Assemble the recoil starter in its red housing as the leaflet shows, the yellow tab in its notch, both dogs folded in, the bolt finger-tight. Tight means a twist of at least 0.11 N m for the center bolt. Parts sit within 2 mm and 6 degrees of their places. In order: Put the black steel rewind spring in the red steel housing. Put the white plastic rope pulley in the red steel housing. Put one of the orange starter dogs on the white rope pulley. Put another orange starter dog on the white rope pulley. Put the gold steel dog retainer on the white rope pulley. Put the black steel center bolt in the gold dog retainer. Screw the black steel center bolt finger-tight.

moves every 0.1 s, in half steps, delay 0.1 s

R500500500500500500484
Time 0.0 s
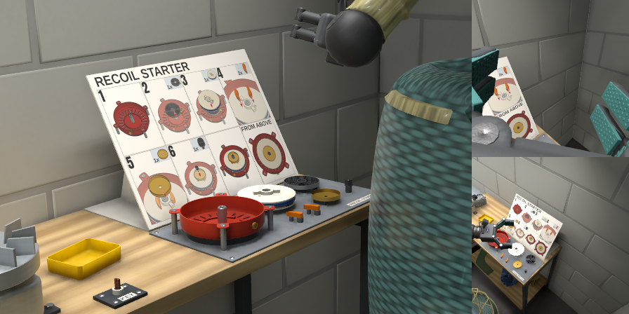C515 R542545604497507600596529501112e631461570

R496502502497498506500e505508528
R491502507491496515500e513520569
R484506518481494532500e527530592
R476508524472492547500e543538594
R471508527468490557500e555542591
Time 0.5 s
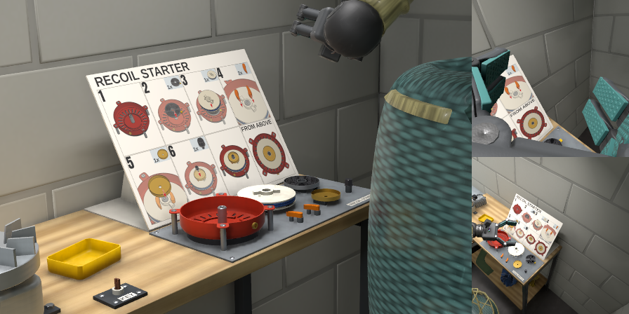C515 R539546607490519598587549500096e637467587

R469510527462490564500e564550594
R471512527458492564500e566558594
R471512527454494565500e567566592
R472512525452496565500e567570588
R474512525452498563500e567576586
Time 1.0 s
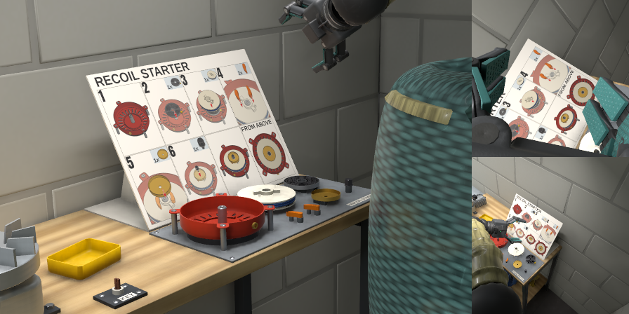C515 R530549614466543584545586475096e653483611

R476512522450498561500e566584582
R478512522448500559500e566588576
R480512520445500558500e563590570
R482514520445500556500e566584554
R484512518443502554500
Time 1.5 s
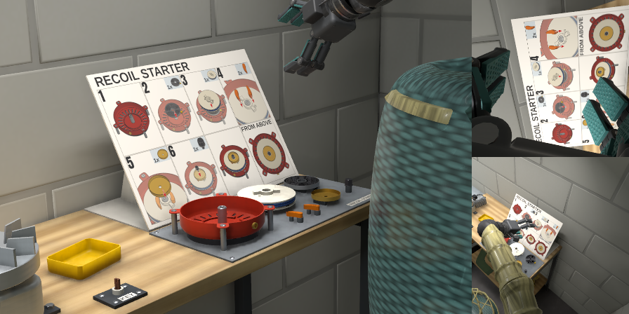C515 R525552620440553560499574433096e669504630

R485512514441502552500
R487514513439502550500
R489514515436500548500
R491512513434500545500e552604537
R493514511434498543500
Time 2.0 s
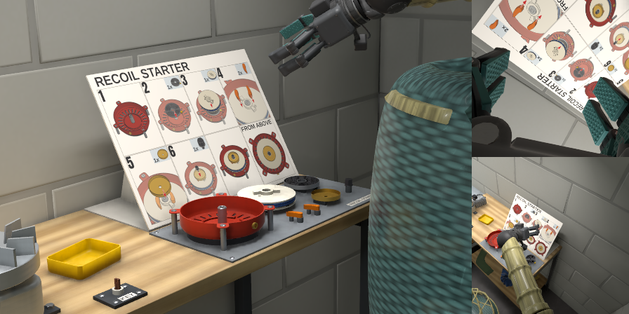C515 R521556624418549531474518405096e684529641

R493516511432498543500
R495514511432496541500
R497512508433494537500
R501512506437494532500
R500510504448494525500
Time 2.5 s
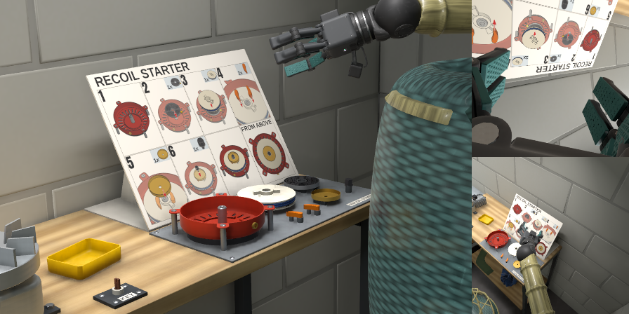C515 R521559627404529504481451415096e694552645

R500506502464494518500
R500504500479496510500
hold
hold
hold
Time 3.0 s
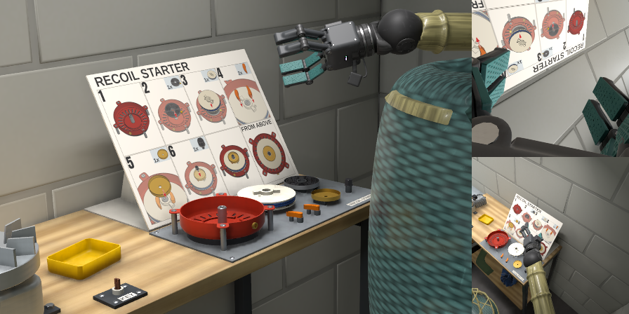C515 R521560627402521497488435425096e696557646

R498500498
hold
hold
R498500496
hold
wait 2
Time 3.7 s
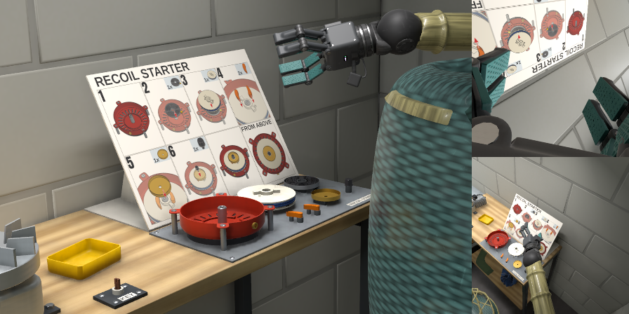C515 R521560627402521497488435425096e696557646

hold
R498500500498500500500
R498500498
R500500496498498500500
R499502494496498498500
R499502494494498499500e498506502
R499502492494498499500
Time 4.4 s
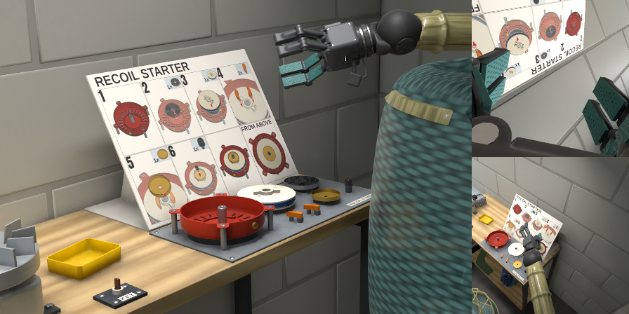C515 R521560626402521495489432427096e696558646

R499502490492496499500
R499500488490496501500
R499502488488496501500
R499504488486496499500
R499502486486496499500
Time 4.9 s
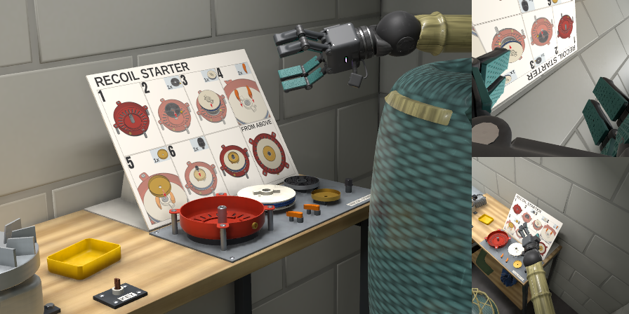C515 R521561623403521490491425434096e696558646

R498500484484494500500
R498498484484494500500e500496500
R499498486482496500500e498490498
R499496486480496500500e498492498
R499496486480496502500
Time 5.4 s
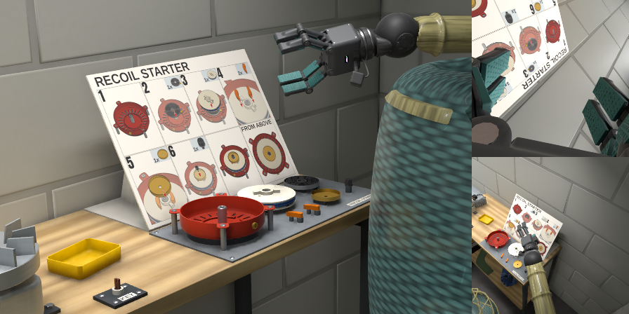C515 R521561619403519483493415447096e695557646

R499494488478496502500e498500500
R499494490476496502500e500500500
R497492490476498502500e498498500
R497490492476498502500e498498500
R498488496474500503500e498500500
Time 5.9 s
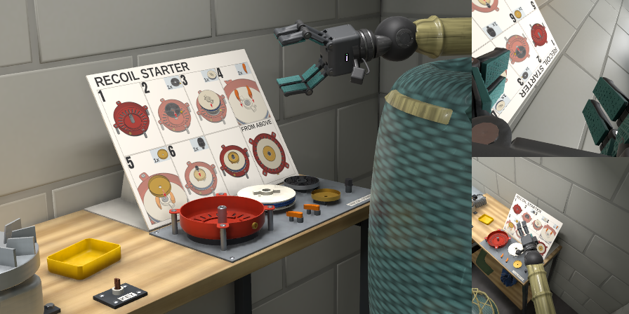C515 R520559617404512477496406467096e695556646

R496490500474502503500e498500500
R496490502472502503500e498500500
R494488505472502501500e500500502
R495490509472504501500e498502502
R495492513472506503500e498500500
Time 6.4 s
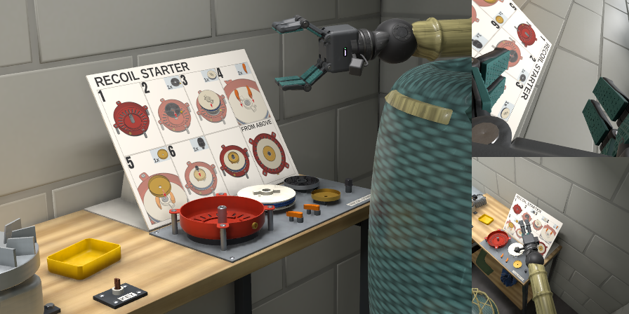C515 R519556618403505477496400493096e695556646

R493494515472508501500
R494496519470510499500
R494498521470510499500
R494502525470510499500
R495506527470512497500e498500500
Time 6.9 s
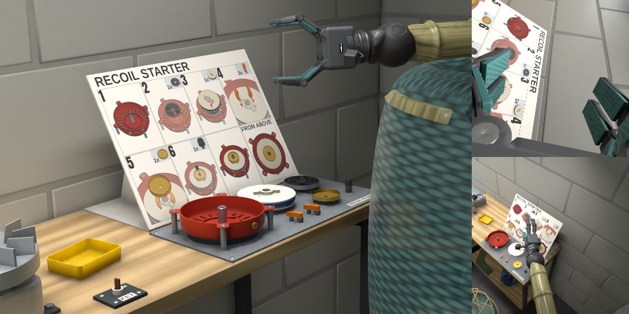C515 R518555624401500485497402521096e695555646

R495510527471514495500e498498500
R495514529471514493500
R497518528471514493500e500498500
R497522528471514493500
R499526526471514491500e500498500
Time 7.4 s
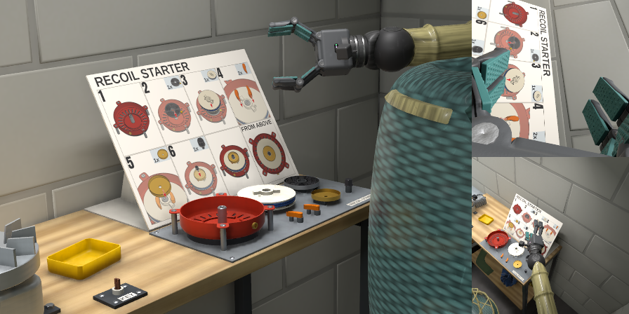C515 R517560632400504497495412548096e694555646

R498528524473512489500e500496500
R500532522473512487500e500492498
R502534520475512486500e500492498
R504536518474512484500e500496500
R505540514474510484500e498494498
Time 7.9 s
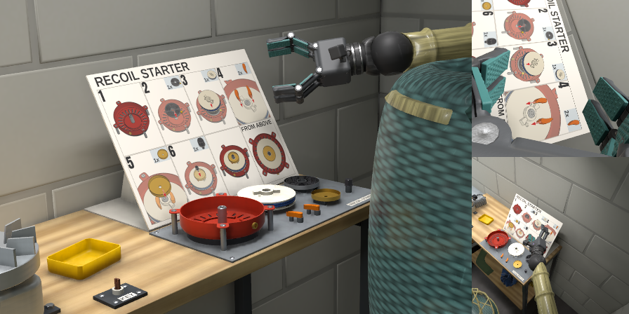C515 R517569638401516505492428569096e694554646

R505542510474510484500e496492498
R507540507476510482500e498496500
R508540503476508482500e498496500
R510540499476506484500e500494498
R510540497476504484500e498494498
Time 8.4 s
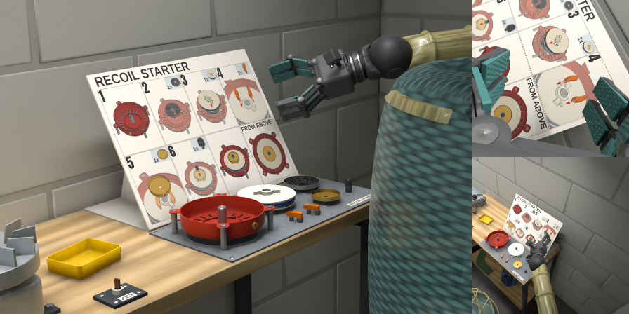C515 R520580640406532507489448584096e694553646

R509538493478504484500e498496500
R509534491478504484500e498496500
R511532489478502484500e498496500
R511530487480500484500e498496500
R511528485481500486500e498496500
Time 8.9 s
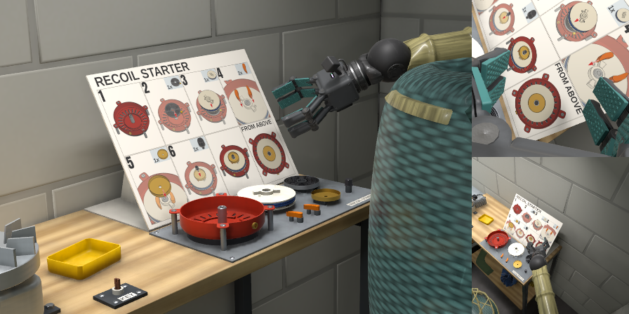C515 R523590637412548500484470594096e694553646

R511526485481500488500e498500500
R510522483483500488500e500496500
R510522483485498489500e498494498
R508518483485498489500e498498500
R509516485487498491500e498500500
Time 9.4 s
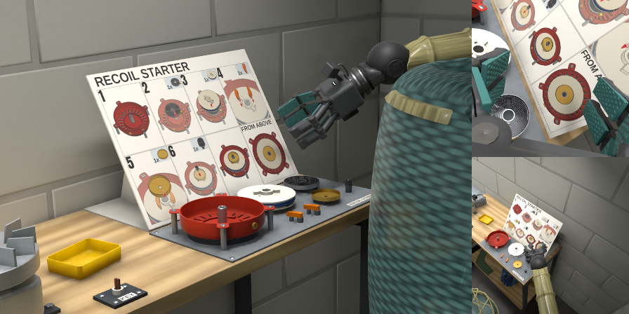C515 R526596633417555493481485597096e693552646

R509514485487498491500
R507510485489500493500
R507508487489500493500
R505508487491498495500e500498500
R505506489494498497500e498494498
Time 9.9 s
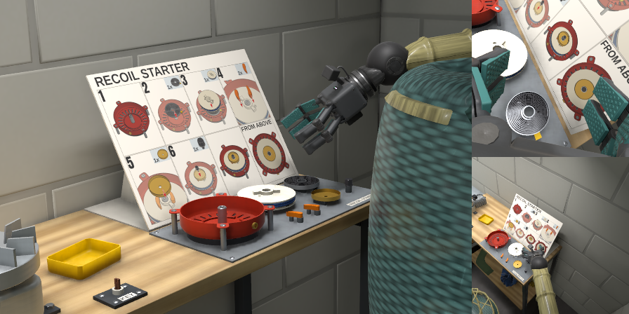C515 R528599629421559486480497598096e693552646

R503504492494498497500
R501502494
R500502496498500498500
hold
R500500498
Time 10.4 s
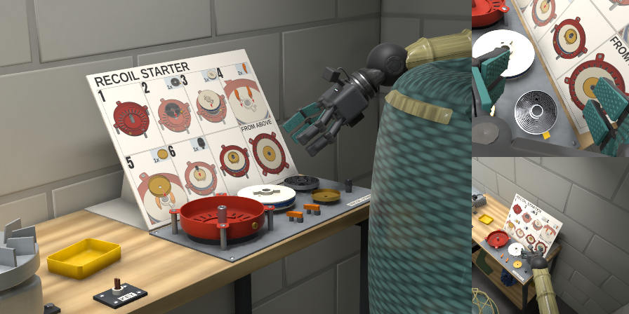C515 R529600628422560483479500598096e693552646

hold
hold
hold
R500514500500500500487
R500532500
R502554500
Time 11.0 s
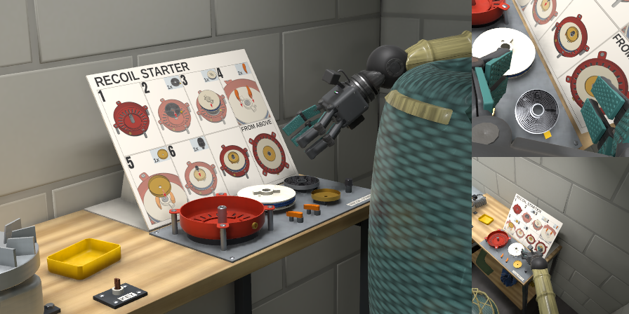C515 R529603628422560483479500598083e693553646

R502566500
R502556500
R500540500
R500518498
R500506498
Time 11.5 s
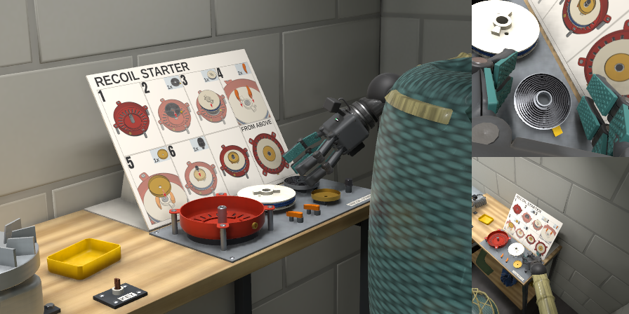C515 R529615628422560483479500598083e692556648

hold
hold
R500500500500500500484
hold
hold
hold
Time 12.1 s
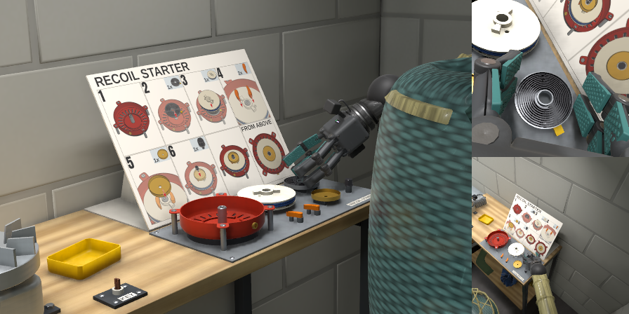C515 R529615628422560483479500598072e692557648

hold
R498500500500500500494
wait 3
R500484498
R498466496
R493450489
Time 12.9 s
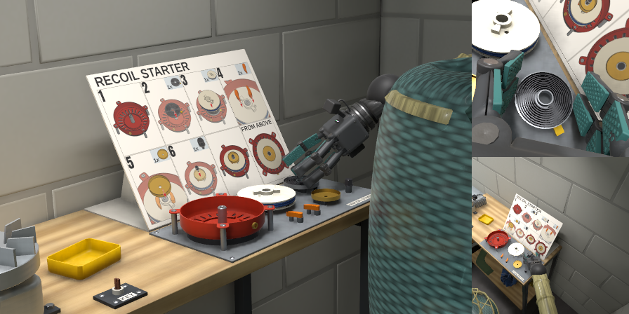C515 R529613628422560483479500598071e692555648

R484448477
R472460459
R460478440
R448490425
R443496413
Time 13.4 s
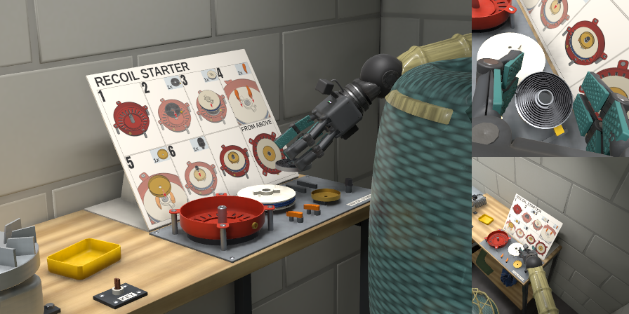C515 R522604618422560484479500598071e681542649

R441498409
R441500409498498500500e398468522
R441500411e396496528
R441500411e390510529
R443500411500500500500e388516527
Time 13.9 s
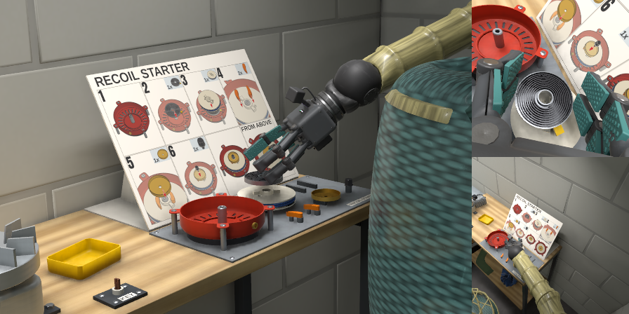C515 R507604594422560483479500598071e652534654

R443498411
R446498417
R451500427
R465504447
R479508468
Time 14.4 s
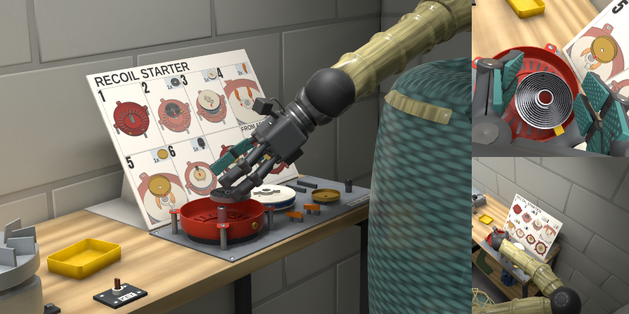C515 R492604572422561483479500598071e624536657

R492506485
hold
hold
hold
hold
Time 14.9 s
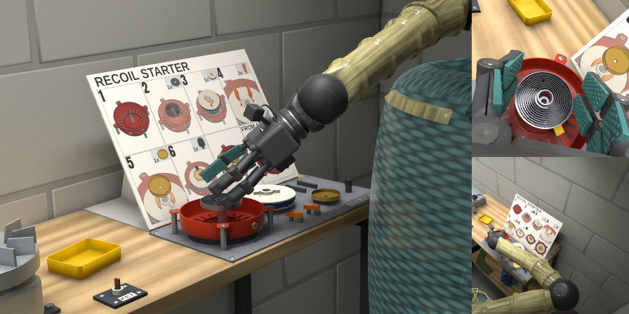C515 R491605569422560483479500598071e621537658

hold
hold
R500500502
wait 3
R500502500
R502506500
R502510500
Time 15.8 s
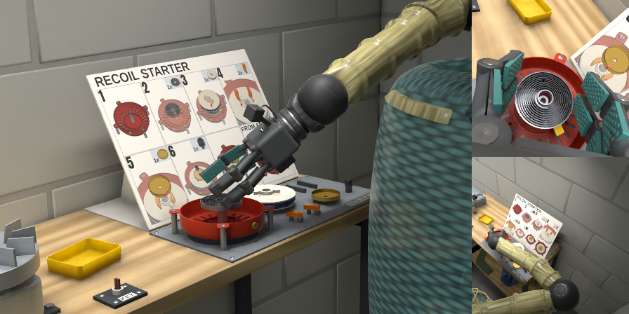C515 R491605570422560483479500598071e621538658

R502512500
R500512500
R500510500
R500510500
R500510500
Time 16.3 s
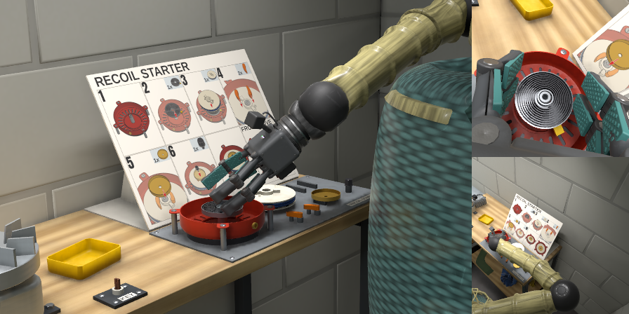C515 R491609570422560483479500598071e620541659

R500512500
R500512500
R500512500
R500510500
R500510500
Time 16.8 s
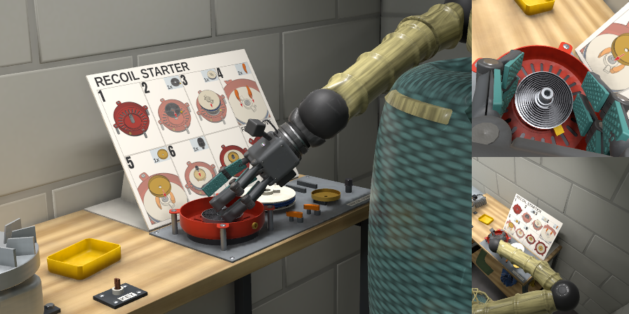C515 R491612570422560483479500598071e619544660

R500510500
R500512500
R500512500
R500508500
hold
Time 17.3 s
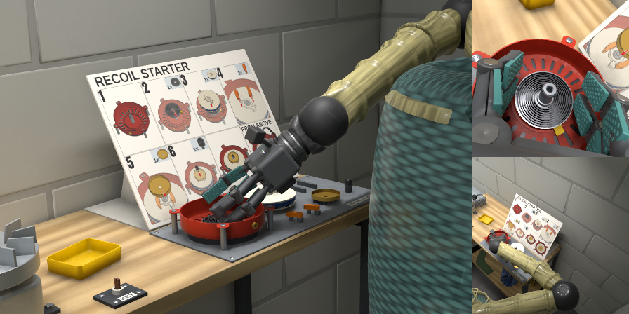C515 R491614570422560483479500598071e618547661

hold
R500500500500500500500
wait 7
R500500500500500500510
R500500500500500500509
hold
hold
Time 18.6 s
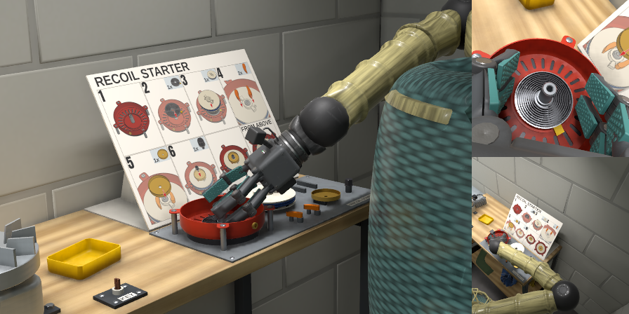C515 R491615570422560483479500598080e618547661

hold
hold
R500486498
R500470500500500498500
R502456504
R505450510500500500470
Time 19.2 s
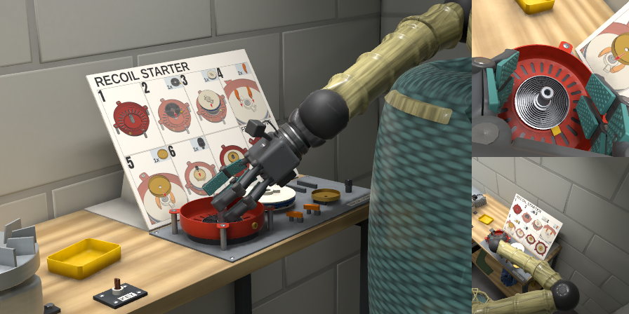C515 R491609570422561483479500598080e620540659

R515460525
R526476542
R538490561
R546498576
R550500583
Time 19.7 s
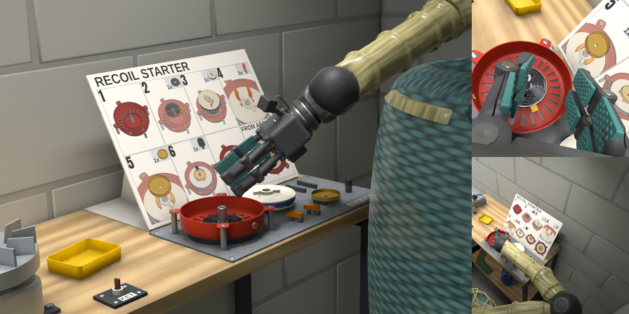C515 R501603585422560483479500598050e641534656

R550498581e605492480
R548500578500500500500e596494478
R541504568e576490476
R527508548500502500500e549494485
R515512527e525502493
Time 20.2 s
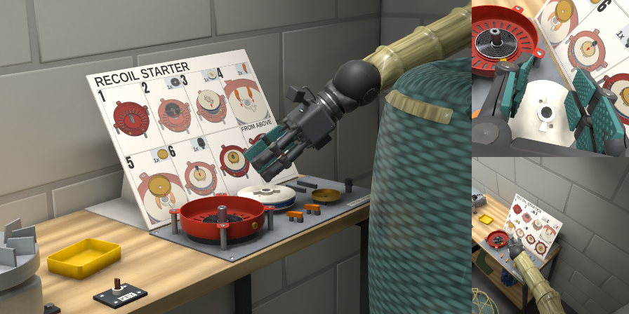C515 R511604602421559483479500598050e664532651

R507510513e510504499
Re502500500
hold
hold
hold
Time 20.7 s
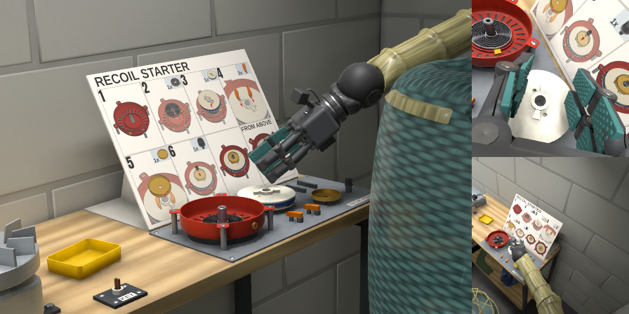C515 R512605604422560483479500598050e665533651

hold
R498512496500498500487
R497526494
R498532496
R500528498
R500516498
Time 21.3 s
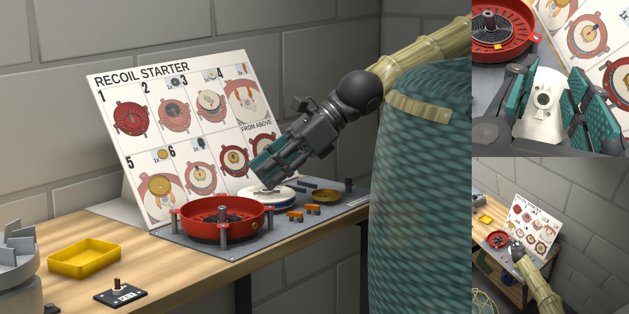C515 R511610603422560483478500598037e663538654

hold
R500500498
R500500498500500500483
hold
hold
hold
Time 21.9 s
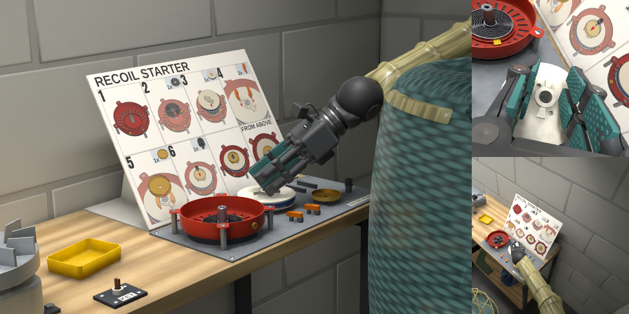C515 R511611603422559483478500598025e663538654

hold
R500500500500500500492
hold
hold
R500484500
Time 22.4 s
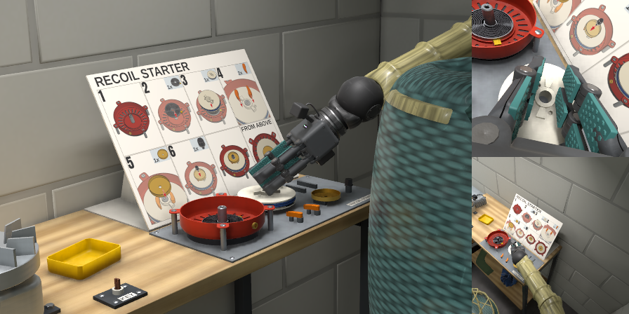C515 R511611603422560482478500598025e663538654

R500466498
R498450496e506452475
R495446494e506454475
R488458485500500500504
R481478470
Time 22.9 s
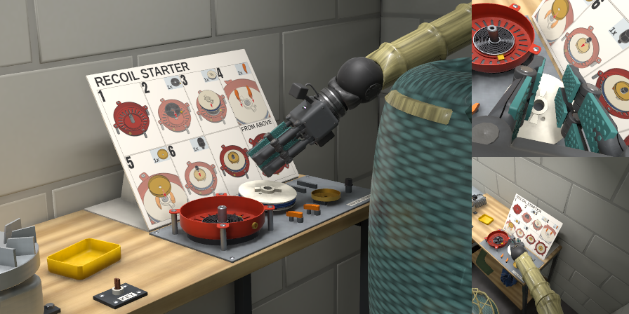C515 R511600601422560483478500598017e664528649

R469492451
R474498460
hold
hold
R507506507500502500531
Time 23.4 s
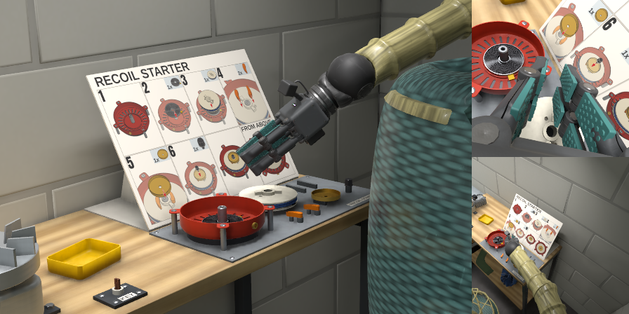C515 R506599594422560483479500598020e656527650

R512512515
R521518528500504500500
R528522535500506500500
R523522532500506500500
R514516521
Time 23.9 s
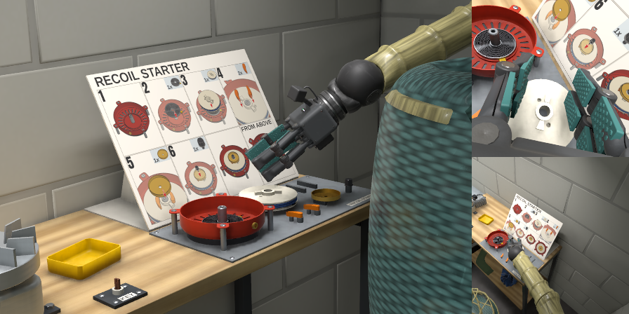C515 R511604601421560486483500598050e664533651

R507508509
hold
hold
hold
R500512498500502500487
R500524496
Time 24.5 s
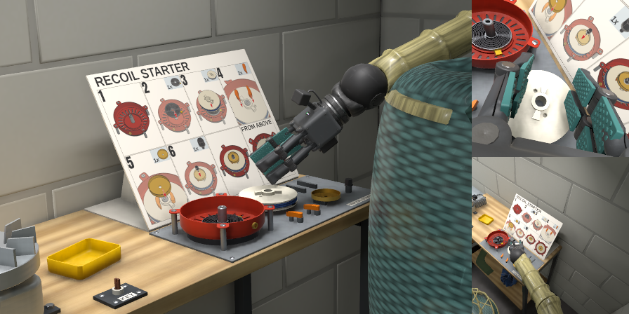C515 R512605603421560486483500599050e665535652

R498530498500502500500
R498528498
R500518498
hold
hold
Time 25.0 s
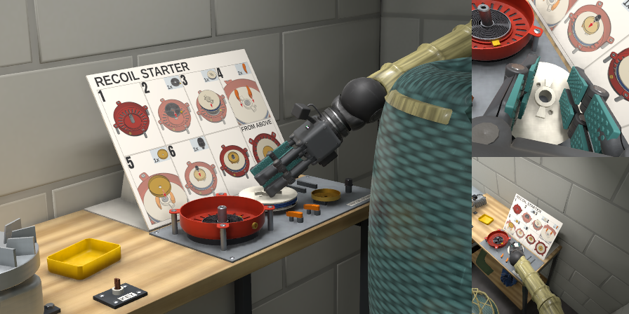C515 R512612602421560487484500599037e663541655

R500500498500500500483
hold
hold
hold
hold
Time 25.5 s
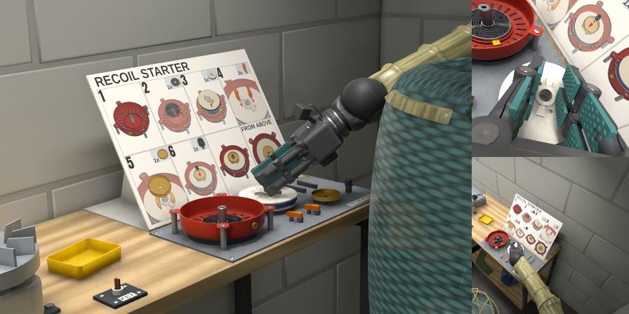C515 R512612602421559487484500599025e664541655

R498500500500500498493
R498500500500500498504
hold
hold
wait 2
R500484500
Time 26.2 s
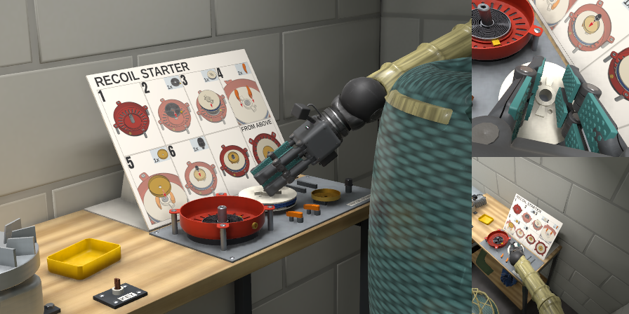C515 R512612602421560487484500599025e663540654

R500466498
R500450496
R498444496
R488458485e495472488
R479478470e472492505
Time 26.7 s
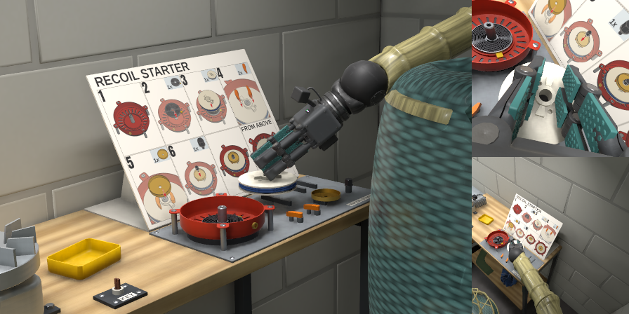C515 R512601602421560487484500599025e664529649

R465492449500498502500
R455496430500494502500
R448498419500494500500
R443500415500496500500
R446500417500496502500
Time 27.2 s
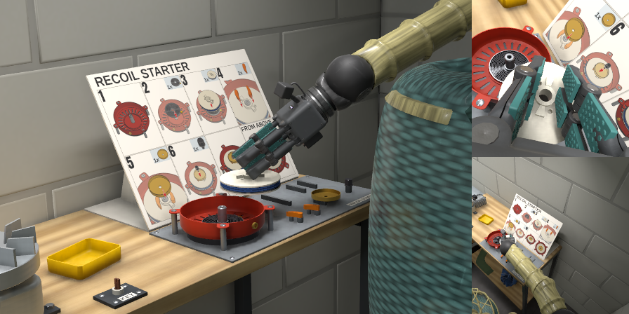C515 R501599585422561485481500598025e641528653

R453500426498496502500
R467504447498496500500
R481508468
R493506487
hold
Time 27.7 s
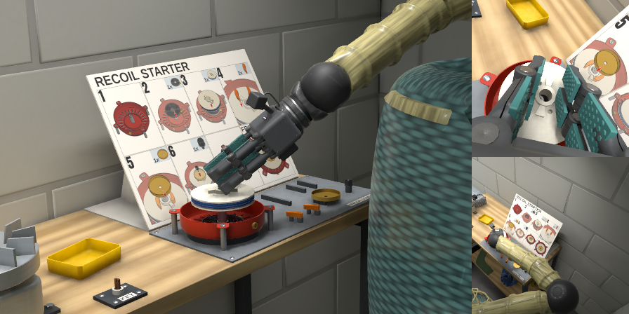C515 R492601570422560483479500598025e624529654

hold
hold
R500500498500496500500
R500502498500494500500
R500504500500494500500
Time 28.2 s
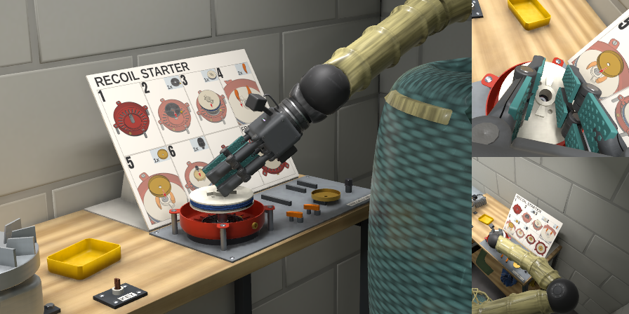C515 R491601570422560481477501597025e624529654

R500504500
R500506500500498500500
R500510500
R500512500
R500510500
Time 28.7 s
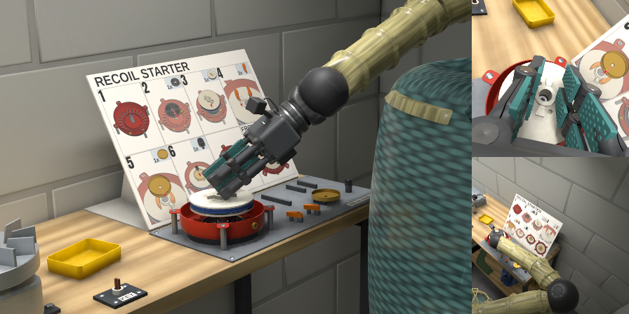C515 R492603570423560479475501597025e624531655

R500510500
R500512500
R500512500
R500512500
R500510500
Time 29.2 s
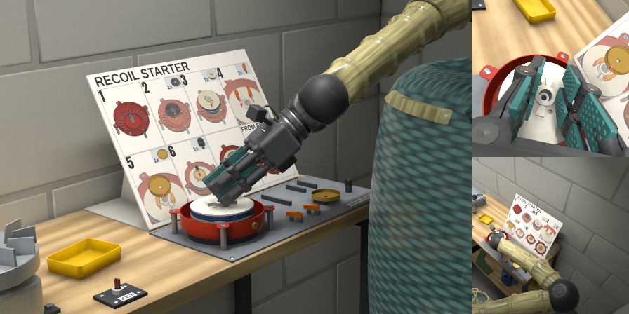C515 R492606570423560479475501597025e623534656

R500510500
R500512500
R500512500
hold
hold
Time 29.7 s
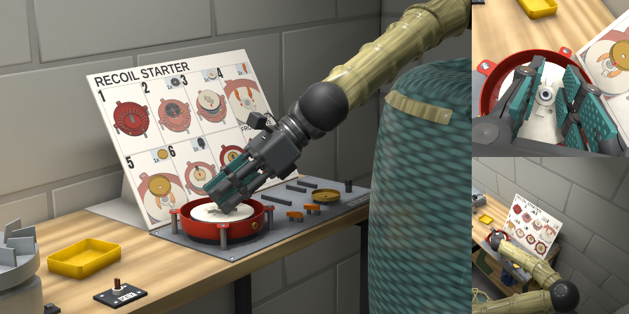C515 R492609570423560479474501597025e622537658

R500502500500500500510
R500502500500500500509
hold
hold
hold
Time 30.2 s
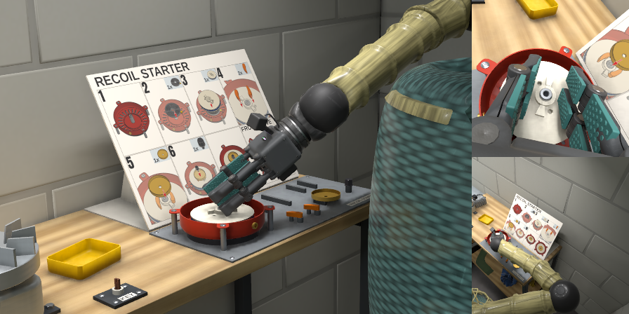C515 R492609570423560479474500597034e622537658

hold
R500486500
R500472500502498500496
R504470500510494499500
R508478503518488498500e511438469
R515488507534476495500e513436467
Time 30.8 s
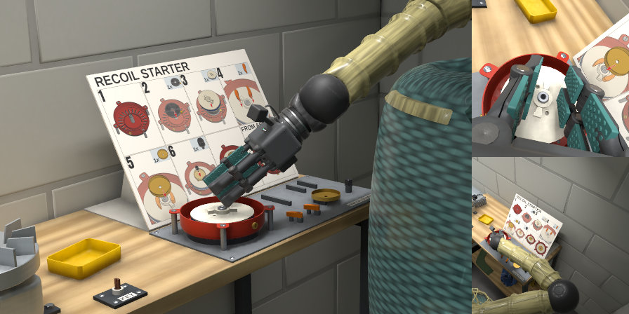C515 R492604570423561480471496596030e625527653

R521496510545466491500e509412449
R523500510551460489500e505384425
R523500508551456489500
R523500510547456489500
R523500512543456490500e503440449
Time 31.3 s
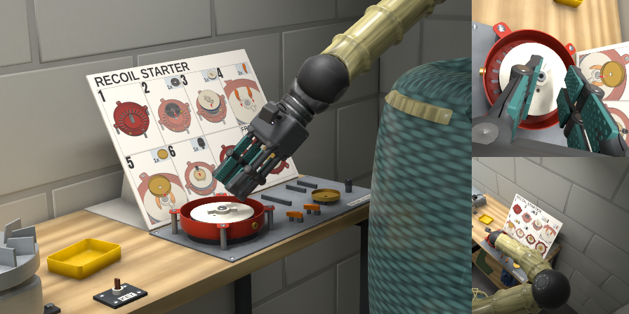C515 R498603573435574484440463571030e627501635

R523500510541458488500e505490493
R523502512543454488500e505514514
R525502512543448486500
R527502511543444484500
R527502511542438482500
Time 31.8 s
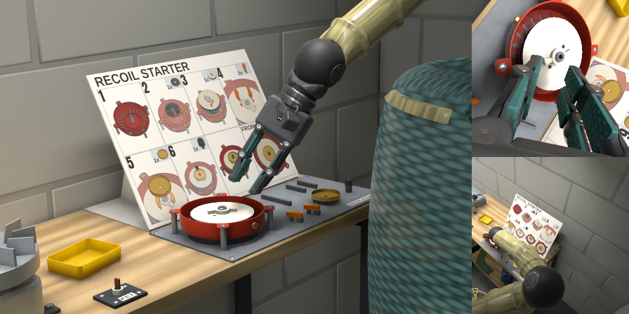C515 R505604576450586490414453520030e628502636

R529502513540434480500
R530502515538430480500
R530502515536428478500
R530502515534426477500
R529502513530428477500
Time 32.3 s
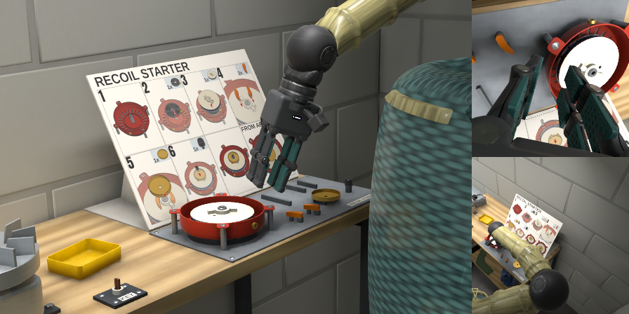C515 R513604580471596497418473450030e626508641

R527502511526432475500
R523510512520442478500
R517522508513458485500
R511532505507472489500
R506534501503486494500
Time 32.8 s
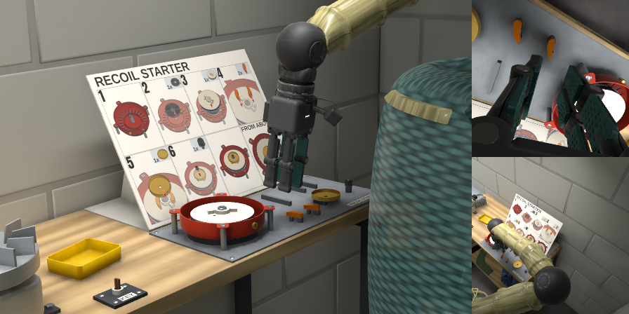C515 R520607583489599503453498412030e621512644

R500528500502494498500
R500514500
hold
hold
hold
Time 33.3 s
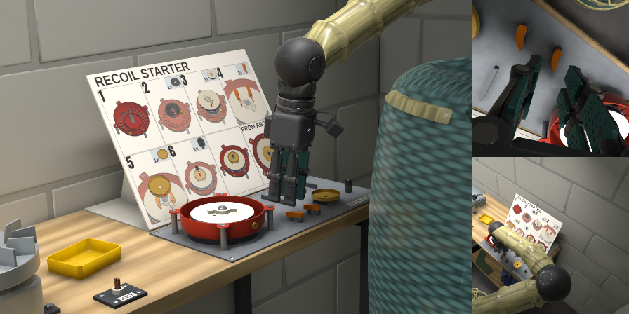C515 R520612583490599504457499410030e620514645

R500512498500500500490
R500524498
R500530498e484502500
R500526498502498500500e486502499
R500514498e492504501
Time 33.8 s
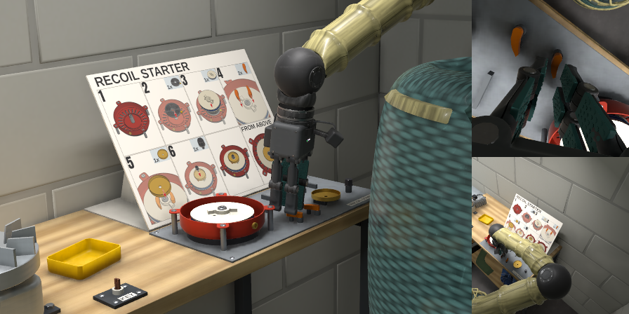C515 R520617583490599504457500410020e617514645

R500506500500500500500e500502502
hold
hold
R500498500500500500488
hold
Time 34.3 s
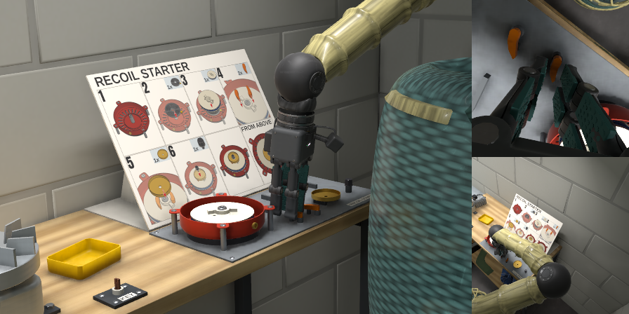C515 R520618583490599504457500410011e617515645

hold
hold
hold
R500500500500500500497
R500500500500500500504
hold
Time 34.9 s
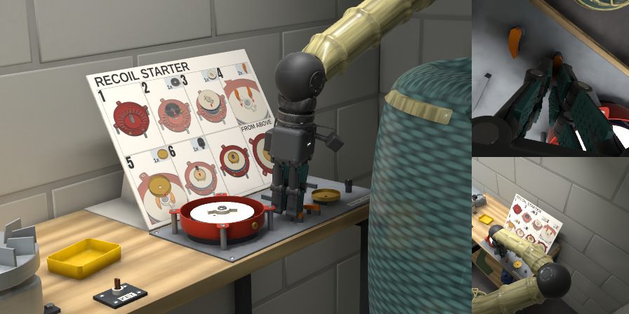C515 R520618583490599504457500410009e617515645

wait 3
R500486498
R500470498500502500500
R498454500500508500500
R494448499498514500500
R488458499498522498500
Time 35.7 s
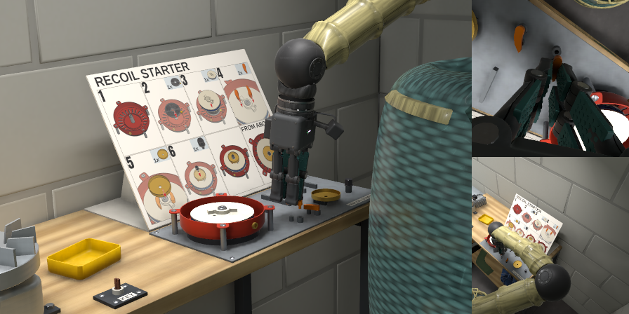C515 R520609583490599504452499412009e620511643

R480474498500528498500
R467488495500536498500
R459496496498544498500
R457500496498548500500
R457500494500550500500
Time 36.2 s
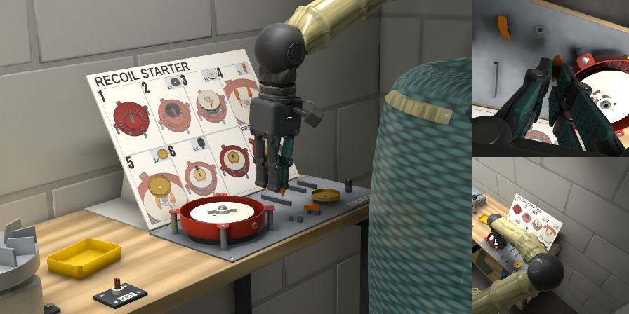C515 R511606582494600506424499435009e611504636

R457500494502550500500e449464457
R455500494502550500500
R455500494500550500500
R457500496500550502500
R464500498502544502500
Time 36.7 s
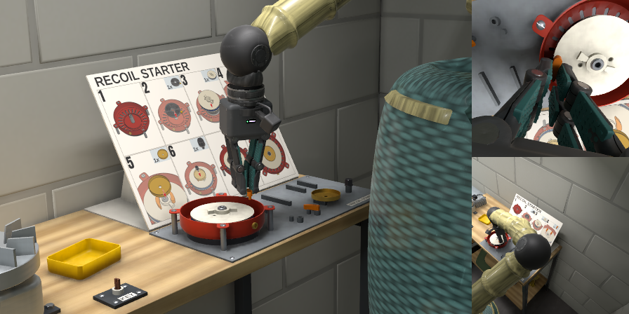C515 R500606581498600509403500477009e598497625

R469500495502534500500
R480508498502522500500
R490514499500512502500
R496508500
Re497496494
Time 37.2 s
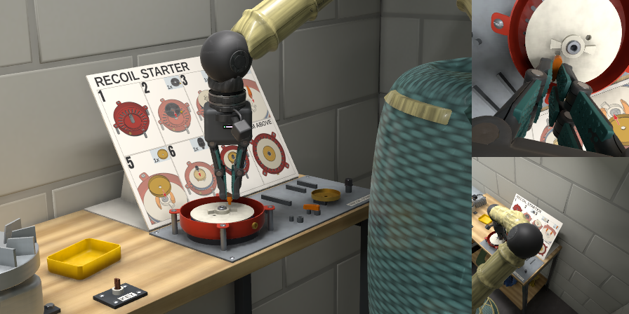C515 R495608580499599510400500496009e592495621

hold
R500500498
hold
R502506498
R502510498
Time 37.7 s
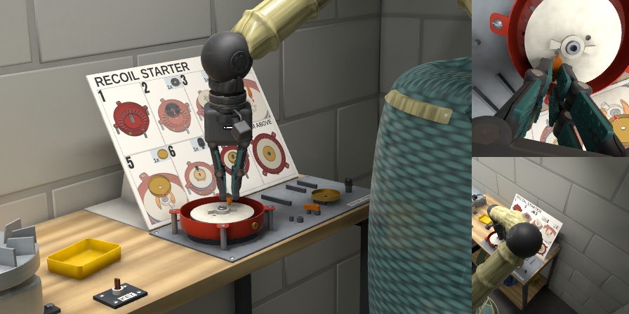C515 R495608580499599510400499496009e591494620

R502512498
R500510498
R500510500
R500510500
R500508500
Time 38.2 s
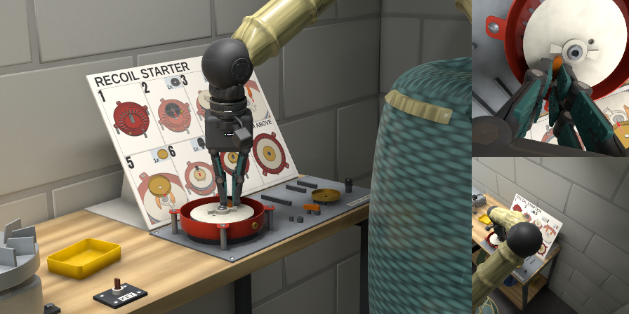C515 R495611579499599510400499496009e590495621

hold
hold
R500500500
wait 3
R500500500500500500510
R500500500500500500507
hold
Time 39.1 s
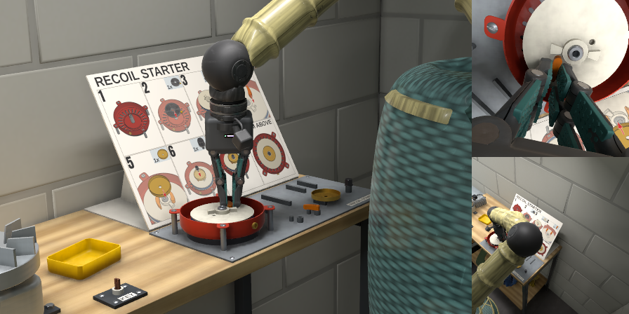C515 R495611580499599510400499496017e590495621

hold
R498500504
R497498514
R494498521500498498500
R488498517500490498500
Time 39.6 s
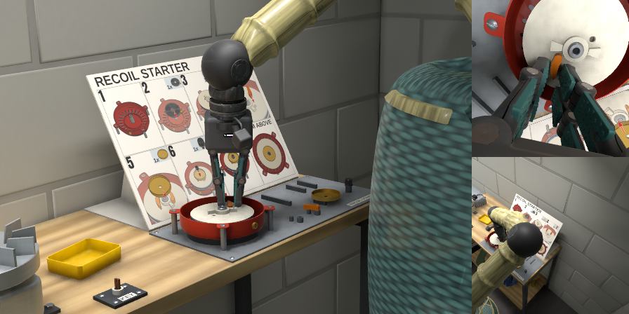C515 R495611582499599510400500496016e590496622

R481498508500482500500
R480500500500478502500
R480500496500476500500
R481500494502474500500
R483500492502474500500
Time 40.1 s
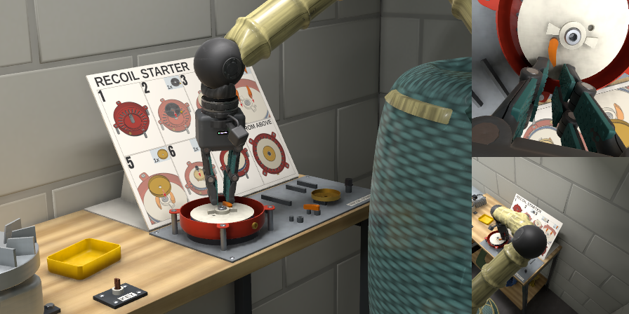C515 R490611583498600510403500478016e588501625

R489500489500476500500
R491500491500480500500
R491500493500484502500
R493500493500488502500e498502500
R498500496500494500500e500498498
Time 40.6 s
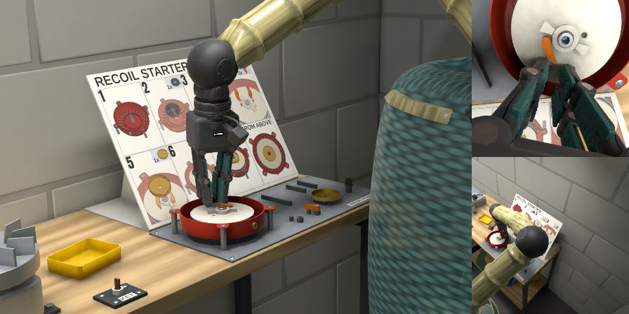C515 R487611580496599510409500459016e586503627

hold
hold
R500484500
R504470500500498500514
R517468504500492500500
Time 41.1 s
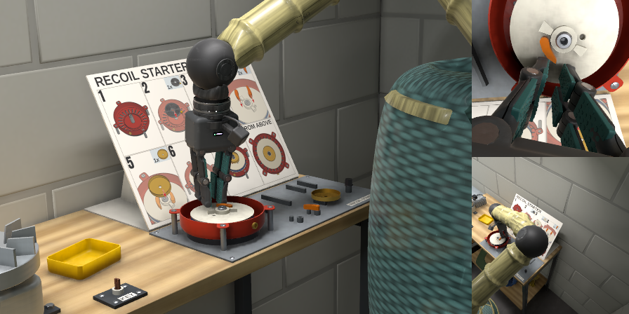C515 R487609580496599509409500458016e587502627

R533478509500484500500
R558490516500474500500
R581498522500464500500e585514544
R597500529498456498500e603522548
R601500528500454498500
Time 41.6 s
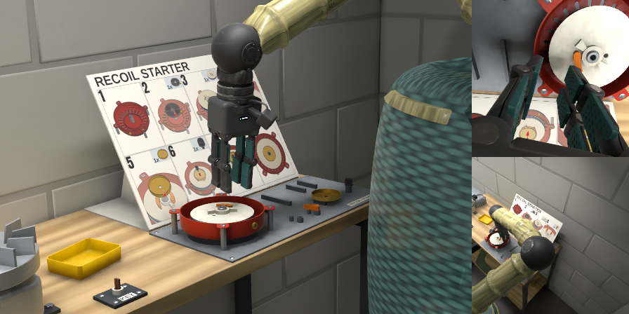C515 R501605584493599508422500438030e607505636

R601500528500452500500
R597502527500454500500
R581512522500462498500
R558524516502474498500
R531532509502484498500
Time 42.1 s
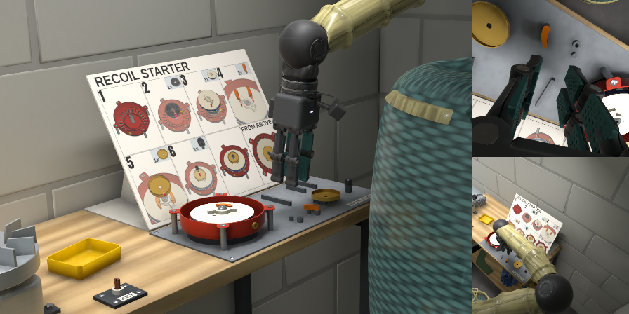C515 R526606591490599505452499412030e633515646

R514532503
R504520502
R500506500500500500500
hold
hold
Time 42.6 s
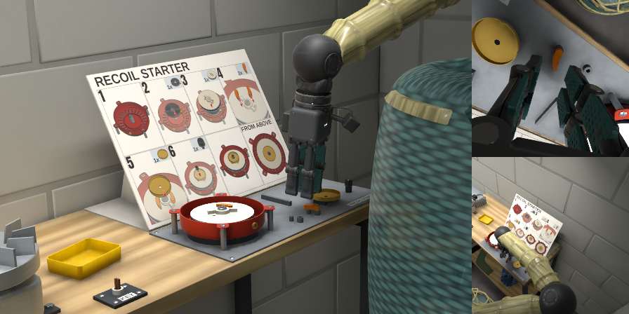C515 R529612592490599504457500410030e634517647

R500512498500500500490
R502524496500498500500
R502530496
R500526498
R500516498
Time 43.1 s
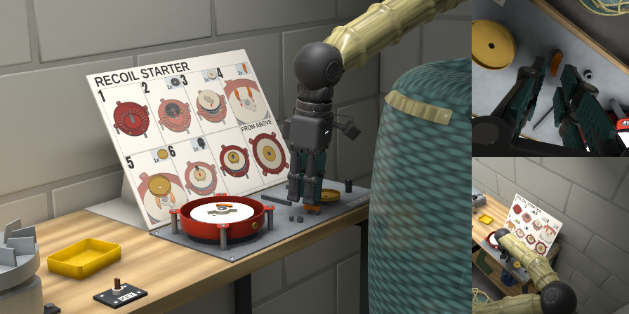C515 R529617592490599504457500410020e631519648

hold
hold
R500500500500500500488
hold
hold
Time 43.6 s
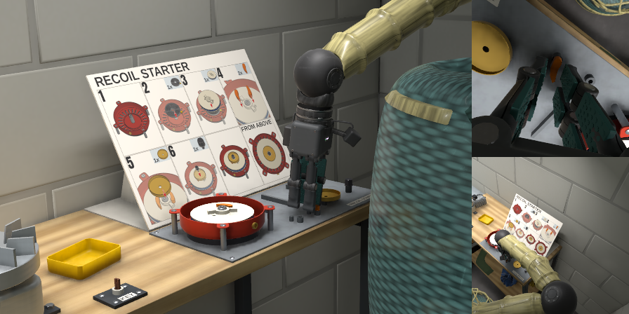C515 R529618592490599504457500410009e631519649

R500498500500500500497
hold
hold
hold
R498486500500502500500
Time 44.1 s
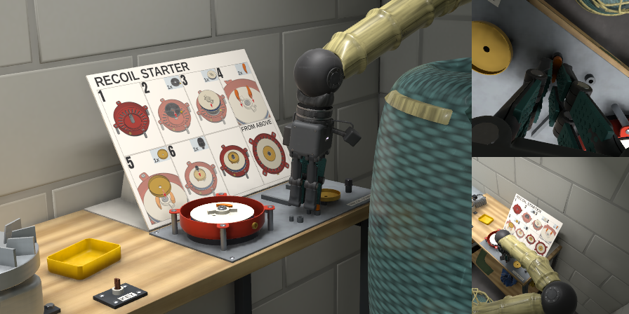C515 R529618592490599504457500410009e631519649

R498468498500508500500
R498450498496530500500
R493446495494552501500
R487458491492564501500
R480478484492572501500
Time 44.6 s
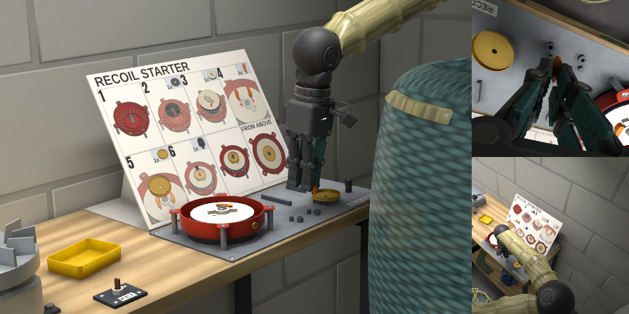C515 R528607591491600504430496429009e633511643

R472490479490584501500
R465496475488592501500e455444454
R463500473488596499500
R465500471488598499500
R465498471488600499500
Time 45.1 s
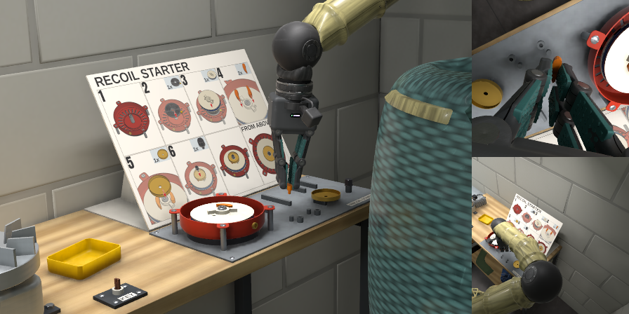C515 R519606584493600501401493508009e621497631

R465498473490600497500e451442432
R463500473490600497500e448440425
R465500471490598497500e450446425
R465498473492598497500e452450420
R465498473491598495500e452454416
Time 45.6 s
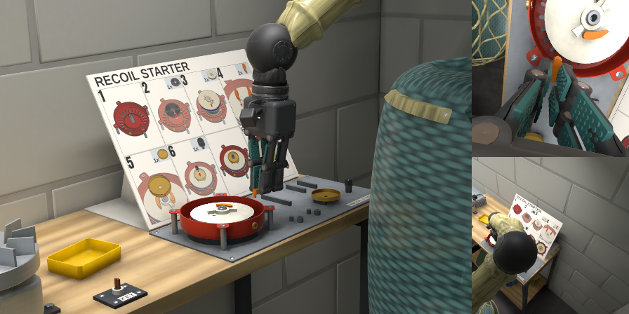C515 R510606577496600497448500585009e607482611

R465500471491598495500e451456412
R465500473491598495500e451460410
R465500473493598495500e451466406
R465498473493598493500e451472406
R465500473493596493500e457486434
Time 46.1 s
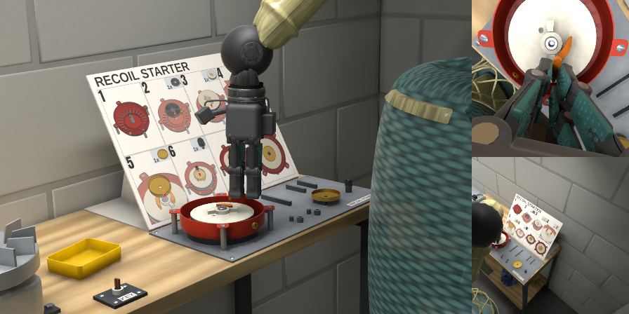C515 R500606569498600494537506593009e594472586

R467500475493592493500e465500471
R470500477493588493500e469508493
R468498477495590490500e470512505
R470500477495584490500e472514505
R472502479495576492500e477514510
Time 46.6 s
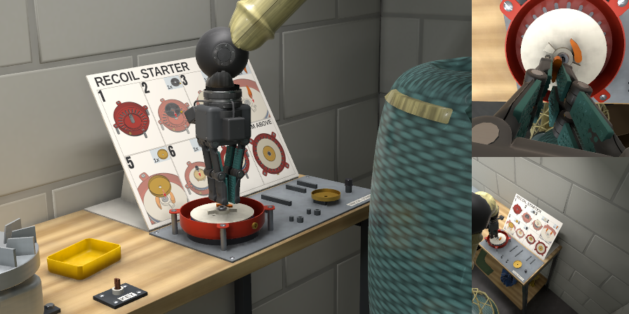C515 R491606563500600491594503534009e585473582

R480506484497558494500e481514514
R489510491498534496500e483512512
R495512494498516498500e489508507
Re496504504
hold
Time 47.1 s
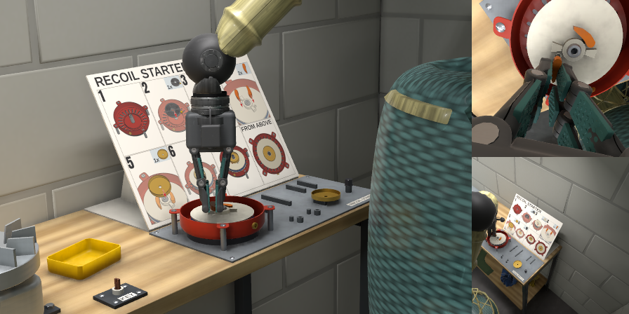C515 R488608560500599489600500504009e581476584

hold
hold
R500502500
R502508500e497504510
R502512500e496508517
R502512500e496510517
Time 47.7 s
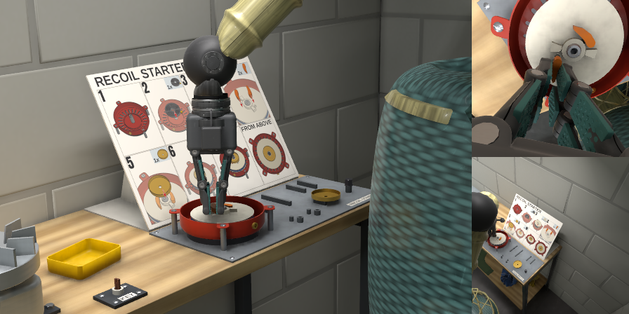C515 R489609560500599489600500504009e581477586

R500510500e496510517
R500510500e493510515
R500508500e495506511
R500504500e498504504
Re500502500
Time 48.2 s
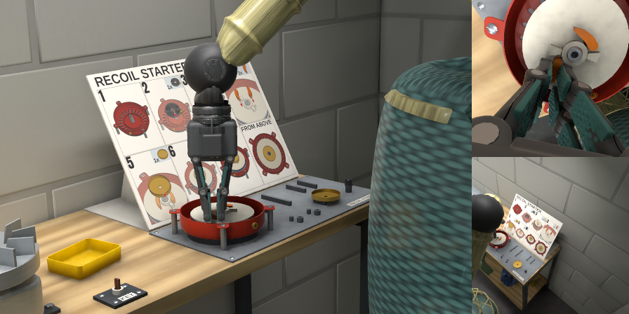C515 R489612560500599489600500504009e580479589

hold
R500500500500500500507
hold
hold
R501498490e499504508
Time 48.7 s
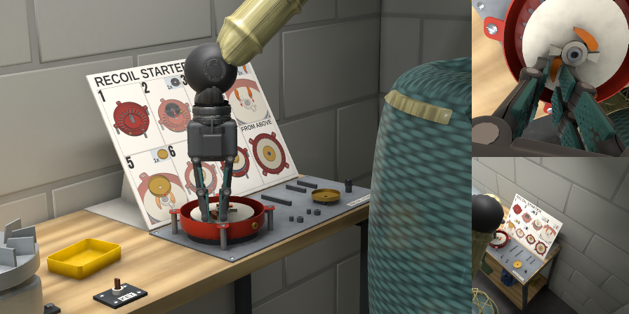C515 R489612560500599489600500504016e580479589

R504496478e502508520
R510496477500494500500e505512528
R515498486500486500500e509514533
R520500494500480500500e511520547
R522500500500478500500e514530561
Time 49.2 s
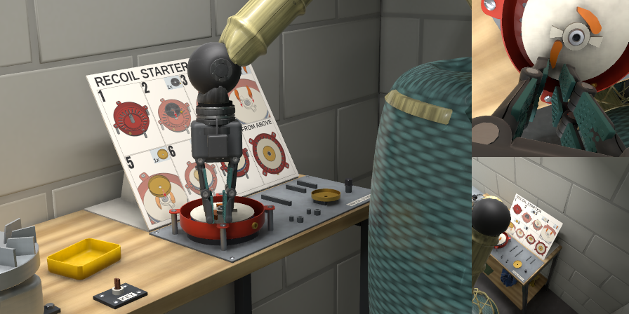C515 R492611556501599490599500513016e582482598

R520500504500476500500e513536567
R517500508500474500500e512534557
R513500509500474498500
R511500507500478498500
R509500507500482500500
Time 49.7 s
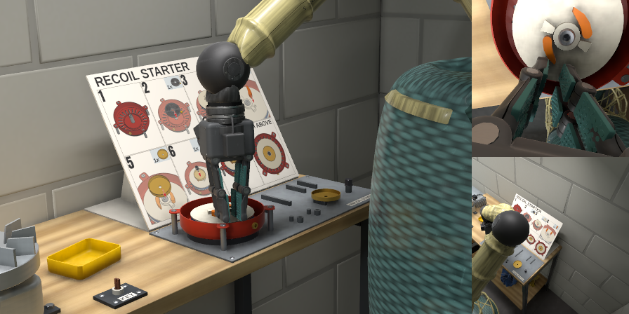C515 R496611558504599490594500535016e585489610

R509502507500484500500
R507500505500490500500
R502500502500496500500
hold
hold
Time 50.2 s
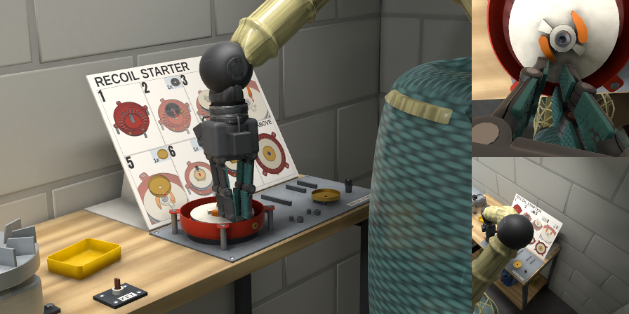C515 R498611559504599490591500542016e586491613

R500482502
R502466504500498502540
R509464509499490506540
R520472520495478513540
R536484541494462525535
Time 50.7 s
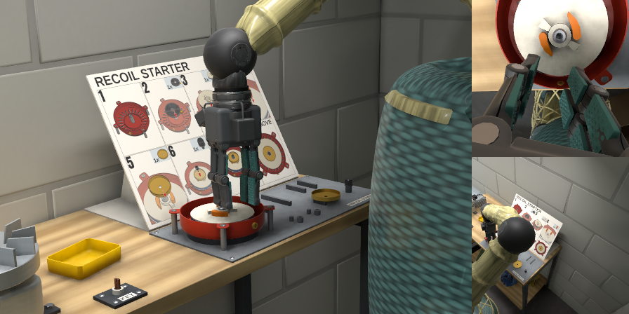C515 R499604561500599489587505550058e594491617

R550492557493450535500e622534578
R559498567496442543500e646522558
R563498570499438548500e660514536
R563498570505438550500e663518526
R563498570509442549500e655532523
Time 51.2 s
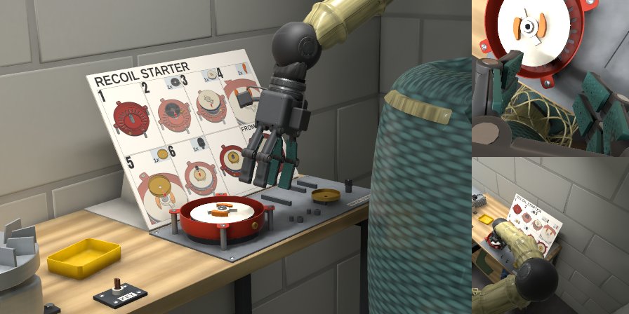C515 R515603579470593478541533585072e633497632

R559498569513444547500e651548523
R557498565517448547500e645560522
R554500561519452546500e641576520
R552500559519456546500e634584515
R552500557520460544500e630594511
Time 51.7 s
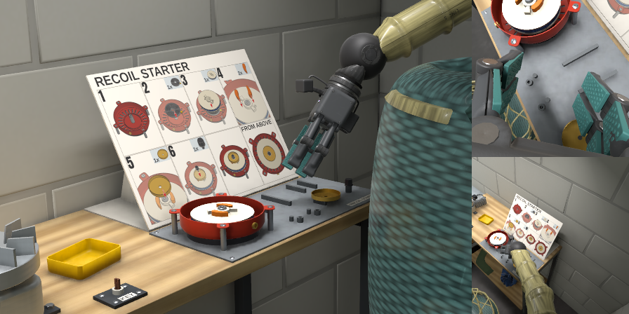C515 R530603596443576468481526595072e673516638

R548502554522466542500e618608510
R541514546520472538500e602620512
R532524535517478528500e575608511
R518530520510486517500e539572508
R505528508505494508500e513534507
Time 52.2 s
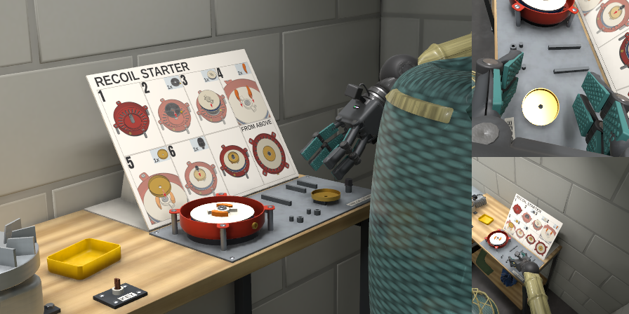C515 R540607607430562464455501589072e696543641

Re500510504
hold
hold
R500514496500500500495
R499526494
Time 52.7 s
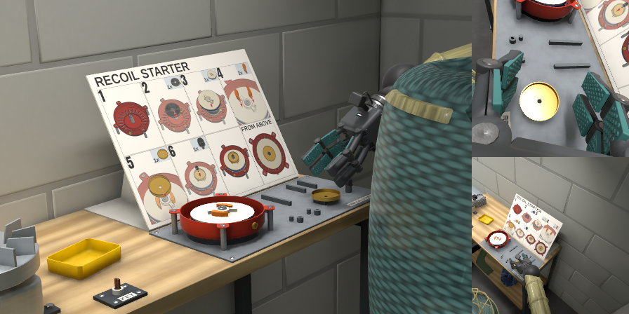C515 R540610607430561464454500589072e696545642

R499530494
R500526496
R500516498
hold
hold
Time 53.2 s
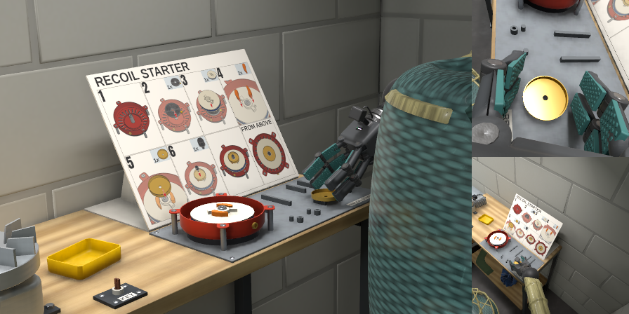C515 R540616607430561464454500589067e695546643

R500500500500500498484
hold
hold
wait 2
R498500498500500500495
hold
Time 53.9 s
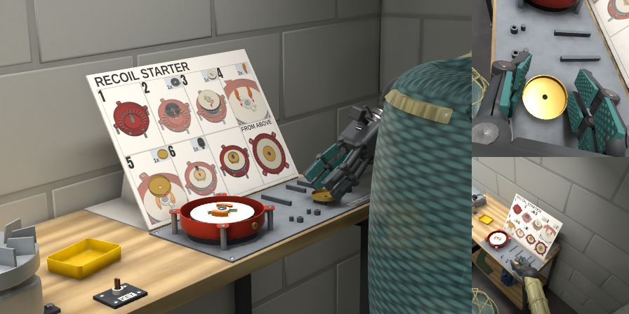C515 R540616607430562464454500589055e695546643

hold
R500500500
R500490500
R500474500
R494456497
R485444489
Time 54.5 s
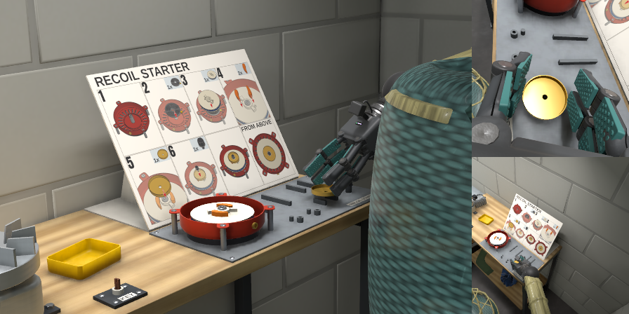C515 R540611606430562464454501589055e695544642

R470448477
R452468463
R433484450e407422511
R418494440
R413498434
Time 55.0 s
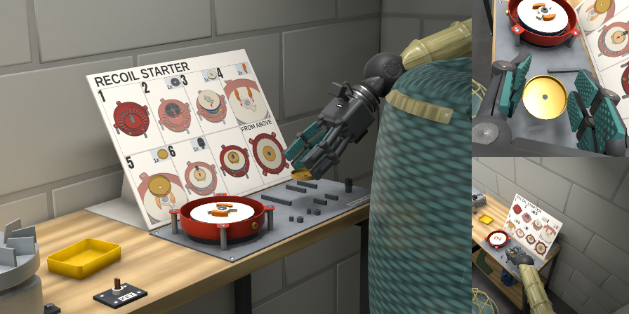C515 R525603596431562463454501589055e675527644

R411498432
R411498432
R411500430500500502500
R415500434
R420498440
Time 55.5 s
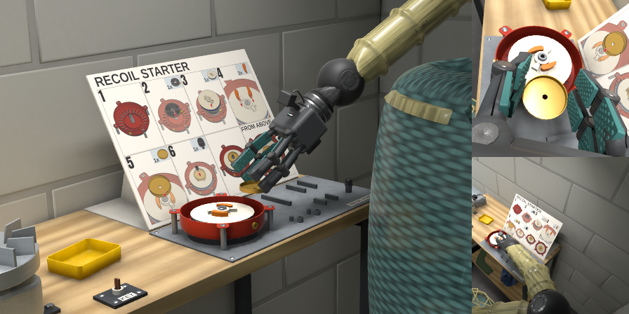C515 R500603576431562464454500589055e636502636

R435500450
R456506466
R478506484
hold
R498500500
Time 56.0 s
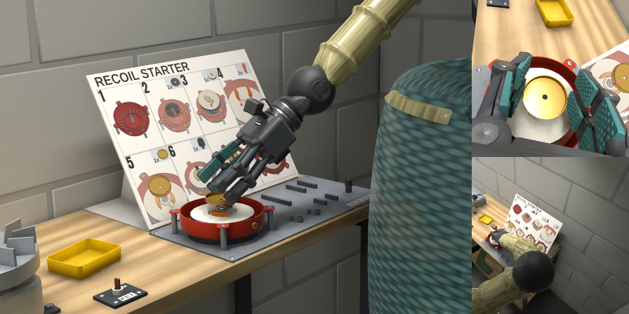C515 R491604570430562464454500589055e619494628

hold
hold
R502502498
R502506498
R502510496
R502512498
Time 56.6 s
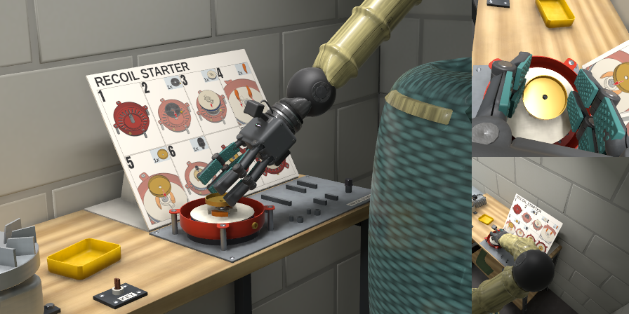C515 R491605569430562464454500589055e618494628

R502512498
R500510500
hold
hold
R500502498500500500510
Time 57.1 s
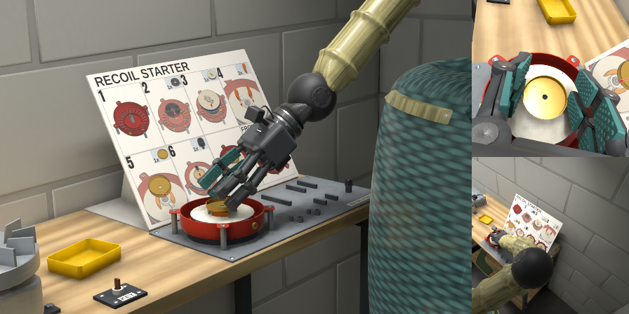C515 R492607569430561464454500589055e616494627

hold
hold
R500500500
hold
hold
R500484500
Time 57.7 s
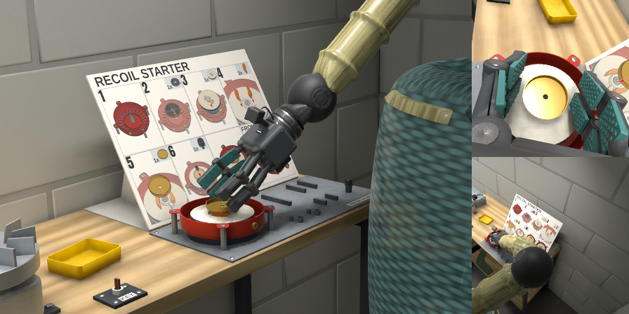C515 R492607569430561464454500589065e616494627

R502470502502498500475
R513470511512492499500
R528480523522484498500e553506511
R548490541538470496500e573524527
R568498556552458495500e591546543
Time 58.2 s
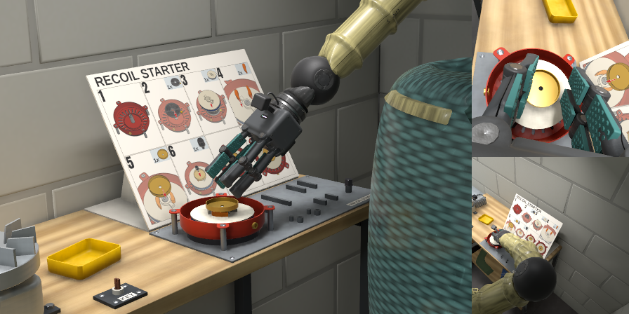C515 R498601574435568466443487581040e629496630

R581502570560448492500e598564553
R585502572559442488500e591566547
R585502572557436486500e580562538
R584504572555434485500e569550525
R586504574551430483500e560540516
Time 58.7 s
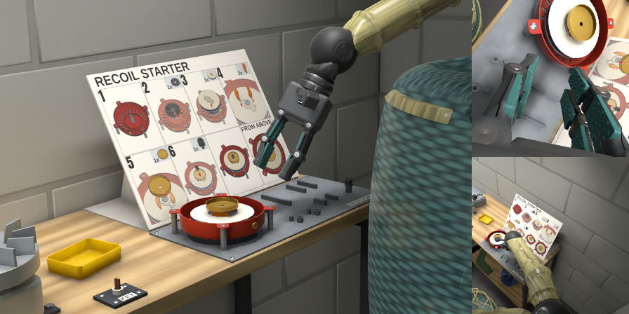C515 R520602593458588478410463524040e653512642

R585502572546428479500e551532509
R588502574542426476500e545526506
R585502572536426474500e539522504
R583502570532428475500e534518501
R577506565526432473500
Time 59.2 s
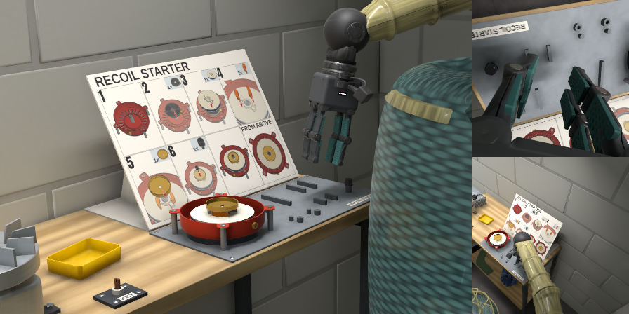C515 R546602615489599494417487445040e667520643

R559518550518446478500
R538532534512464483500
R520540518509480489500
R507538507
R502524502
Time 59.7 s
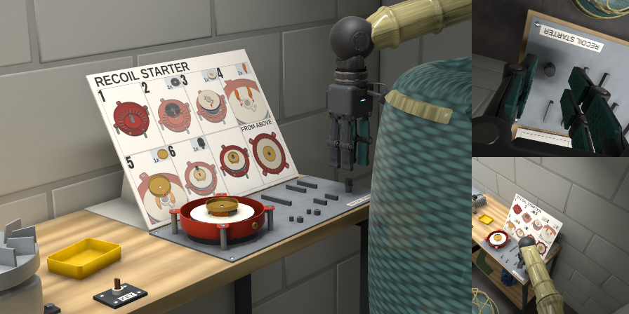C515 R553610621500600500432500427040e668525645

hold
hold
hold
R498510498500500500486
R496520496
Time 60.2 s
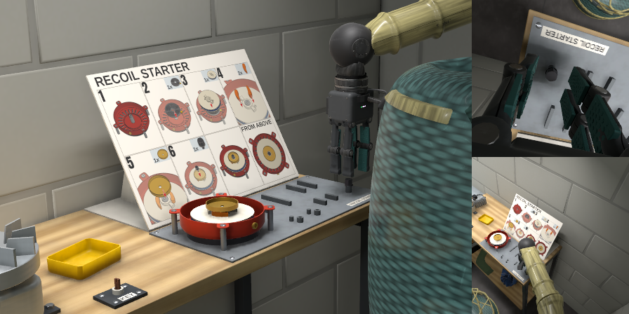C515 R553612621500600500432500427035e668525646

R498524496
R498520498
R500512500
hold
hold
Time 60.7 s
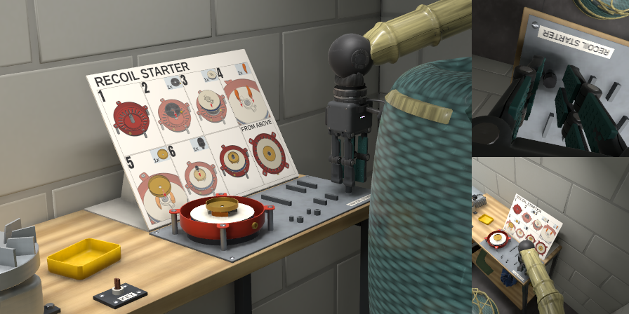C515 R553616621500600500432500427026e666526647

R500500498500500500481
hold
hold
hold
hold
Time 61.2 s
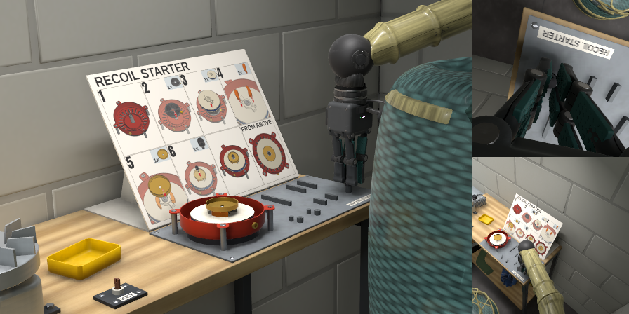C515 R553616621500600500432500427010e666526647

hold
R498486500
R498470500
R498452498
R493444495500498500500
R483450486500496500500
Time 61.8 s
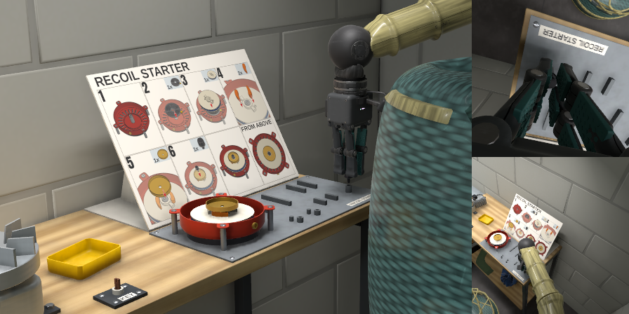C515 R553608621500600500432500427009e668523645

R471464475500494500500
R452480461500492498500
R437492448500490500500
R426498439500488500500
R423500435500488500500
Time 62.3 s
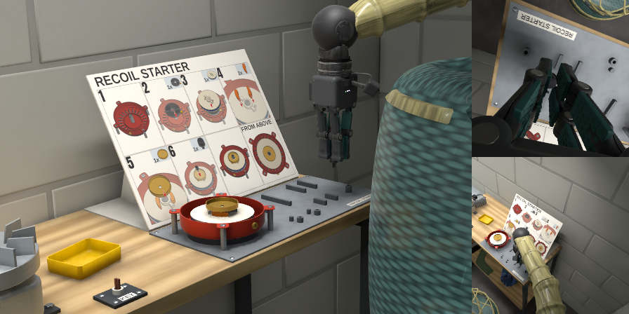C515 R541602611500600500438500422009e650515644

R421500433500486500500
R421500435498486502500
R421500433498486502500
R421500435500488502500
R421500435500488502500e398484480
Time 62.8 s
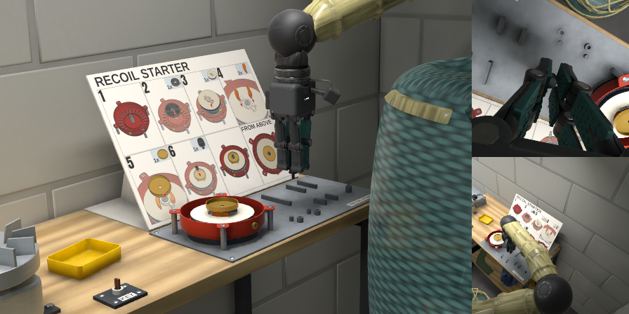C515 R518602591500600500449501414009e621509642

R421500435498486500500e401488476
R423500435498486500500
R423500437500488502500
R430500445500488502500
R443502451500490502500
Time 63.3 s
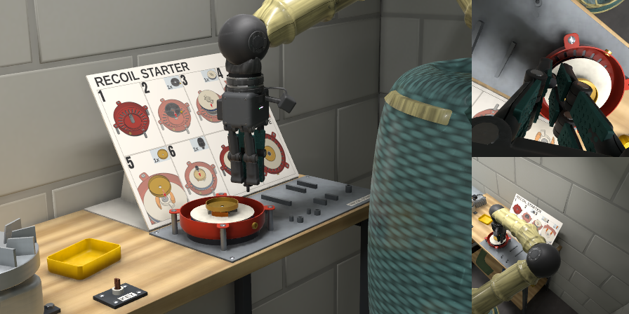C515 R499602576501600500459501409009e595508634

R463508470498494502500
R480512484
hold
R498504500
hold
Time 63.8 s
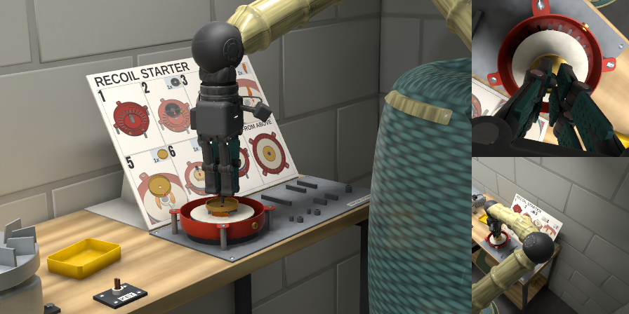C515 R492604570500600500462500407009e588509633

R500500500500498500500
hold
hold
hold
R500504500e498494496
R500510498
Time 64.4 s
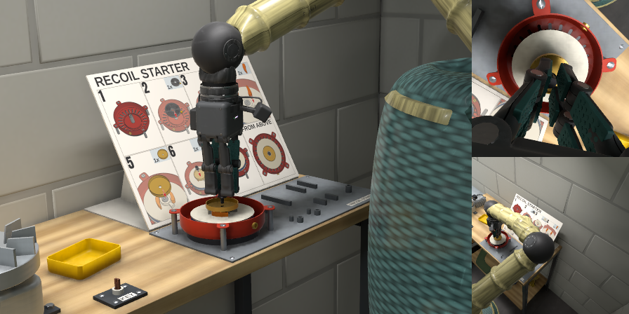C515 R492604570500600500463500407009e588509633

R500512498
R500512500
R500508500
R500506500
hold
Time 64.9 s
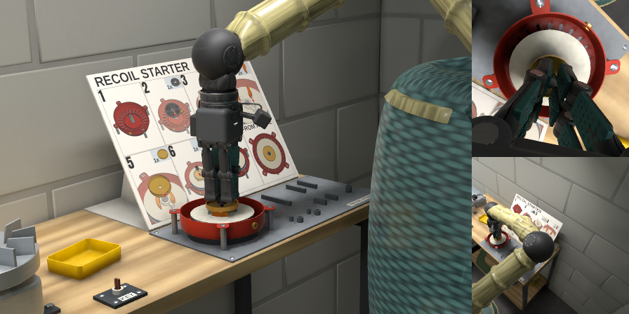C515 R492607570500600500463500407009e587509633

hold
R502500500500536500500
R502500500500574500500e504454461
R502500500500596500500
R502500500500606498500e502436438
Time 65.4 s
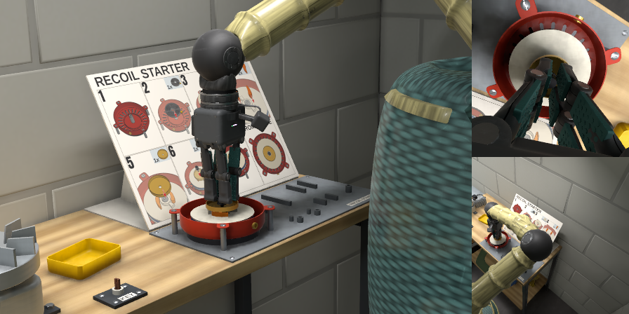C515 R492607570499600500433499426009e588502627

R502500500500610498500
R502500498500612498500e500432420
R502500500500612498500
R500500500500614498500e495436408
R500498500500612498500
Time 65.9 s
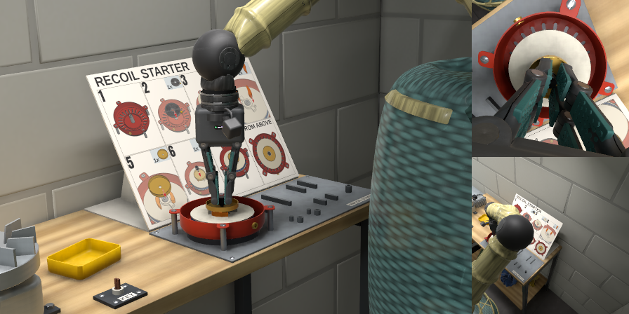C515 R492607570500600499402500519009e587485606

R500498500500612500500e490442397
R500498500502612500500
R500498498502610498500e485454389
R500498500500612498500e485462387
R500498500500610500500
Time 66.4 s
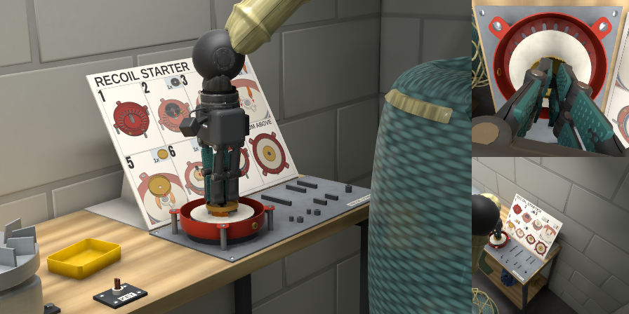C515 R492607570500600499468501595009e584472579

R500498500502606500500e489482431
R500498500500602500500e495494472
R500498500500602500500e499498492
R500498500500600498500e500500496
R500498500500600498500e500500500
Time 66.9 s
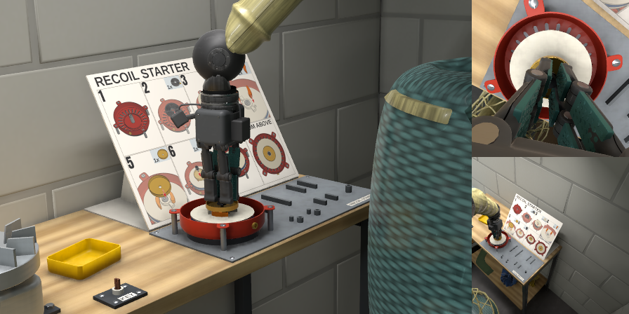C515 R492607570500600500569500573009e583470570

R500498500500600500500e500498500
R500498500500602500500e500498500
R500498500498602500500e502500500
R500498500498600500500e502500502
R500498500498600500500e500500502
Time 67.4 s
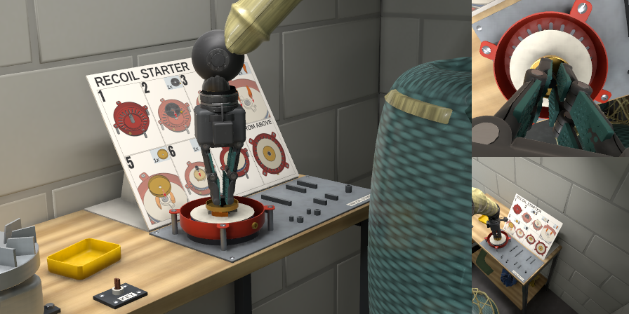C515 R492607570500600500600500496009e583470570

R500498500500598500500e500500502
R500498500500596500500e502500502
R500498500498584500511e502502504
R500498500498552500500e503502510
Re504504518
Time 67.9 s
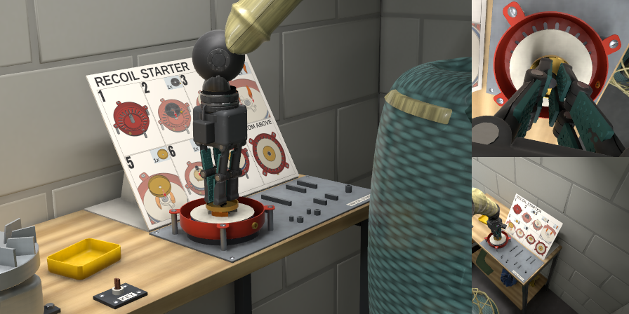C515 R492607570500600500564500423015e583470571

R500500500500504500500e502504522
R500502500500496500500e503508534
R502500498500464500500e512524579
R502500500500430500500
R500502502500406500500
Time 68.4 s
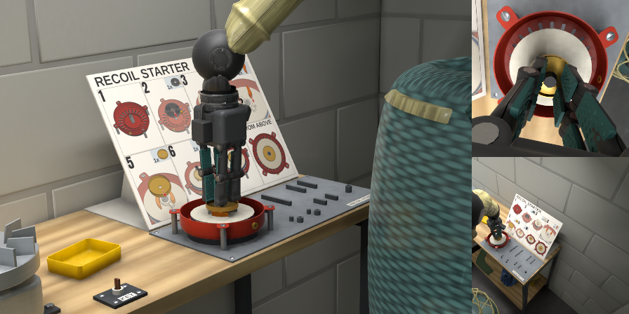C515 R492607569500600500574500433020e586475586

R500500498502394500500
R500500498502390500500
R500500502500392500500
R500502502500390500500
R500502500500388500500
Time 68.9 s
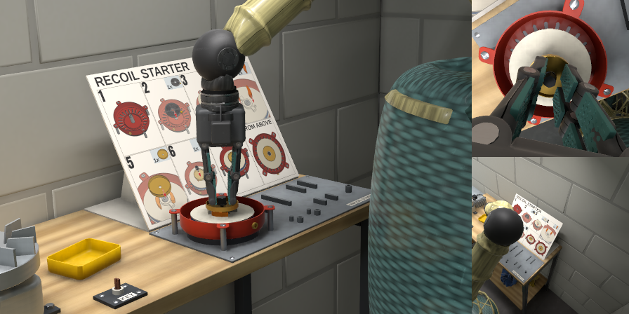C515 R492607570500600500597500526020e588489612

R500500498500388500500
R500500500500392500500
R500502498500390500500
R500502498500390502500
R500500500500390502500
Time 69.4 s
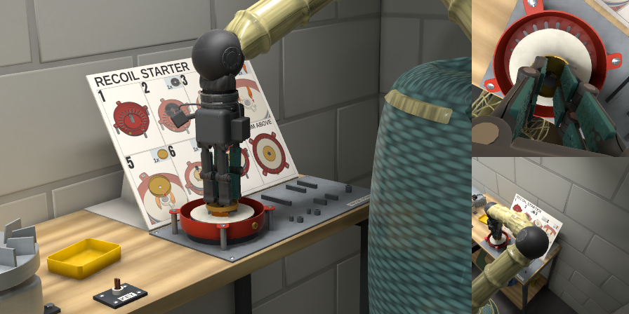C515 R492607570500600500526500597020e587508632

R500500500502388500500
R500502500502388500500
R500502498500390500500
R500500498500390500500
R500500500500390500500
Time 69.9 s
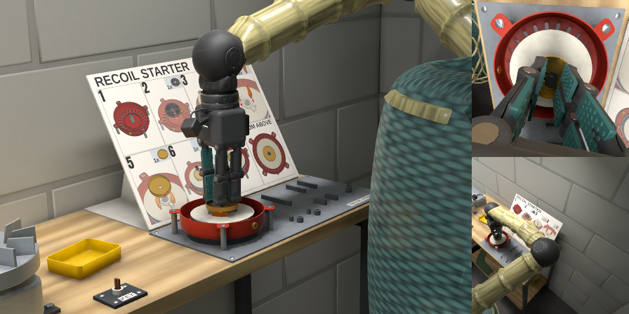C515 R492607570500600500429500571020e585525643

R500500500502392500500
R500502500502394500500
R500500500500396500500
R500500498500394500500
R500502500500394502500
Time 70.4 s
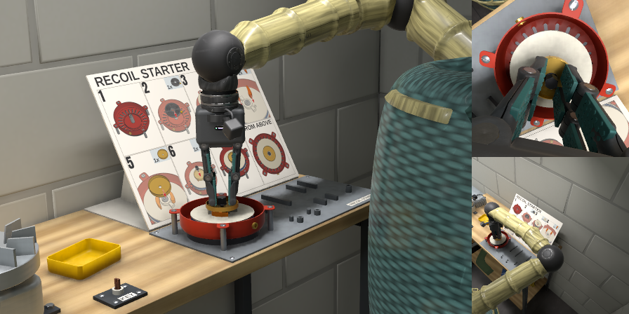C515 R492607570500600500402500478020e582539649

R500502498500394500500
R500500500502400500500e493524507
R500500498502410500486
R500498498500438500500
R500500500500474500500
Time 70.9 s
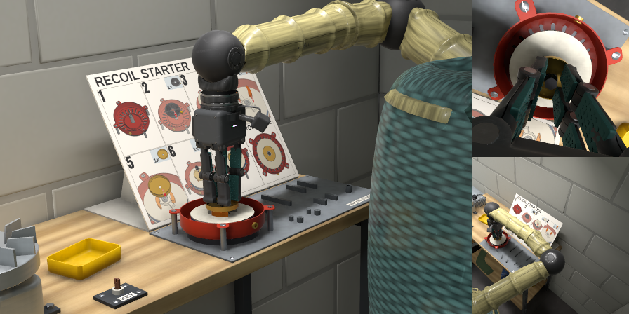C515 R492607570500600500460500408010e581547651

R502500500500494500500
hold
hold
R502500500500536500500
R502500500500574500500
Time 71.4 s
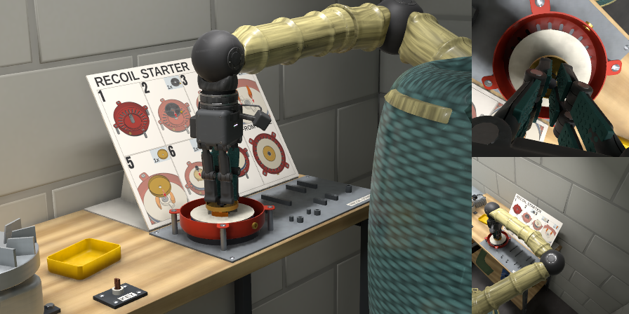C515 R492607570500600500460500408010e581546651

R502500500500594498500
R502500500500604498500
R502500500500608498500
R502500500500610500500
R502500500500608500500
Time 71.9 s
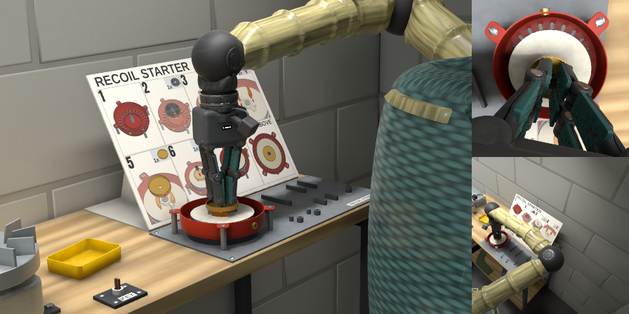C515 R492607570500600500403500474010e583533647

R502500500500608498500
R502500500498608498500
R502500500500610500500
R502500500500612500500
R502500500500612498500
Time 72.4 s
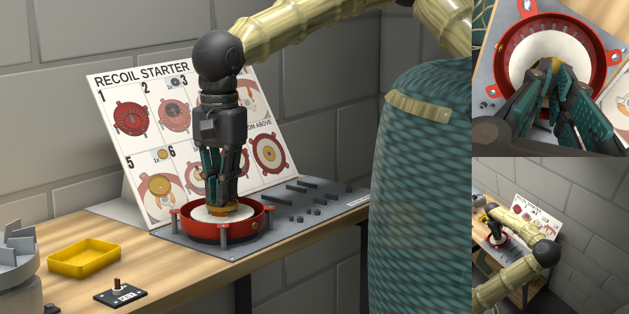C515 R492607570499600500427500568010e586518639

R502500500500614498500
R502498500500614498500
R502498500500614498500
R502498500500614498500
R502498500500612498500
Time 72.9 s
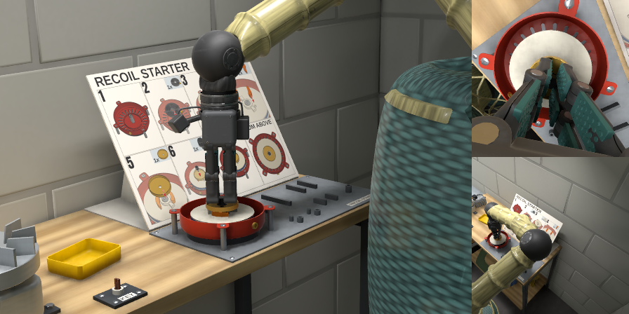C515 R492607570500600499522501597010e587501626

R502498500500612498500
R502498500500614498500
R502498498502614498500
R500498498502614498500e494432400
R500498500502614500500
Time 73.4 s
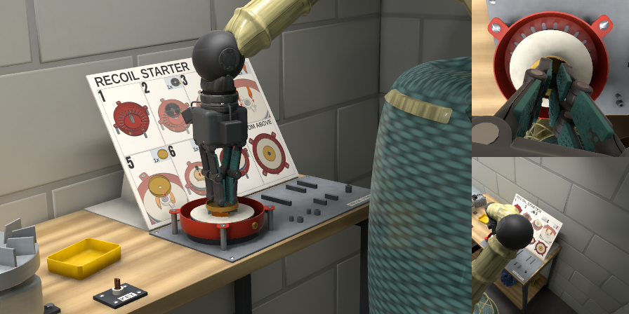C515 R492607570500600499595500530010e587484605

R500498500500614500500
R500498500500612498500
R500498500500604498500e491468427
R500496500502592500510e498490478
R500496500502562500500e503502508
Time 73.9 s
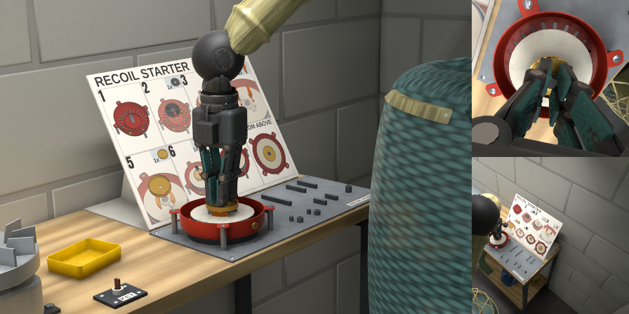C515 R492608570500600499576500435010e585475586

R500498500500528500500
R500500498
hold
R500500502500476500500
R500500502500440500500
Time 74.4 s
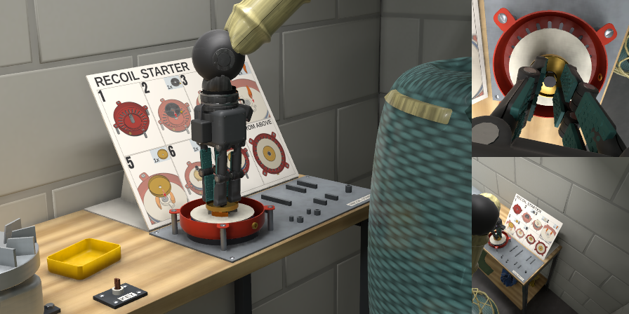C515 R492607569500600500563500422020e586476589

R500502500500412500500
R500502500500396500500
R500500500502390500500
R500500500502390500500
R500502500500390500500
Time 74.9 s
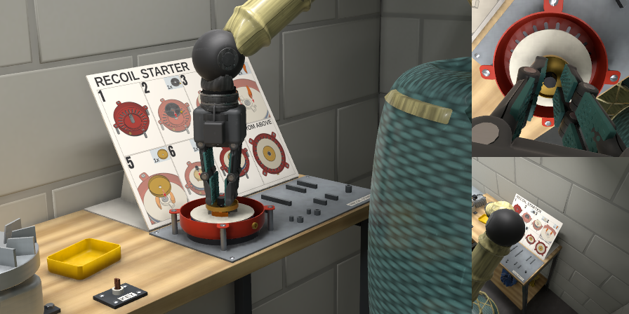C515 R492607570500600500600500500020e587490613

R500502500500392500500
R500500500500390500500
R500500498500388500500
R500502498500388502500
R500502500500390502500
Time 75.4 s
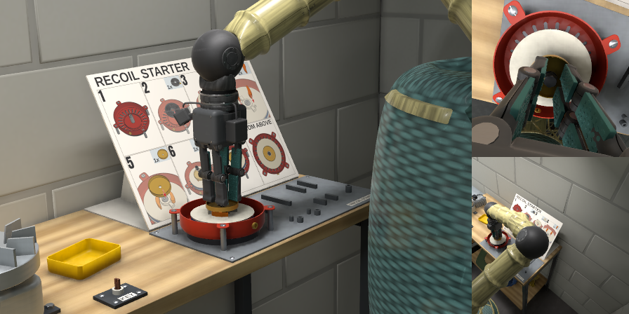C515 R492607570500600500550500586020e587508632

R500500500502390500500
R500500500502390500500
R500502498500390500500
R500502500500390500500
R500500500500390500500
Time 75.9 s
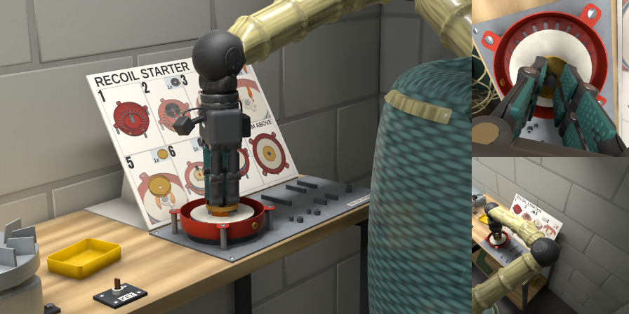C515 R492607570500600500451500587020e585525643

R500500500502392500500
R500502500502394500500
R500502498500396500500
R500500498500396500500
R500500500500396500500
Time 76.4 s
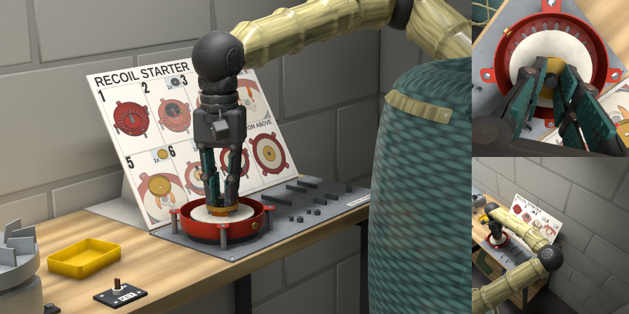C515 R492607570500600500400500505020e582538649

R500500500500394500500
R500502500500394502500e489552515
R500502498500398502500
R500500498502404500500
R500500498502424500487
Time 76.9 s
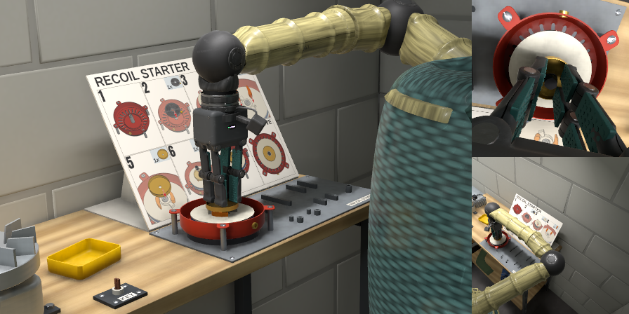C515 R492607570500600500446500416020e580550652

R500500500500460500500
R500500502500488500500
hold
hold
hold
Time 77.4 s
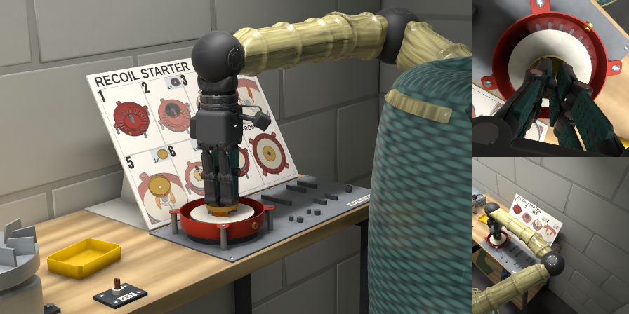C515 R492607570500600500463500407010e579552653

R502500500500536500500e504490498
R502500500500574500500
R502500500500596498500
R502500500500604498500
R502500500500608498500e509456487
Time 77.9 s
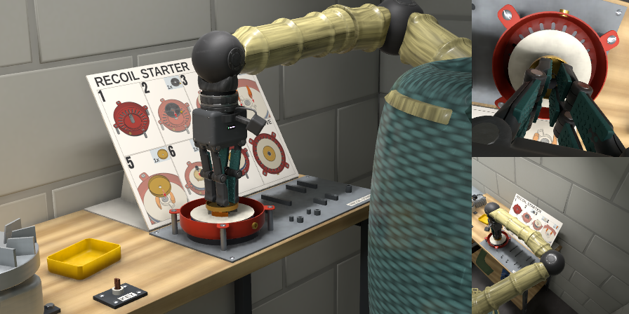C515 R492607570500600500410500456010e581545651

R502500500500608498500
R502500500500608498500
R502500500500608498500
R502500500500608500500
R502500500500608500500e510450479
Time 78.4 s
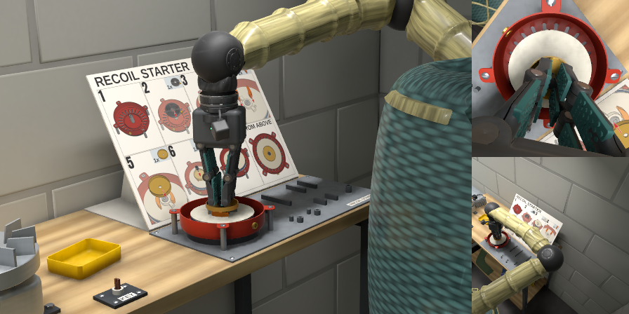C515 R492607570500600500410500543010e584532646

R502498500500608498500
R502498500500610498500
R502498500500614498500
R502498500500614500500
R502498500500612500500
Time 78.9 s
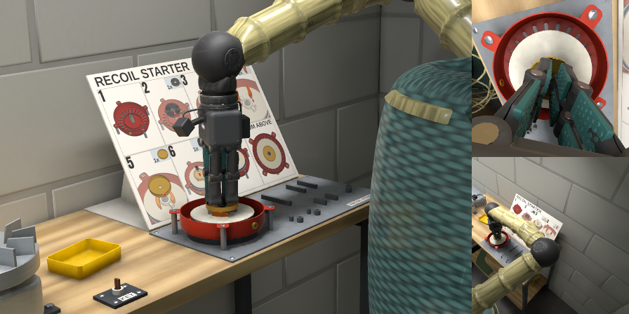C515 R492607570500600499500501600010e586517638

R502498500500614498500
R502498500500612498500
R502498500500612498500
R502498500500612498500
R502498498500614498500
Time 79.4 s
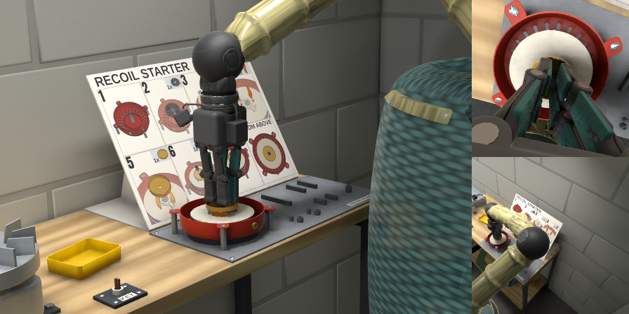C515 R492608570500600499581501559010e588500624

R502498498502612498500
R502498498502612498500
R502498500500612498500
R500498500500614500500
R500496500500606498500
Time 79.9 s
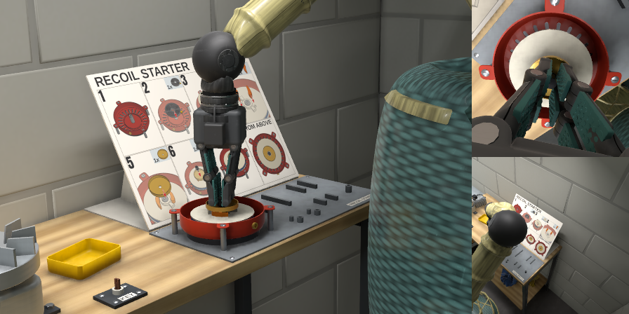C515 R492608570500600499592500460010e587483603

R500496500500596498510
R500496500502568500500
R500496500502530500500
R500500500500508500500
hold
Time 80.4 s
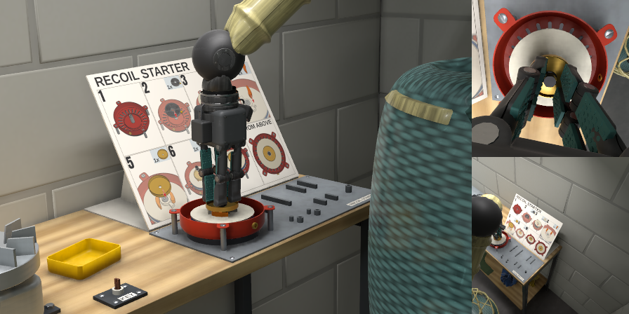C515 R492607570500600499561500421020e586476590

R502500500502478500500
R502500498502442500500
R500502500500414500500
R498502502500398500500
R500500500500392500500
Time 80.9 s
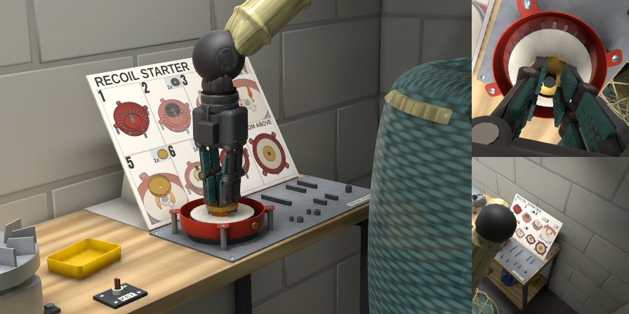C515 R492607570500600500594500467020e587484605

R500500498500390500500
R500500500500390500500
R500502500502390502500
R500500500502390502500
R500500500500388500500
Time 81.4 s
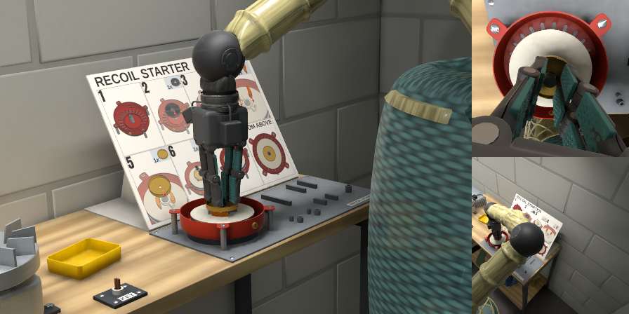C515 R492607570500600500576500565020e587501626

R500502500500388500500
R500502500500390500500
R500500498502392500500
R500500498502390500500
R500502498500388500500
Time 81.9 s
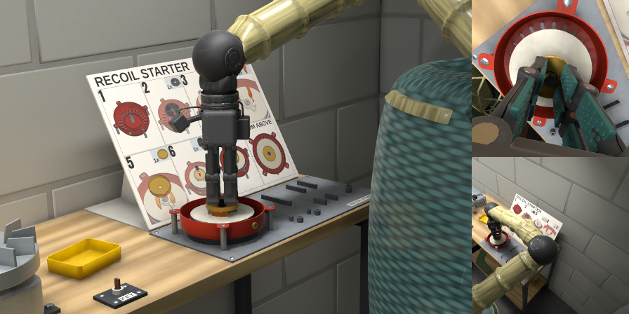C515 R492607570500600500482500598020e586519639

R500502500500390500500
R500500500500392500500
R500500498500392500500
R500502500500394500500
R500502500502396500500
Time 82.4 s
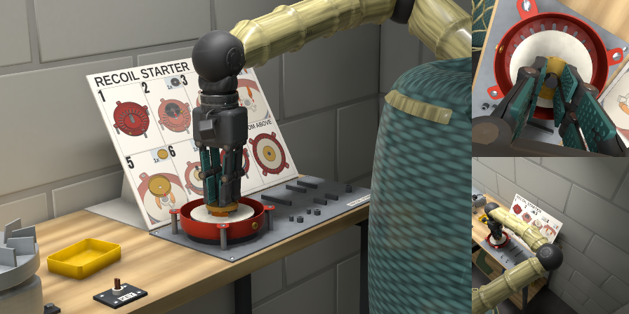C515 R492607570500600499407500536020e583534647

R500500500502396502500
R500500498500394500500
R500500500500394500500e490552517
R500500500500394500500
R500502500500398500500
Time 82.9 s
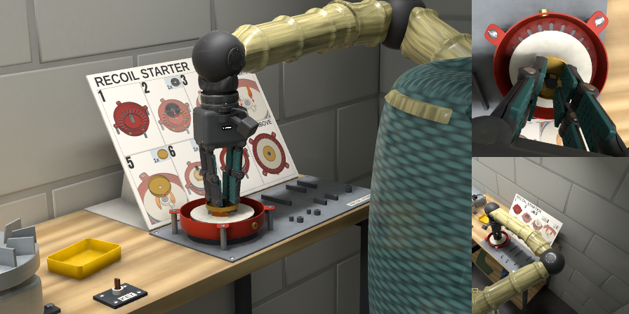C515 R492607570500600499419500441020e581547652

R500500498502406500500
R500500498502420500487e491534507
R500500498500456500500
R500502500500486500500
R502500500500498500500
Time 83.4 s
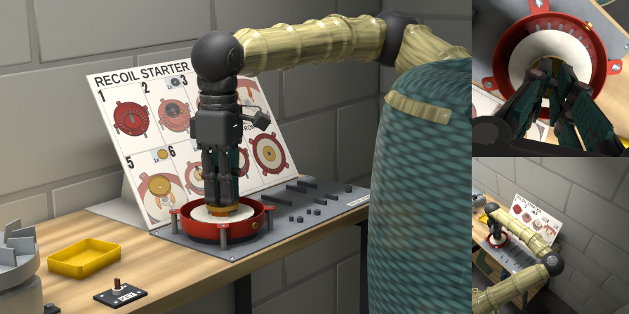C515 R492607570500600500463500407010e579554653

hold
hold
R502500500500536500500
R502500500500574500500
R502500500500596498500
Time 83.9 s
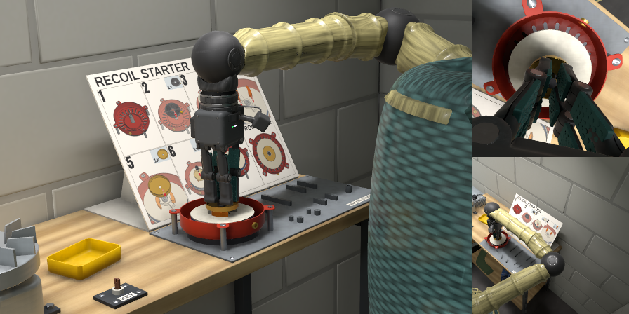C515 R492607570500600500440500420010e580551652

R502500500500604498500
R502500500500606498500e509458489
R502500500500606500500
R502500500500610500500
R502500500500608498500
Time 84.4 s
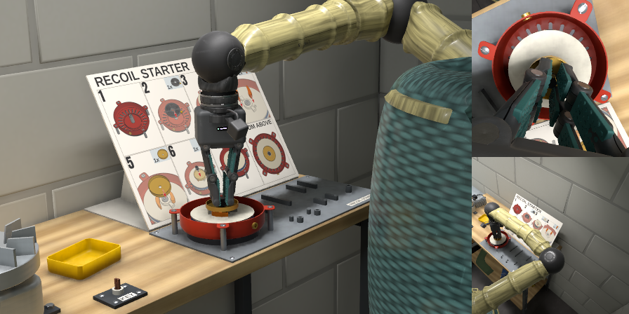C515 R492607570499600500400499504010e582539649

R502500500498608498500
R502500500500610498500e510450479
R502500500500610498500
R502500500500610498500
R502500500500612500500
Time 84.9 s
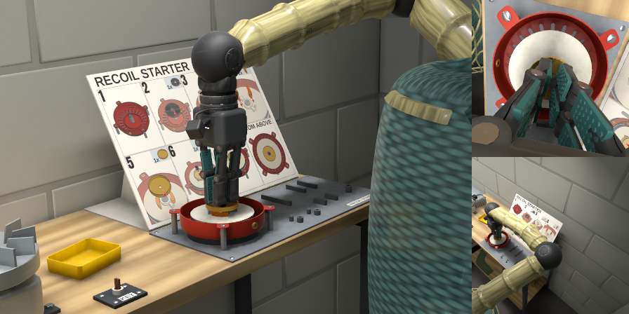C515 R492607570500600499450501587010e585525643

R502500500500612500500
R502500500500612498500
R502498500500612498500
R502498500500614498500
R502498500500614498500
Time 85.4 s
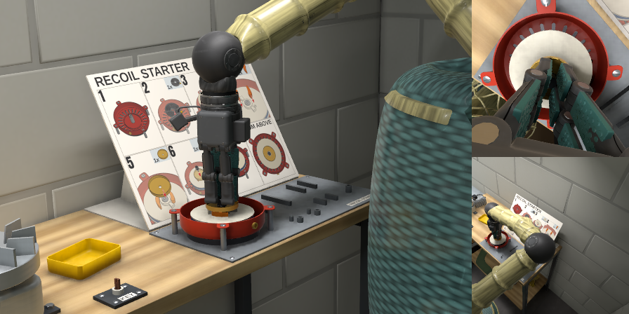C515 R492608570500600499550501587010e587508631

R502498500500612498500
R502498498500612498500
R502498498502612498500
R502498500502612498500
R502498500500612498500
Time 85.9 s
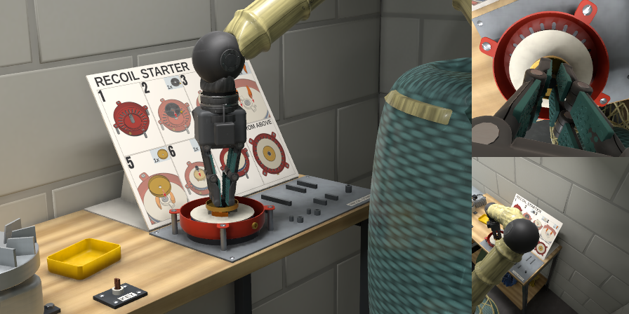C515 R492608570500600500600500501010e587490613

R502498500500612500500
R500498500500606498500
R500498500500596498510
R500498500502568500500
R500496500502530500500
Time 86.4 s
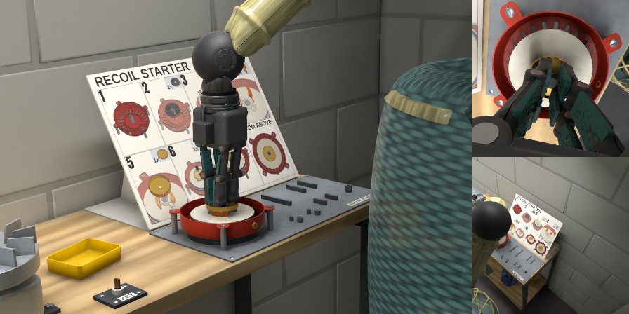C515 R492608570500600499564500423019e586478592

R500498500
hold
R500500500502478500500
R500500498502444500500
R500502500500416500500
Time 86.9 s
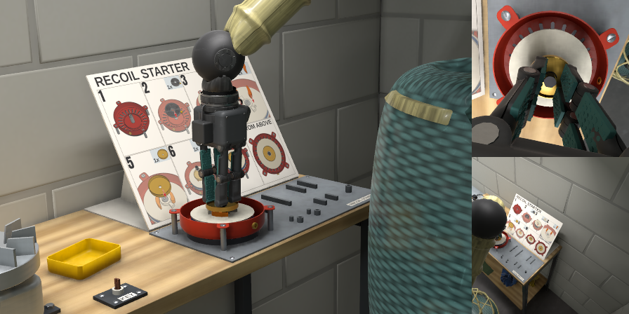C515 R492607569500600500576500434020e586479596

R500502502500398500500
R500500500500390500500
R500500498500390500500
R500500500502390500500
R500500500502390500500
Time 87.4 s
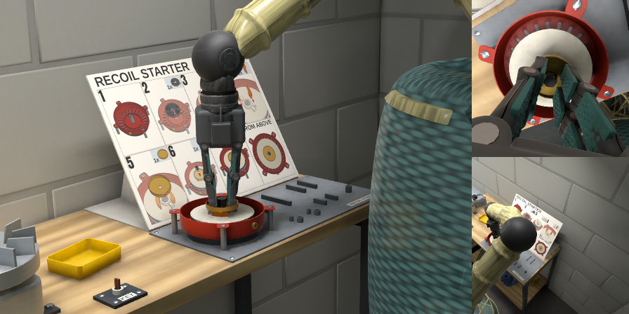C515 R492607570500600500596500528020e587495619

R500500498500388500500
R500502500500390500500
R500502502500392500500
R500502498500390500500
R500500498500388500500
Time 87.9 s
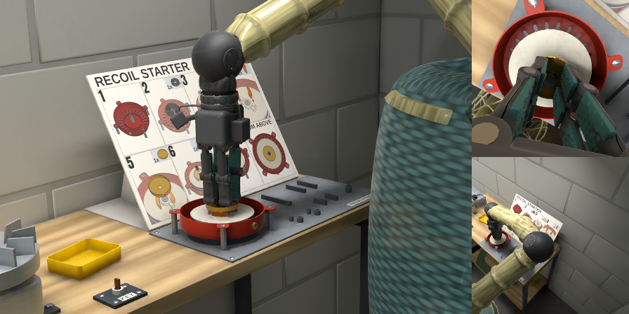C515 R492607570500600500524500597020e586513635

R502500500500388500500
R500502500500390500500
R500502500500390500500
R500500498500390500500
R500500498500392502500
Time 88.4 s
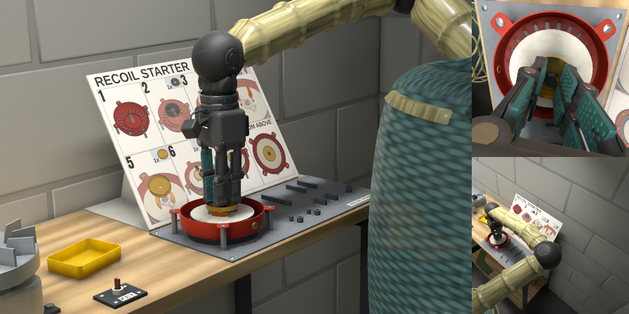C515 R492607570500600500428501570020e584529645

R500500500500394502500
R500502500502394500500
R500502500502394500500e488552519
R500500498500394500500
R500500500500394500500
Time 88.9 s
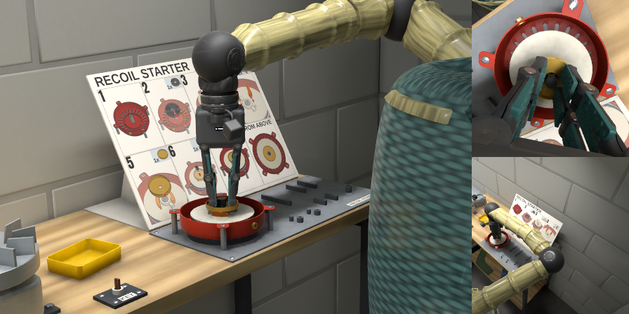C515 R492607570500600500402500478020e582543650

R500500500500394500500
R500500498502396500500
R500502498502404502500e489544509
R500500498500422500487
R500500500500458500500
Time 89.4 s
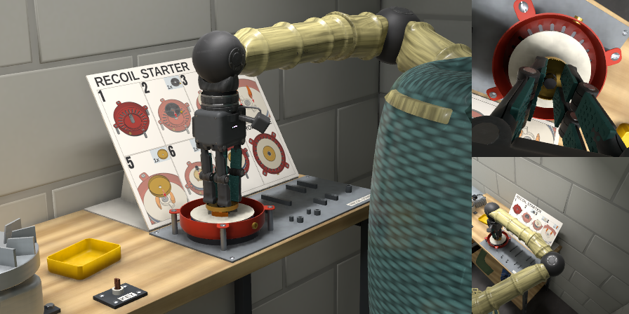C515 R492607570500600500457500410019e579554653

R500500500500486500500
hold
R502500500500500500500
hold
hold
R502500500500534498500
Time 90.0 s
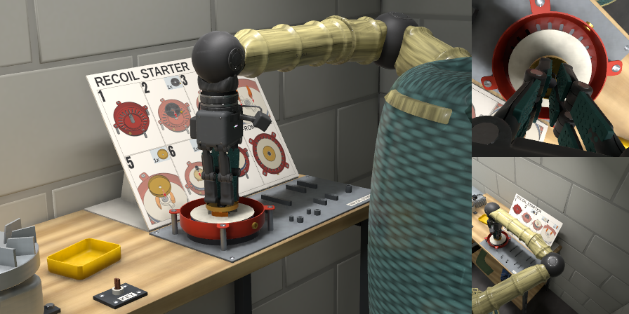C515 R492607570500600500463500407010e579555653

R502500500500568498500
R502500500500590498500
R502500500500602500500e509460491
R502500500500608498500
R502500500500608498500
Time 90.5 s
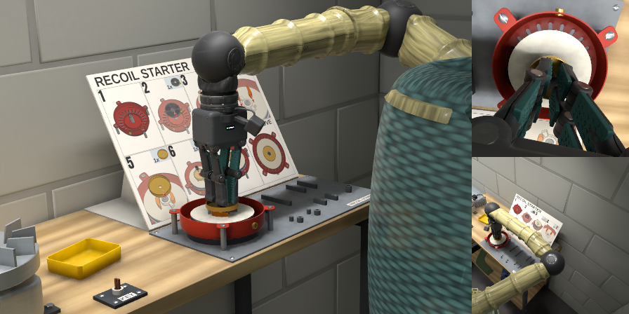C515 R492607570499600500412499453010e581546651

R502500500500610498500
R502500500500610498500
R502500500500608498500e510452481
R502500500500608500500
R502500500500610500500
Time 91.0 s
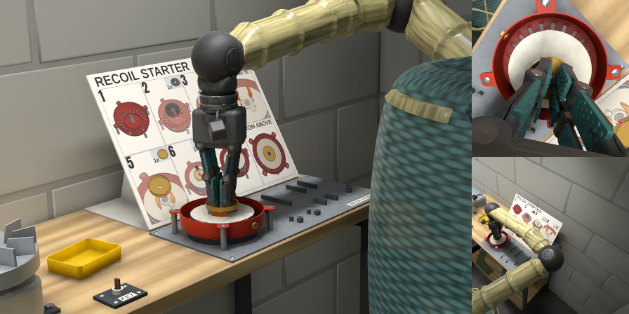C515 R492607570500600500413500549010e584532646

R502500500500612498500
R502498500500612498500
R502498500500612498500e507442467
R502498500500612498500
R502498500500614498500
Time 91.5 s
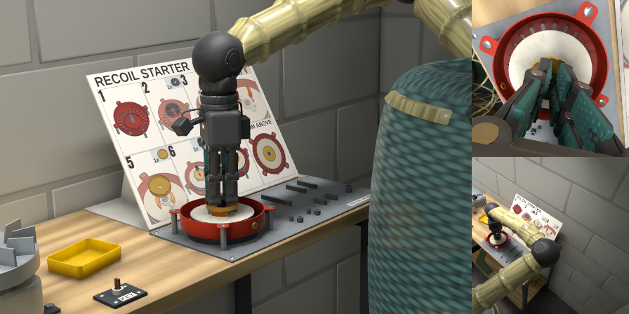C515 R492608570500600499496501600010e586517638

R502498500500614498500
R502498500500612498500
R502498500500604500500
R502498500502592500500
R502498500502572498500
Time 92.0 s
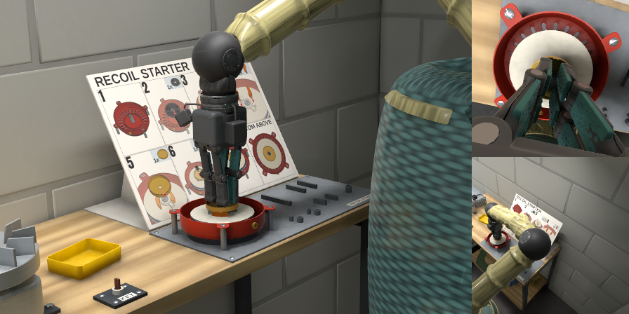C515 R492608570499600499582501557010e588501625

R502498500500552498500
R502498500500542500500
R502498500500544500500
R502498500500546498500
R500498500502546498500
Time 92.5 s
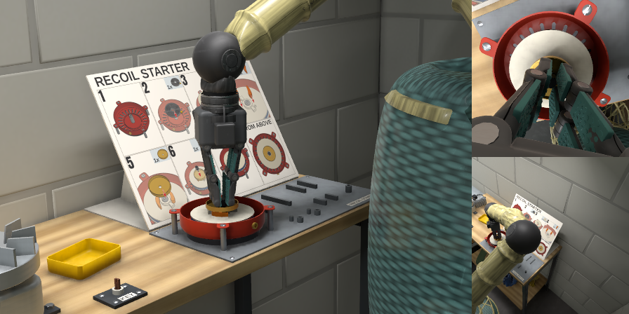C515 R492608570499600499599501512010e588493617

R502498500502546498500
R502498500500548500500
R502496500500548500500
R500496500500546500500
R500496500500546498500
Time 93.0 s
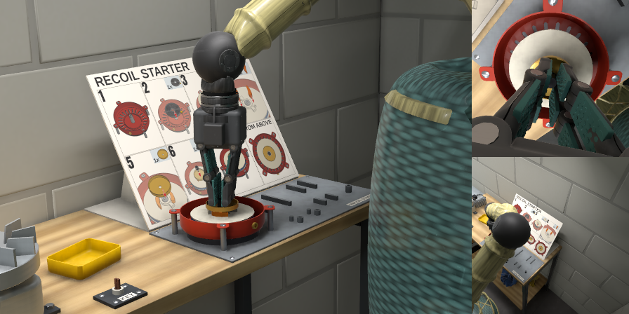C515 R492608570500600500595500469010e587486607

R500496500500546500500
R500496500500548500500
R500496500502548500500
R500496500502538498500
R500496500500524500500
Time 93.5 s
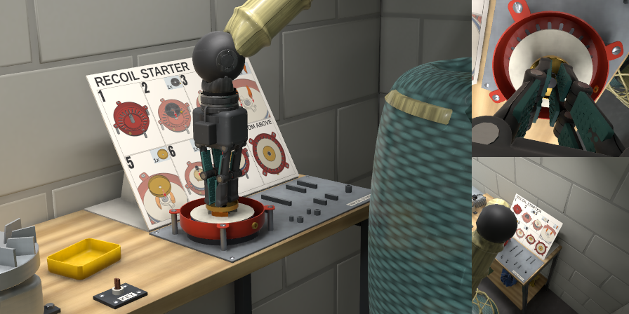C515 R492608570500600500574500433010e586480597

R500496500500514500500
R500498500500512500500
R500498500500512500500
R500498500500512500500
R500500500500496500500
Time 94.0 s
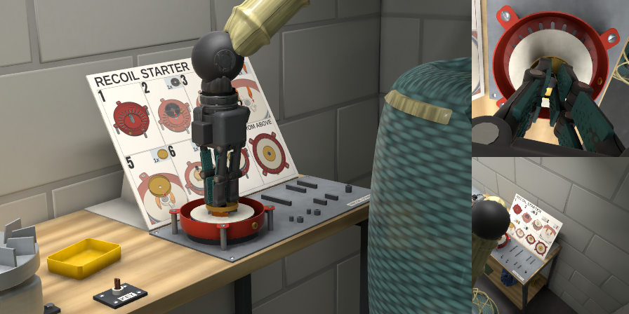C515 R492608570500600500564500423011e586479594

hold
hold
hold
hold
R500500500500518500500
R500500500500532500500
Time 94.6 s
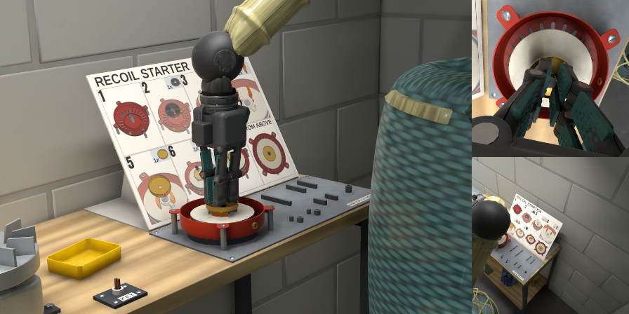C515 R492608570500600500565500424010e586478594

R500500500500524500500
R500500500500510500500
hold
hold
R500500500500500500510
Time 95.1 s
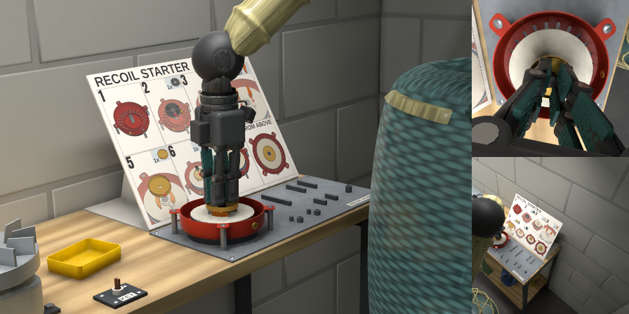C515 R492608570500600500554500416011e586477591

R500500500500502500500
hold
R502500500500498500500
R500500500500478500500
R500500500500452500500
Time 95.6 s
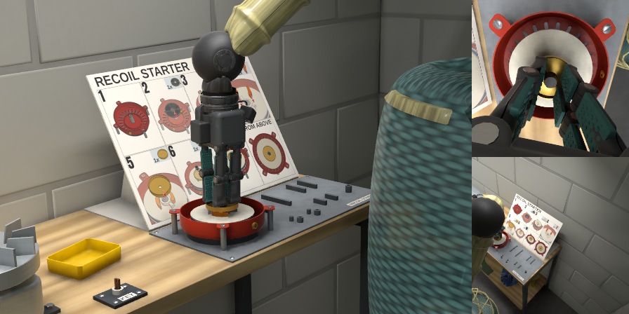C515 R492608570500600500563500422021e586478593

R500500500500422500500
R500500500502400500500
R500500500502392500500
R500500498500390500500
R500500498500390500500
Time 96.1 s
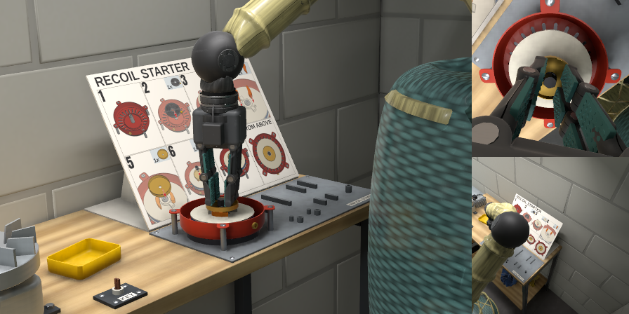C515 R492607570500600500600500495021e587491614

R500500500500388500500
R500500500500390500500
R500500500500394500500
R500500500500412500500
R500500500500436500486
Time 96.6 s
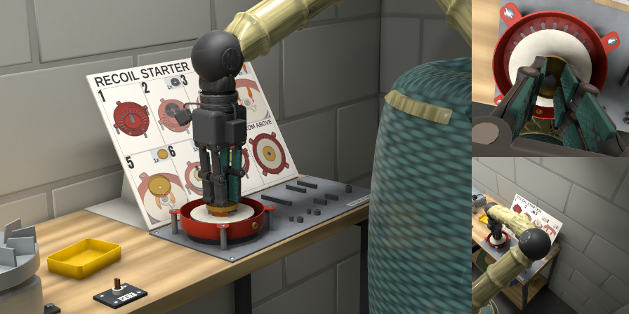C515 R492607570501600500560500580021e587508631

R500500498500464500500
hold
R500500500500498500500
hold
hold
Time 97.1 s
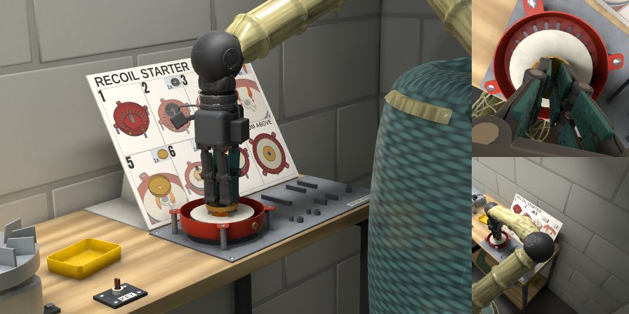C515 R492607570500600500546500589011e586511633

R500500500500514500500
R500500500500530500500
R500500500500540500500
R502500500500546500500
R502498500500546500500
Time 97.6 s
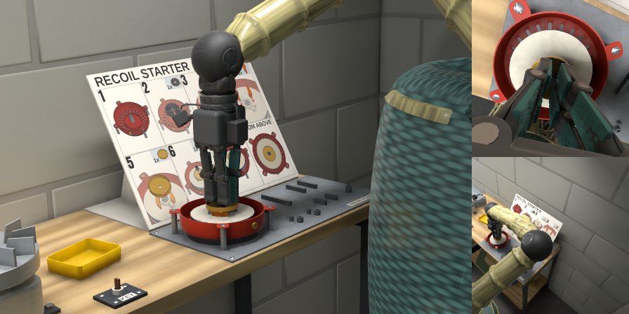C515 R492607570500600499568501574009e587506630

R500498500500544498500
R500498500500536498500
R500500500500488502500
R500500500500474502496
hold
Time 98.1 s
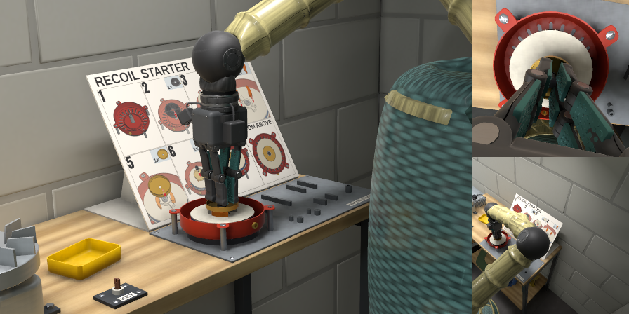C515 R492607570499600499575501566009e587504629

hold
hold
R500500500500518500500
R500500500500532500500
R500500500500524500500
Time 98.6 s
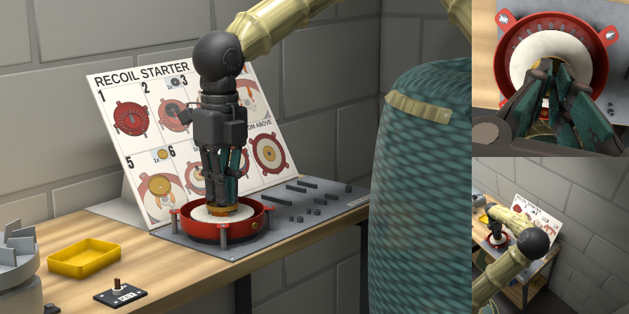C515 R492607570499600499582501557009e588502627

hold
hold
R500500500500504500516
hold
hold
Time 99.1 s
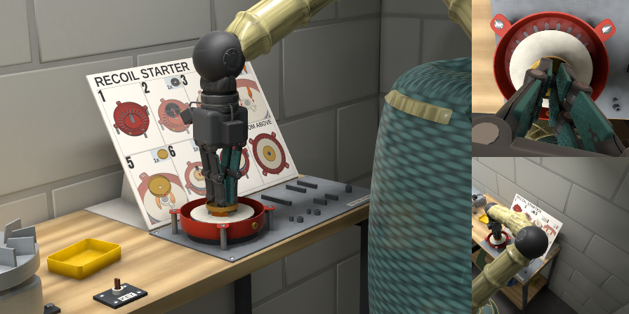C515 R492607570499600499584501554023e588502626

hold
R500496500
R500484500
R500466500
R502446500501494506500
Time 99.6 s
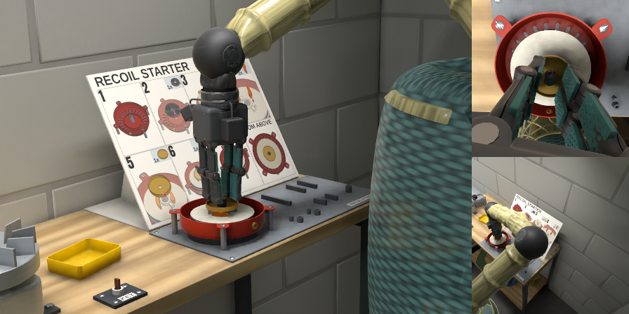C515 R492604570499600499585501553025e589500626

R506434499501486512540
R514438499504476524540
R518450498508464537540
R524456498515452549540
R530456499522446556540
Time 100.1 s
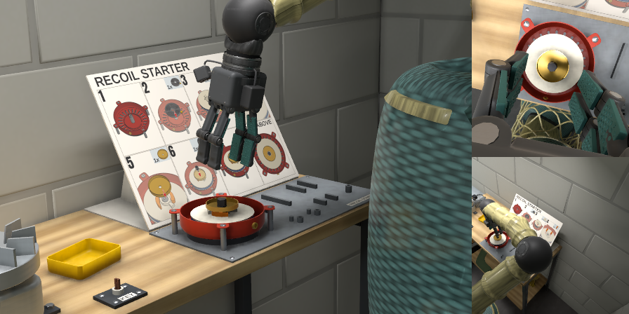C515 R495589570472596502564517575077e609497629

R532454499528444560535e625506524
R532452497534448561500e620512518
R528456497538454557500e606512512
R526460497539460550500e588520513
R520470498532472539500e562524516
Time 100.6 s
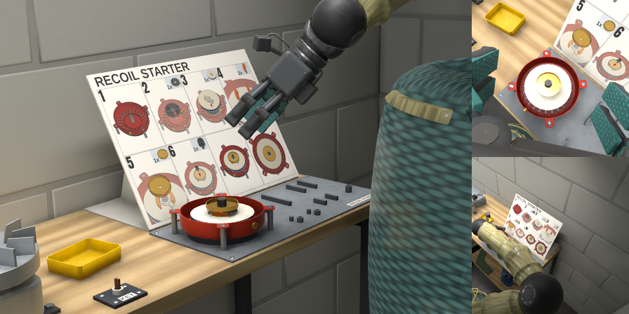C515 R503577569426567504513509599112e639500634

R512480501520484524500e534522515
R502490502509492513500e515512511
Re502504504
hold
hold
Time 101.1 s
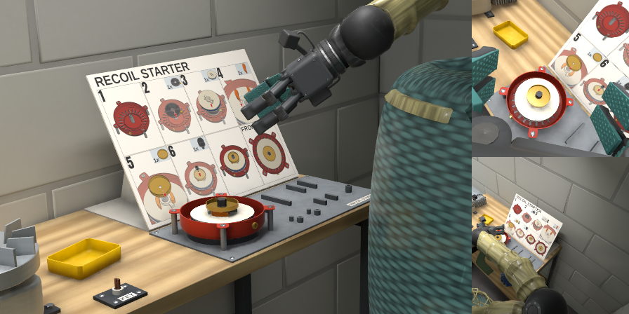C515 R505574569418557504505501600112e643503636

hold
hold
hold
hold
hold
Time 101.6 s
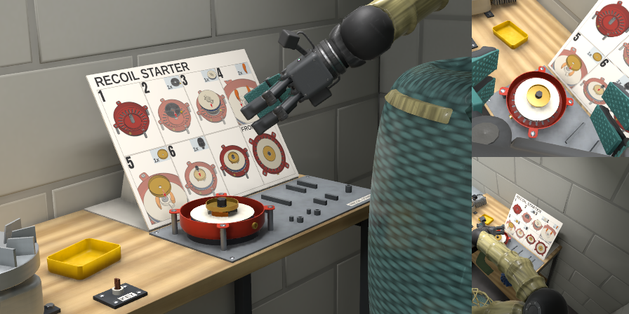C515 R505574570418557504505501600112e643503636

hold
hold
hold
hold
hold
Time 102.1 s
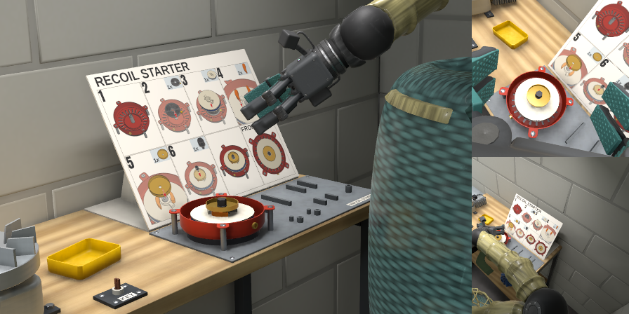C515 R505574570418557504505501600112e643503636

done
